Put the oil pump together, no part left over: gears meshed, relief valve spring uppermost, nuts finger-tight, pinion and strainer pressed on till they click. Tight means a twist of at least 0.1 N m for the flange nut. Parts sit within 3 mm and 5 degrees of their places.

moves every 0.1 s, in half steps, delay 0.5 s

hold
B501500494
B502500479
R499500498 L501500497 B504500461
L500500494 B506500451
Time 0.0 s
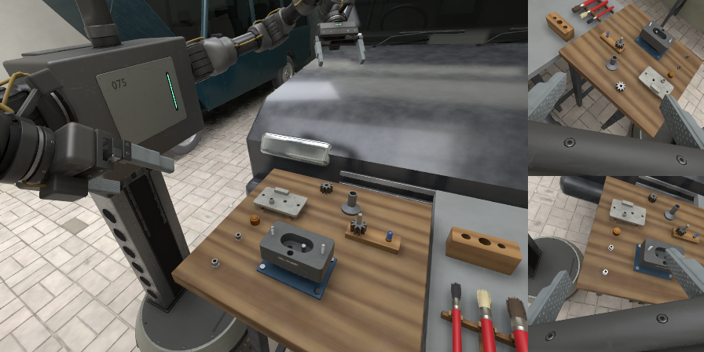C533 R449551334540567562591462482110e367528265 L555537451500563422400496497110e509520540

B506500454
B504500469
hold
L499498510
R501498506 L500500509
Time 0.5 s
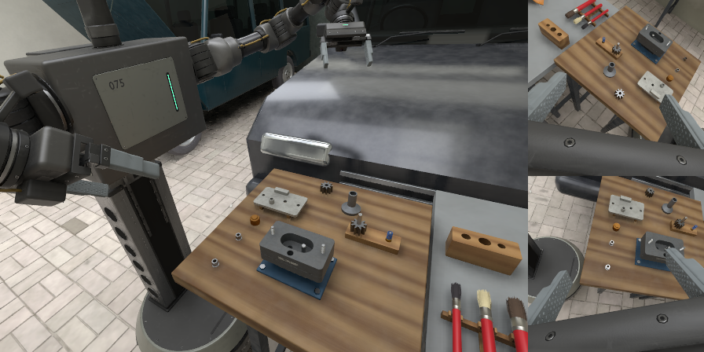C533 R441551329546567558589462474110e354528268 L558537436493563422400496507110e520520529

hold
hold
hold
hold
hold
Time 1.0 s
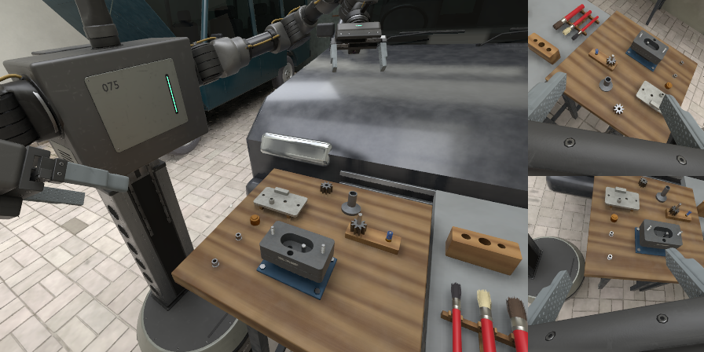C533 R437551326549567556587462469110e346528270 L559537427488563423401496512110e527520521

hold
hold
L502506492504492500500
L505518484509482500492
L503542476515470498500
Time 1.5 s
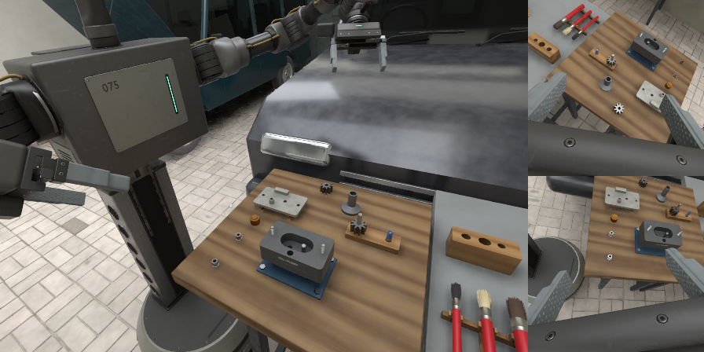C533 R437551326549567556587462469110e346528270 L559538427488563423401496512110e527520521

L498568471522462499484
L492592470526454502500
L485604469527448503490
L477610471528448505500
L471610477526450506491
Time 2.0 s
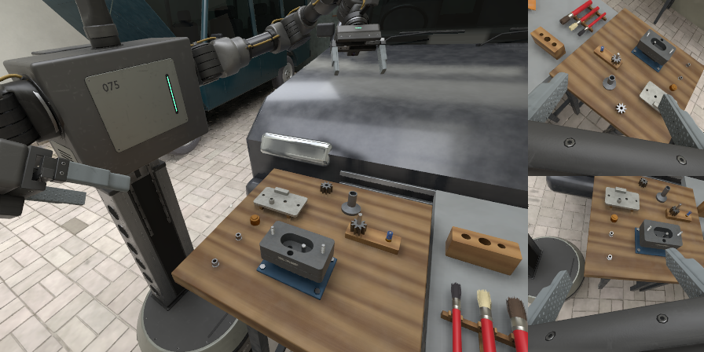C533 R437551326549567556587462469110e346528270 L560540425495566425400496504102e527520521

L464608481524450510500e537490427
L459608484522452511493e536476416
L454606487521454513500e533464404
L450604489519456514500e529460392
L449596491517458514500e525464392
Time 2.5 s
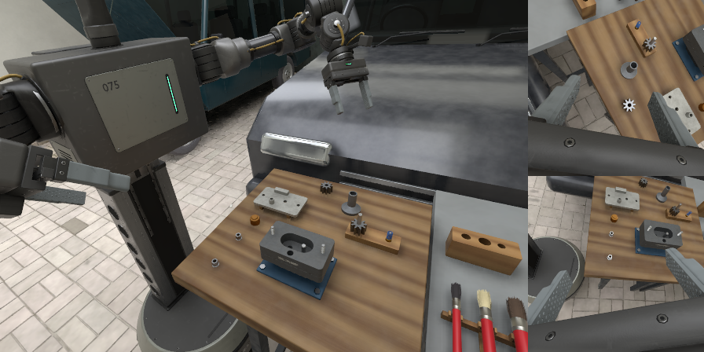C533 R437551326549567556587462469110e346528270 L555567417522583448409498458071e533522511

L452586497514464513500e520486400
L458574498511472512500
L470560499508478510500
L481544499506486506500
L490528499502492503500
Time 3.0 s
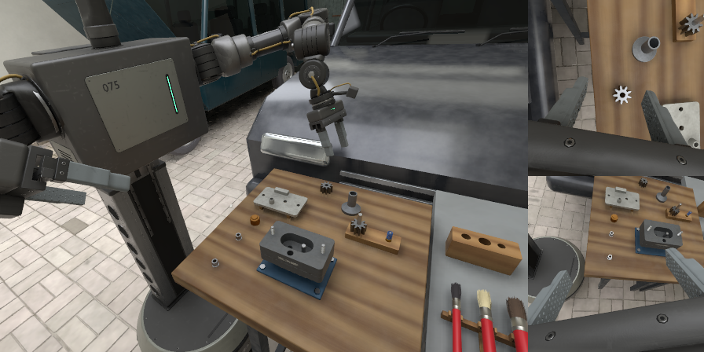C533 R437551326549567556587462469110e346528270 L544594413528592474433499426064e541515487

L495514498
hold
L500500500
hold
hold
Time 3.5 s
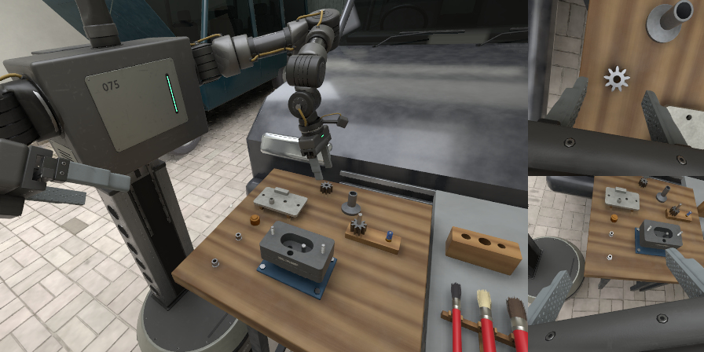C533 R437551326549567556587462469110e346528270 L537608413525596484446500416064e544519473

hold
L503512498500500500495
L507528496500500500494
L510540494
L512540493
L510532494
L505520497
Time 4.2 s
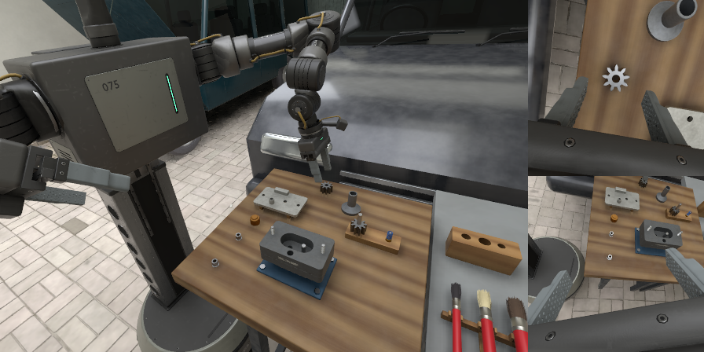C533 R437551326549567556587462469110e346528270 L537609412525596484447500415064e545520473

L502510499
hold
hold
hold
L500498500500500500460
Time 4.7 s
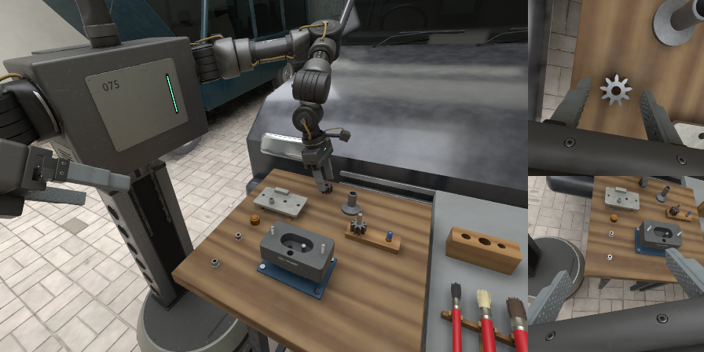C533 R437551326549567556587462469110e346528270 L539617411525596484447500415058e545526472

L500498500500500500460
L500500500500500500460
L500500500500500500460
L500500500500500500490
L500500500500500500490
L498490497500500500490
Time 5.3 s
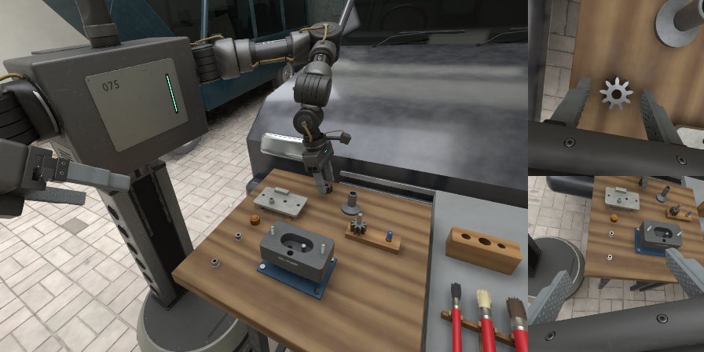C533 R437551326549567556587462469110e346528270 L540618411525596484447500415045e545527472

L494474490500502500500
L488456470500506500500
L478446444500512500500e495456441
L469444419500516500500e492450420
L463448404500520500500
L460452399500520500500
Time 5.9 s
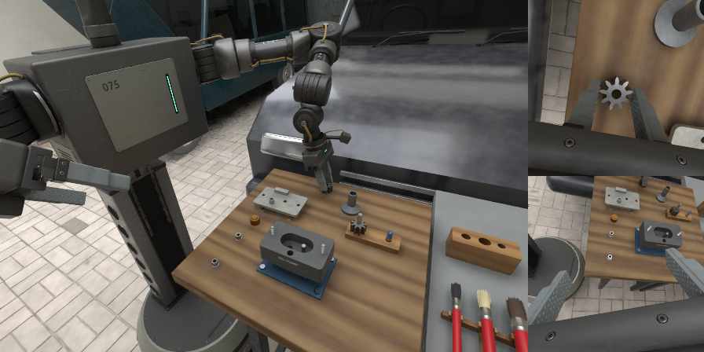C533 R437551326549567556587462469110e346528270 L539617411525596484447500415037e545526472

L460458399500520500500
L459460397500522500500
L457464394500522500500
L457468394498522501500e466476414
L459472393498522501500
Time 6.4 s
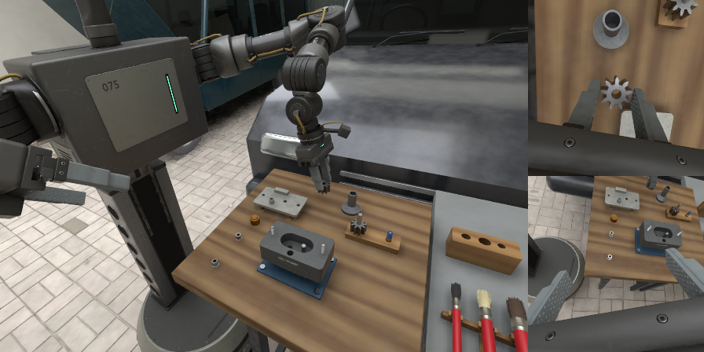C533 R437551326549567556587462469110e346528270 L533604393523596481436500423037e544516458

L461478396500522500500
L459486397499522498500
L463498409497520499500
L470512425497516499500
L481520449498510501500
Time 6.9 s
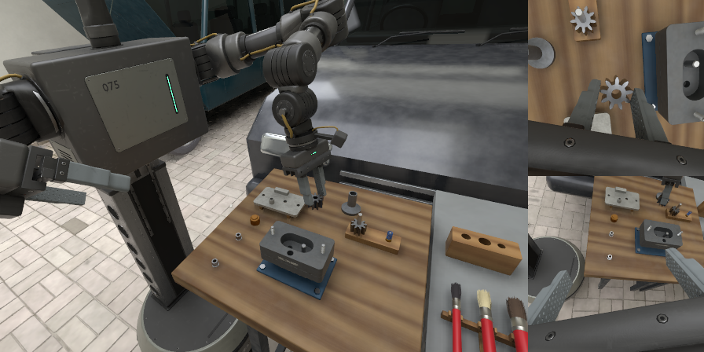C533 R437551326549567556587462469110e346528270 L522595367518596478423500436037e537510434

L490522474
L496516493500502500500
L500508500
hold
hold
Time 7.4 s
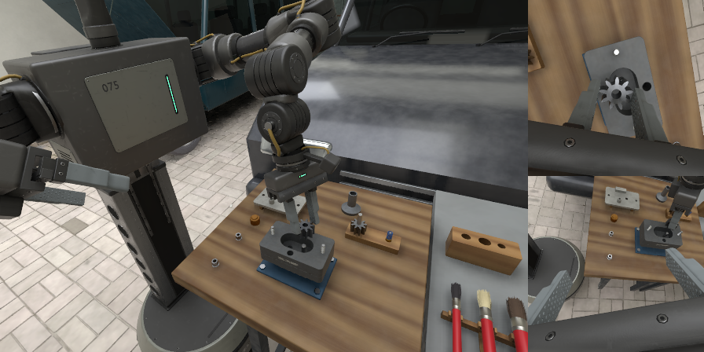C533 R437551326549567556587462469110e346528270 L513595343514596475413500450037e527511413

hold
L501502502
L502504503
L501512502
L501518502
L500522500
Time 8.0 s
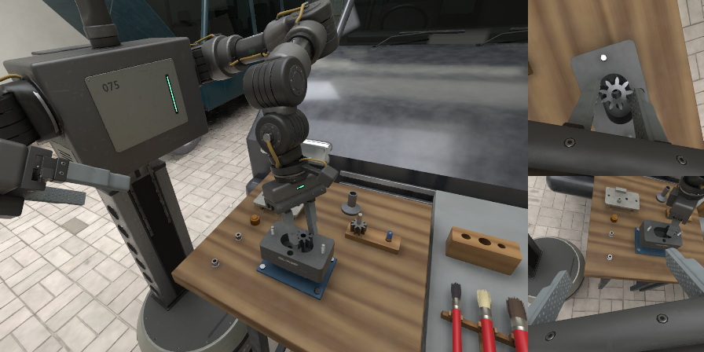C533 R437551326549567556587462469110e346528270 L512598341514596475413500451037e526513412

L500518500
hold
hold
hold
L500500500500500500515
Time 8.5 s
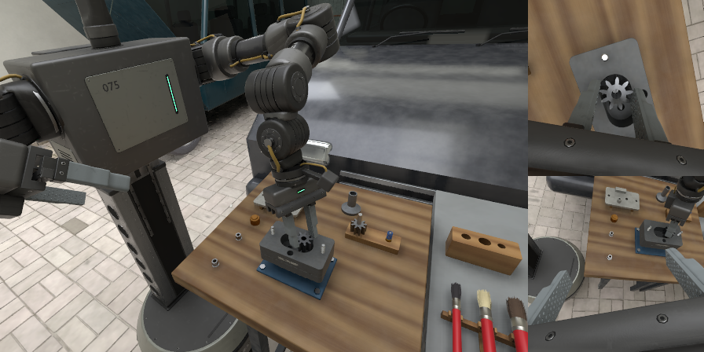C533 R437551326549567556587462469110e346528270 L513601342514596475413500451037e527515411

L500500500500500500512
hold
hold
L501496502
L502482503
L508466510497498499497
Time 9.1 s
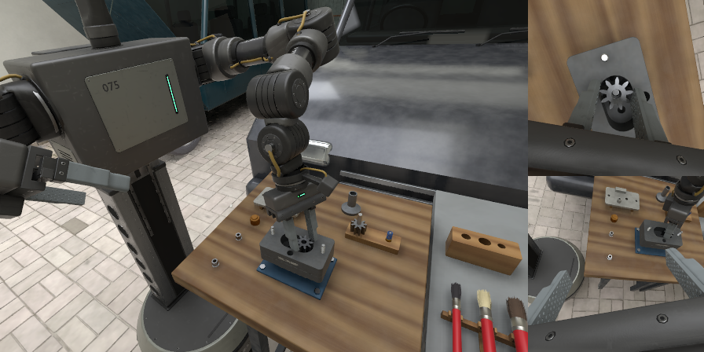C533 R437551326549567556587462469110e346528270 L513603342514596475413500451042e527516411

L532460528497492499500
L559462548497486499494e527466556
L579474564497482499500e535476572
L592486570496480497495
L597502572498478497500
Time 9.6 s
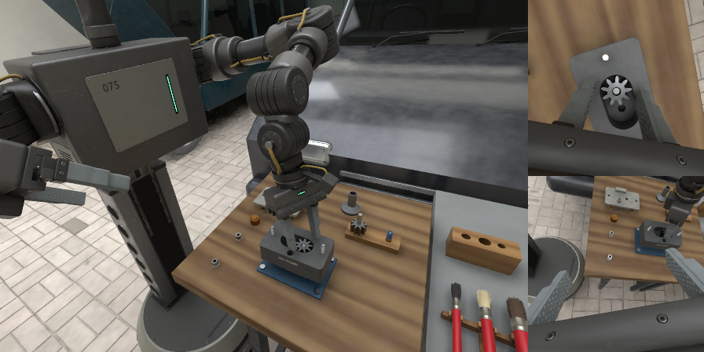C533 R437551326549567556587462469110e346528270 L513600342514596475413500451046e527515412

L594512567498478497500
L580522554499482498500
L563526538499488498500
L541526521499492498500
L523522508
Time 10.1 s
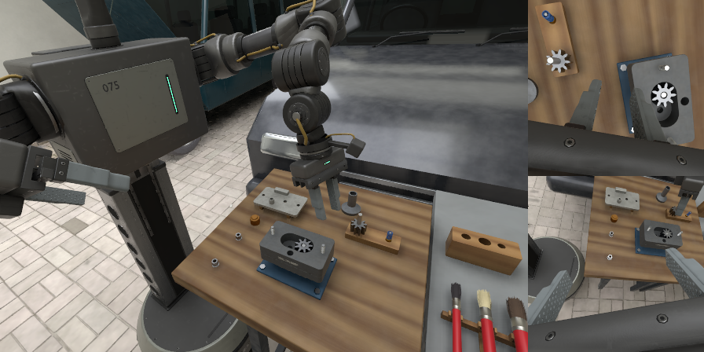C533 R437551326549567556587462469110e346528270 L530594355519595474420500440035e534510426

L508514502
hold
hold
hold
L503512496500500500496
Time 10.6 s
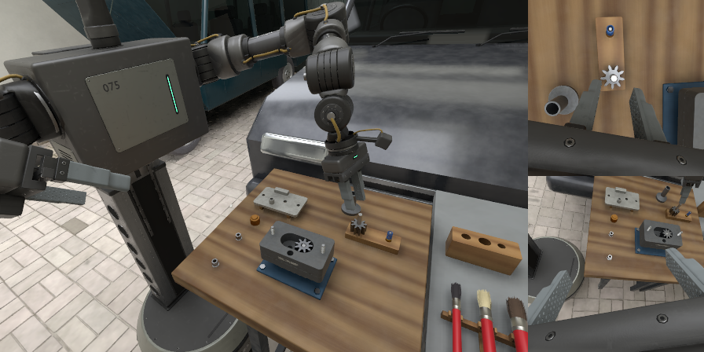C533 R437551326549567556587462469110e346528270 L546599366524594475428500430035e540514439

L507526492500500500494
L510538490
L510538490
L508532493
L504520495
L501510497
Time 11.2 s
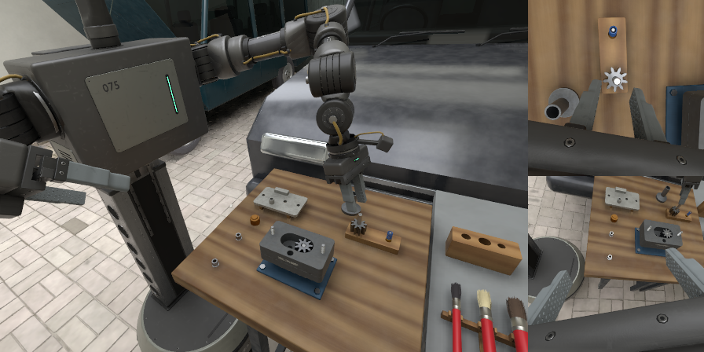C533 R437551326549567556587462469110e346528270 L547602366524594476428500430033e540517439

hold
hold
hold
L500498500500500500471
hold
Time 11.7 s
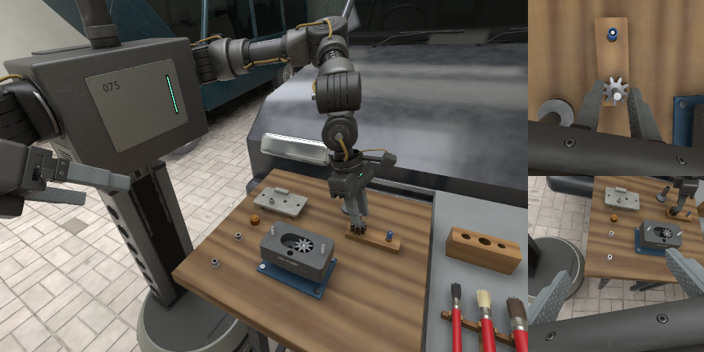C533 R437551326549567556587462469110e346528270 L549610364524594476428500430029e540522437

hold
L500500500
hold
hold
L500490500
L500472500
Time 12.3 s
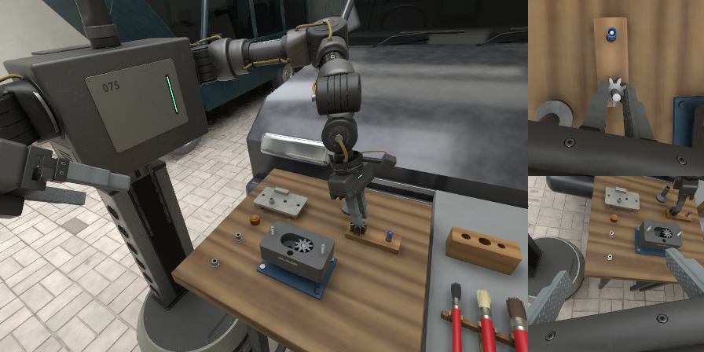C533 R437551326549567556587462469110e346528270 L549610363524594476428500430011e540522436

L485450494500506500500e495462498
L462436485500514500500e490450494
L435430474500526500500
L416434464500534500500
L403440458500540500500
L395448455500544500500
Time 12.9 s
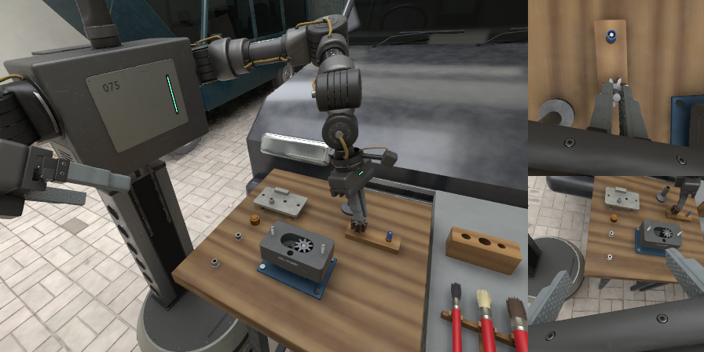C533 R437551326549567556587462469110e346528270 L549606363524594475428500430010e540521437

L396460457500542500500
L397474459501542502500
L408490462500538500500
L426508470500530500500e481502462
L451522482498520501500e487508473
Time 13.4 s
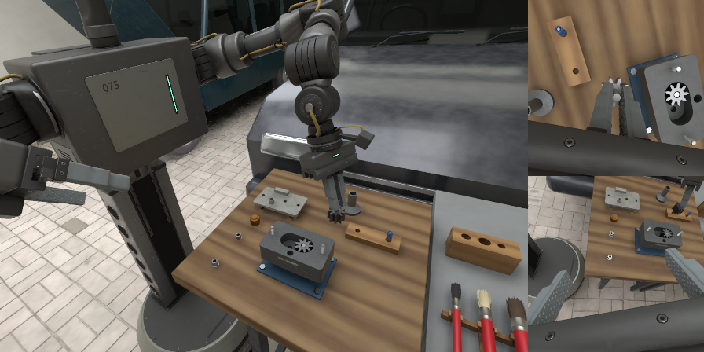C533 R437551326549567556587462469110e346528270 L530590355517594470412500452010e537509433

L475526491
L492518498498504501500
L498508501
hold
hold
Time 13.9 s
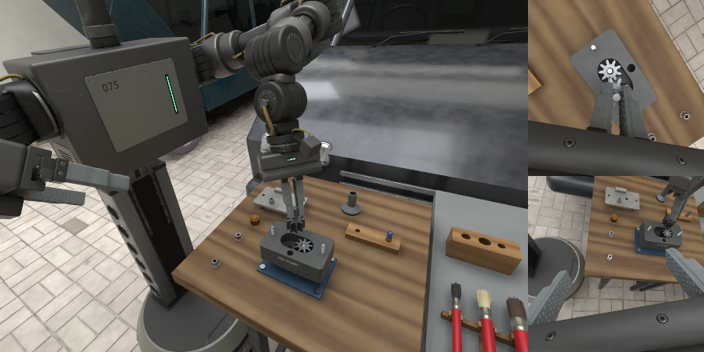C533 R437551326549567556587462469110e346528270 L506588346506594467401500483010e530506421

hold
L501502502502498499500
L501506502
L501514502500498500500
L500520500
L501522502
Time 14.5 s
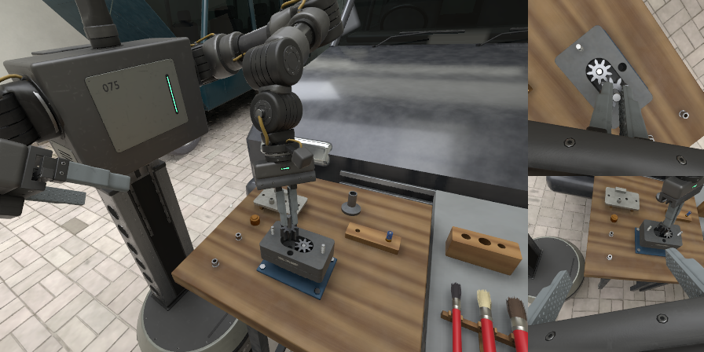C533 R437551326549567556587462469110e346528270 L505591345505594466401500485010e530508420

L498522501
L498522501
L500522500
L500520500
L500518500
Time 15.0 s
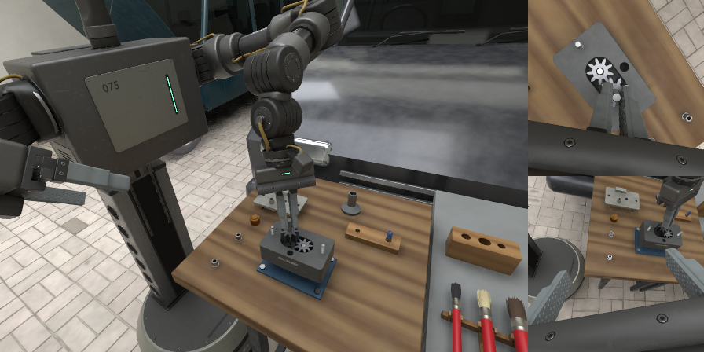C533 R437551326549567556587462469110e346528270 L506595345506594466401500484010e530510419

L500512500
hold
hold
L501502502500500500514
L501502502500500500511
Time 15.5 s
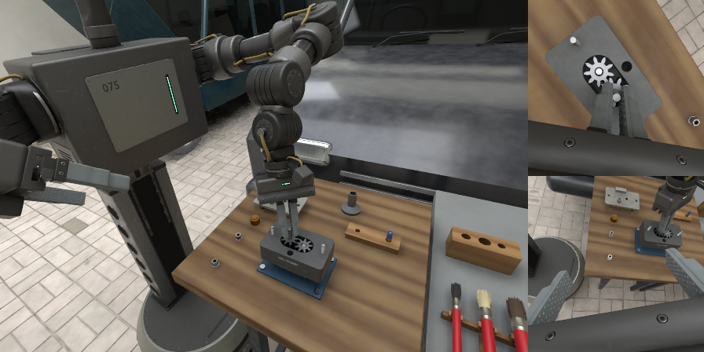C533 R437551326549567556587462469110e346528270 L506600345506594466401500484010e531514418

hold
hold
L498488501
L498470505
L507458508500498500500
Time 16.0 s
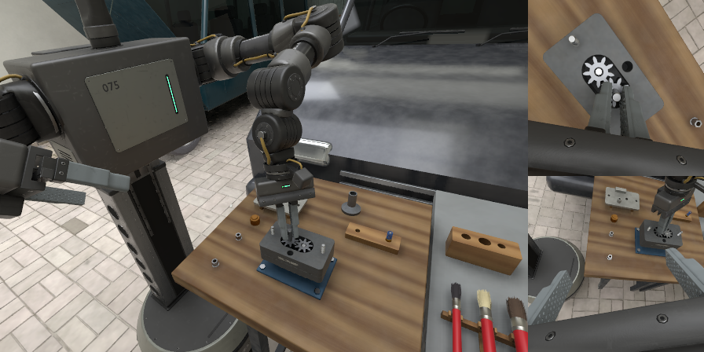C533 R437551326549567556587462469110e346528270 L506601345506594466401500483021e531515418

L522456511500492500500
L549462514500484500505
L581472519500474500500
L605486524500466500511
L619498528500462500500
L621510529499462498505
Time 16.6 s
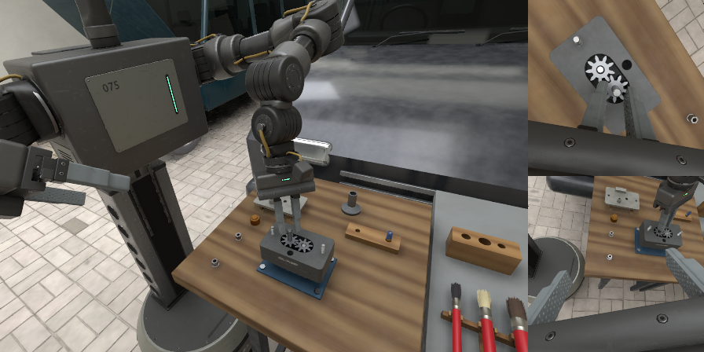C533 R437551326549567556587462469110e346528270 L506595346506594466402500483021e531510421

L620516527497462499500e518514531
L614526524499464498500e514516524
L610534521499466498500
L592542517499470498500
L575544511499476498500
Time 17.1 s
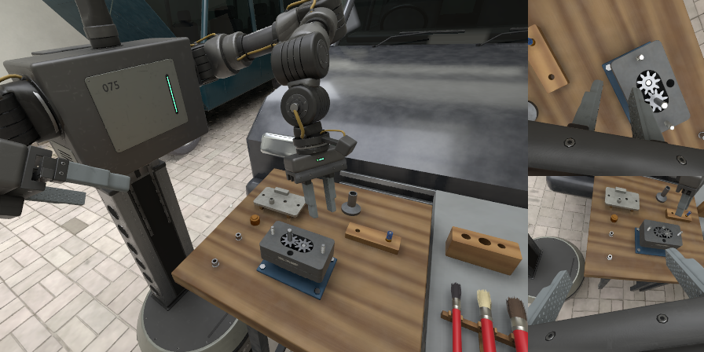C533 R437551326549567556587462469110e346528270 L526590351513594468408500461032e535509429

L549542505499486498500
L525532500499494498500
L508520498
hold
L500502500
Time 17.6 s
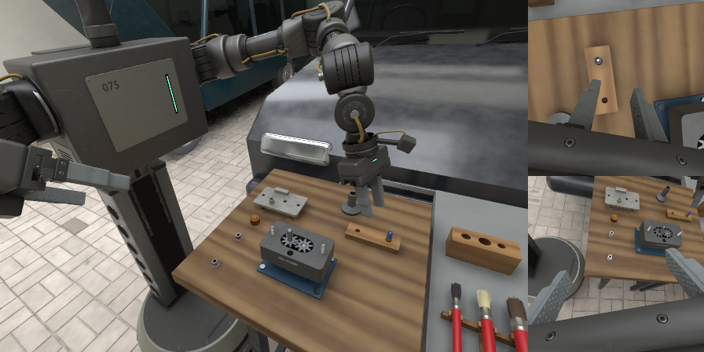C533 R437551326549567556587462469110e346528270 L556598357523594473425500433037e539517434

hold
hold
L503514496500500500497
L508528493
L510538490
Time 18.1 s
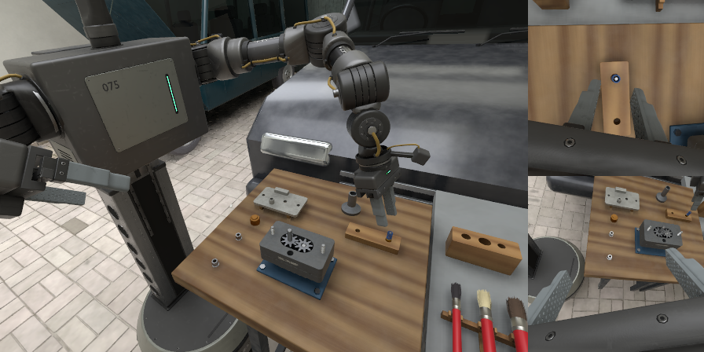C533 R437551326549567556587462469110e346528270 L561604357525593474428500430037e539520433

L512536489
L507530492
L504520495
hold
L500504500
hold
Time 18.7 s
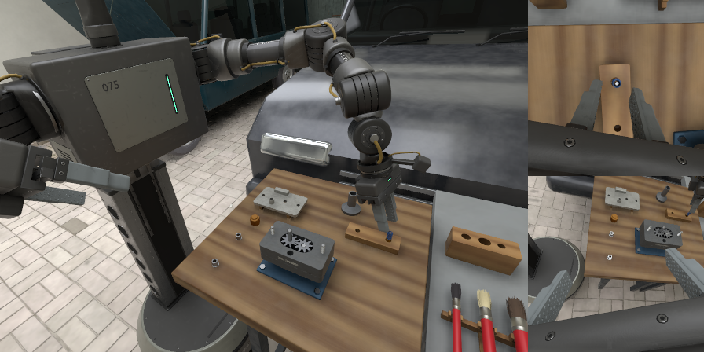C533 R437551326549567556587462469110e346528270 L563609356525593474428500430034e539523431

hold
L500498500500500500467
hold
hold
L500500500
hold
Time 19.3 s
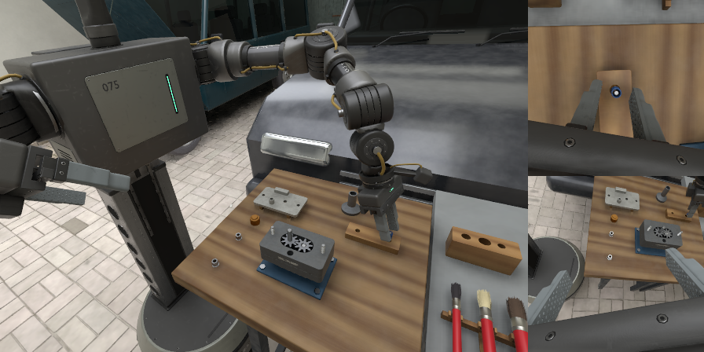C533 R437551326549567556587462469110e346528270 L564614355525593474428500430034e538527429

hold
L500492500
L500474500
L489452497
L468436492500504500500
L446428484500506500500
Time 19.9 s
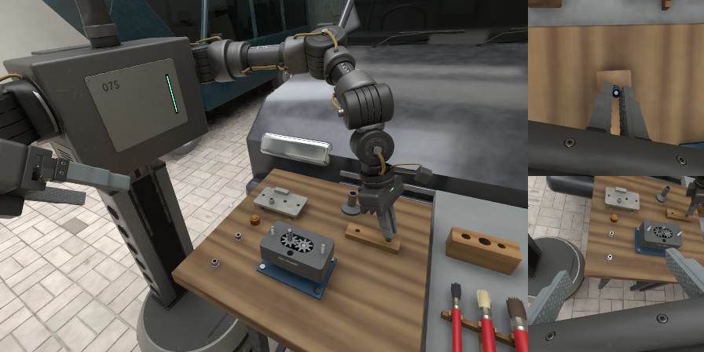C533 R437551326549567556587462469110e346528270 L564614355525593474428500430010e538527429

L426432477501510502500
L411440472501512502500e480450477
L406448470500512500500
L402456472502512499500
L399462471500512500500
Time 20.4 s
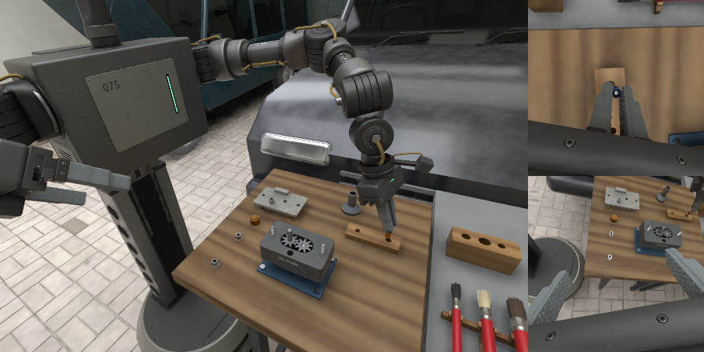C533 R437551326549567556587462469110e346528270 L561606354525593474428500431010e538521430

L397470471501514502500
L395476467501514502500
L396490469501514502500
L401504470500514500500
L418520477500510500500
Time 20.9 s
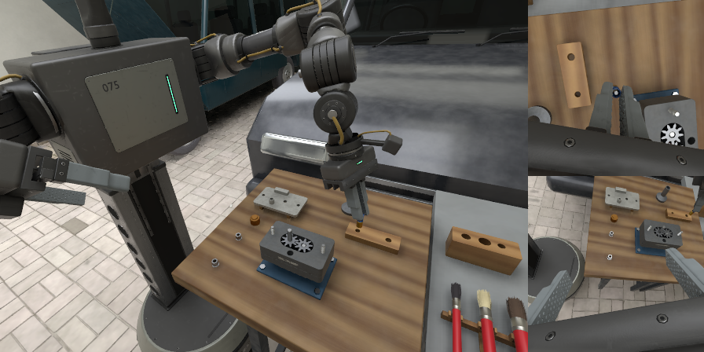C533 R437551326549567556587462469110e346528270 L540591348523593472422500438010e533510425

L440534483500508500500
L465540490
L485534497
L496520500
L500508500
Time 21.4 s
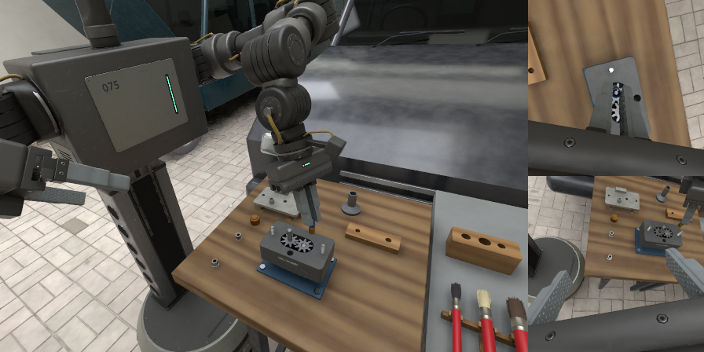C533 R437551326549567556587462469110e346528270 L511587339519593469414500449010e524507411

hold
hold
hold
L501502502
L501506502
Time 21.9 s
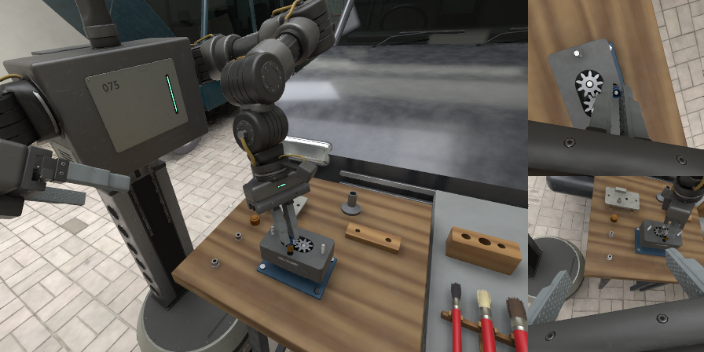C533 R437551326549567556587462469110e346528270 L505594337518593469413500451010e523511408

L500514500
L500520500
L500526500
L500526500
L501524502
L501518502
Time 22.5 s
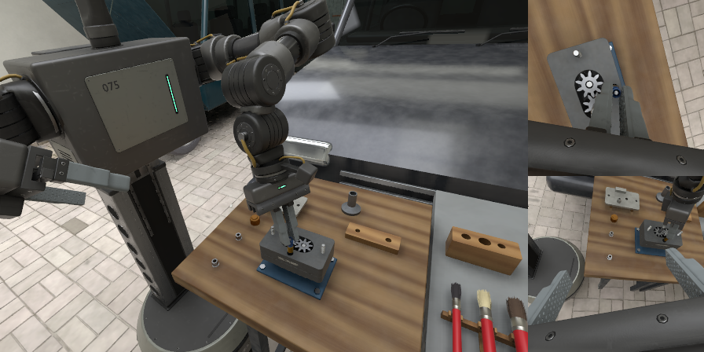C533 R437551326549567556587462469110e346528270 L505595337518593469413500451010e523512408

L501512502
L500504500
hold
hold
L500498500500500500515
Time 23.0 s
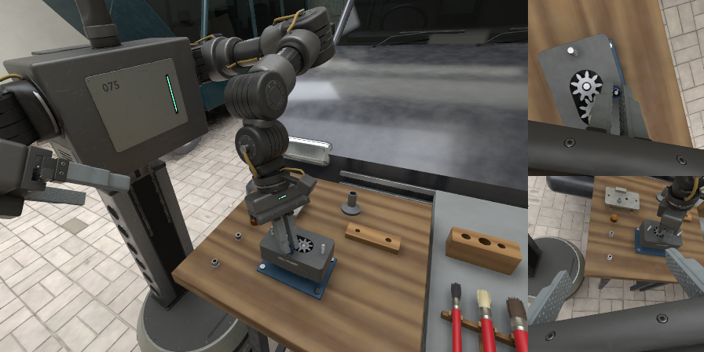C533 R437551326549567556587462469110e346528270 L505601337518593469413500451010e523516407

L500498500500500500513
hold
hold
L499490503
L497470504500502500500e498474505
L499444510503508501500e499452514
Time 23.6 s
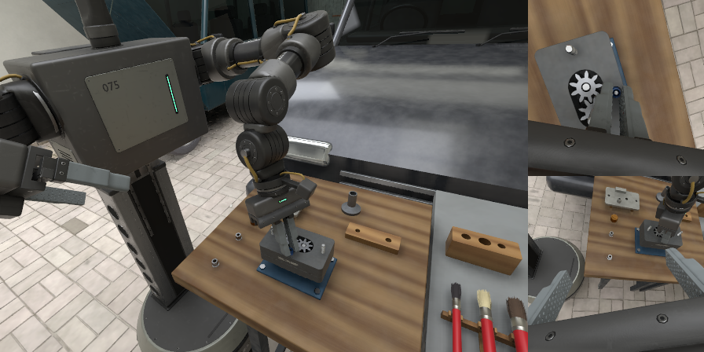C533 R437551326549567556587462469110e346528270 L505602337518593469413500451017e523517407

L496424518506520503500
L495422532515538506508
L493434550520560507500
L494454563524576507524
L495474569525584504500
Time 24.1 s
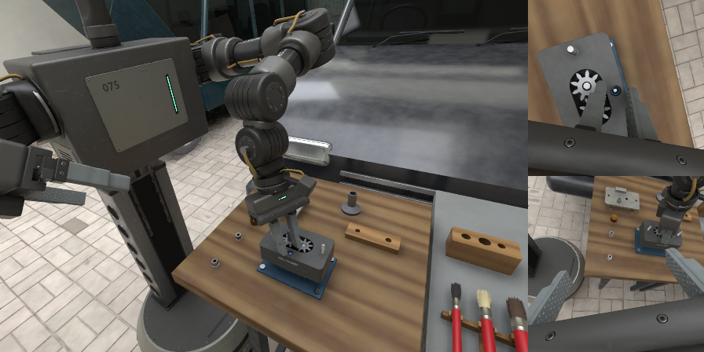C533 R437551326549567556587462469110e346528270 L505599338517593469413500451023e523512408

L496490571523586501519
L496504571520588496500
L497512573518588495515
L499518572513588495500e504482520
L501524572510588494514
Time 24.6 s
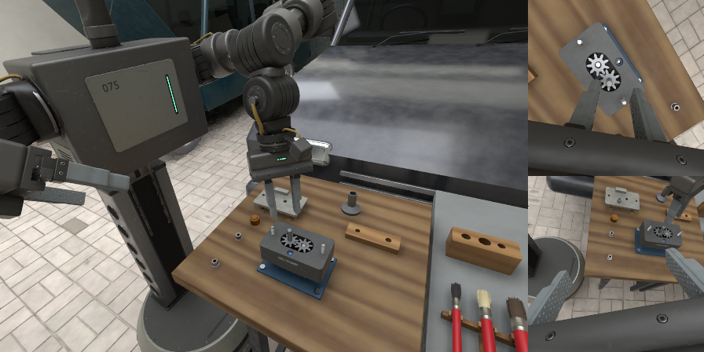C533 R437551326549567556587462469110e346528270 L503583349502598479400501495047e526500418

L502530570506588494500
L500534571504588495515
L501536568503588496500
L500542566503588496507
L500548566501588497500
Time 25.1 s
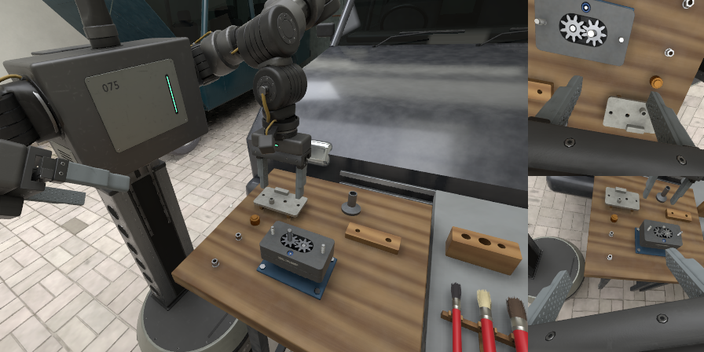C533 R437551326549567556587462469110e346528270 L503584365496600495420500560076e528497423

L499548564501582497500e519520526
L500546557500574500500e515522523
L498544547500560500500
L499542535500546500500
L500534525500532500500
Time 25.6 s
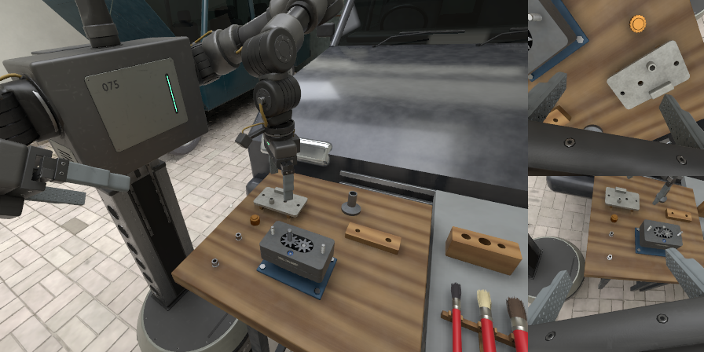C533 R437551326549567556587462469110e346528270 L503594384499600500493500600110e533499432

L500528516500520500500
L499518507500510500500
hold
L500502500
hold
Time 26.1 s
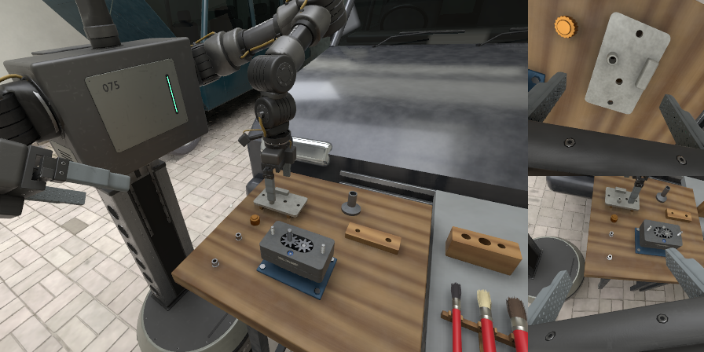C533 R437551326549567556587462469110e346528270 L503606396500600500546500589110e537505436

hold
L500514500500500500496
L500528500500500500494
L498540501
L500542500
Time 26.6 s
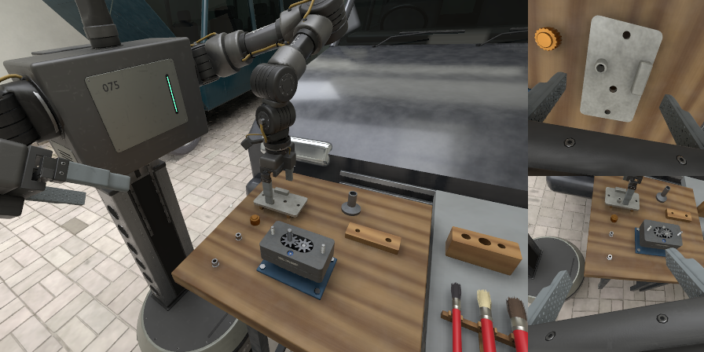C533 R437551326549567556587462469110e346528270 L503609397500600500552500586110e537507436

L500534500
L500522500500498500500
L500510500
hold
hold
hold
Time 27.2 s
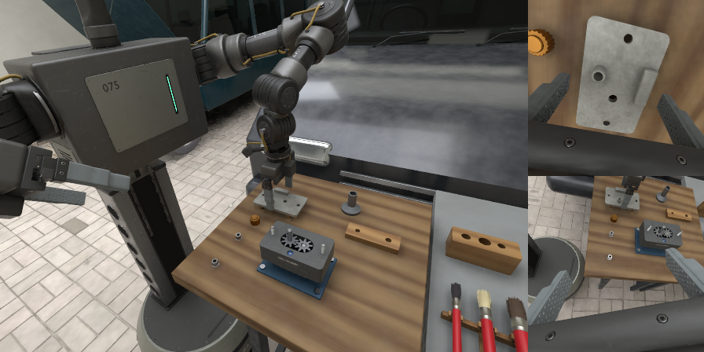C533 R437551326549567556587462469110e346528270 L503616397500600500552500586104e538514434

L501500502500500500460
L501500502500500500460
L498500501500500500460
L498500501500500500460
L500500500500500500490
L500500500500500500490
L500490500500498500490
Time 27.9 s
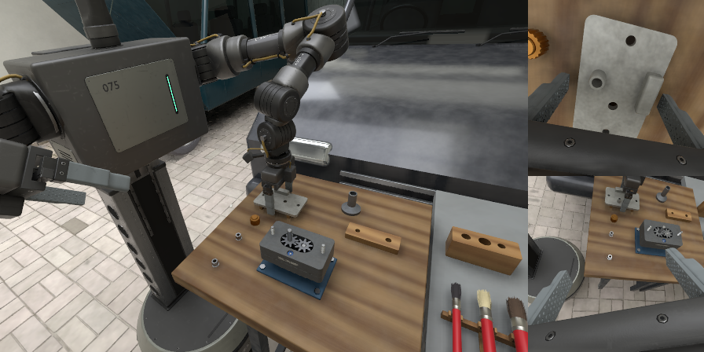C533 R437551326549567556587462469110e346528270 L503619397500600500551500586103e539516434

L501470497500496500500
L502450487500482500500e488450500
L503434476500462500500e485442497
L503430464500440500500e483448494
L504434454500424500500e483458491
L504444450500416500500e481466483
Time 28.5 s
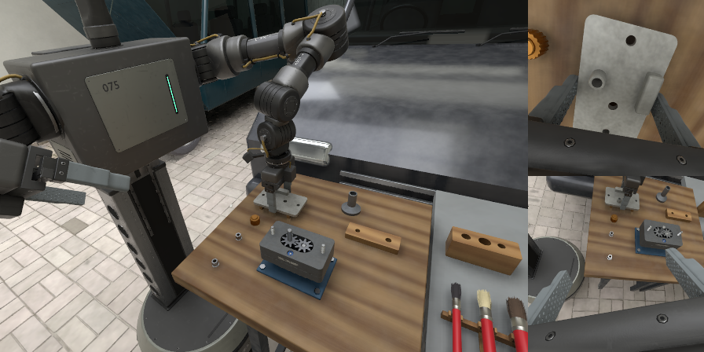C533 R437551326549567556587462469110e346528270 L503618397500600500551500586084e539516434

L507450446500412500500e478470478
L506458449500410500500e479476475
L506462449500412500500
L506464449499412498500
L505468447499412498500
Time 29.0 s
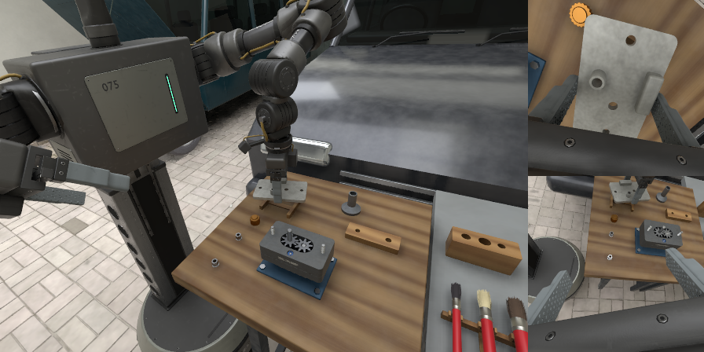C533 R437551326549567556587462469110e346528270 L504602389500600500507500600084e534503432

L505472447500412500500
L506476449500412500500
L506478449500412500500e474486466
L506480449499412498500e469480465
L506482449499412498500e472490463
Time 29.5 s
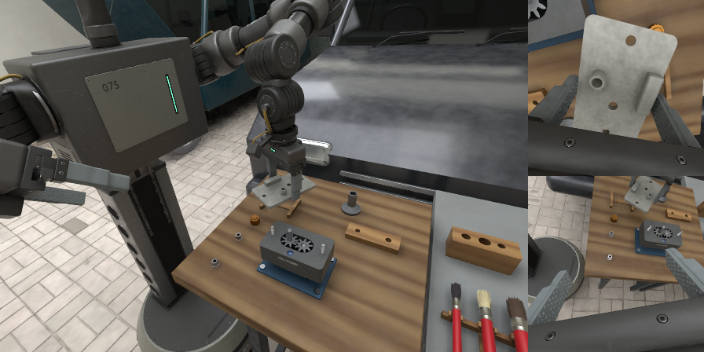C533 R437551326549567556587462469110e346528270 L505592376500600500434500576084e530499426

L504486450499412498500e475498463
L506490449500410500500e470494462
L506496449500412500500
L507502450499414498500
L504512454499420498500e476516461
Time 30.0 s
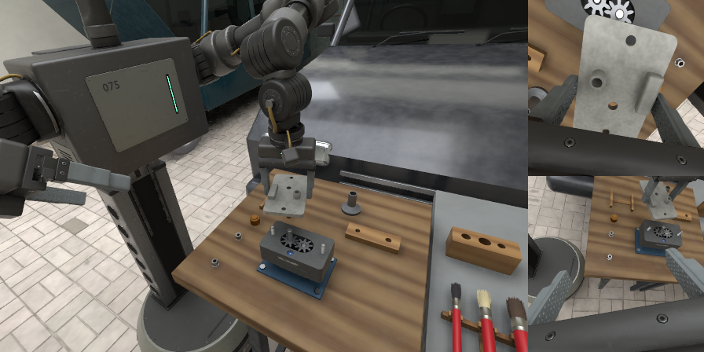C533 R437551326549567556587462469110e346528270 L507587364500600500401500515084e525497419

L504518461499434498500e477514467
L504526470500448500500e484522472
L501530481500466500500
L501528490500482500500
L501518497
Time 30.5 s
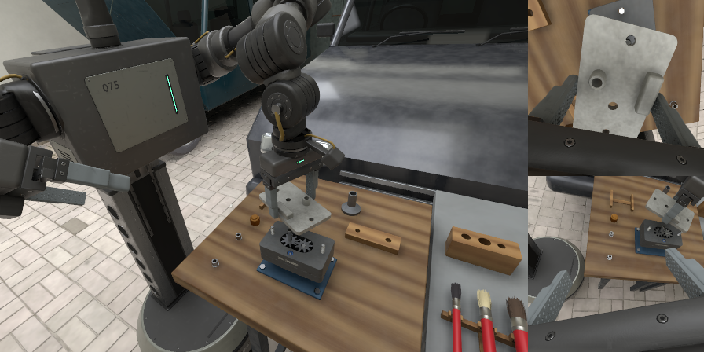C533 R437551326549567556587462469110e346528270 L508586351500600501419500442084e519498409

hold
L501500502
hold
hold
L498500501
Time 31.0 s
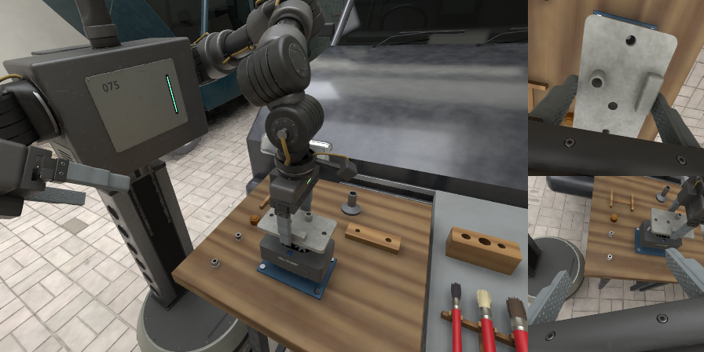C533 R437551326549567556587462469110e346528270 L509593344500600501449501414084e515505402

L498502501
L498508501
L498514501
L499518503
L501518502
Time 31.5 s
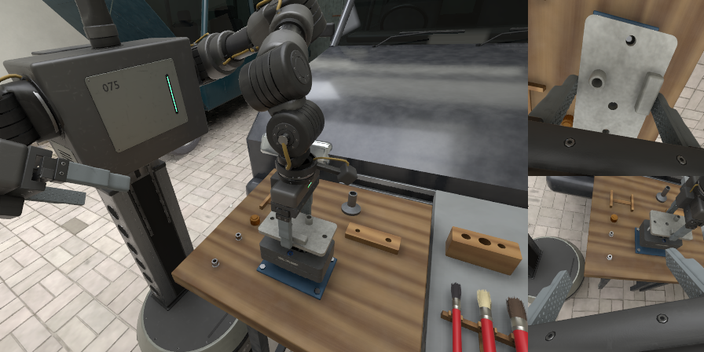C533 R437551326549567556587462469110e346528270 L509594344500600501449500414084e516505402

L500514500
L500512500
hold
hold
hold
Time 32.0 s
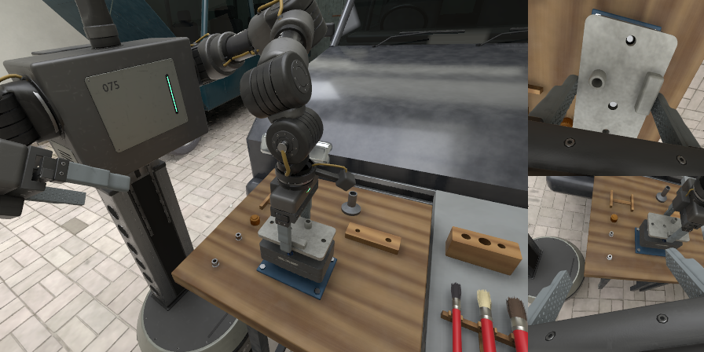C533 R437551326549567556587462469110e346528270 L509598344500600501449500414084e516508402

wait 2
L500506500
L500514500
L498518501
L500512500
L500506500
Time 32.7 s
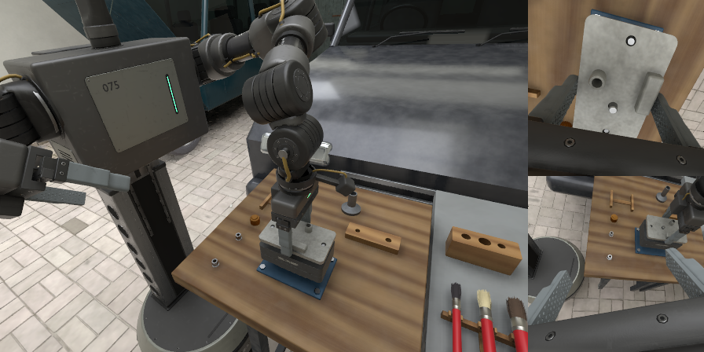C533 R437551326549567556587462469110e346528270 L509600344500600501449500414084e516509401

hold
hold
hold
L499500503500500500514
L499500503500500500511
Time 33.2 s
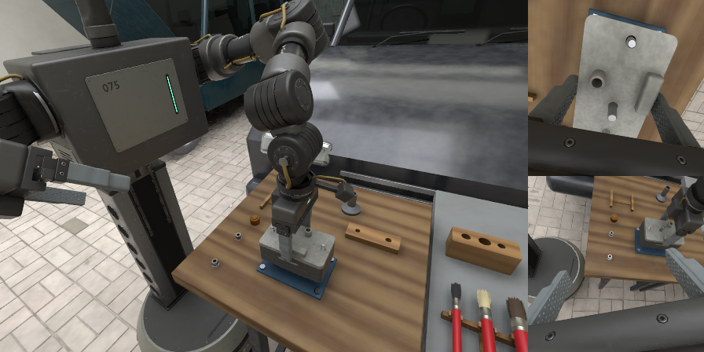C533 R437551326549567556587462469110e346528270 L509603344500600501449500414084e517511401

hold
L500500500
L500490500
L498470501500498500500
L485454511500490500493
L465448524499480498500
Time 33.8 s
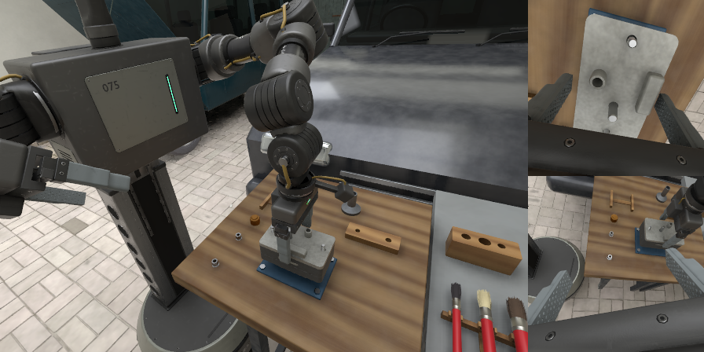C533 R437551326549567556587462469110e346528270 L509603344500600500449500414096e517511401

L441458542500466500478e507460526
L420474554500452500500e505464522
L405498564500444500471e508488514
L402520566500444500500e508512502
L410540561501448502489e501526490
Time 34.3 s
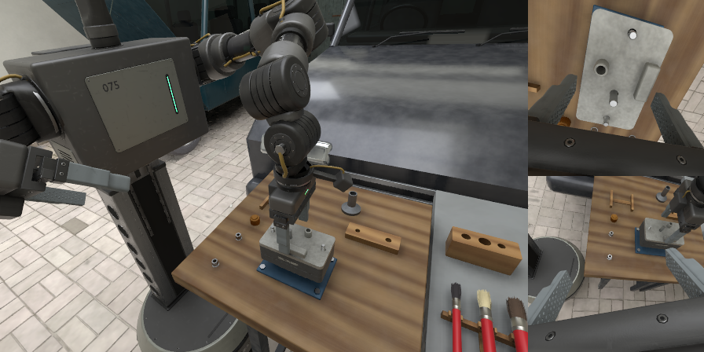C533 R437551326549567556587462469110e346528270 L507597345500600500453500412088e517508402

L422552553501452502500e488518479
L438562541501462502500e485528474
L457562529501476502500e491538475
L476556518501486502500
L489540509
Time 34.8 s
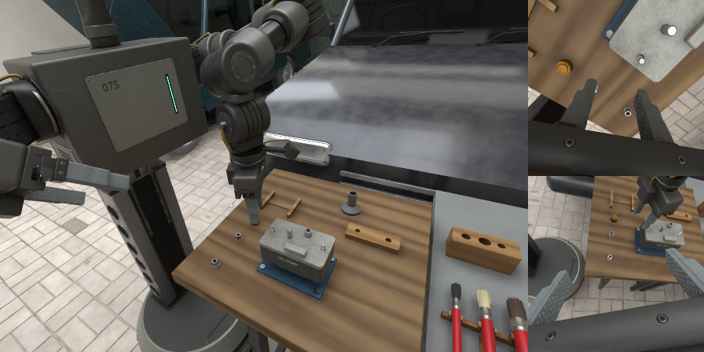C533 R437551326549567556587462469110e346528270 L484596361501600499498499400041e519504406

L497524504
L500510500
hold
hold
hold
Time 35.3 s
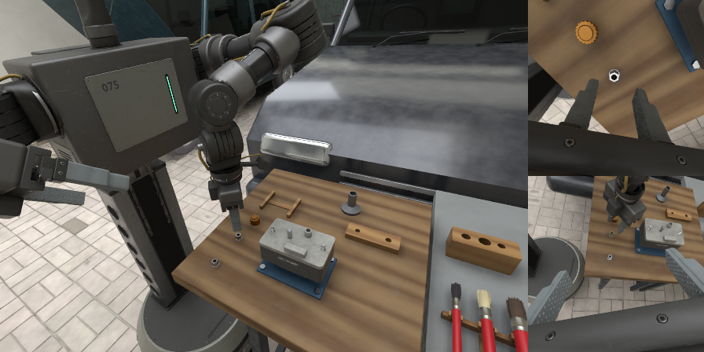C533 R437551326549567556587462469110e346528270 L474609367500600500518500402041e517511401

L501512502500492500496
L499526503500482500494
L498538501500476500500
L500540500500476500500
L500534500500482500500
L500524500
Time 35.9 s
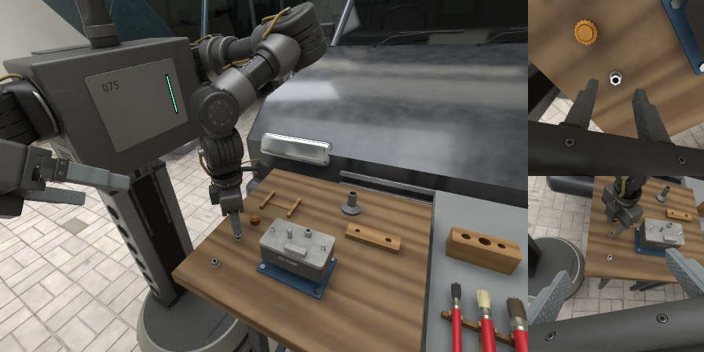C533 R437551326549567556587462469110e346528270 L474612367500600500518500402041e517514400

L500512500
hold
hold
hold
L500500500500500500465
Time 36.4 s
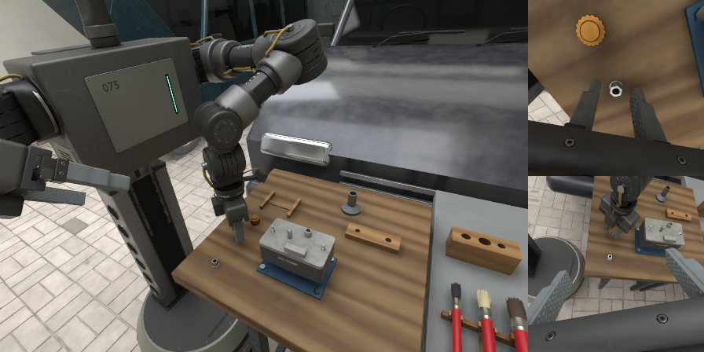C533 R437551326549567556587462469110e346528270 L474620368500600500535500406035e517522399

hold
hold
hold
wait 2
L501490502500498500500
L502472499
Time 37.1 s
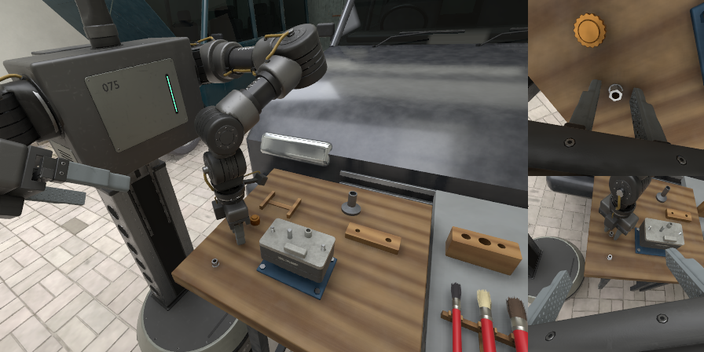C533 R437551326549567556587462469110e346528270 L474621368500600500535500406030e517523399

L510450494500490500500
L522432486500478500500
L536422478500462500500
L550420467500448500500e508440527
L560422460500436500500e502440524
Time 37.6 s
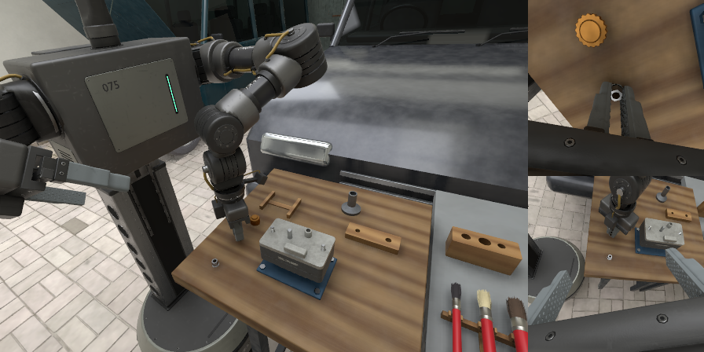C533 R437551326549567556587462469110e346528270 L474620368500600500536500407013e517523399

L569426455500428500500e494434522
L572432453500424500500e493448516
L577438450500420500500e491464509
L577450450500420500500e483470498
L581460448499418498500e480480488
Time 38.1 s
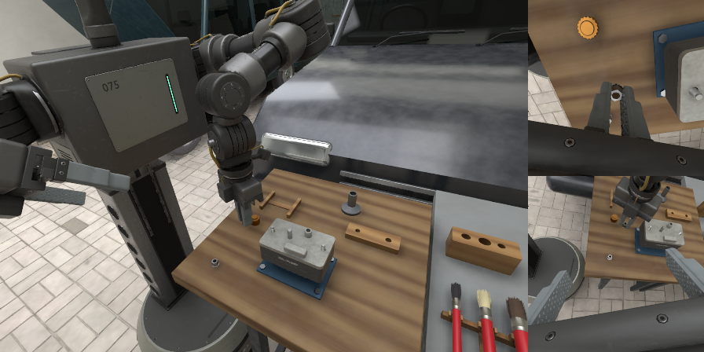C533 R437551326549567556587462469110e346528270 L484600361500600500567500425013e519507405

L578470447499418498500e479494479
L576486451500422500500e476504472
L570504457500430500500e477518467
L558522461499440498500e482534467
L543538471499454498500
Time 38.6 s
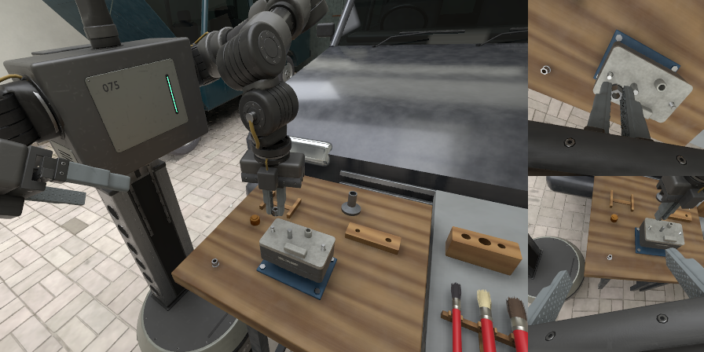C533 R437551326549567556587462469110e346528270 L501587350499600500598501478013e517499407

L529550482499470498500
L516548491499484498500
L505538497
L502520499500498500500
L500508500
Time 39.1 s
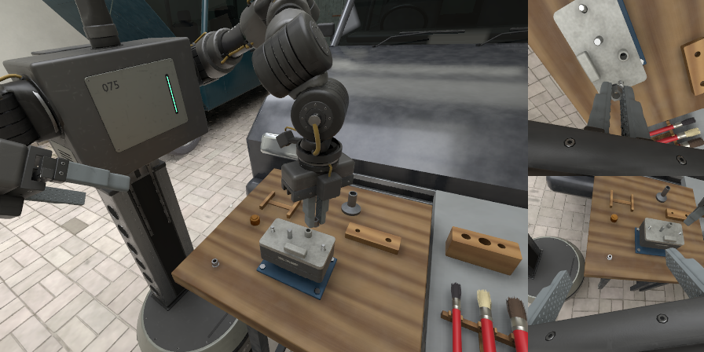C533 R437551326549567556587462469110e346529270 L519588338499600500591501542013e511504398

hold
hold
hold
L498502501
L498506501
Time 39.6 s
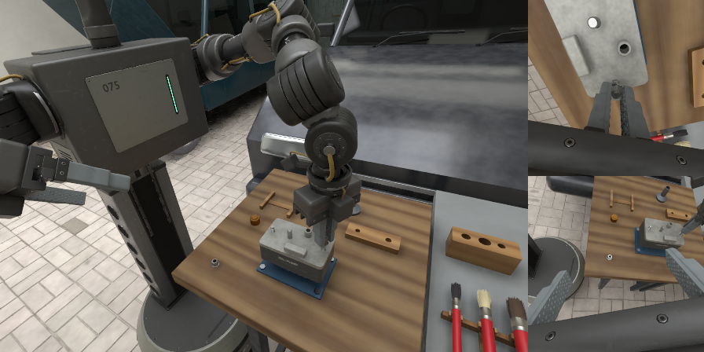C533 R437551326549567556587462469110e346528270 L521596337500600500587500549013e511510396

L498512501
L501514502
L501514502
L500512500
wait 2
L500502500500546500500
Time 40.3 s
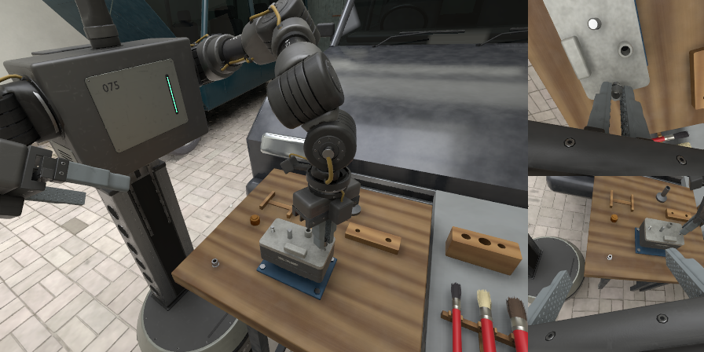C533 R437551326549567556587462469110e346529270 L521597337500600500587500549013e512511396

L501502502500592500500
L501504502499620498500
L501504502500620500500
L501504502500620500500e494490497
L501502502502620499500e496498497
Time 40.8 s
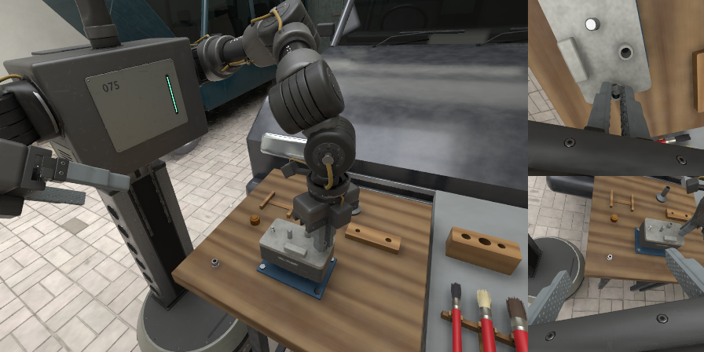C533 R437551326549567556587462469110e346528270 L521599337499600500588500548013e512512396

L501502502500620500500e501504497
L501502502500620500500e501506497
L501504502500620500500e499502498
L501504502500618500500e499502498
L501504502500620500500e499502498
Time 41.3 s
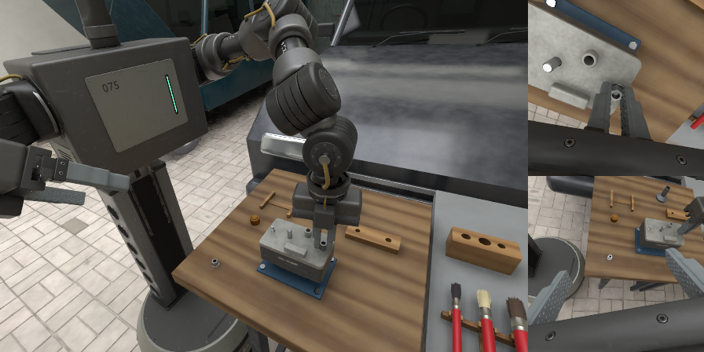C533 R437551326549567556587462469110e346528270 L521599337500600500587500450013e510508396

L500504500500620500500e499502498
L500504500500620500500e499502498
L500504500500620500500e502504499
L500504500500620500500e502504499
L500504500500620500500e503504501
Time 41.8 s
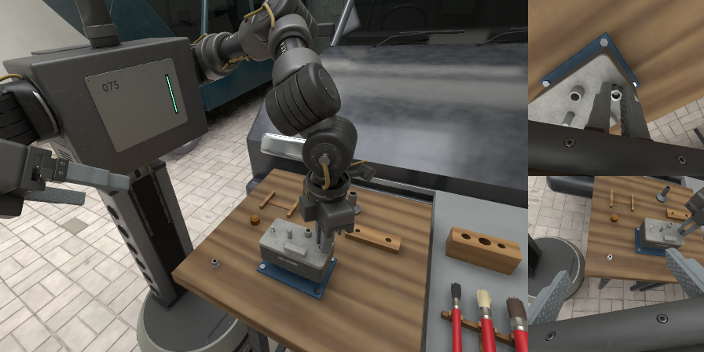C533 R437551326549567556587462469110e346528270 L521599337500600500511500401013e510508396

L500504500500620500500e500500500
L500504500500620500500e500500500
L500504500500620500500e500500500
L500504500500620500500e500500500
L500504500500620500500e499500498
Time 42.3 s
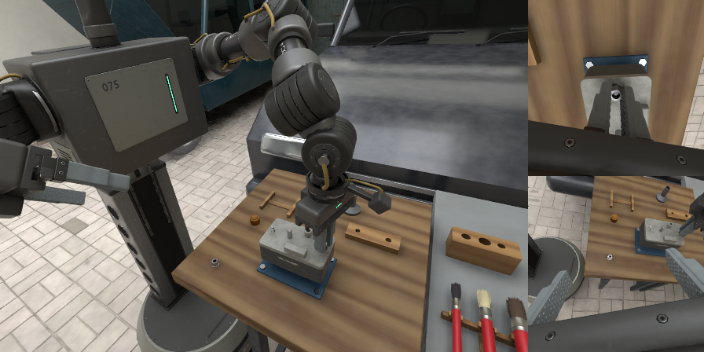C533 R437551326549567556587462469110e346528270 L521599337500600500414500449013e510508396

L500504500500620500500e502504499
L500504500500620500500
L500504500500612500500e495490498
L500504500500572500500
L500504500500532500500
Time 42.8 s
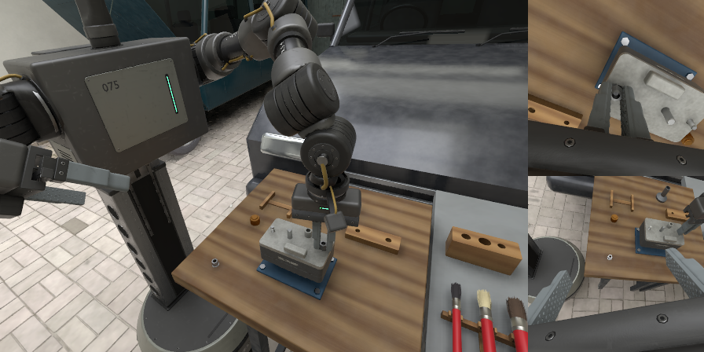C533 R437551326549567556587462469110e346528270 L521599337501600500413501549013e510507396

hold
hold
L500504500500498500515
L500504500500498500511
L500502500
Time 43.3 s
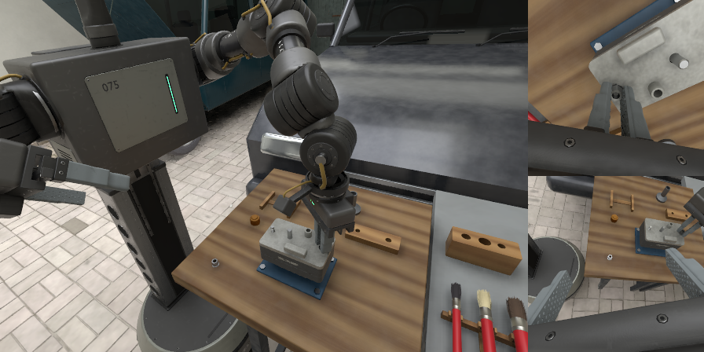C533 R437551326549567556587462469110e346528270 L521599337500600499478501597013e509506396

L500498500500500500500
L500498500500492500500
L500498500500454500500
L500500500500410500500
L500500500500384500500
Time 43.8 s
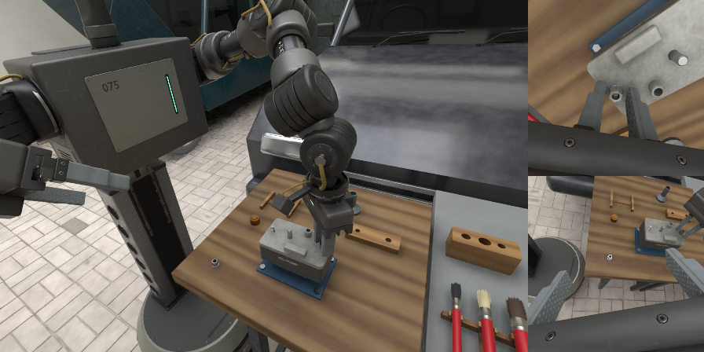C533 R437551326549567556587462469110e346528270 L521600337500600499479501598024e509506396

L501502502500380500500
L501500502500378500500
L501500502500380500500
L500498500500380500500e504516500
L500500500500380500500e499504498
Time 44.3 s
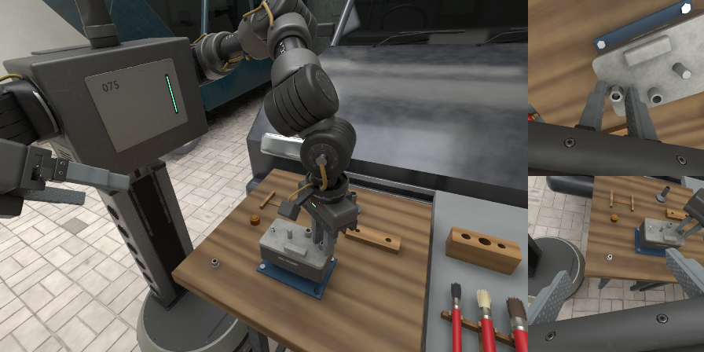C533 R437551326549567556587462469110e346528270 L521600337500600500442501581024e511509396

L500500500500380500500e496496497
L498500501500380500500e499500498
L500498500500378500500e500500500
L501500502500378500500e499500498
L500500500500380500500e501500502
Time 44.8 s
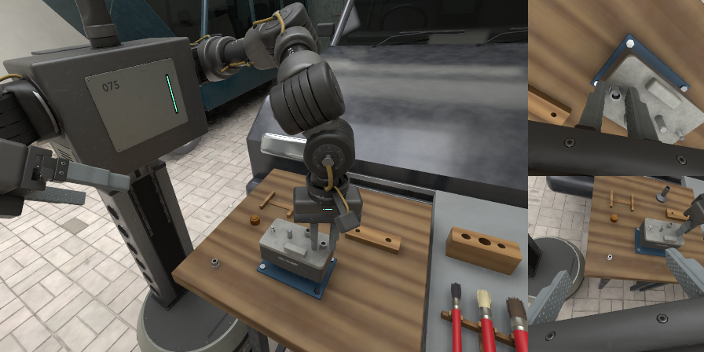C533 R437551326549567556587462469110e346528270 L521600337500600500400500500024e512514396

L500500500500380500500e500500500
L500500500500380500500e500500500
L500498500500380500500e500500500
L498498501500378500500e500498500
L501500502500380500500e500500500
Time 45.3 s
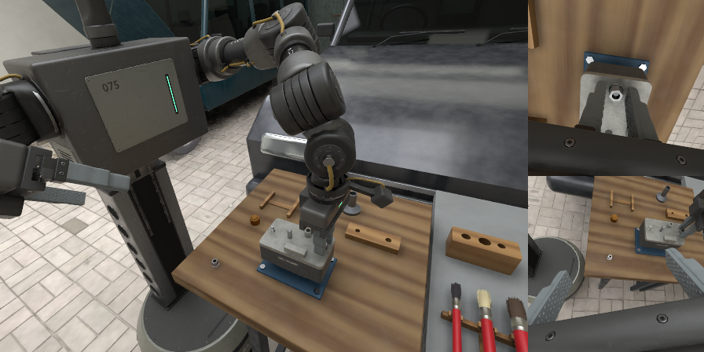C533 R437551326549567556587462469110e346528270 L521600337500600500460500408024e512514396

L501500502500380500500e499498498
L501500502500380500500e500498500
L500498500500380500500e499500498
L500500500500378500500e499502498
L500500500500380500500e499500498
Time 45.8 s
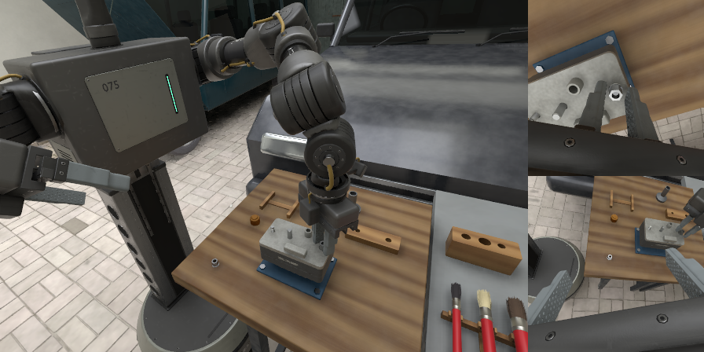C533 R437551326549567556587462469110e346528270 L521600337500600500551500414024e512514396

L498500501500384500500
L498500501500406500500e500500500
L501500502500434500477
L501498502500466500500
hold
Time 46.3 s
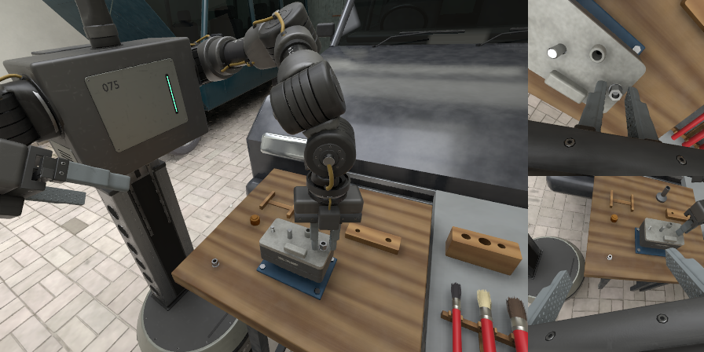C533 R437551326549567556587462469110e346528270 L521599337500600500600500502024e512514396

L500500500500498500500
hold
hold
L500502500500508500500
L500502500500548500500
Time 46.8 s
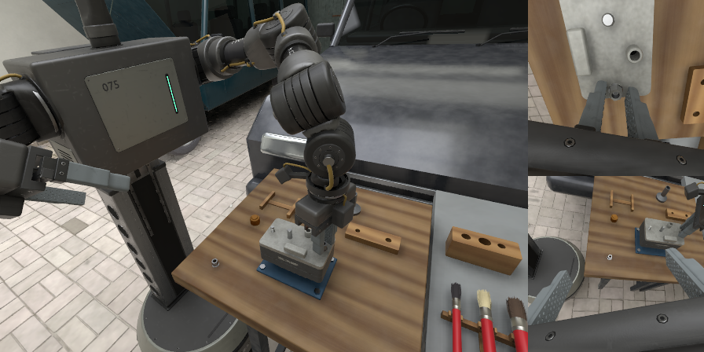C533 R437551326549567556587462469110e346528270 L521599337500600500574500567016e513514396

L500502500500594500500e490474499
L500502500500620500500
L500502500500626500500
L500502500500624500500
L500502500500624500500e495492498
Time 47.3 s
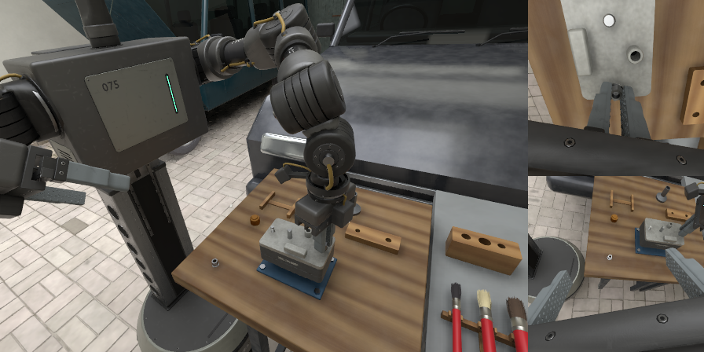C533 R437551326549567556587462469110e346528270 L521599337500600500577500564013e513514396

L500502500500624500500e499502498
L500502500500624500500e502506499
L500502500500624500500e500500500
L500502500500624500500e500502500
L500502500500626500500e500500500
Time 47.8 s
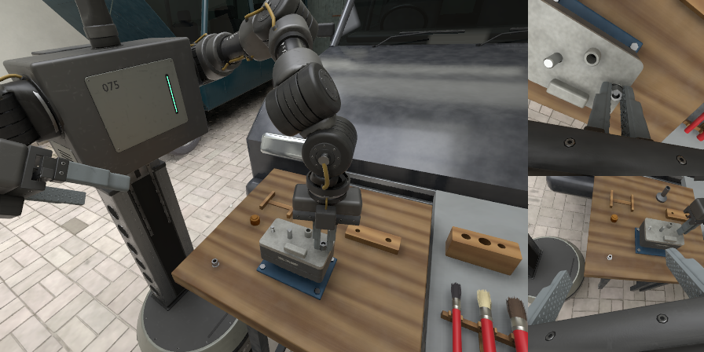C533 R437551326549567556587462469110e346528270 L521599337500600500590500457013e510508396

L500502500500624500500e500500500
L500502500500624500500e500500500
L500502500500626500500e500502500
L500502500500626500500e500500500
L500502500500624500500e501500502
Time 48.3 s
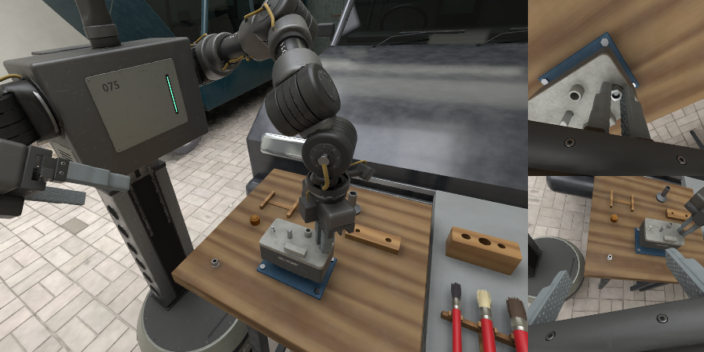C533 R437551326549567556587462469110e346528270 L521599337500600500503500400013e510508396

L500502500500624500500e503506501
L500502500500624500500e503506501
L500502500500624500500e503504501
L500502500500626500500e500500500
L500502500500626500500e500500500
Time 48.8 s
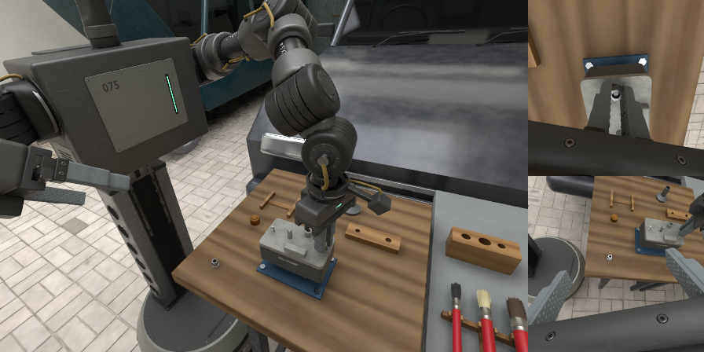C533 R437551326549567556587462469110e346528270 L521599337500600500413500451013e510508396

L501502502500626500500e500498500
L501502502500626500500e502502499
L500502500500618500500
L500502500500576500500
L500502500500532500500
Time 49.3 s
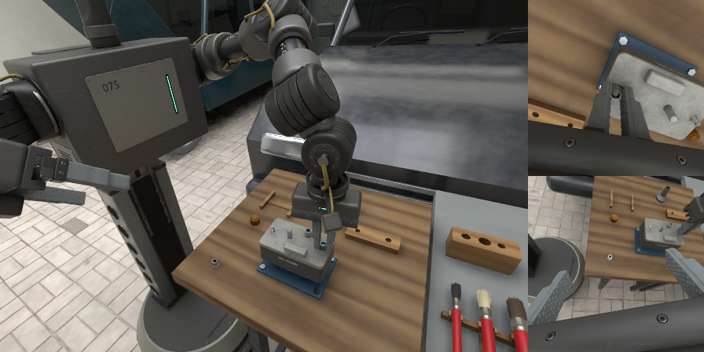C533 R437551326549567556587462469110e346528270 L521600337500600500411500545013e510508396

hold
hold
L500502500500498500514
L500502500500498500511
hold
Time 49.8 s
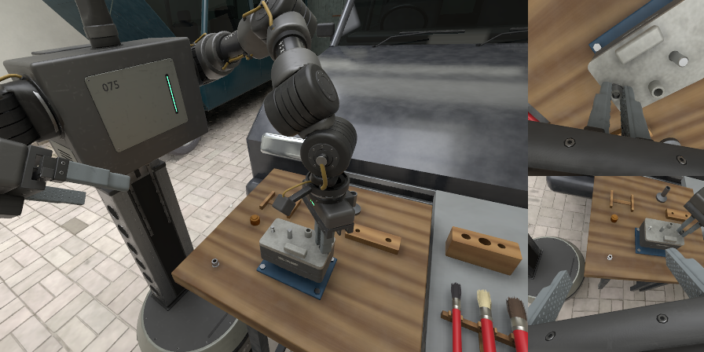C533 R437551326549567556587462469110e346528270 L521600337500600500479500598013e509507396

hold
L501498502500492500500
L501498502500454500500
L500498500500410500500
L500500500500384500500
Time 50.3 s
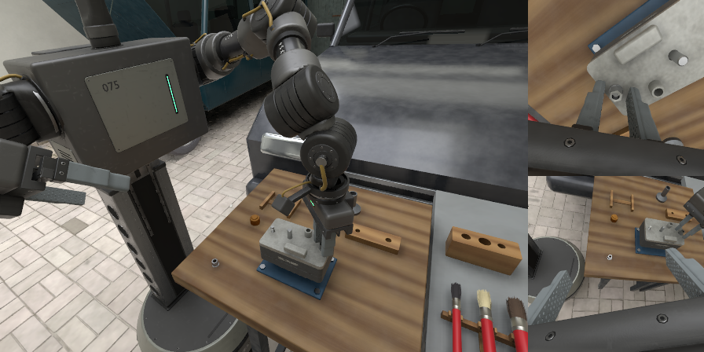C533 R437551326549567556587462469110e346528270 L521600337500600500479500598023e509507396

L500500500500380500500
L501500502500380500500
L500500500500378500500
L500502500500380500500e502510499
L500500500500380500500e499500498
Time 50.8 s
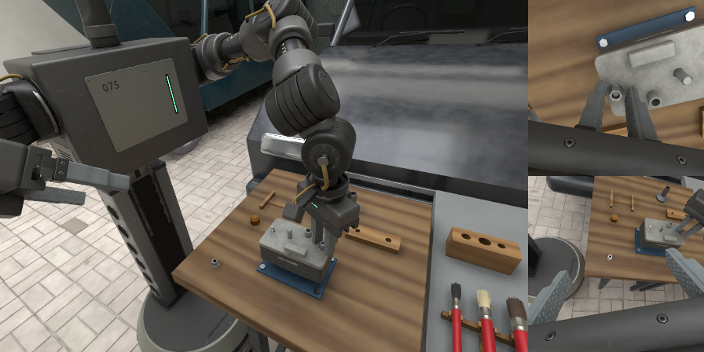C533 R437551326549567556587462469110e346528270 L521600337500600500434500575024e511510396

L498500501500380500500e500498500
L498500501500380500500e500500500
L501500502500380500500e499500498
L501498502500380500500e499498498
L500500500500380500500e500500500
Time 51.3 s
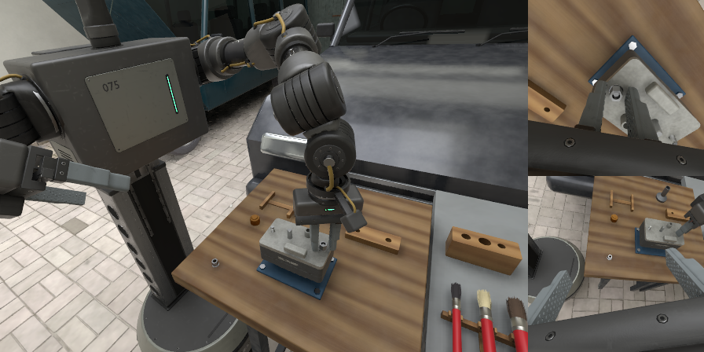C533 R437551326549567556587462469110e346528270 L521600337500600500401500489024e512515396

L500500500500380500500e500502500
L500500500500378500500e496496497
L500500500500378500500
L500500500500380500500e499500498
L501500502500380500500e499498498
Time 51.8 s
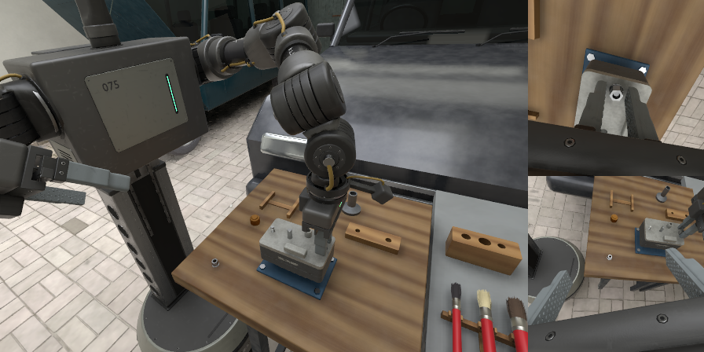C533 R437551326549567556587462469110e346528270 L521600337500600500460500408024e513514396

L501500502500378500500e499498498
L498500501500378500500e500500500
L500498500500380500500e500500500
L500498500500380500500e500502500
L500500500500380500500e500502500
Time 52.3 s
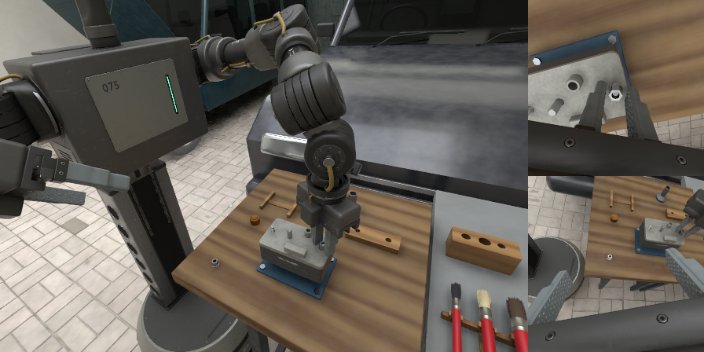C533 R437551326549567556587462469110e346528270 L521600337500600500568500426024e512514396

L498502501500384500500e501500502
L498500501500406500500
L501500502500436500477
L501500502500466500500
hold
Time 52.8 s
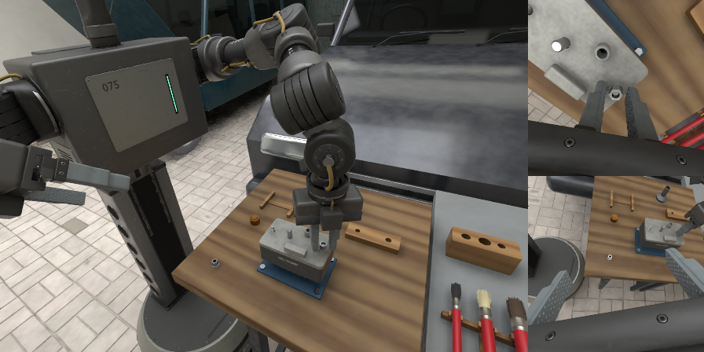C533 R437551326549567556587462469110e346528270 L521600337500600500597500523024e512515396

L500498500500498500500
hold
hold
L500500500500508500500
L500500500500548500500e496484500
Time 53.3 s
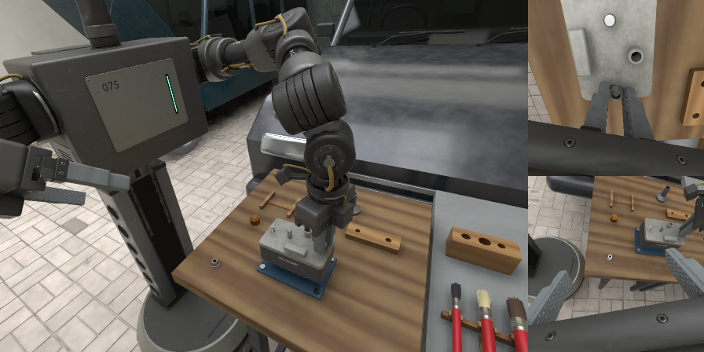C533 R437551326549567556587462469110e346528270 L521600337500600500574500567013e513516396

L500500500500594500500
L500500500500620500500
L500500500500626500500e487468498
L500500500500624500500
L500500500500624500500e492484498
L500500500500624500500e497496499
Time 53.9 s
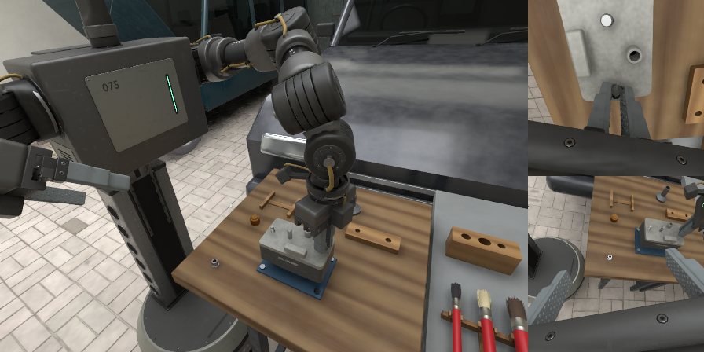C533 R437551326549567556587462469110e346528270 L521600337500600500581500558013e513515396

L500500500500626500500e500500500
L500500500500624500500e500502500
L500500500500624500500e500502500
L500500500500624500500e500502500
L500500500500626500500e500502500
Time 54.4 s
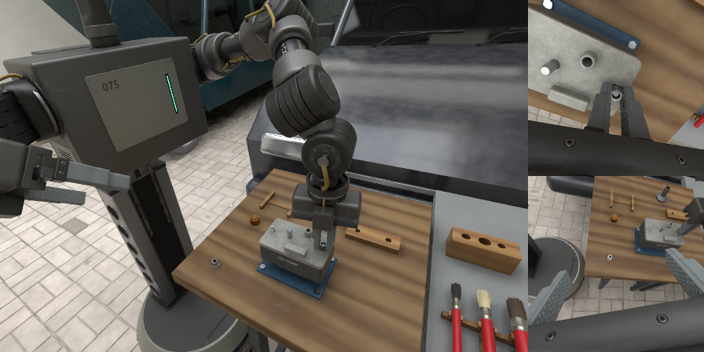C533 R437551326549567556587462469110e346528270 L521600337500600500590500457013e510508396

L500500500500624500500e500500500
L500500500500626500500e500500500
L500500500500626500500e500500500
L500500500500626500500e500500500
L500500500500624500500e500500500
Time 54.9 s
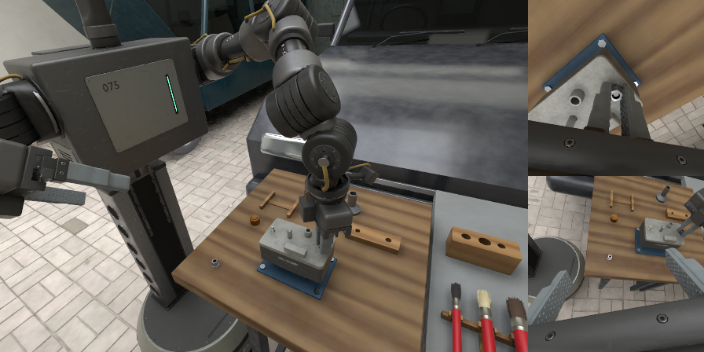C533 R437551326549567556587462469110e346528270 L521600337500600500492500400013e510509396

L500500500500626500500e500500500
L500500500500624500500e500500500
L500500500500626500500e500498500
L500500500500624500500e500500500
L500500500500626500500e500500500
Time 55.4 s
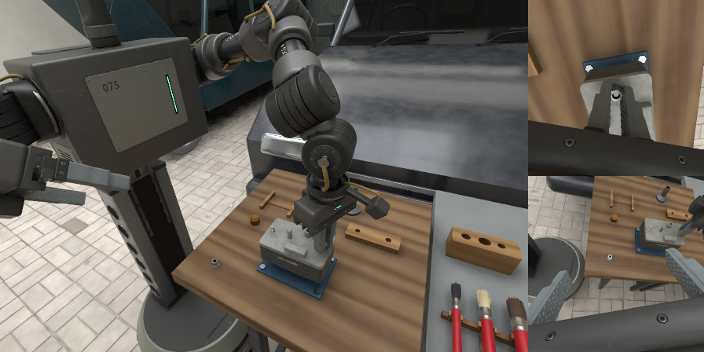C533 R437551326549567556587462469110e346528270 L521600337500600500413500451013e510508396

L500500500500626500500e500500500
L500500500500618500500e498494501
L500500500500576500500
L500500500500532500500
hold
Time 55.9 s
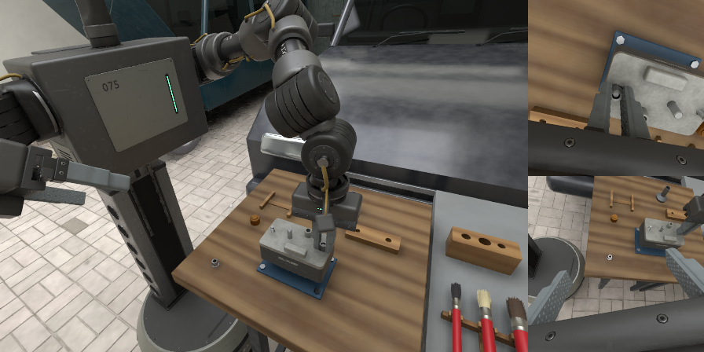C533 R437551326549567556587462469110e346528270 L521600337500600500423500563013e510508396

hold
L500500500500500500514
L500500500500500500511
hold
hold
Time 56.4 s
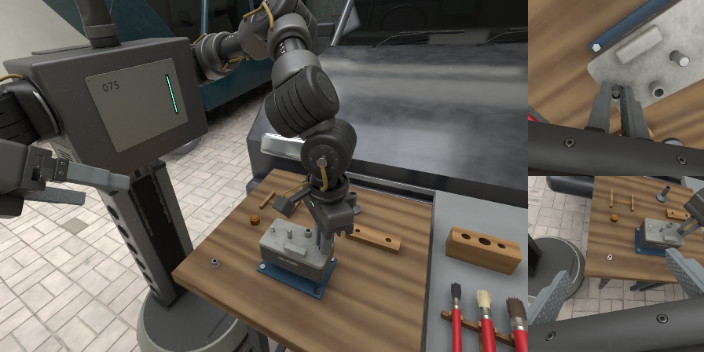C533 R437551326549567556587462469110e346528270 L521600337500600500479500598013e510507396

L501500502500492500500
L501500502500452500500
L500500500500410500500
L500500500500386500500
L500500500500380500500
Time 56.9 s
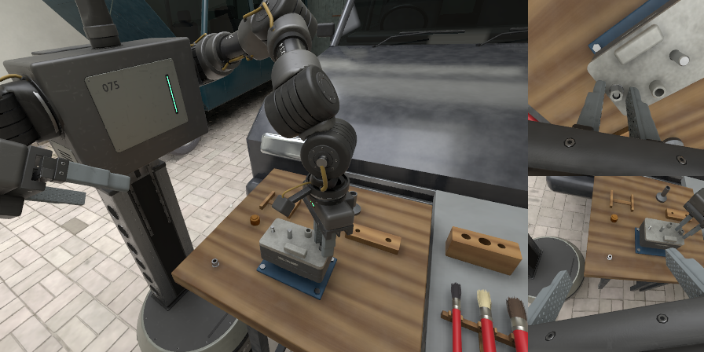C533 R437551326549567556587462469110e346528270 L521600337500600500479500598024e510507396

L501500502500380500500
L499500503500380500500e507518501
L501500502500380500500e503506501
L500500500500380500500e500500500
L499500498500380500500e497498499
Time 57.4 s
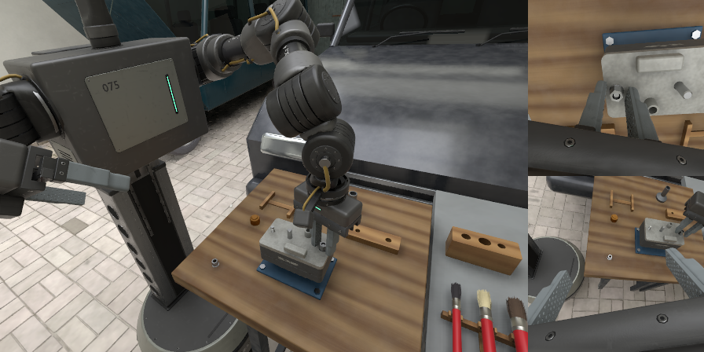C533 R437551326549567556587462469110e346528270 L521600337500600500419500559024e512512396

L498498501500380500500e500498500
L500500500500380500500e500500500
L501500502500378500500e500500500
L500500500500378500500e500502500
L500498500500378500500e500500500
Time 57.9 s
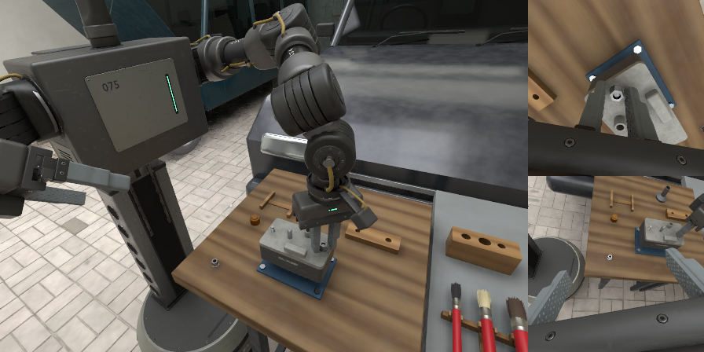C533 R437551326549567556587462469110e346528270 L521600337500600500409500459024e512514396

L500498500500380500500e500500500
L498500501500380500500e499500498
L500500500500380500500e499500498
L500500500500380500500e500500500
L501500502500380500500e500500500
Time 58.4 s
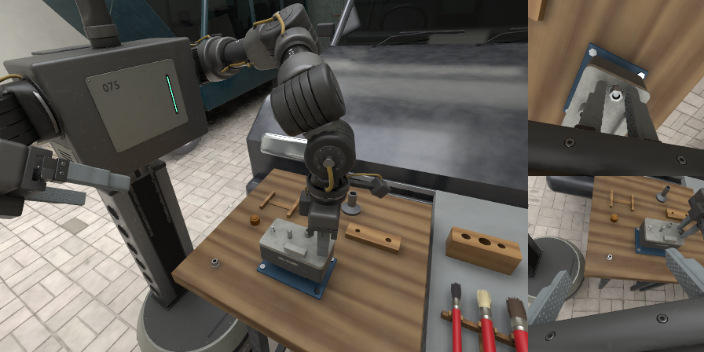C533 R437551326549567556587462469110e346528270 L521600337500600500491500400024e513514396

L499500503500380500500e500498500
L500500500500378500500e499502498
L500500500500380500500e499504498
L500500500500378500500e500502500
L498500501500384500500e500500500
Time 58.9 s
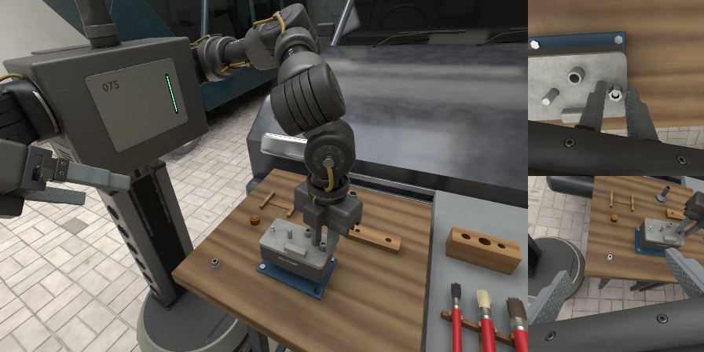C533 R437551326549567556587462469110e346528270 L521600337500600500575500434024e512514396

L500500500500406500500
L500500500500434500477
L501500502500466500500
hold
hold
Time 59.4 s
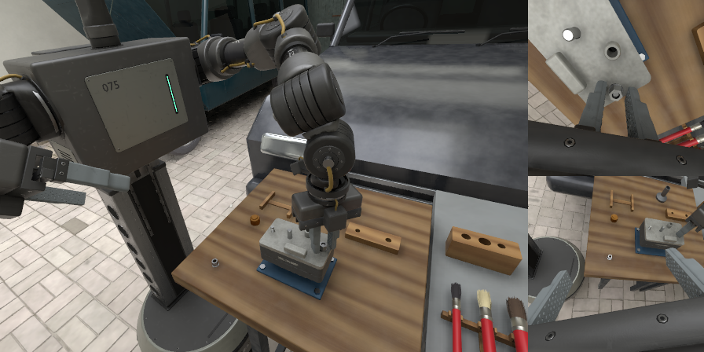C533 R437551326549567556587462469110e346528270 L521600337500600500591500542024e512515396

L498500501500508500500
L498500501500548500500
L500500500500594500500e494476501
L500500500500620500500
L500500500500626500500
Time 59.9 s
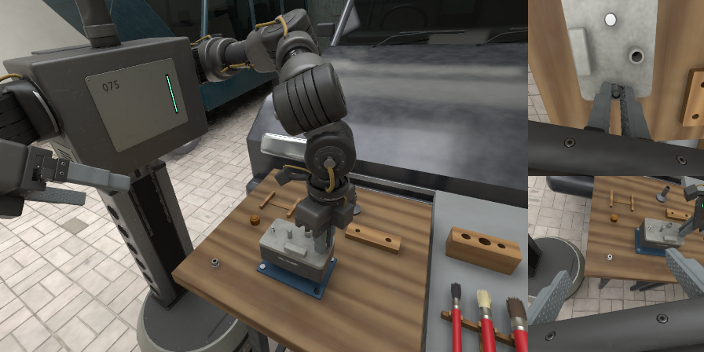C533 R437551326549567556587462469110e346528270 L521600337500600500574500567013e513516396

L501500502500624500500
L501500502500626500500
L501500502500624500500e495488498
L501500502502624499500e497498499
L501500502500624500500e499502498
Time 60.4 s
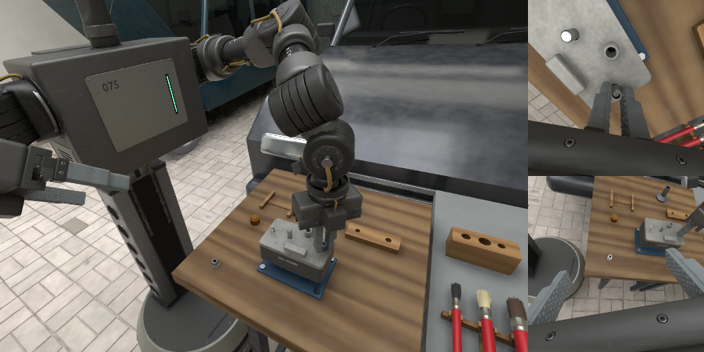C533 R437551326549567556587462469110e346528270 L521600337500600500600500499013e511512396

L501500502500624500500e499502498
L501500502500624500500e500500500
L501500502500624500500e500498500
L500500500500624500500e498496501
L500500500500626500500e500502500
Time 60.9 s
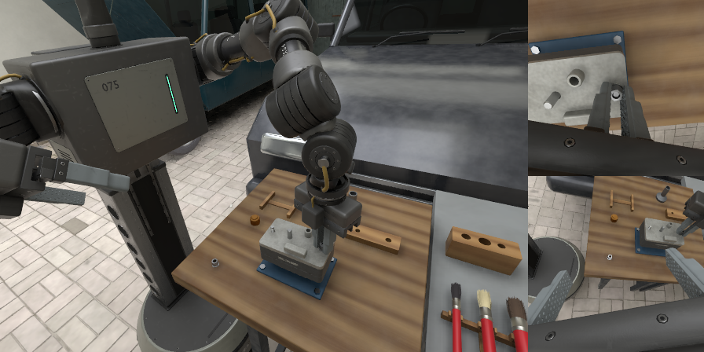C533 R437551326549567556587462469110e346528270 L521600337500600500545500411013e510509396

L500500500500626500500e500502500
L500500500500624500500e500500500
L500500500500626500500e500500500
L500500500500626500500e500500500
L500500500500626500500e500500500
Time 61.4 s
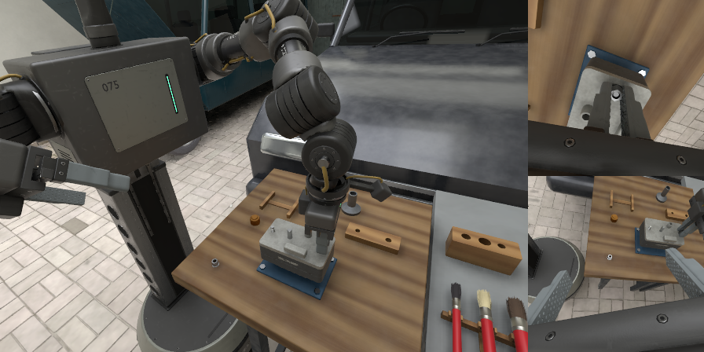C533 R437551326549567556587462469110e346528270 L521600337500600500442500419013e510509396

L500500500500626500500e501500502
L500500500500626500500e503504501
L500500500500624500500e500500500
L500500500500624500500e497494499
L500500500500616500500
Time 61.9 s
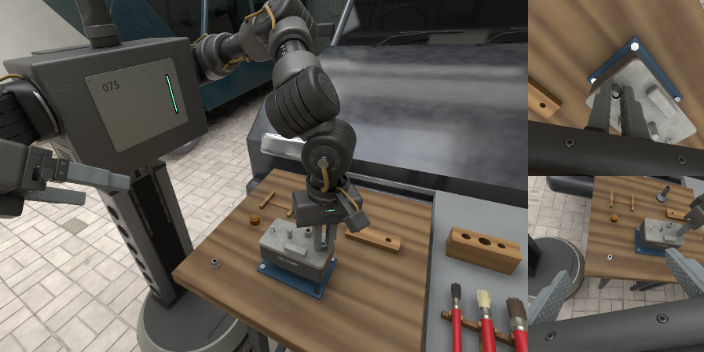C533 R437551326549567556587462469110e346528270 L521600337500600500400500503013e510509396

L500500500500576500500
L500500500501532502500
hold
L500500500500500500500
hold
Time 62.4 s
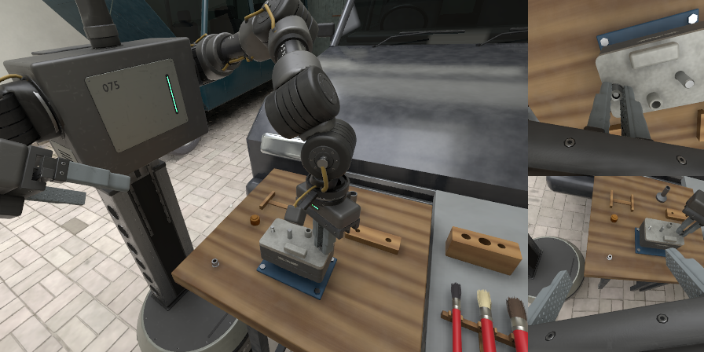C533 R437551326549567556587462469110e346528270 L521600337501600500465500594013e510507396

hold
hold
L500500500500500500514
L500500500500500500511
hold
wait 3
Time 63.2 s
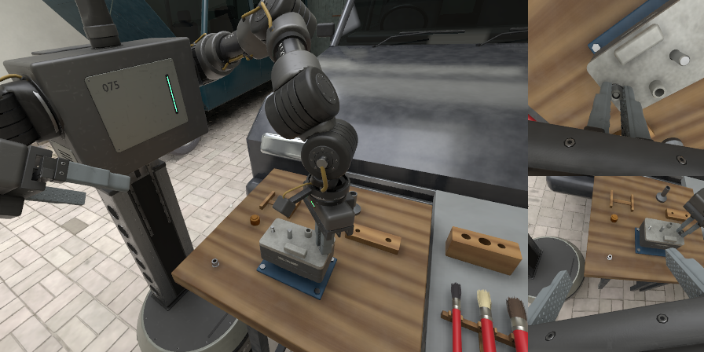C533 R437551326549567556587462469110e346528270 L521600337500600500479500598013e509507395

L498498501500476500500
L500498500500430500500
L500500500500394500500
L501502502500380500500
L501500502500380500500
L501500502500380500500
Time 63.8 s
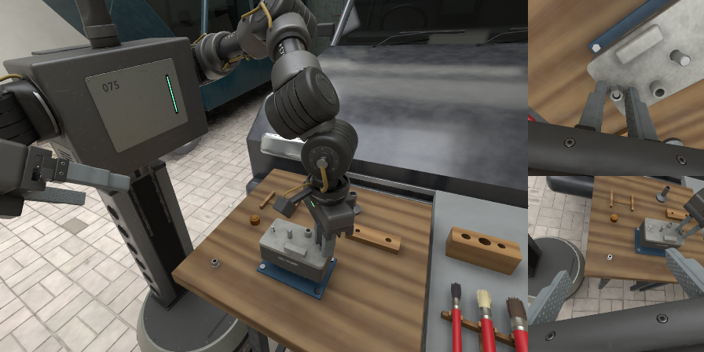C533 R437551326549567556587462469110e346528270 L521600337500600500479500598024e509507395

L498500501500380500500e506520499
L498500501500378500500e502506499
L500500500499380498500e499500498
L500500500500380500500e499502498
L500500500500380500500e499502498
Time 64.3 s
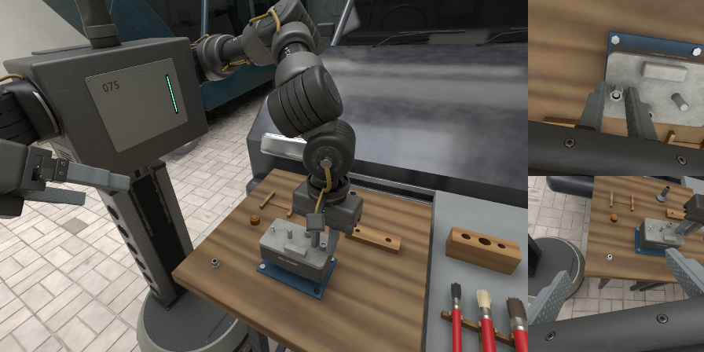C533 R437551326549567556587462469110e346528270 L521600337500600500414500550024e512512396

L500500500500378500500e499502498
L500500500500378500500e500500500
L500500500500380500500e501500502
L500500500500380500500e501500502
L498500501500380500500e499502498
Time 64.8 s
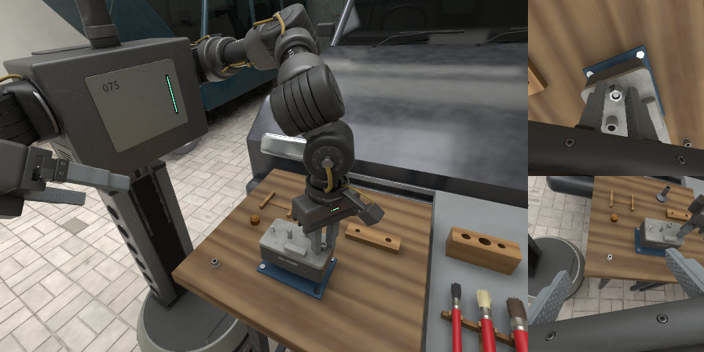C533 R437551326549567556587462469110e346528270 L521600337500600500419500441024e513515396

L499498503500380500500e499498498
L501500502500378500500e496494497
L500500500500380500500
L500500500500380500500e499502498
L500500500500380500500e500500500
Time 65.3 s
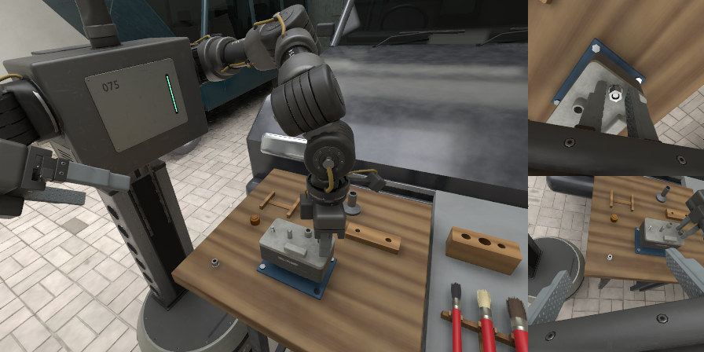C533 R437551326549567556587462469110e346528270 L521601337500600500511500401024e513515396

L501500502500378500500e500498500
L498500501500380500500e500502500
L500498500500378500500e500500500
L500500500500394500500e498494501
L500500500500420500500
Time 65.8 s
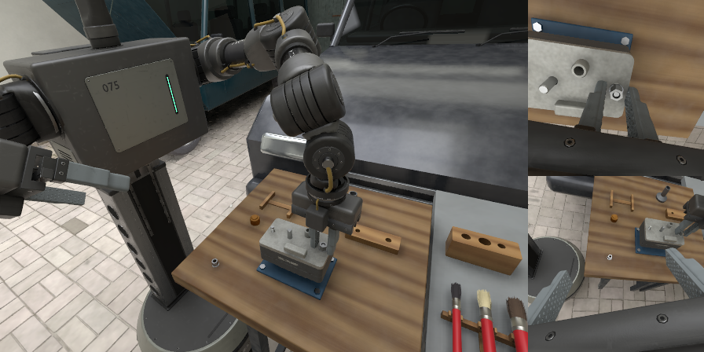C533 R437551326549567556587462469110e346528270 L521600337500600500592500460024e512515396

L500500500500452500477
L500498500500478500500
L501500502
hold
hold
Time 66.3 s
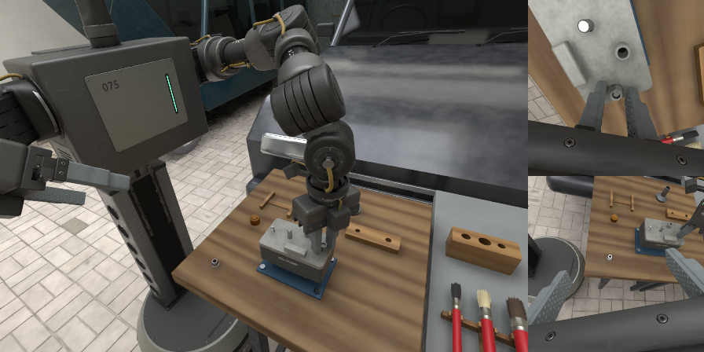C533 R437551326549567556587462469110e346528270 L521601337500600500583500555024e512515396

hold
L498500501500526500500
L498500501500572500500
L498500501500608500500
L500500500500622500500e489468501
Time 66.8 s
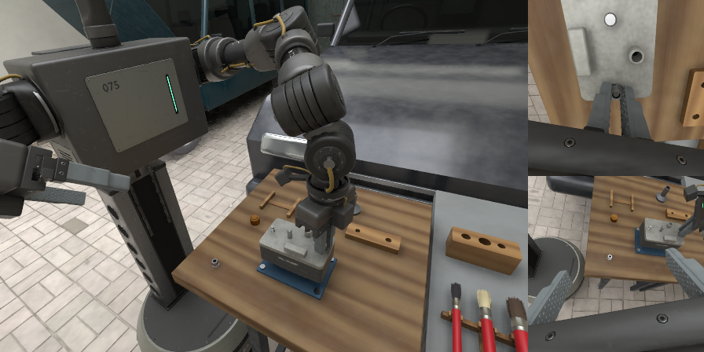C533 R437551326549567556587462469110e346528270 L521600337500600500574500567013e512515396

L501500502500626500500
L501500502500626500500e493480499
L501500502500626500500e497492499
L501500502500624500500e500498500
L501500502500624500500e499502498
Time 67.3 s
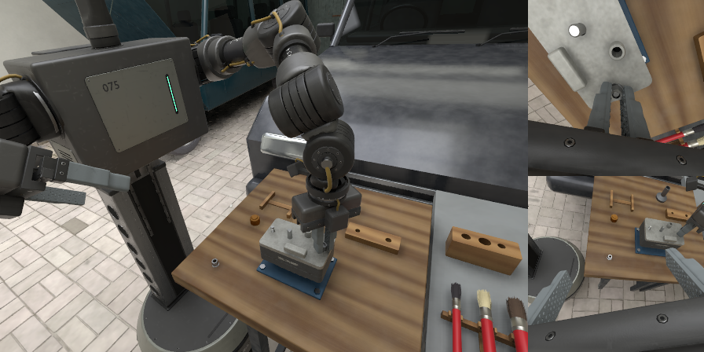C533 R437551326549567556587462469110e346528270 L521600337500600500599500511013e511511396

L501500502500622500500e499500498
L501500502500624500500e499500498
L501500502500624500500e499500498
L501500502500624500500e499500498
L500500500500624500500e499502498
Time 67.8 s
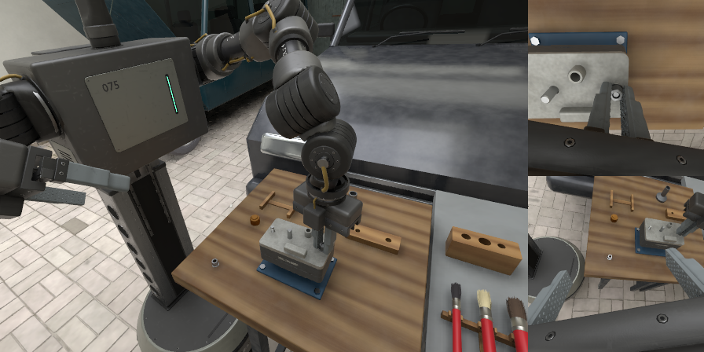C533 R437551326549567556587462469110e346528270 L521600337500600500554500416013e510509396

L500500500500624500500e500502500
L500500500500626500500e500502500
L500500500500624500500e500500500
L500500500500626500500e500500500
L500500500500624500500e501500502
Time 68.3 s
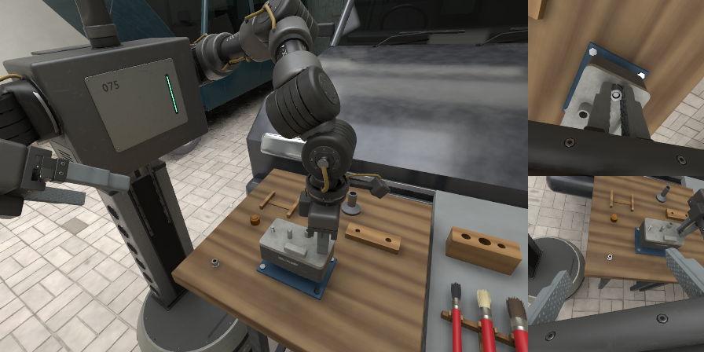C533 R437551326549567556587462469110e346528270 L521600337500600500461500408013e510509396

L500500500500624500500e501500502
L500500500500618500500e500500500
L500500500500602500500e500500500
L500500500500586500500
L500500500500570500500e499500498
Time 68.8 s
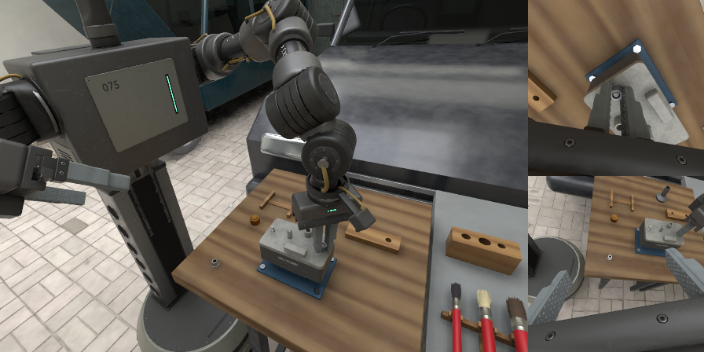C533 R437551326549567556587462469110e346528270 L521601337500600500400500502013e510509396

L500500500500558500500
L500500500500546500500
L500500500500532500500e500502500
L500500500500516500500
hold
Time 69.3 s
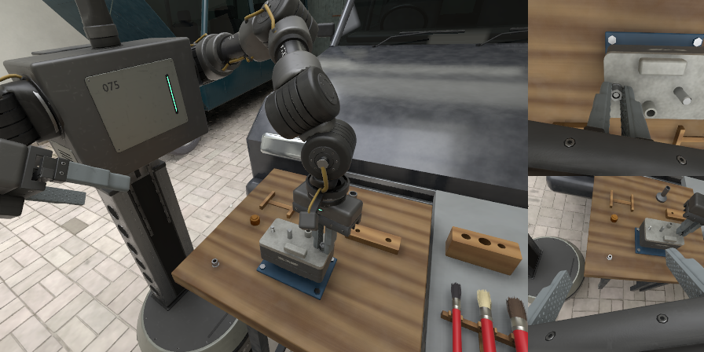C533 R437551326549567556587462469110e346528270 L521601337500600500431500572013e510508396

hold
hold
L500500500500500500514
L500500500500500500510
hold
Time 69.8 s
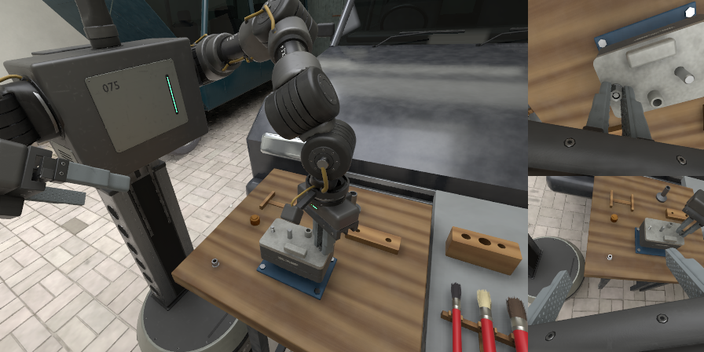C533 R437551326549567556587462469110e346529270 L521601337500600500454500589014e510509396

hold
R508500502497500502500 L501490502
R522504506494500506500 L502474503500498500500
R541520512489500513485 L505462513500488500500
R559548520482500521500 L512460530500472500500
R567574527473500526468 L522462547498456501500
R569592533470498528500e669468500 L529464564499440503500
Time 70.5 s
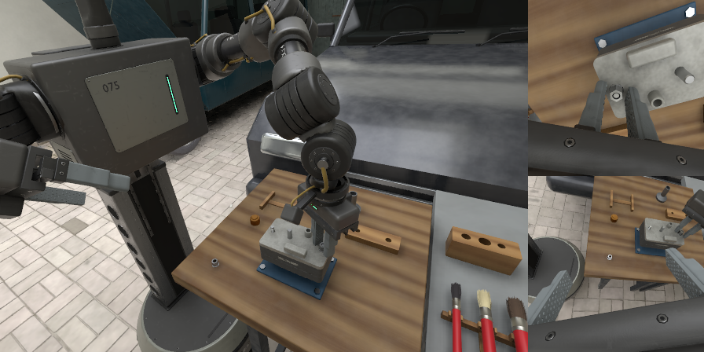C533 R437551326549567556587462469110e348528269 L521601337500600500454500589024e510508396

R560600538467498527479e661450518 L534468573499432503500
R549604539465498528500e661442534 L530470575498428501500
R538608540464496527480e662446549 L527474574498428501500
R533610539464494527500e663448567 L529474573497428502500
R524608539465492524494e655464581 L531480572495430503500e546490587
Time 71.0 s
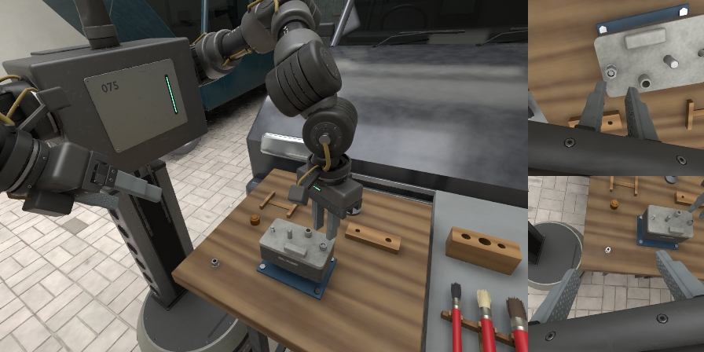C533 R449562330537581545593472474078e380525266 L524592343500600500435501576024e517502405

R515606540469492522500e647480592 L533480571492430502500e541492594
R506594536473494517500e623504585 L532480569489430501500e535492595
R500580530477494513500e596518575 L531480568487430498500e527484595
R497560520484496509500e566516557 L531482568484430495500e522484598
R497542511491498505500e540504539 L530482566483432494500
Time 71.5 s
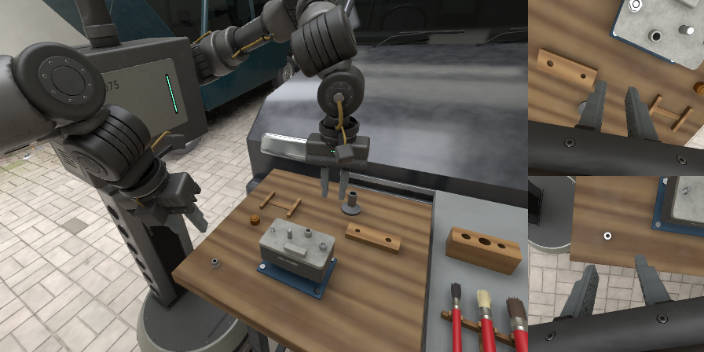C533 R460586339516596523598488483044e413514275 L531585360500600498405501530024e528499421

R497524504e518500520 L532484565482434492500
L532484562480436488500
L531486556481442486500
R498500501 L526488547485454485500
L519490535489464488500
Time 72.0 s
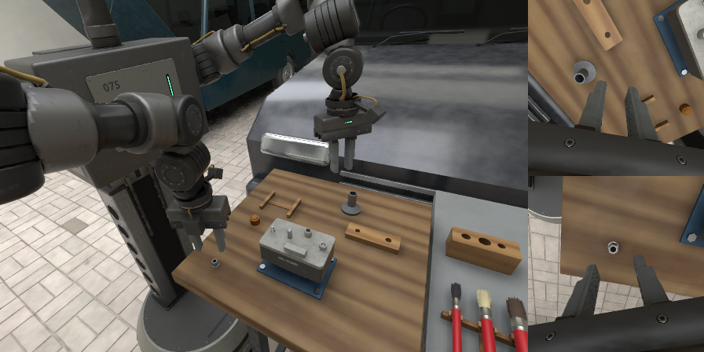C533 R462608347501600502599499490041e441515294 L539580377505599488405501469024e536496445

L513494523492476490500
L507498512496486493500
L503500505
hold
L500500500
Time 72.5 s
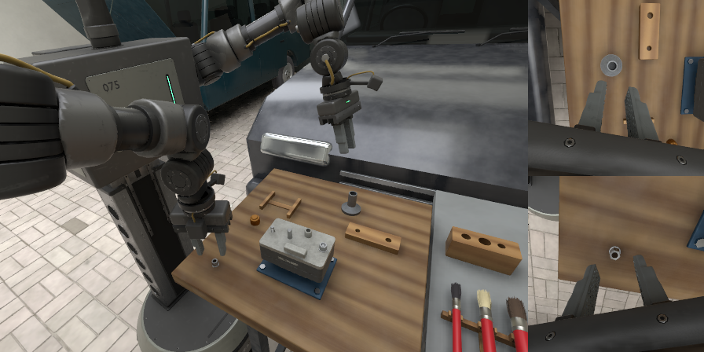C533 R462611348500600500600500490041e444515297 L547576393525594478435500424024e539497467

hold
R500502500500500500496
R500514500
R500528500500502500494
R498538501500504500500
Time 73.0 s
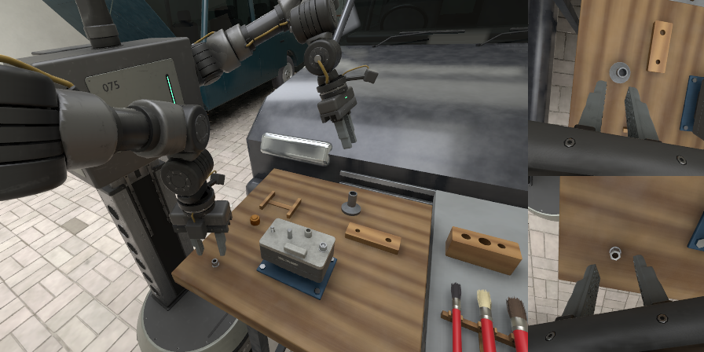C533 R462611348500600500600500490041e444515297 L549576396531593478442500419024e538496468

R498542501500506500500
R498534501
R500522500
R500510500
hold
hold
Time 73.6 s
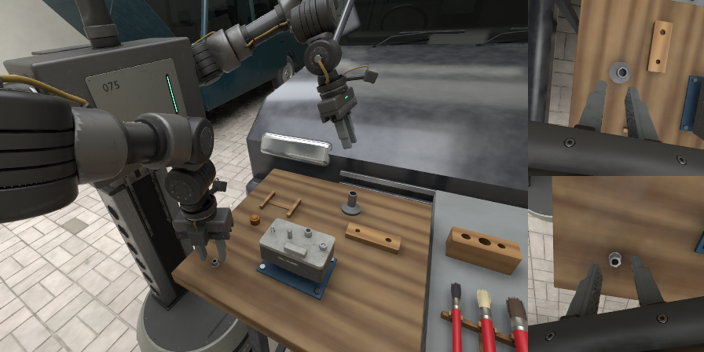C533 R462617348500600500599500488035e445519297 L549576396531593478442500419024e538496468

hold
R500500500500500500465
hold
hold
hold
hold
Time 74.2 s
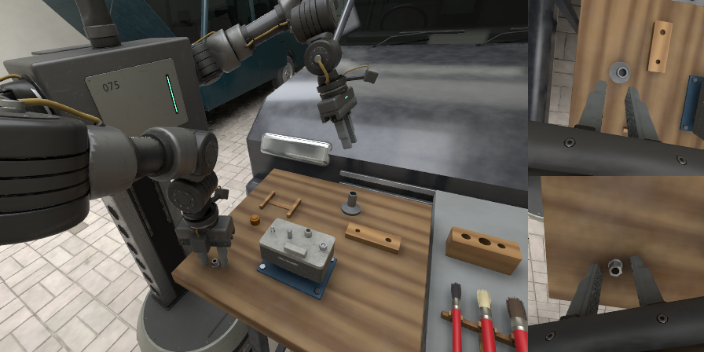C533 R462621348500600500599500487035e445524297 L549576396531593478442500419024e538496468

hold
R501490502
R503474501500498500500
R514452501500494500500
R530434501500486500500
R550424504500478500500
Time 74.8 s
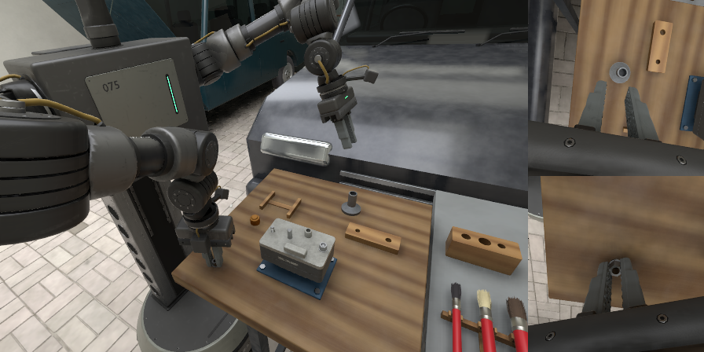C533 R462621348500600500599500487013e445524297 L549576396531593478442500419024e538496468

R566422507500472500500
R577426507500466500500
R585432508500464500500e514444542
R586444507500462500500
R584458506500464500500
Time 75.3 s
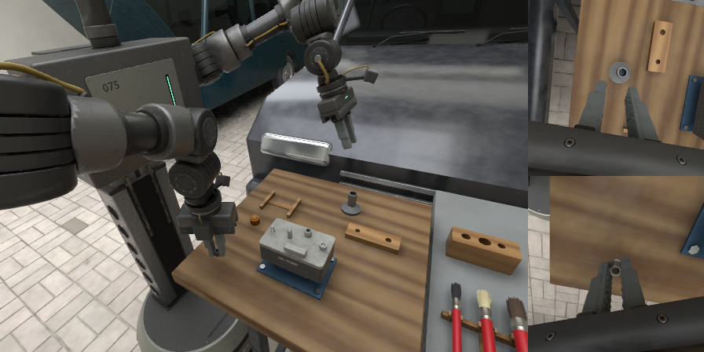C533 R467609348500600500600500496013e445514298 L549576396531593478442500419024e538496468

R572478506500468500500
R558498505499474498500
R539512501499482498500
R521520500
R506516499
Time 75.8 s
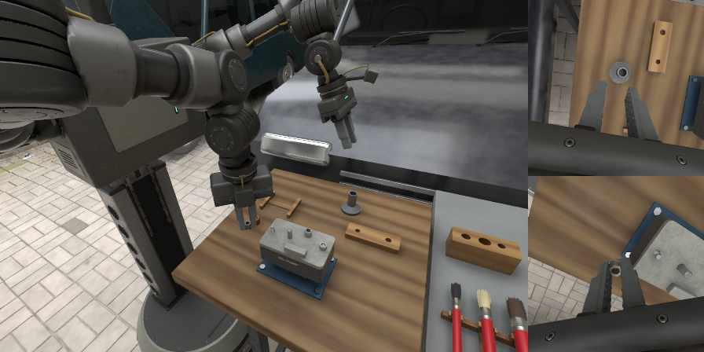C533 R488593350499600500596500527013e449502309 L549576396531593478442500419024e538496468

R500508500
R498502501
hold
R498500501500498500500
hold
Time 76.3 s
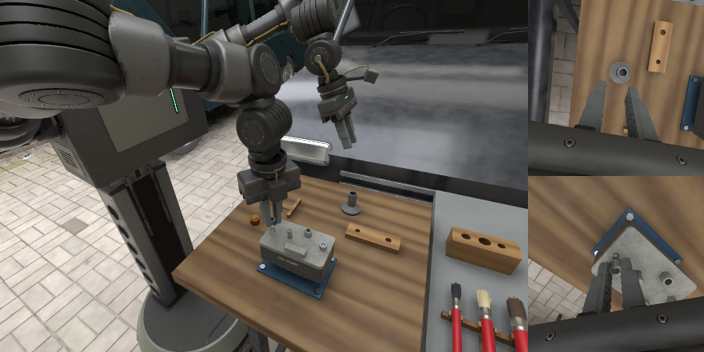C533 R497595351500600500592500539013e453503314 L549576396531593478442500419024e538496468

hold
R500502500
R501506502
R499512503
R500514500
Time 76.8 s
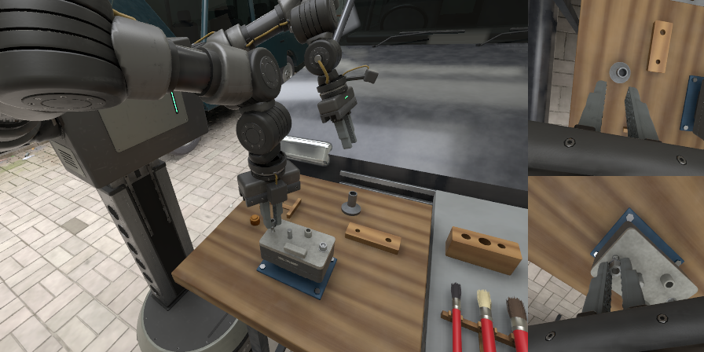C533 R497596351500600500592500540013e453503314 L549576396531593478442500419024e538496468

R500514500
R500512500
R500508500
hold
hold
R502502499500548500500
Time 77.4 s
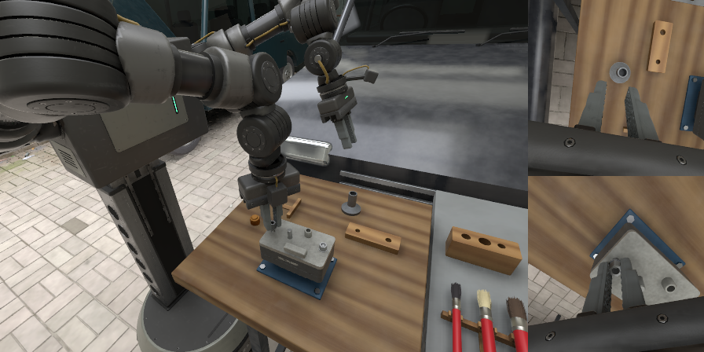C533 R497598351500600500592500540013e454505314 L549576396531593478442500419024e538496468

R502502499502596499500
R502502499502622499500e501514493
R502502499500624500500e501506497
R502502499500622500500e501500502
R502502499500624500500e500500500
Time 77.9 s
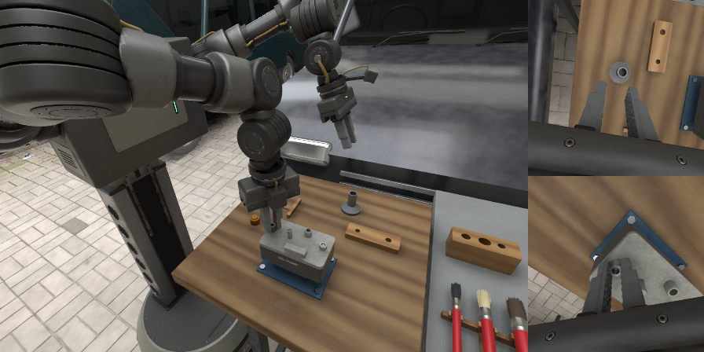C533 R497599351500600500595500530013e454506314 L549576396531593478442500419024e538496468

R502504499500622500500
R502502499500624500500e502498503
R502502499500624500500
R502504499498624501500e501494506
R502502499498624501500
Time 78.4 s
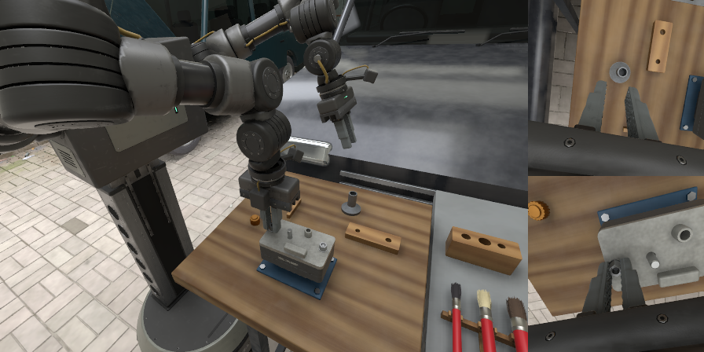C533 R496599351500600501573501432013e454508313 L549576396531593478442500419024e539496468

R502504499498622501500e503500505
R502504499500622500500e502500503
R502504499500622500500e501492506
R502504499498624501500e502498503
R502504499498624501500e503506501
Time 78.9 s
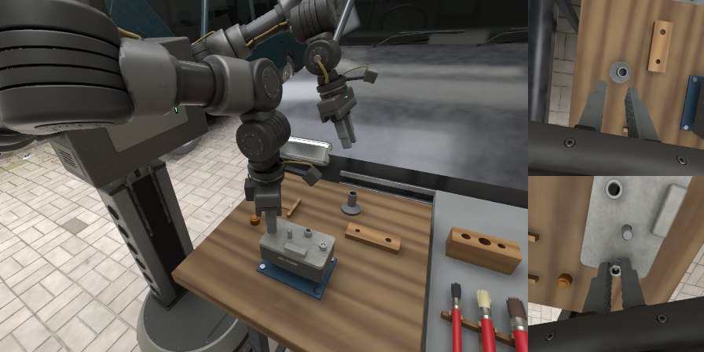C533 R496599352500600500475500403013e454508313 L548576396531593478442500419024e538496468

R502504499500624500500e501500502
R502504499500622500500
R502504499500624500500e502500503
R502504499500624500500
R502504499500622500500e502498503
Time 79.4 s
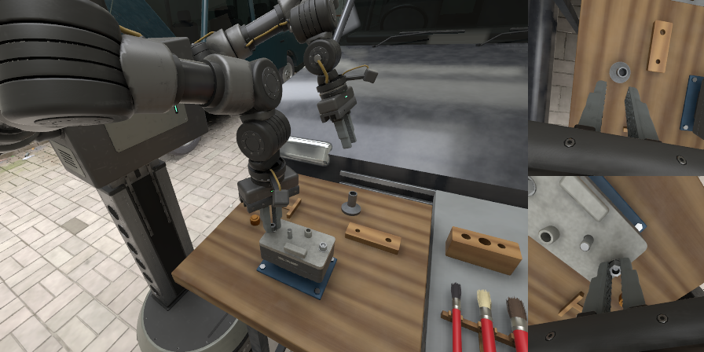C533 R496599352500600500406500465013e454508313 L549576396531593478442500419024e538496468

R502504499500624500500e501500502
R502504499500624500500e501500502
R502504499500616500500e500502500
R502504499500576500500
R502502499500532500500
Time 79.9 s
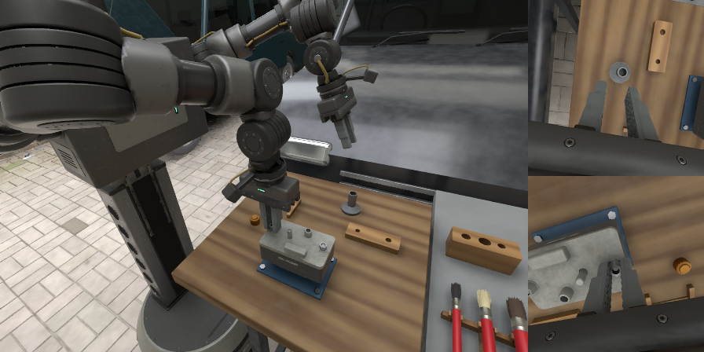C533 R497599352500600500431500573013e454508313 L549576396531593478442500419024e539496468

hold
hold
R502502499500500500514
R502502499500500500511
hold
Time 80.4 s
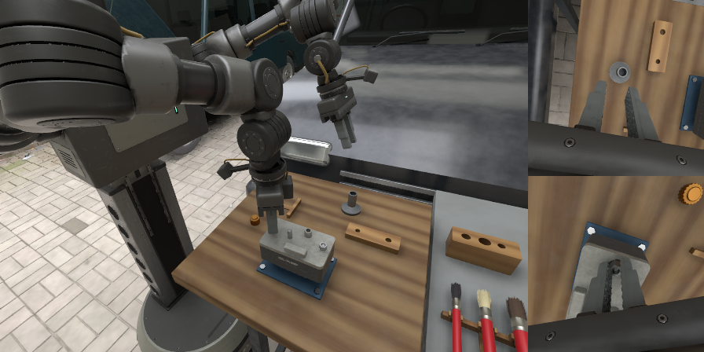C533 R497599352500600500501500600013e454508314 L549576396531593478442500419024e538496468

hold
R498500501500492500500
R498500501500452500500
R500500500500410500500e499478510
R500500500500386500500
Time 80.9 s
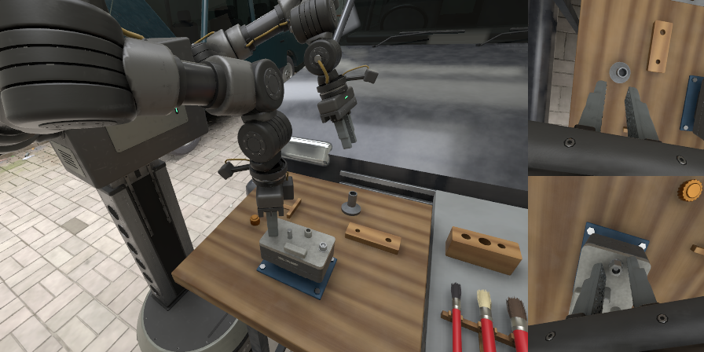C533 R497600351500600500501500600024e454508314 L549576396531593478442500419024e538496468

R500498500500382500500
R498498501500378500500e499474514
R499498498500378500500
R500500500500380500500e498470517
R500500500500380500500
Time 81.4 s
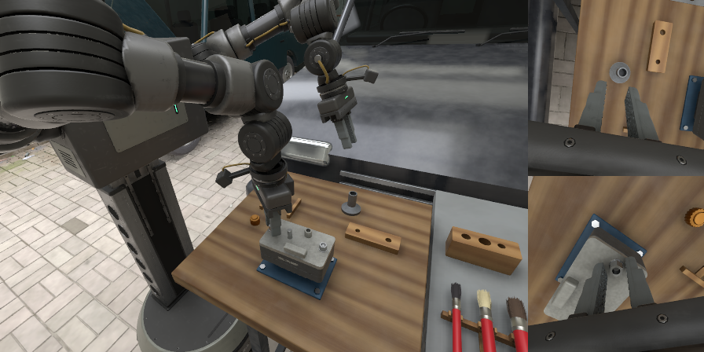C533 R497600351500600500452500588024e454505315 L549576396531593478442500419024e538496468

R500500500500378500500
R500500500500380500500e497474520
R500498500500380500500
R500498500500380500500
R498498501502380499500e498490505
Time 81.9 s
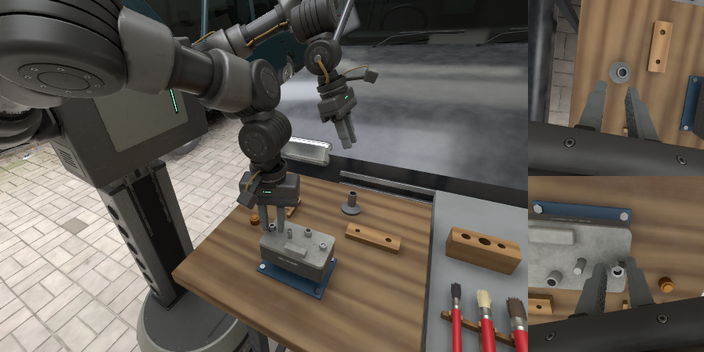C533 R497600351500600500400500501024e454498319 L549576396531593478442500419024e539496468

R499500498502380499500
R499500498500380500500e499500498
R500500500500380500500e501504497
R500500500500378500500e501504497
R500500500500378500500e499500498
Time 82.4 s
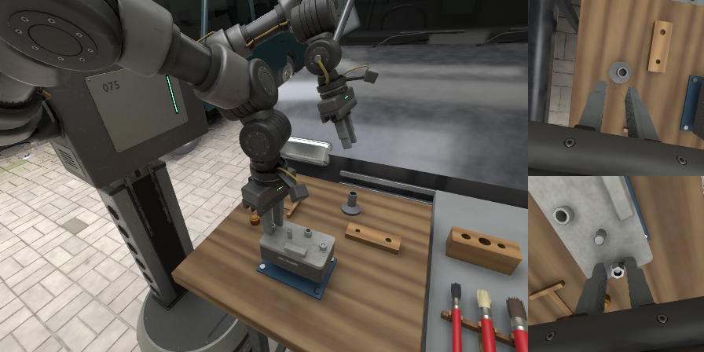C533 R497600352500600500450500414024e453493324 L549576396531593478442500419024e538496468

R498500501500380500500
R500498500500380500500e499502498
R500498500500378500500
R500500500500380500500e500502496
R500500500500380500500
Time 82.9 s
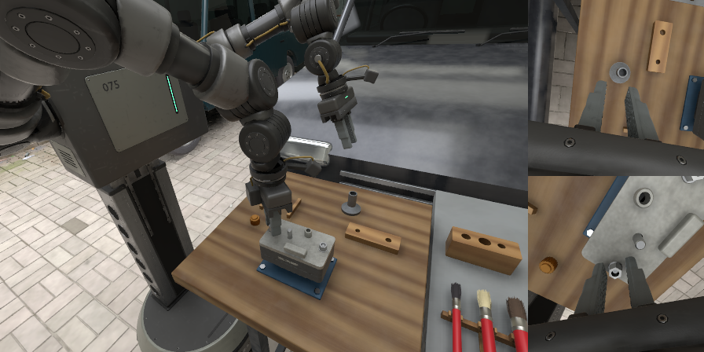C533 R497600351500600500541500409024e453493323 L549576396531593478442500419024e539496468

R500500500500384500500e499504494
R500500500500406500500
R499500498500436500477
R500498500500466500500
hold
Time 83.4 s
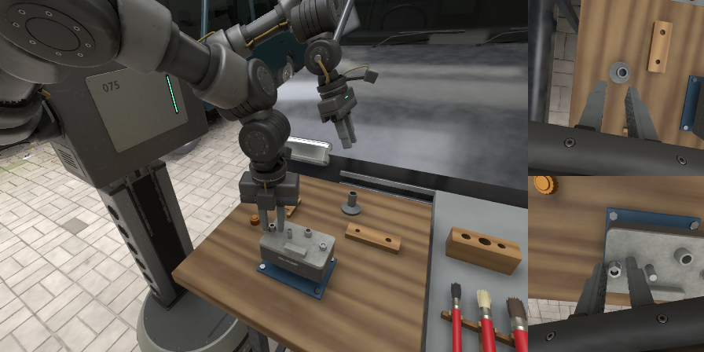C533 R497600351500600500600500501024e453493324 L549576396531593478442500419024e539496468

hold
R501498502500508500500
R501498502500550500500
R501498502500594500500
R501500502502620499500
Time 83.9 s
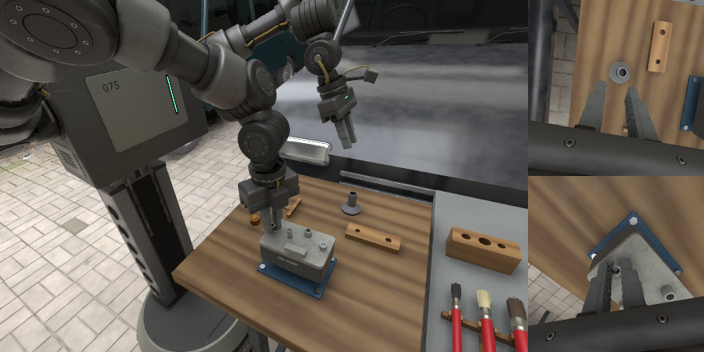C533 R497600351500600500587500549013e453492324 L549576396531593478442500419024e538496468

R503500501502626499500
R504500503502628499500
R504500503500628500500
R504500503500628500500
R505500502499626498500e501522486
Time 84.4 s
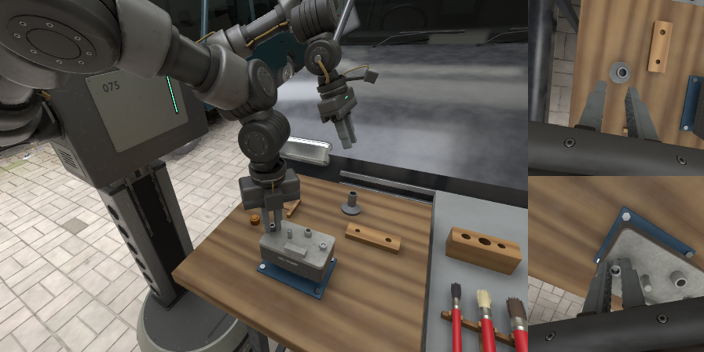C533 R496600351500600500600500499013e453496321 L549576396531593478442500419024e538496468

R505500502499626498500
R504500500499628498500
R504500500499628498500
R504500500499628498500
R506500499499628498500e500508496
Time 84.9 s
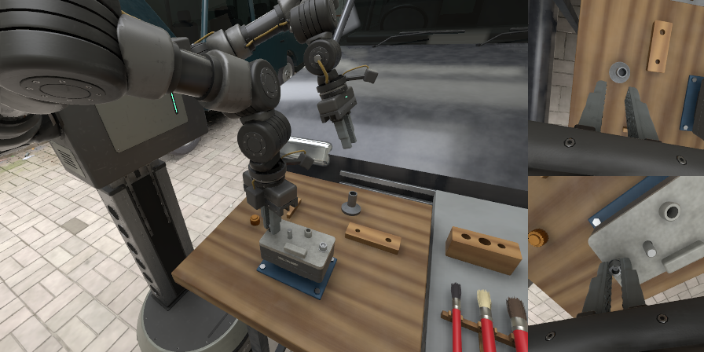C533 R496600351499600500546500411013e454503316 L549576396531593478442500419024e538496468

R506500499499630498500e500500500
R505500497499628498500e500498500
R505500497499628498500e499500498
R503500498499628498500e500500500
R503500498500628500500e501500502
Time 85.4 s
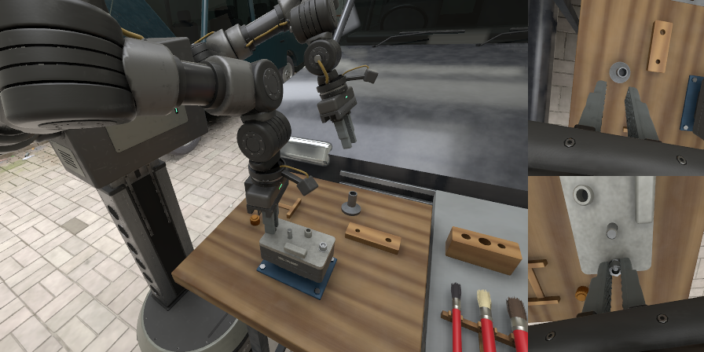C533 R496600352499600500452500412013e454508314 L549576396531593478442500419024e538496468

R503500496500628500500e500500500
R503500496498626501500e499494503
R503500496498626501500
R501500497498628501500e501500502
R501500497500628500500e500500500
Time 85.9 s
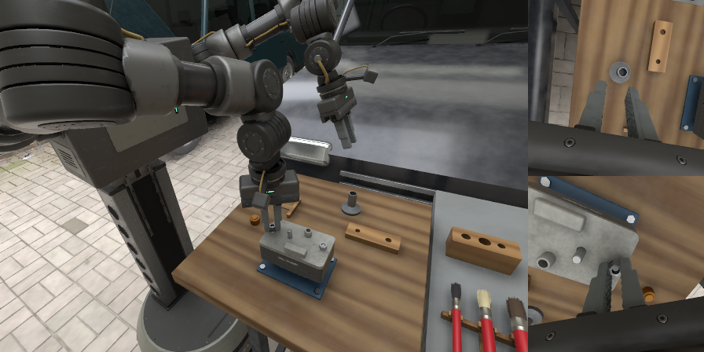C533 R496600352500600500400500503013e454508313 L549576396531593478442500419024e539496468

R501500497500620500500
R501500497500578500500
R500500500500534500500
hold
hold
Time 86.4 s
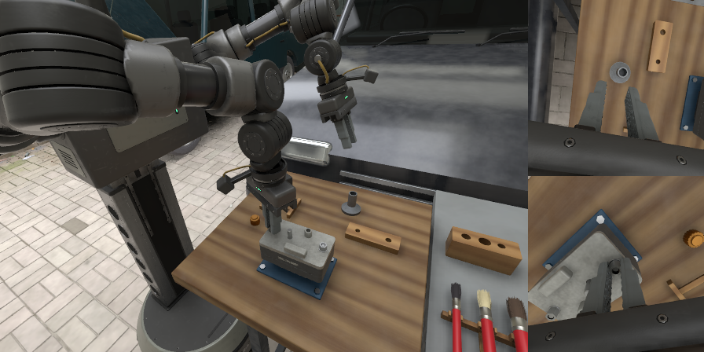C533 R497600352500600500467499594013e454508313 L549576396531593478442500419024e538496468

hold
R500500500500498500514
R500500500500498500511
hold
hold
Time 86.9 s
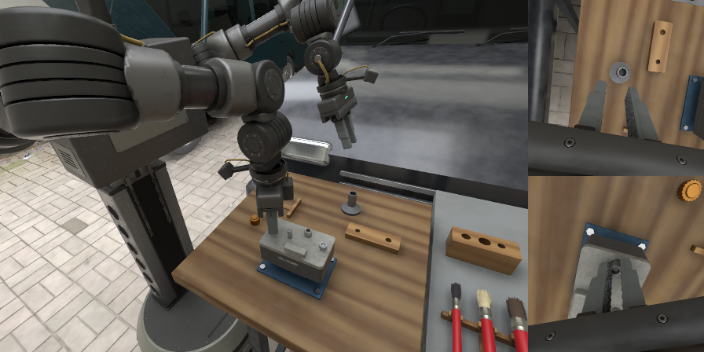C533 R497600352500600500502500600013e454510313 L549576396531593478442500419024e538496468

R500498500500476500500
R500498500500430500500
R500500500500394500500e499474510
R500500500499382498500
R499500498499380498500
R499498498500380500500
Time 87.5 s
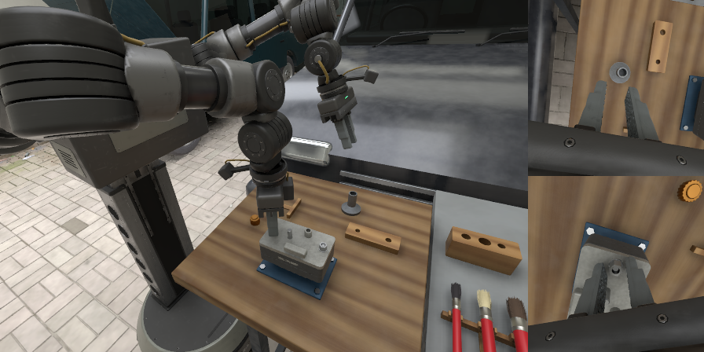C533 R497600351500600500496500600024e454510313 L549576396531593478442500419024e538496468

R497500499500380500500e498470517
R500500500500380500500
R498500501500380500500
R501498502500380500500
R500498500500380500500e499474519
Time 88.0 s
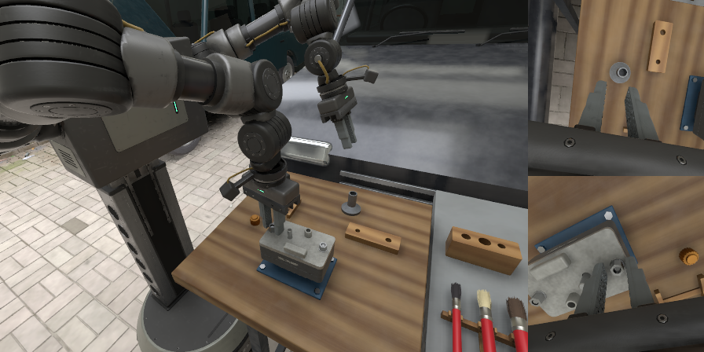C533 R497600351500600500420500560024e454505315 L549576396531593478442500419024e539496468

R500498500500380500500
R499500498500380500500e498472522
R500500500500378500500
R500500500502378499500e498488508
R500500500502380499500e497498499
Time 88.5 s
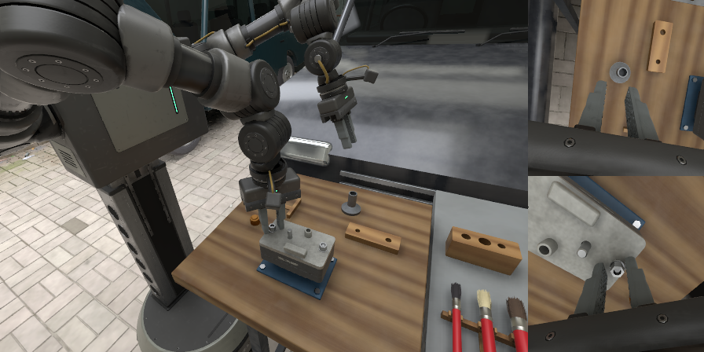C533 R497600352500600500413500451024e454498320 L549576396531593478442500419024e538496468

R499500498502380499500e498502497
R500500500500378500500e501498502
R500498500500378500500e501500502
R500498500500380500500e501502497
R500500500500380500500
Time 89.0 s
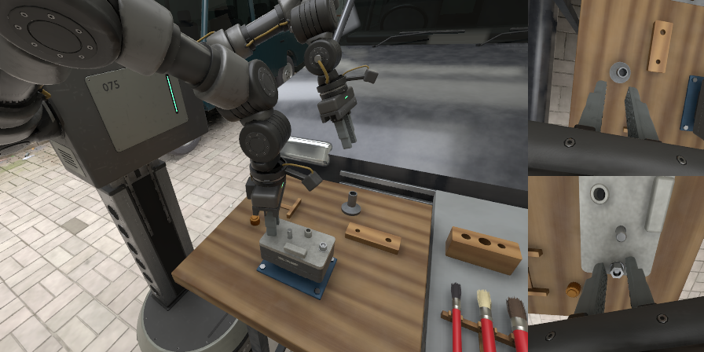C533 R497600352500600500489500401024e454493324 L549576396531593478442500419024e539496468

R500500500500380500500e500500500
R498500501500378500500
R499500498502380499500e498504492
R500500500500394500500
R500500500500420500500
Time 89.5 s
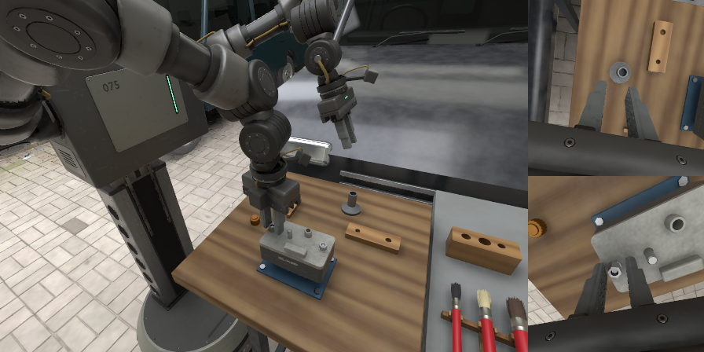C533 R497600351500600500581500441024e453493323 L549576396531593478442500419024e538496468

R500498500500450500477
R498498501500478500500
R498500501
hold
hold
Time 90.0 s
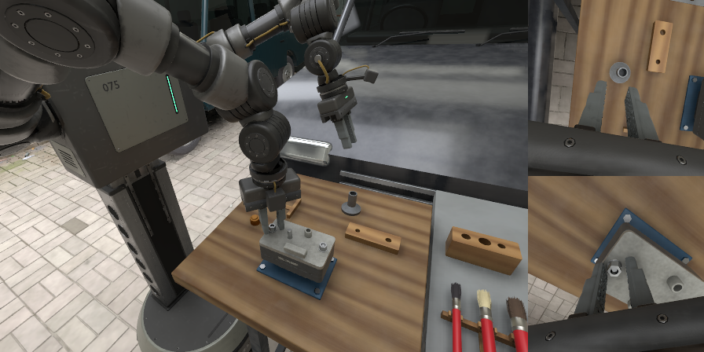C533 R497600351500600500591500541024e453492325 L549576396531593478442500419024e538496468

hold
R503500501500526500500
R503502501502574499500
R503502501502610499500
R503502501500624500500
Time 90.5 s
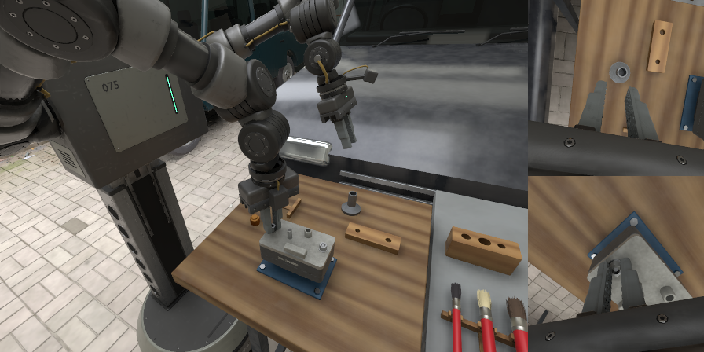C533 R497600351500600500587500549013e453491325 L549576396531593478442500419024e539496468

R503502501499626498500
R503502501499626498500
R503502501499626498500
R503502501500626500500
R504502500502628499500
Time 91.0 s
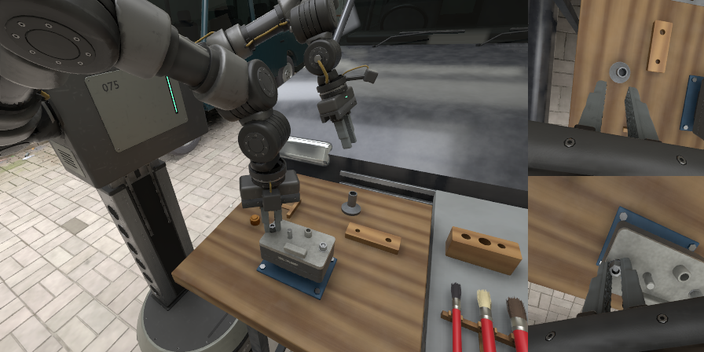C533 R496600351499600500599501488013e454496321 L549576396531593478442500419024e538496468

R504502500499628498500
R504502500499626498500e502526487
R504502500499628498500
R504502500499626498500
R504502500499628498500e500508496
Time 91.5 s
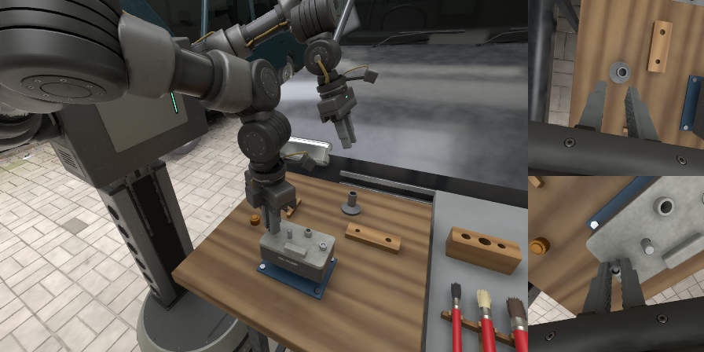C533 R496600351499600500535500406013e454503316 L549576396531593478442500419024e538496468

R503502498499626498500
R503502498499626498500e498494501
R503502498500626500500e499500498
R503502498500628500500e499494503
R503502498500626500500e500500500
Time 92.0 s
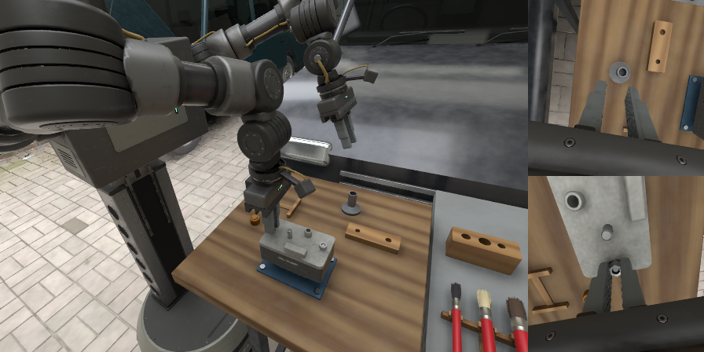C533 R496600352499600500433500426013e454509313 L549576396531593478442500419024e539496468

R503502498500628500500e500500500
R503502498500628500500e500500500
R502502499500628500500
R502502499500626500500e500500500
R502502499500628500500
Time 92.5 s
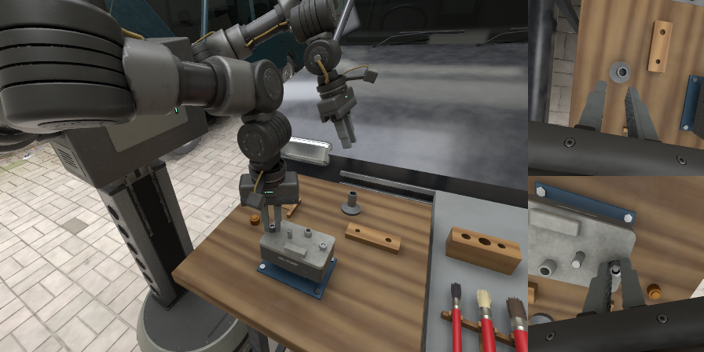C533 R496600352500600500401500514013e454508314 L548576396531593478442500419024e538496468

R502502499498602501500
R502502499498554501500
R502502499500516500500
hold
hold
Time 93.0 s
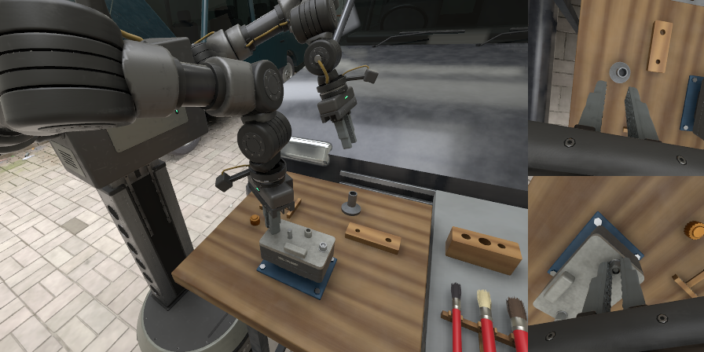C533 R497600352500600501477499597013e454509313 L549576396531593478442500419024e538496468

R502502499499500498514
R502502499499500498511
hold
hold
R500500500500476500500
R498498501500430500500e499482507
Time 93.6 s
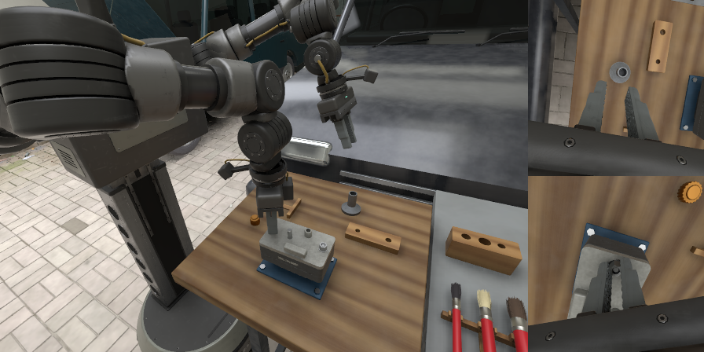C533 R497600352500600500501500600013e454510313 L549576396531593478442500419024e538496468

R498498501500394500500
R500498500500380500500e498470513
R500500500500380500500
R500500500500380500500
R500500500500380500500e499474514
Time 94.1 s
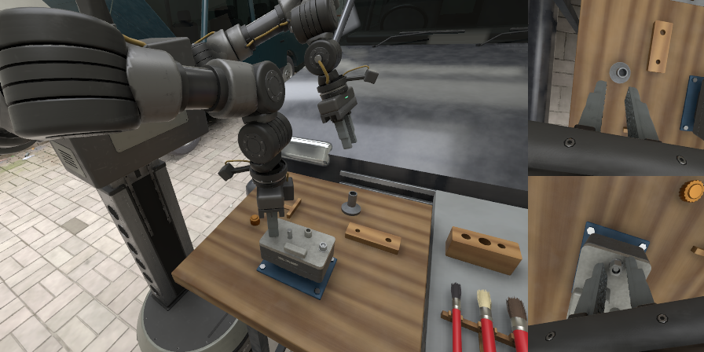C533 R497600351500600500490500599024e454509313 L549576396531593478442500419024e538496468

R499498498500378500500
R499498498500378500500e499472519
R500500500500380500500
R500500500500380500500e498472522
R500500500500380500500
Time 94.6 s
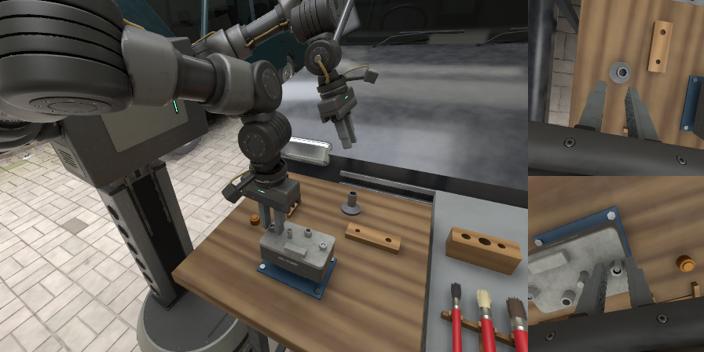C533 R497600352500600500410500543024e454503316 L549576396531593478442500419024e538496468

R500498500500380500500
R498498501500380500500
R498500501502380499500e498488508
R500500500502380499500e499500498
R502500499500380500500
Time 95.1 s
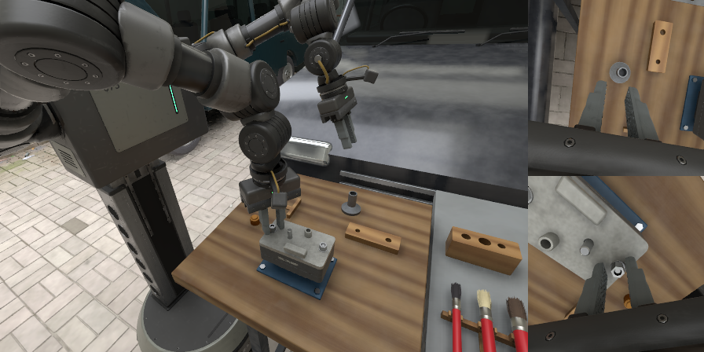C533 R497600351500600500418500442024e454496321 L549576396531593478442500419024e538496468

R500500500500380500500e502502499
R498500501500380500500
R500500500500380500500e499504494
R500500500500378500500e499502498
R499500498500380500500e499504494
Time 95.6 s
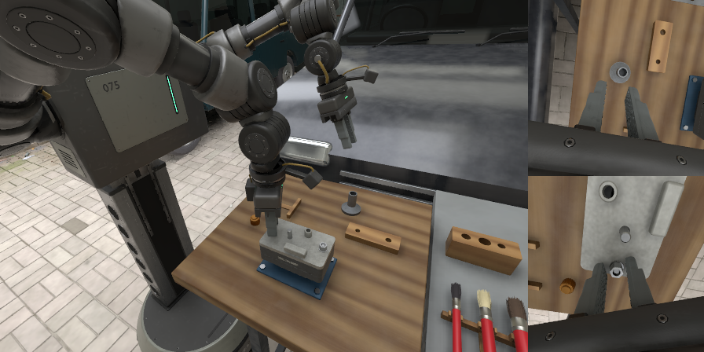C533 R497600352500600500499500400024e453493323 L549576396531593478442500419024e538496468

R499498498500378500500
R500500500500378500500e499500498
R501500502500394500500
R500500500500422500500
R500498500500450500477
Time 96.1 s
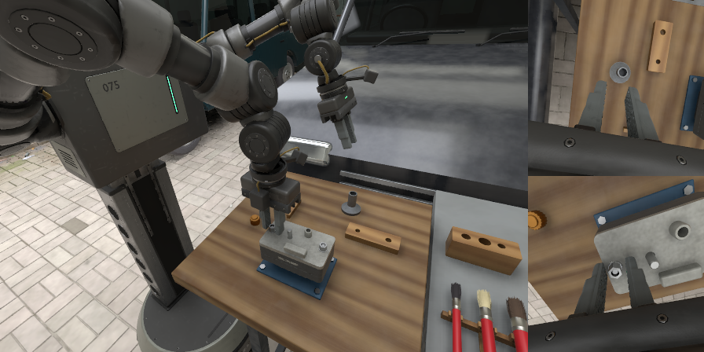C533 R497600352500600500586500450024e454494324 L549576396531593478442500419024e538496468

hold
hold
R500500500500500500500
hold
hold
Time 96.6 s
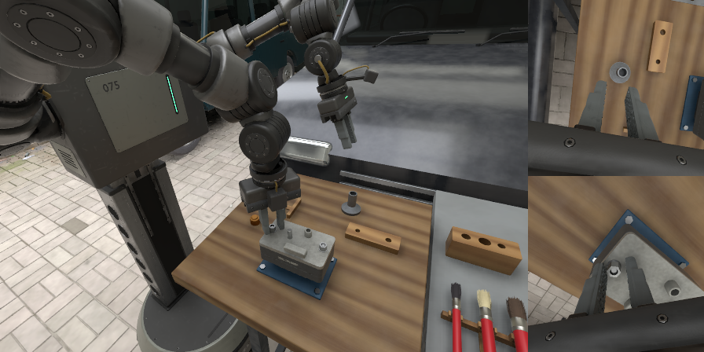C533 R497600352500600500592500540024e453493325 L549576396531593478442500419024e538496468

R503500501500526500500
R501500502500574500500
R503500501500610500500
R503500501502624499500
R503500501501626497500
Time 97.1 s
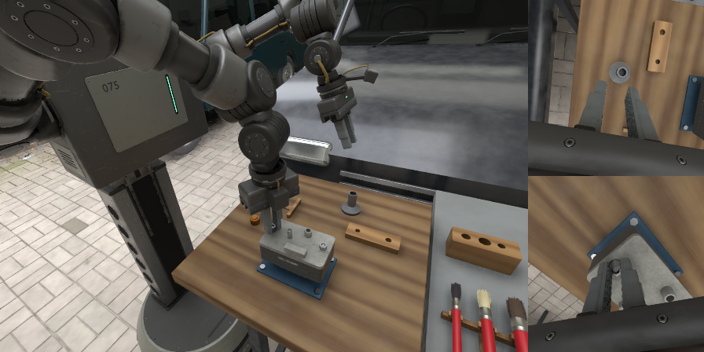C533 R497600351500600500587500549013e453492325 L549576396531593478442500419024e538496468

R503500501499626498500
R503502501500628500500
R504502503500628500500e502524483
R505502502499626498500
R504502500499626498500
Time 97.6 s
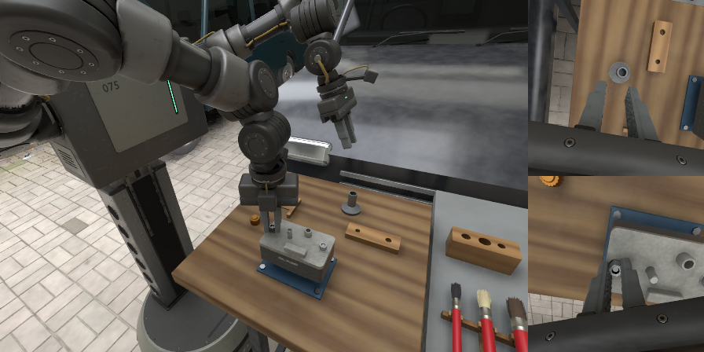C533 R496600351500600500594500467013e454497320 L549576396531593478442500419024e538496468

R504502500499628498500
R504502500499628498500
R504502500499628498500e500526488
R504502500499628498500e500510496
R503502498499626498500e499502498
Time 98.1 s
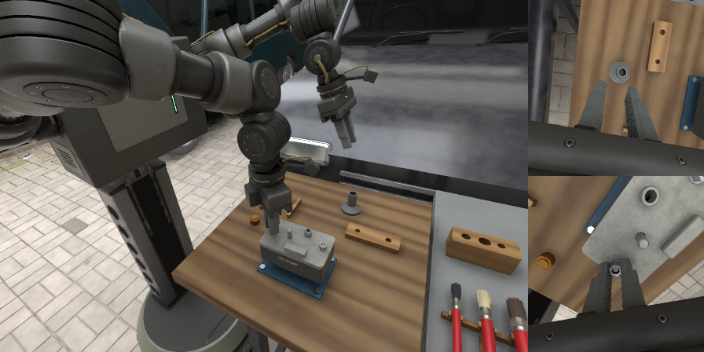C533 R496600351499600500515500401013e454504316 L548576396531593478442500419024e539496468

R503502498499626498500e499500498
R503502498500626500500e499500498
R503502498500628500500e500500500
R503502498500628500500e500500500
R503502496500626500500
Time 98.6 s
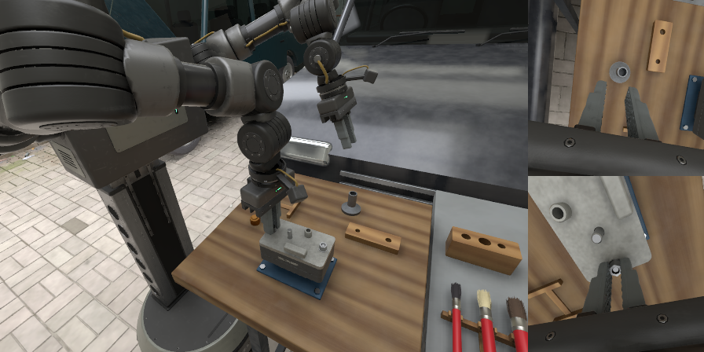C533 R496600352499600500425500433013e454509314 L548576396531593478442500419024e538496468

R503502496498626501500e500500500
R501502497498628501500
R501502497498628501500e500492504
R501502497500626500500
R502502499500600500500e501506497
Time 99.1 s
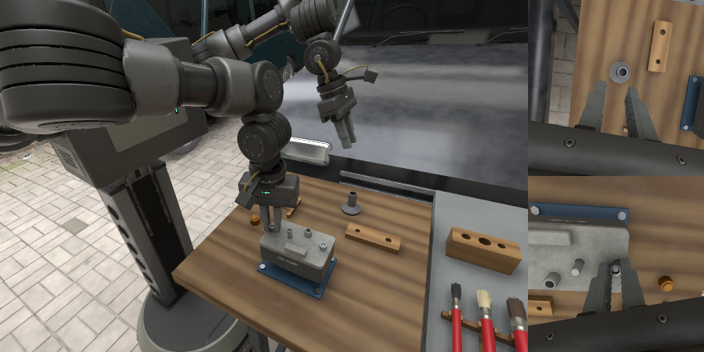C533 R497600352500600501406500535013e454508313 L549576396531593478442500419024e538496468

R502502499500556500500
hold
hold
hold
R500502500500500500514
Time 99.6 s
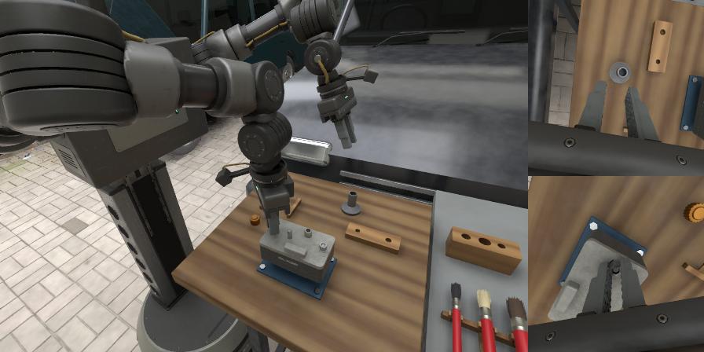C533 R497600352500600500493500600013e454510313 L549576396531593478442500419024e538496468

R500502500500500500511
hold
hold
R500498500499476498500
R500498500499430498500
R500500500500394500500e500476512
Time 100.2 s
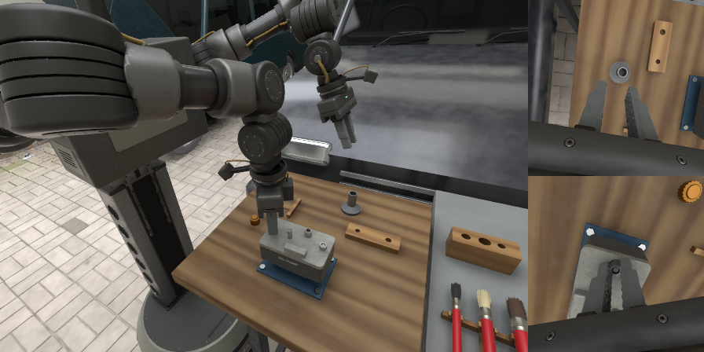C533 R497600352500600501501499600016e454510313 L549576396531593478442500419024e539496468

R500500500500380500500
R500500500500380500500
R499498498500380500500e499474514
R500498500500380500500
R500498500500380500500e496466518
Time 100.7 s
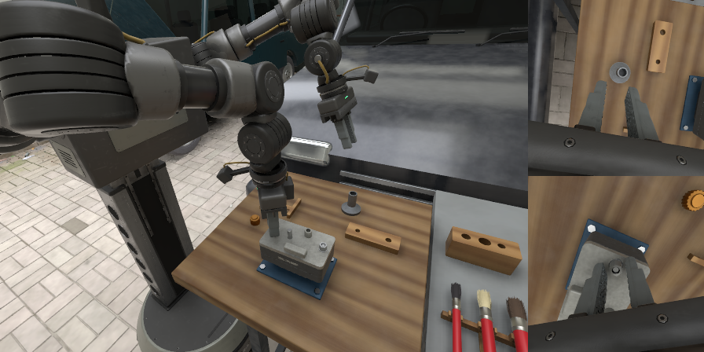C533 R497600352500600500481500598024e454509313 L549576396531593478442500419024e539496468

R498500501500380500500
R500500500500380500500
R500500500500378500500
R500500500502380499500e497472520
R499498498502380499500
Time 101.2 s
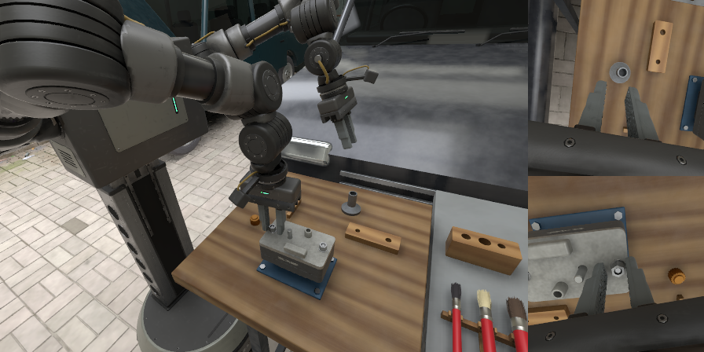C533 R497600351500600500405500532024e454502317 L549576396531593478442500419024e539496468

R500498500500380500500e498484513
R500500500499378498500
R500500500500378500500e501502497
R500500500500380500500
R500500500500380500500e499504494
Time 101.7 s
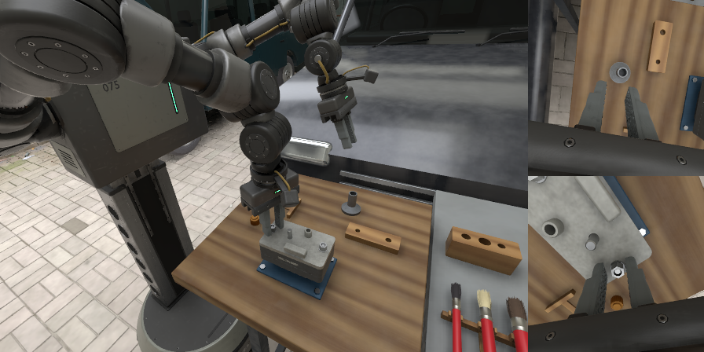C533 R497601351500600500425500434024e454496322 L549576396531593478442500419024e538496468

R498500501500380500500
R498500501502378499500e497502495
R500500500500380500500e500502496
R499500498500380500500e500504496
R500500500500380500500e500500500
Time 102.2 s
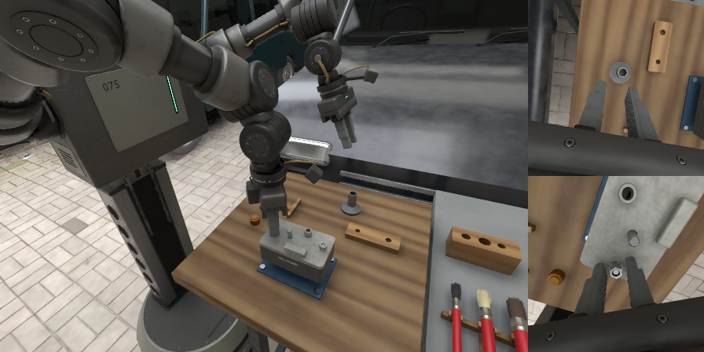C533 R497600351500600500530500405024e454494324 L549576396531593478442500419024e539496468

R500500500500380500500e499498503
R500498500500394500500
R500498500500420500500
R500500500500452500477
R500500500500478500500
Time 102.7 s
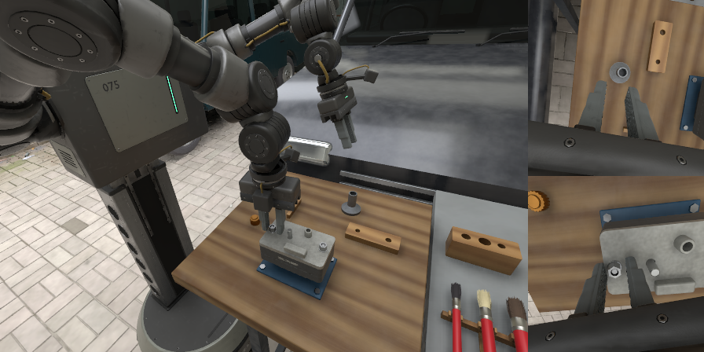C533 R497600351500600500595500470024e454494323 L549576396531593478442500419024e538496468

hold
hold
hold
hold
R503500501500526500500
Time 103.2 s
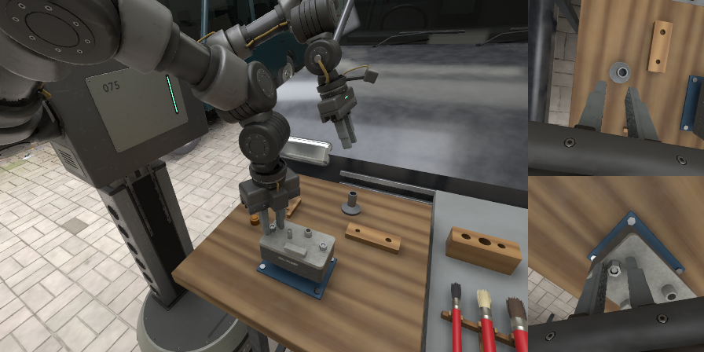C533 R497600352500600500587500548016e453492325 L549576396531593478442500419024e538496468

R503500501500572500500
R503500501500608500500
R503500501500622500500
R503500501500622500500
R503500501499624498500
R503500501499624498500e501524481
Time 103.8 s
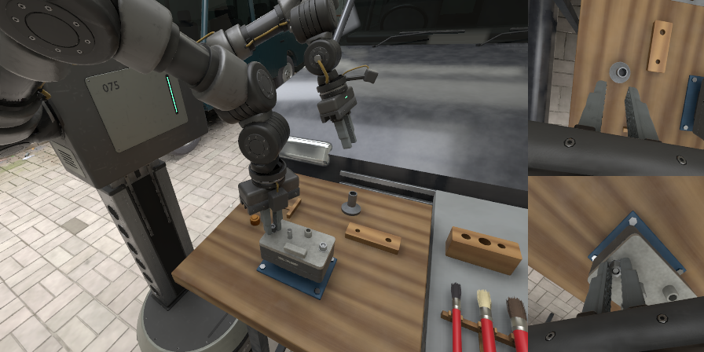C533 R496601351500600500595500531013e454493324 L549576396531593478442500419024e538496468

R503500501499624498500
R504500500502624499500
R504500500502624499500
R504500500499622498500e502524487
R504500500499624498500
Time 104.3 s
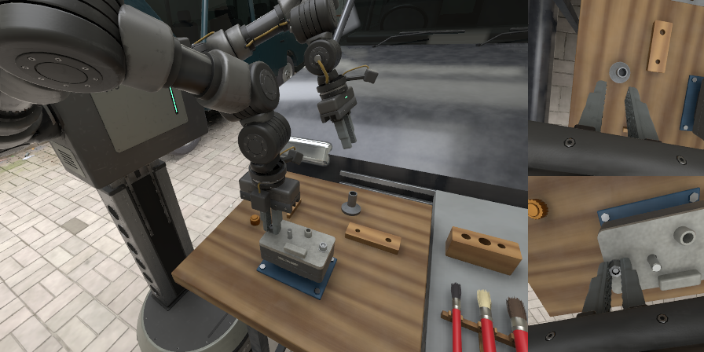C533 R496601351499600500574500433013e454500319 L549576396531593478442500419024e538496468

R504500500499624498500
R504500500500624500500
R503500498500624500500e501508497
R503500498500624500500e500500500
R503500498499626498500e500492504
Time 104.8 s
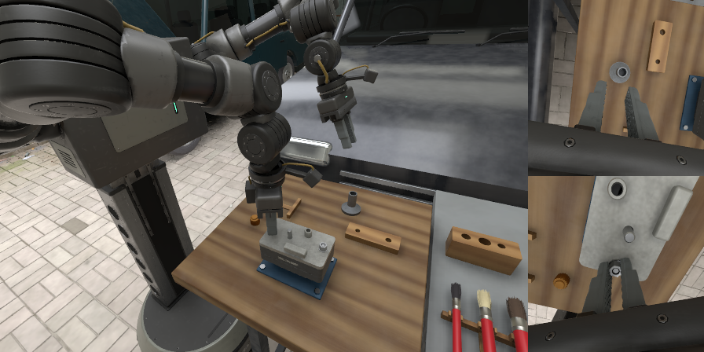C533 R496601352500600500479500402013e454506315 L549576396531593478442500419024e538496468

R503500498497624499500e501500502
R503500498498624501500e502500503
R503500498500624500500e501500502
R503500498500616500500
R502500499500602500500e499494503
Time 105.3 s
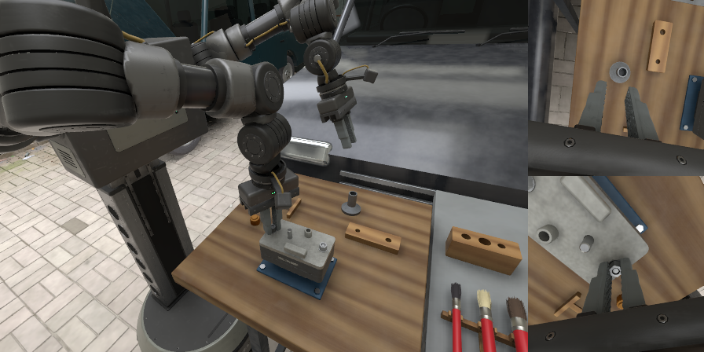C533 R496601352500600501404500471013e454509313 L549576396531593478442500419024e539496468

R502500499500588500500
R502500499500572500500
R502500499500560500500
R502500499500548500500e502506499
R501500497500532500500
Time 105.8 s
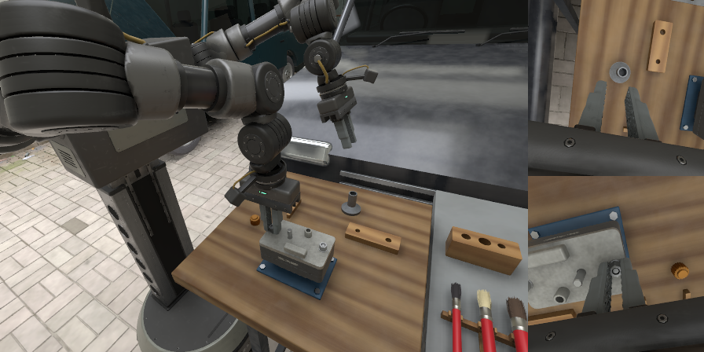C533 R497601352500600501424499565013e454509313 L549576396531593478442500419024e538496468

hold
hold
hold
R499500498500502500515
R499500498500502500509
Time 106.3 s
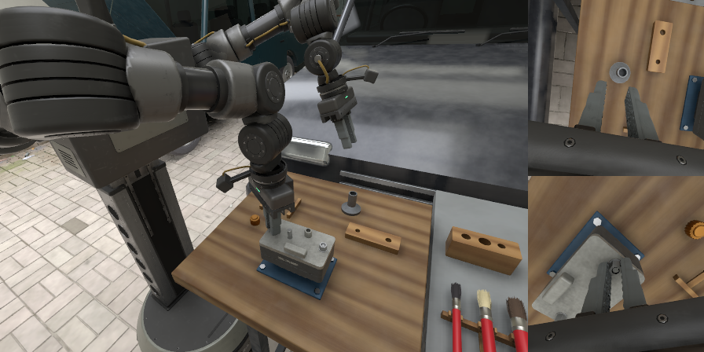C533 R497601352500600501462499592014e454510313 L549576396531593478442500419024e538496468

hold
R500500500
R500490500e498484505
R499474503498498501500e495462512
R496464505499486498500e492452514
R492466511499468498500
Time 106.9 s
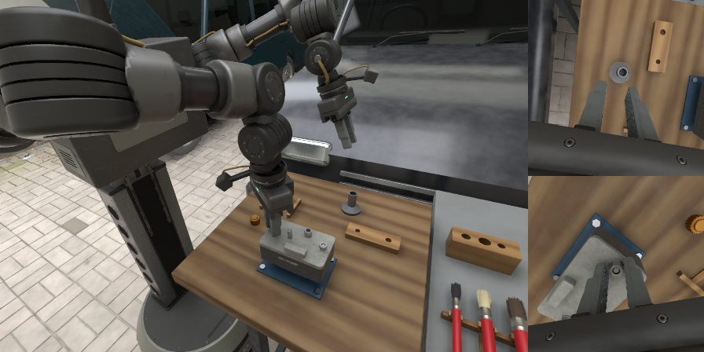C533 R497601351500600501464499593023e454511312 L549576396531593478442500419024e539496468

R487476514500450500503
R486486517501438502500
R486494519501432502504
R485498522500430500500
R483502523498428501503e503480517
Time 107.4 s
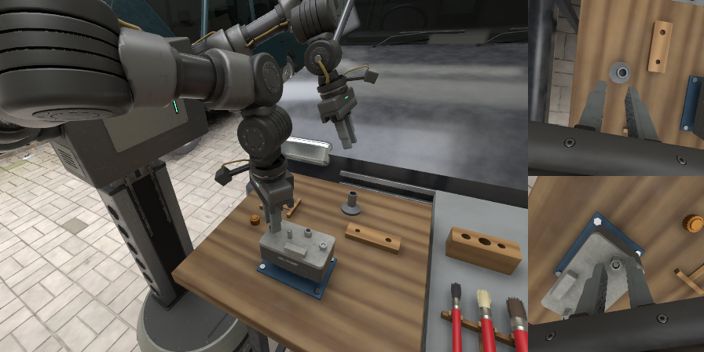C533 R497597352500600500461500592023e453505314 L549576396531593478442500419024e538496468

R484504520498428501500e504482519
R485506522498430501504e504484519
R484508520498430501500e504488519
R484508520497430499503e504488520
R487508521497428499500e505488522
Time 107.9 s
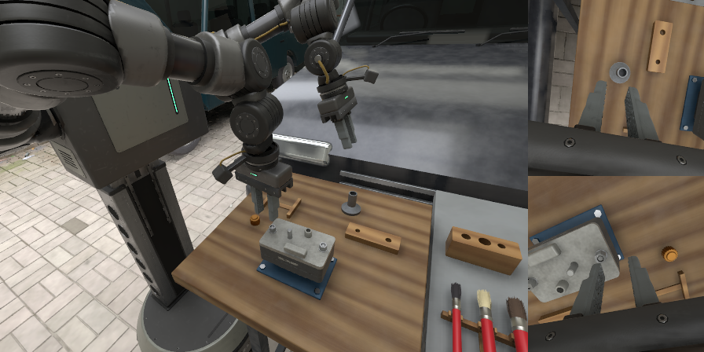C533 R493593356500600500420500560030e453499317 L549576396531593478442500419024e538496468

R485510522496430500503e506490524
R487512521495430498500e506490524
R486514519494430497503e506492524
R487512518495430496500e505490525
R487514521494430494503e505494522
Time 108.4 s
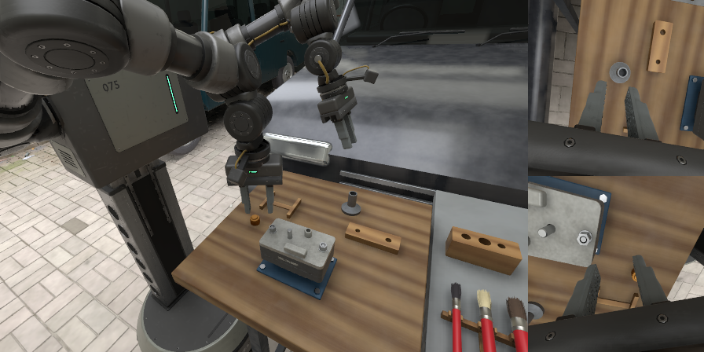C533 R489595362500600498400500501040e454496322 L549576396531593478442500419024e539496468

R488514520493430492500e505494522
R489516522493430492504
R489516522492430490500
R490516524495432487500
R490518524497432486500
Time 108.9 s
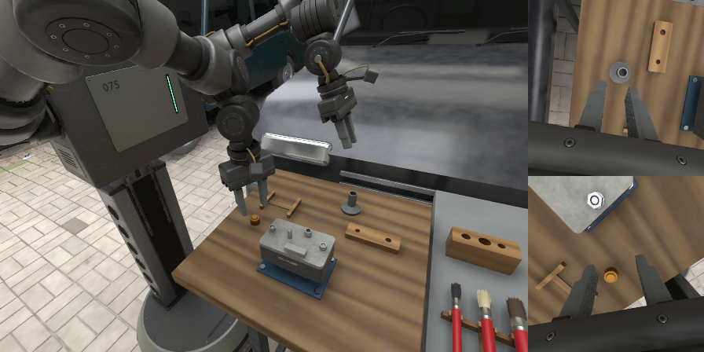C533 R486598367505600494422500438049e456493329 L549576396531593478442500419024e539496468

R490520524498432485500
R492522523497432483500e505516493
R495522524499438482500e504520486
R497522523502446483500e504528479
R498522517502460487500e504530475
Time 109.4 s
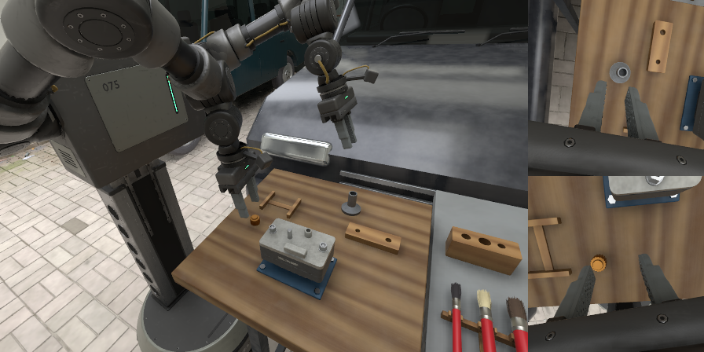C533 R483602373518598495472500404053e457493332 L549576396531593478442500419024e539496468

R500518512503474494500e504526482
R501514506503488496500
hold
hold
R498500501500500500500
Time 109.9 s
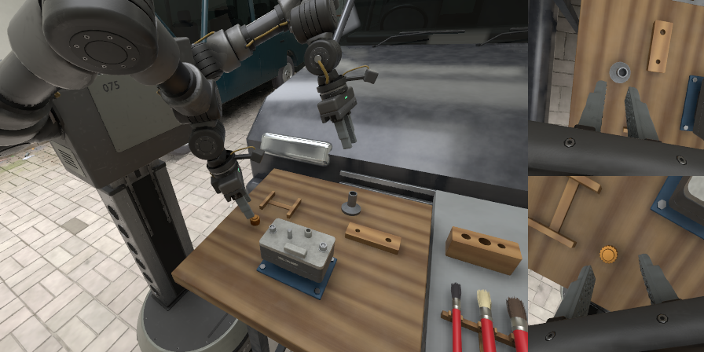C533 R482608379531595508525500403053e458499329 L549576396531593478442500419024e538496468

hold
R500502500500500500495
R504512503
R508526507500500500494
R511536508e513550495
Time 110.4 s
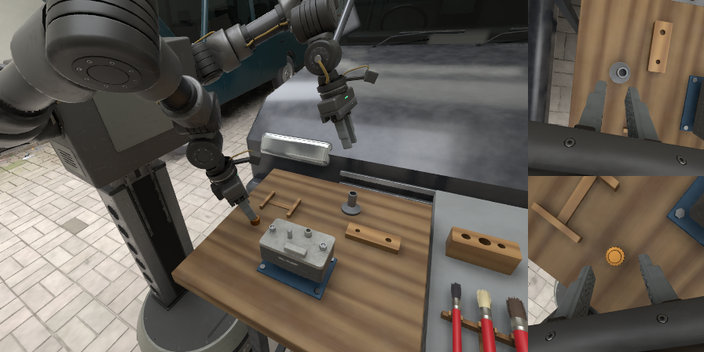C533 R482610380532594511533500405053e459501328 L549576396531593478442500419024e539496468

R513538507e512560484
R511532503
R507520501
R502510499
hold
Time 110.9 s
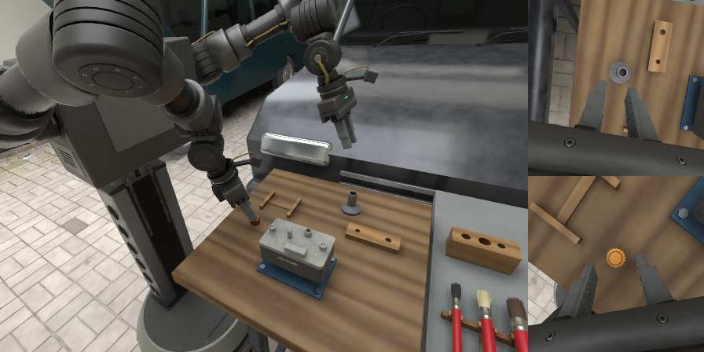C533 R482613381532594511533500406047e460504328 L549576396531593478442500419024e539496468

hold
hold
R500500500500500500460
R500500500500500500460
R500500500500500500460
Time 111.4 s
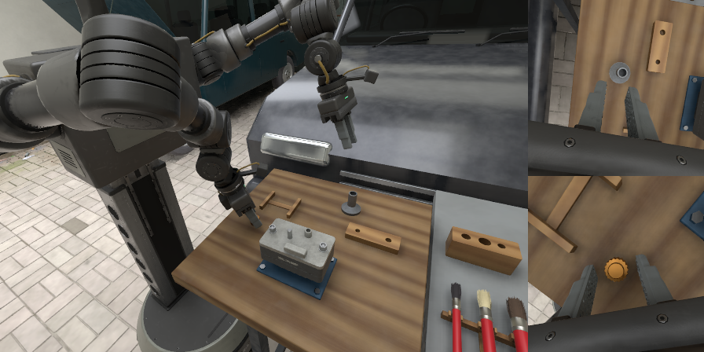C533 R485620381532594511533500406047e462514326 L549576396531593478442500419024e539496468

hold
R500500500500500500467
hold
R500496500
R501478497
R505454493500498500500
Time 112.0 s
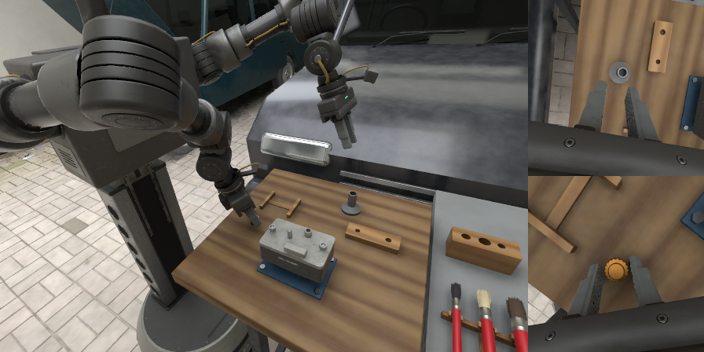C533 R485620381532594511533500406027e462514326 L549576396531593478442500419024e539496468

R514430476500494500500
R524412457500490500500
R535408439500488500500
R542412428502484499500e436438435
R548420421500482500500e435450437
R550426417500482500500e441464444
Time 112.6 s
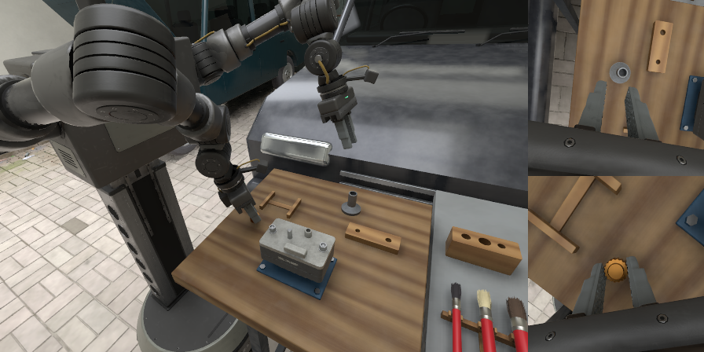C533 R486614380532594511534500406026e459507324 L549576396531593478442500419024e539496468

R552442416500482500500e453480453
R550462417500484500500e466492464
R540496432500486500500e484510475
R529522449500490500500
R517532472
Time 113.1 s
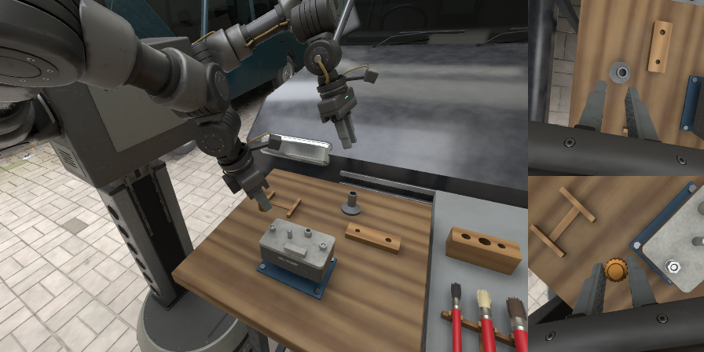C533 R495592364530594515546500411026e444493308 L549576396531593478442500419024e538496468

R506528490500498500500
R500516500
hold
R500500500
hold
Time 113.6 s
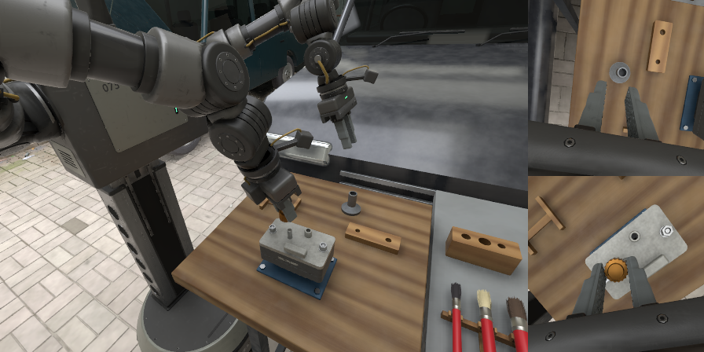C533 R505588348528594519556500417026e440494302 L549576396531593478442500419024e538496468

hold
R500502500
R501504502
R501512502
R500518500
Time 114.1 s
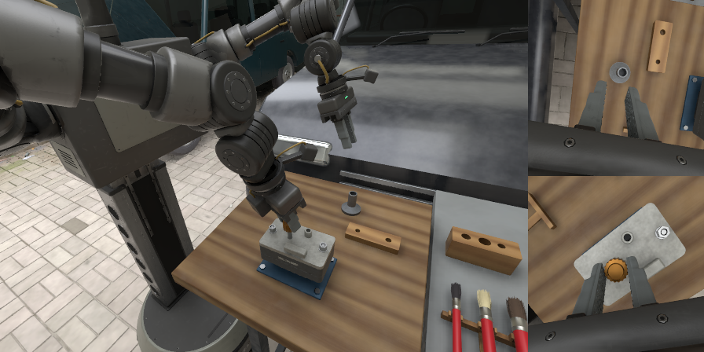C533 R506592346528594520556500417026e441497301 L549576396531593478442500419024e538496468

R500522500
R500520500
R500514500499500498500
R500510500
R500508500
R500510500
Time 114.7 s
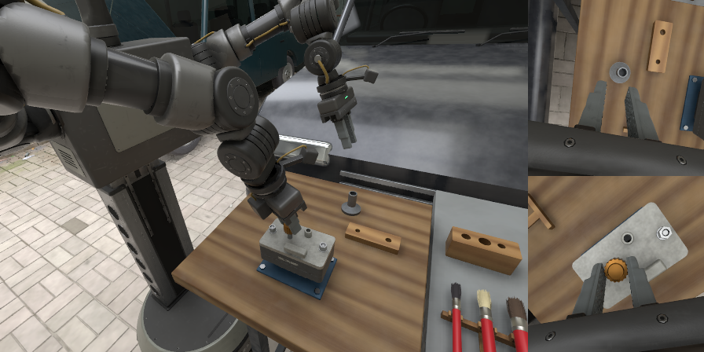C533 R506594347528594520556500417026e442499301 L549576396531593478442500419024e538496468

R500512500
R502512499
R502512499
hold
hold
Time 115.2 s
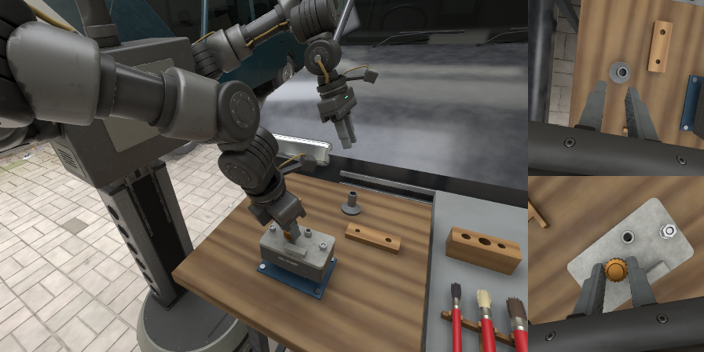C533 R506598347529594519556500417026e443501301 L549576396531593478442500419024e538496468

R502508499
R502504499
R502500499
R502496499
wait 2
R500496500500500500515
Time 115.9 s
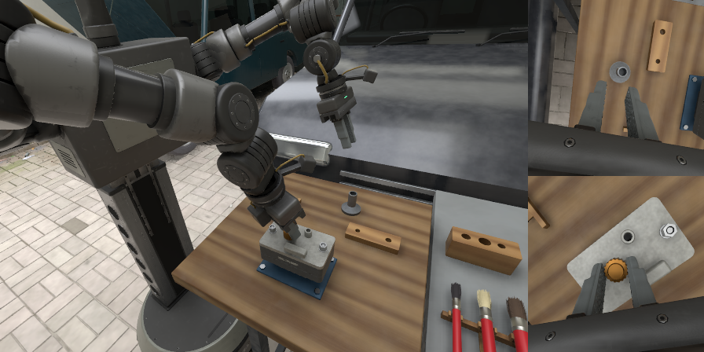C533 R506598347529594519556500417026e442502301 L548576396531593478442500419024e539496468

R500496500500500500511
hold
R500498500
R500498500 L500502500500500500503
R497484499 L500512496501500502500
R494468501502500495500 L500526491501500502515
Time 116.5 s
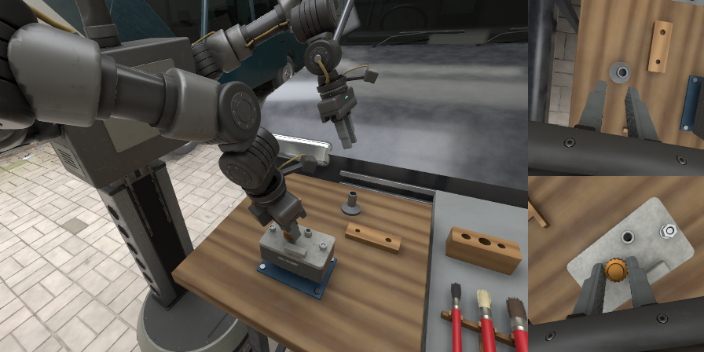C533 R506598347528594519557500418026e443501301 L549576396531593478442500419024e538496468

R490458510508500482500 L499552487502500503500
R488458523517498465515e447500445 L499572482502500503509e512538468
R484460537526496451500 L501586481504500503500
R479464544531496444525 L502584478504502503500
R476466548534496438500 L502576483502500503500
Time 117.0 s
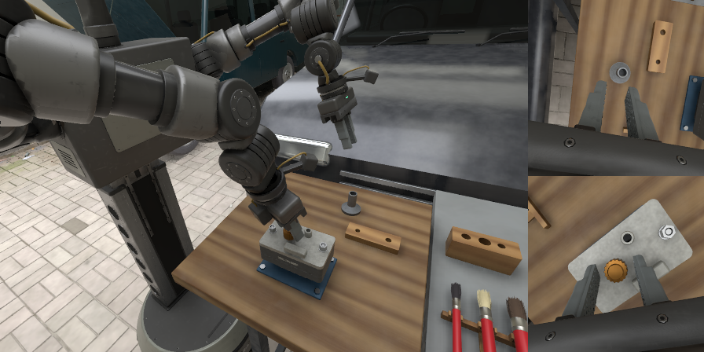C533 R506596347528594519557500417037e442500301 L549577395531593478442500419027e539497468

R473466547534494438519 L504560486
R472468548534492438500 L503542494
R471468546534492438507e423686451 L503526496500500500500e503514498
R470468542534492438500e428694478
R470470540532492439500e436686501 L501502497
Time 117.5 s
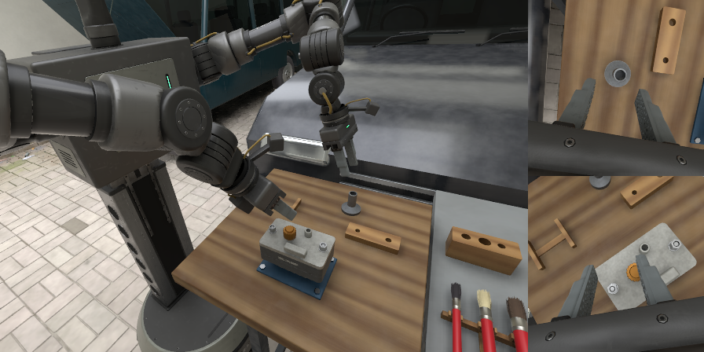C533 R502585355558573536557494418061e425509283 L549596391527594481441501419048e543509458

R471474534529492445500 L500500500
R476480527525492454500
R484484520518494467500
R488490516511496478500
hold
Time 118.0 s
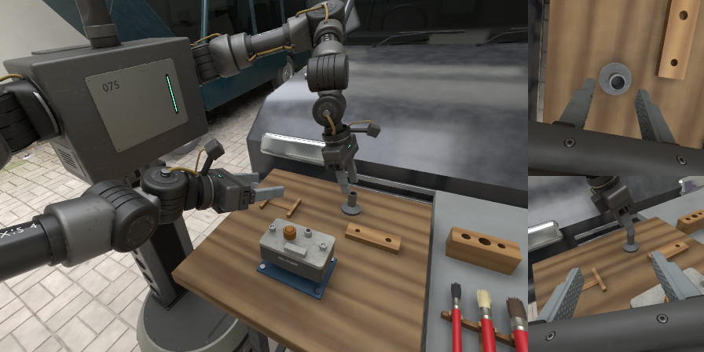C533 R496578365580528553558488419080e411542273 L550604389527594481442500419048e543513456

hold
R500500500502500499500
hold
hold
L503514498500500500496
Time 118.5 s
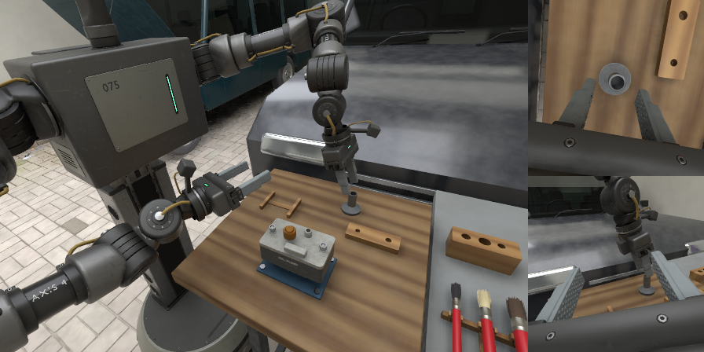C533 R490573371580489559557482420080e403570277 L550604389527594481442500419048e543513456

L506528494500500500494
L510538492
L511538491
L510530492
L505520497
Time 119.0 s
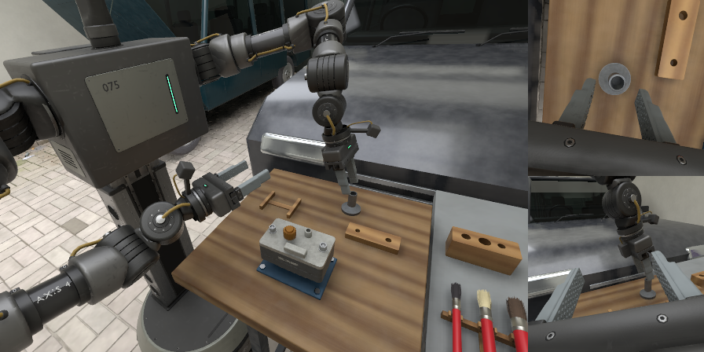C533 R490573371580488559557483420080e403570277 L550604389527594481442500419048e543513456

L502510499
hold
hold
hold
L500500500500500500460
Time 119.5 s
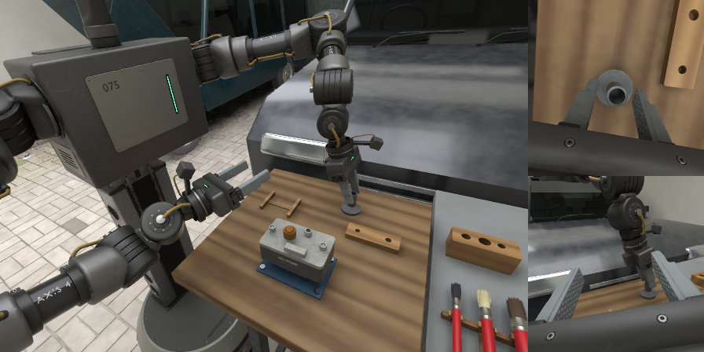C533 R490573371580488559557483420080e403570277 L552612387527595481442500419042e544519454

L500500500500500500460
L500500500500500500460
L500500500500500500460
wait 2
L497490502502500503500
L492474502506496506500
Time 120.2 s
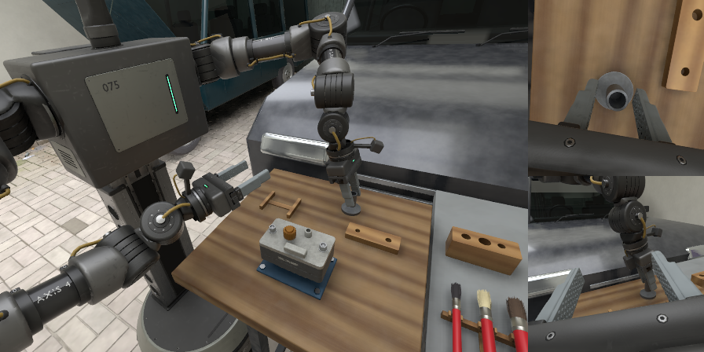C533 R490573371580488559557483420080e403570277 L552614387527594481442500419040e544520454

L481460504513486516500
L466454505525474529500
L450452505533466543500e475448431
L441452505536458553500e471450423
L436452504535454558500e470458430
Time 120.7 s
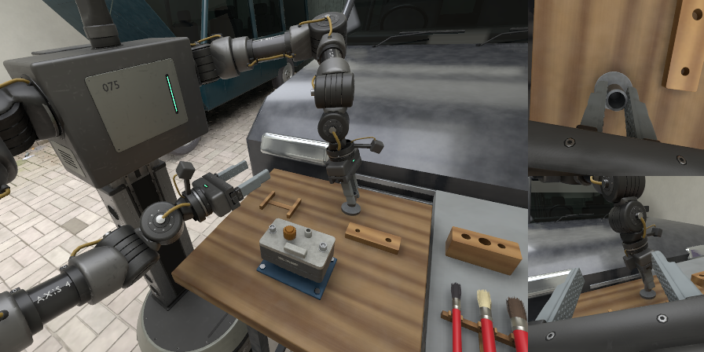C533 R490573371580488559557483420080e403570277 L552613387525595482442500418021e544519453

L433452503531452563500e472472438
L434454500524452564500e479486454
L434454496520450564500e491502475
L433454491516448566500
L432454490511448569500e523542529
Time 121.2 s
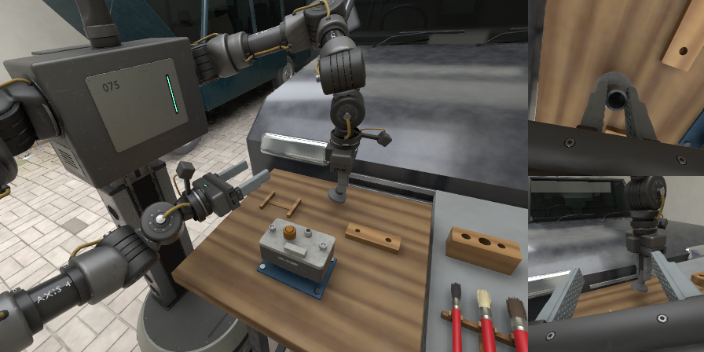C533 R490573371580488559557483420080e403570277 L542601389495600508465505407021e538508438

L433456487505448571500e541566569
L435454486499446569500
L439456486494446567500
L445456483490448565500e525664651
L453458485488452557500e502664643
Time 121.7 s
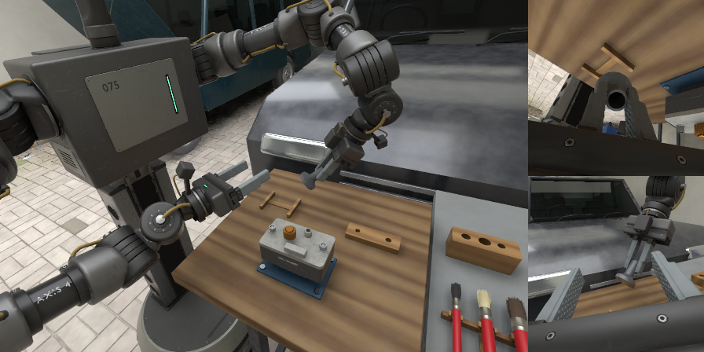C533 R490573371580488559557483420080e403570277 L526591388444582512498513401021e536508433

L459464484488458548500
L467472486490466535500
L475484489492478523500
L486490492495488512500
hold
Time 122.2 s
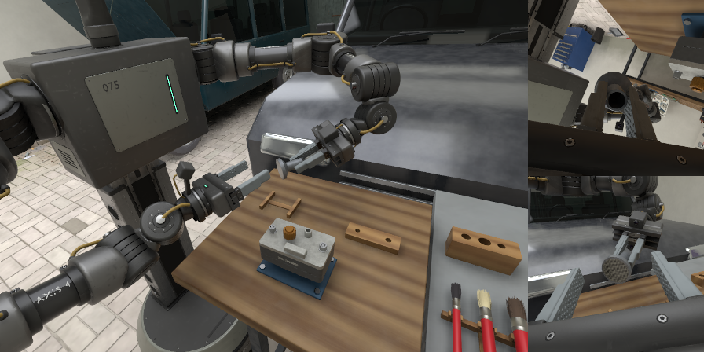C533 R490573371580488559557483420080e403570277 L510580384410538478532521407021e545535459

L499498498499498503500
hold
hold
R510498510500500500495
R525496520500500500492
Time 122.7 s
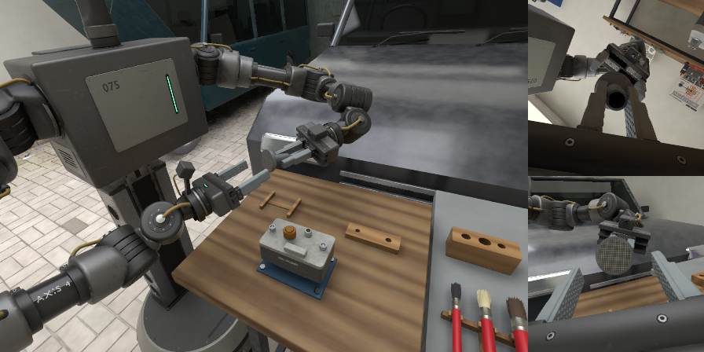C533 R490573371580488559557483420080e403570277 L503574381412512454547525416021e541559478

R535494526
R536494528
R529494523e539498517
R520496516
hold
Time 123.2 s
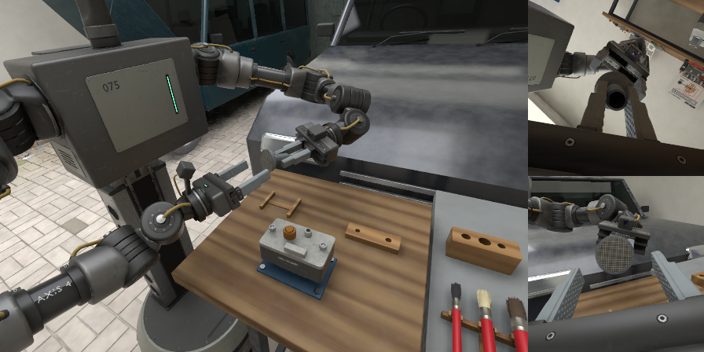C533 R491573372580488559557483420077e404570278 L503574381412510453548525416021e541560478

R502498503
hold
R500500500500500500460
R500500500500500500460
R500500500500500500460
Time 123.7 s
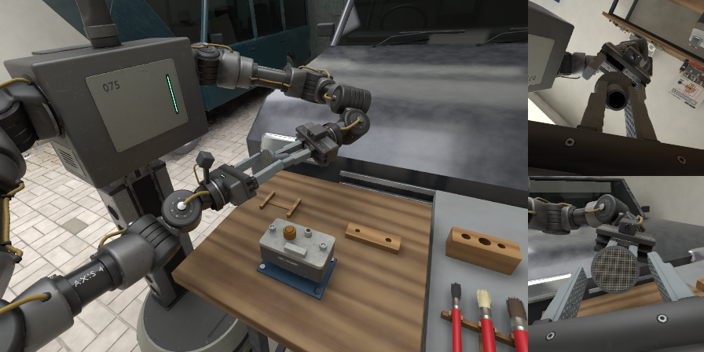C533 R499571378580488559557483420072e413571282 L503574381412510453548525416021e541560478

hold
R498500501500500500460
R500500500500500500490
R500500500500500500490
R500500500500500500490
hold
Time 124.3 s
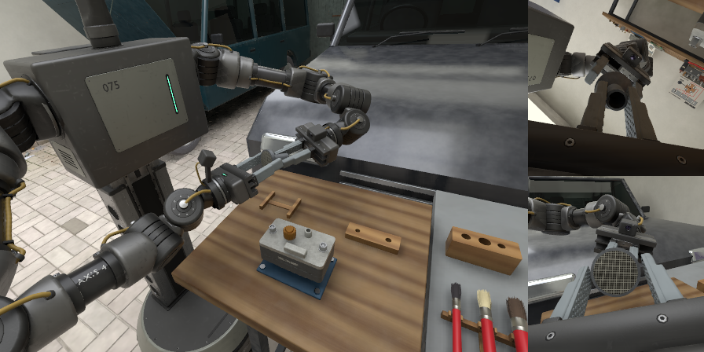C533 R499571378580488559557483420052e414571282 L503574381412510453548525416021e541560478

hold
hold
hold
L498500501500500500523
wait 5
L510500506
L527500515
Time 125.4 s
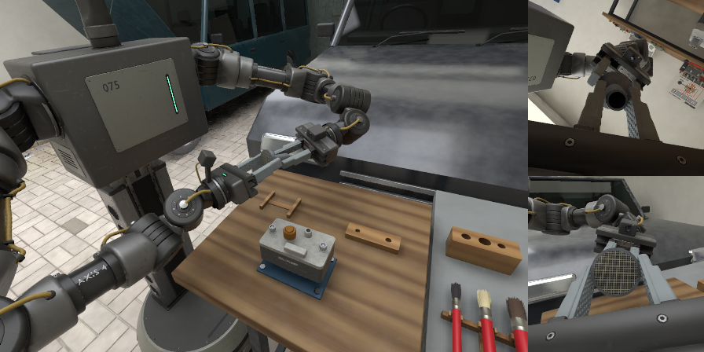C533 R499571378580488559557483420051e414571282 L502574381412510453548525416032e541560478

L540502523
L545506528501504497500
R504500495497502504500 L543508529506514485500
R512500484494508510500 L540510526510528469500
R526504472489516522500 L535508522511540455505
R540508462485524536500 L535508522512546448500
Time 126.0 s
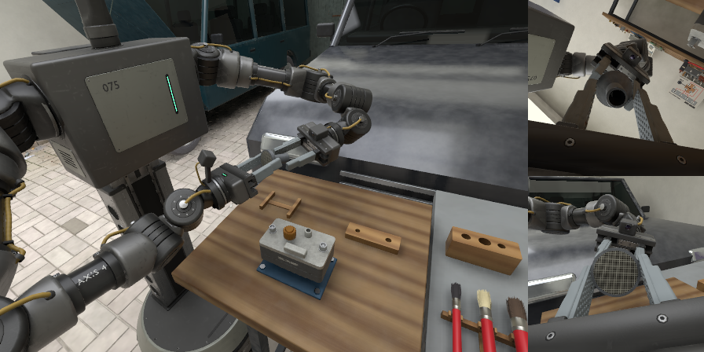C533 R499571378580488559557483420051e414571282 L506574383412510453548525416044e541558479

R549510457482528546500 L537506521510546444505
R549510457482530549500e567338497 L537504521508542448500
R544512460482530549500e574316514 L534502520504540450504
R538512458483532551500e574318539 L534504520502538451500
R532512455486532553500e566334557 L532504516501536452500
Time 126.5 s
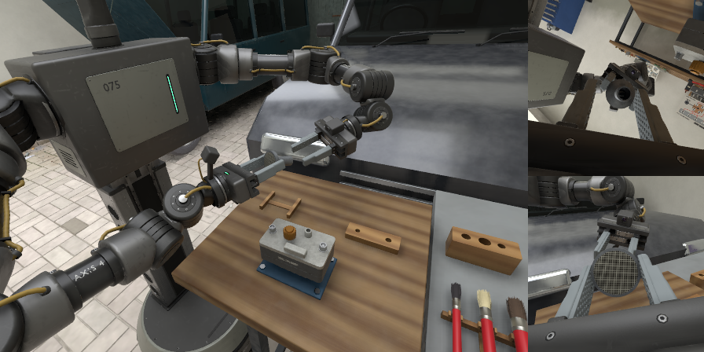C533 R503572375584499554553484416051e417563280 L516577389409532473535521409049e546529461

R528512452490532556500 L533502514498538451504
R522518449491534562500 L536502512495540446500
R515520448492536568500 L543500511490542441504
R504522450495536569500 L543500508486544442500
R495524457499532564500 L544498505481544442504e491462537
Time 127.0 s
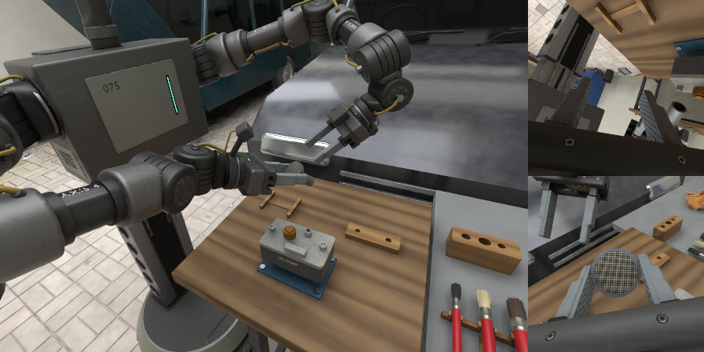C533 R513575365587538532538490408051e430531283 L524578394425566501513516402058e539505443

R489526467502526554500 L543496503478542444500
R486526476504518539500 L544494501474540446500
R489524488502510524500 L540492498471538448500e509494570
R493520495502504512500 L537490496468536451500
L533492498469532457500
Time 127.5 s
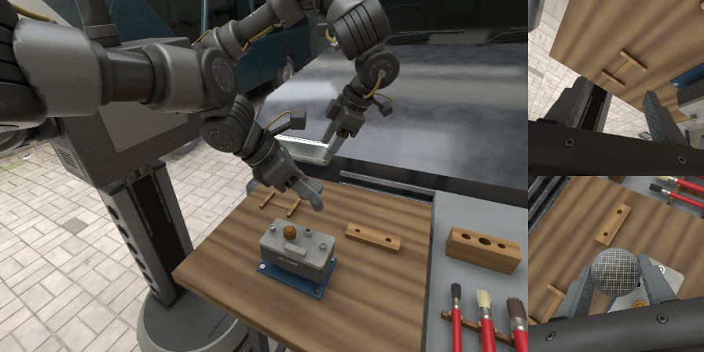C533 R518580351557582504511497401051e445500304 L535578397471595515481509402070e531488443

L528492496474526466500
R500500500500500500500 L516494496481518478500
L510494497488510486500
L503498498494504494500
L502500499
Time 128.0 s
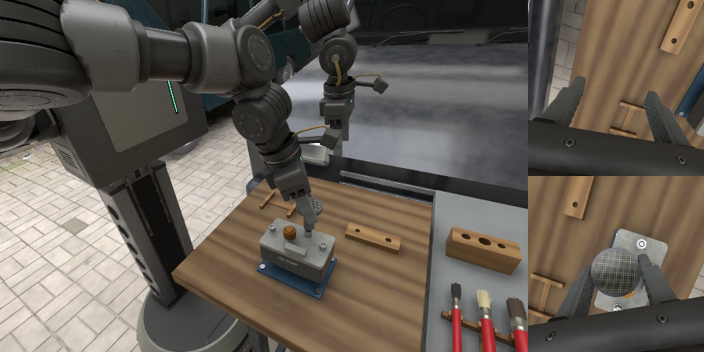C533 R516585347535594500499500400051e448501309 L544577396515599496454503411070e533486457

hold
hold
R498500501
R498504501
R498514501
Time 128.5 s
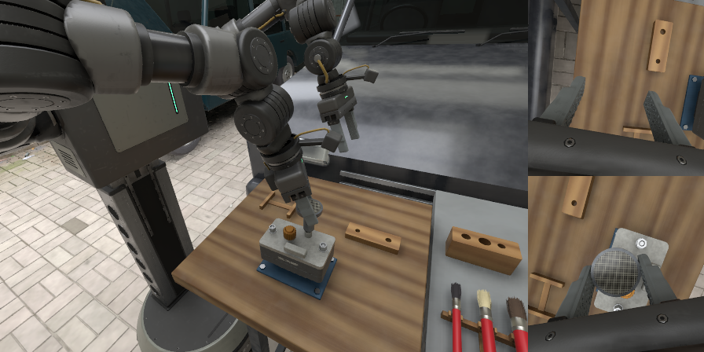C533 R516586347534594500499501400051e448501309 L548576396531593478442500419070e534487466

R498520501
R498522501
R500518500
R500514500
R500510500
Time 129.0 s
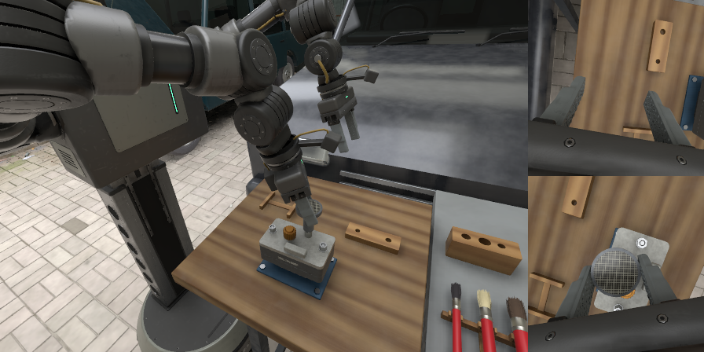C533 R516587347534594500499501400051e449502308 L549576396530593478442500419070e534487466

R498510501
R500512500
hold
hold
hold
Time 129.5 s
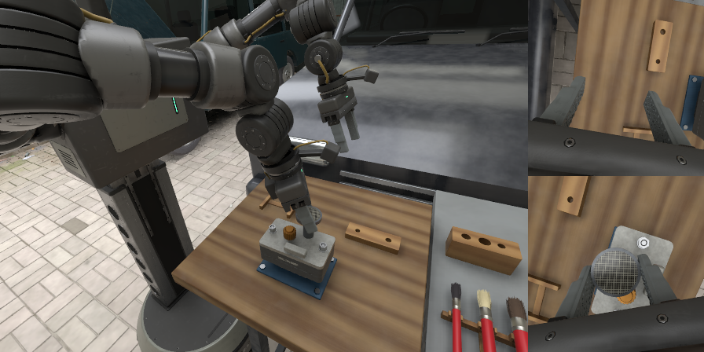C533 R516591347534594500499500400051e450505308 L549576396530593478442500419070e534487466

R500508500
R500502500
R500500500
R500496500
hold
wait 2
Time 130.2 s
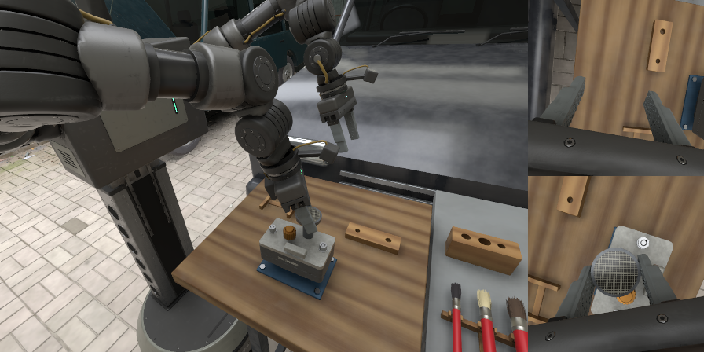C533 R516591347535594500499500400051e449505308 L548576396530593478442500419070e534487466

R500496500500500500514
R500496500500500500513
hold
R498498501
R498496501
R496480500
R488458500500500500508e487464501
R473432501
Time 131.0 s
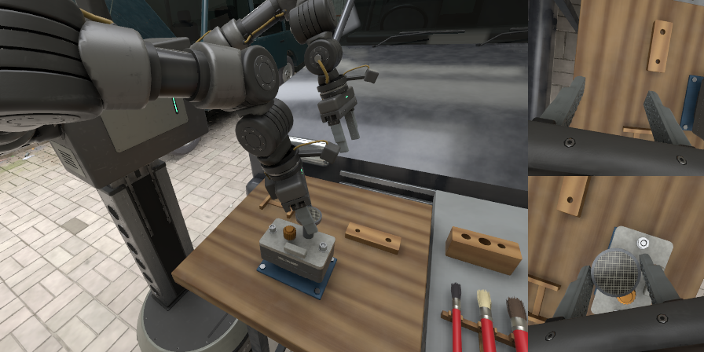C533 R516590347534594500499500400065e449504308 L549576396530593478442500419070e534487466

R459418504500500500513
R455420505
R456434504
R467454502
R479472503
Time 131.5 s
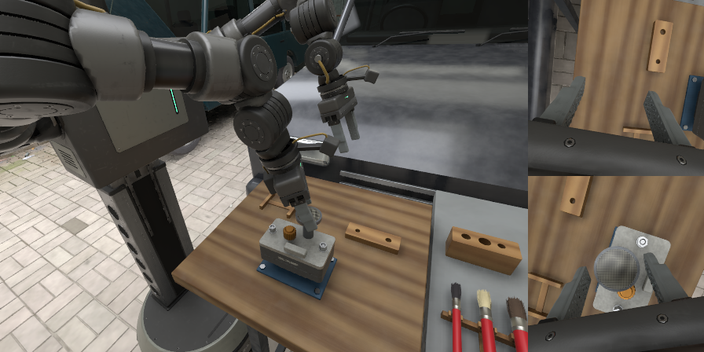C533 R515586347534594500499500400067e448501308 L549576396530593478442500419070e534487466

R489486501
hold
hold
hold
hold
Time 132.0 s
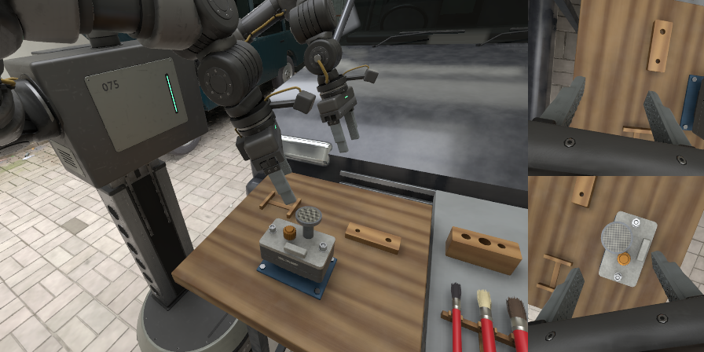C533 R505569348535594500499500400080e440489306 L548576396530593478442500419070e534487466

hold
hold
hold
hold
hold
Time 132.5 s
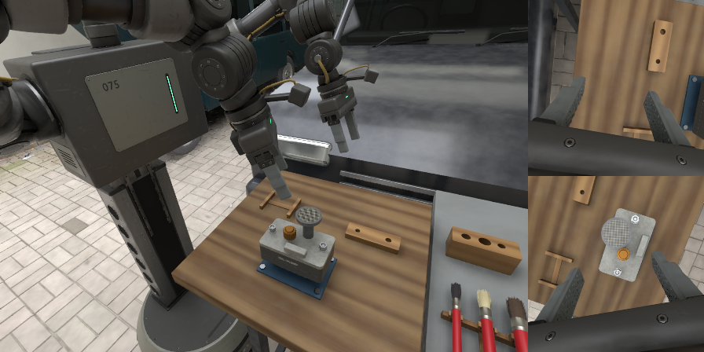C533 R504567348534594500499500400080e438487306 L549576396530593478442500419070e534487466

hold
hold
hold
hold
hold
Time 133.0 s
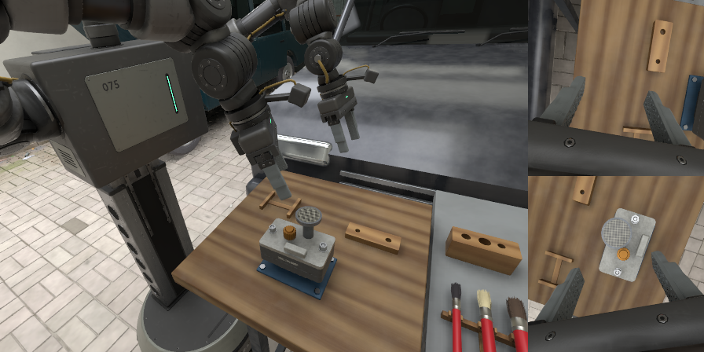C533 R504567348534594500499500400080e438487306 L549576396530593478442500419070e534487466

done
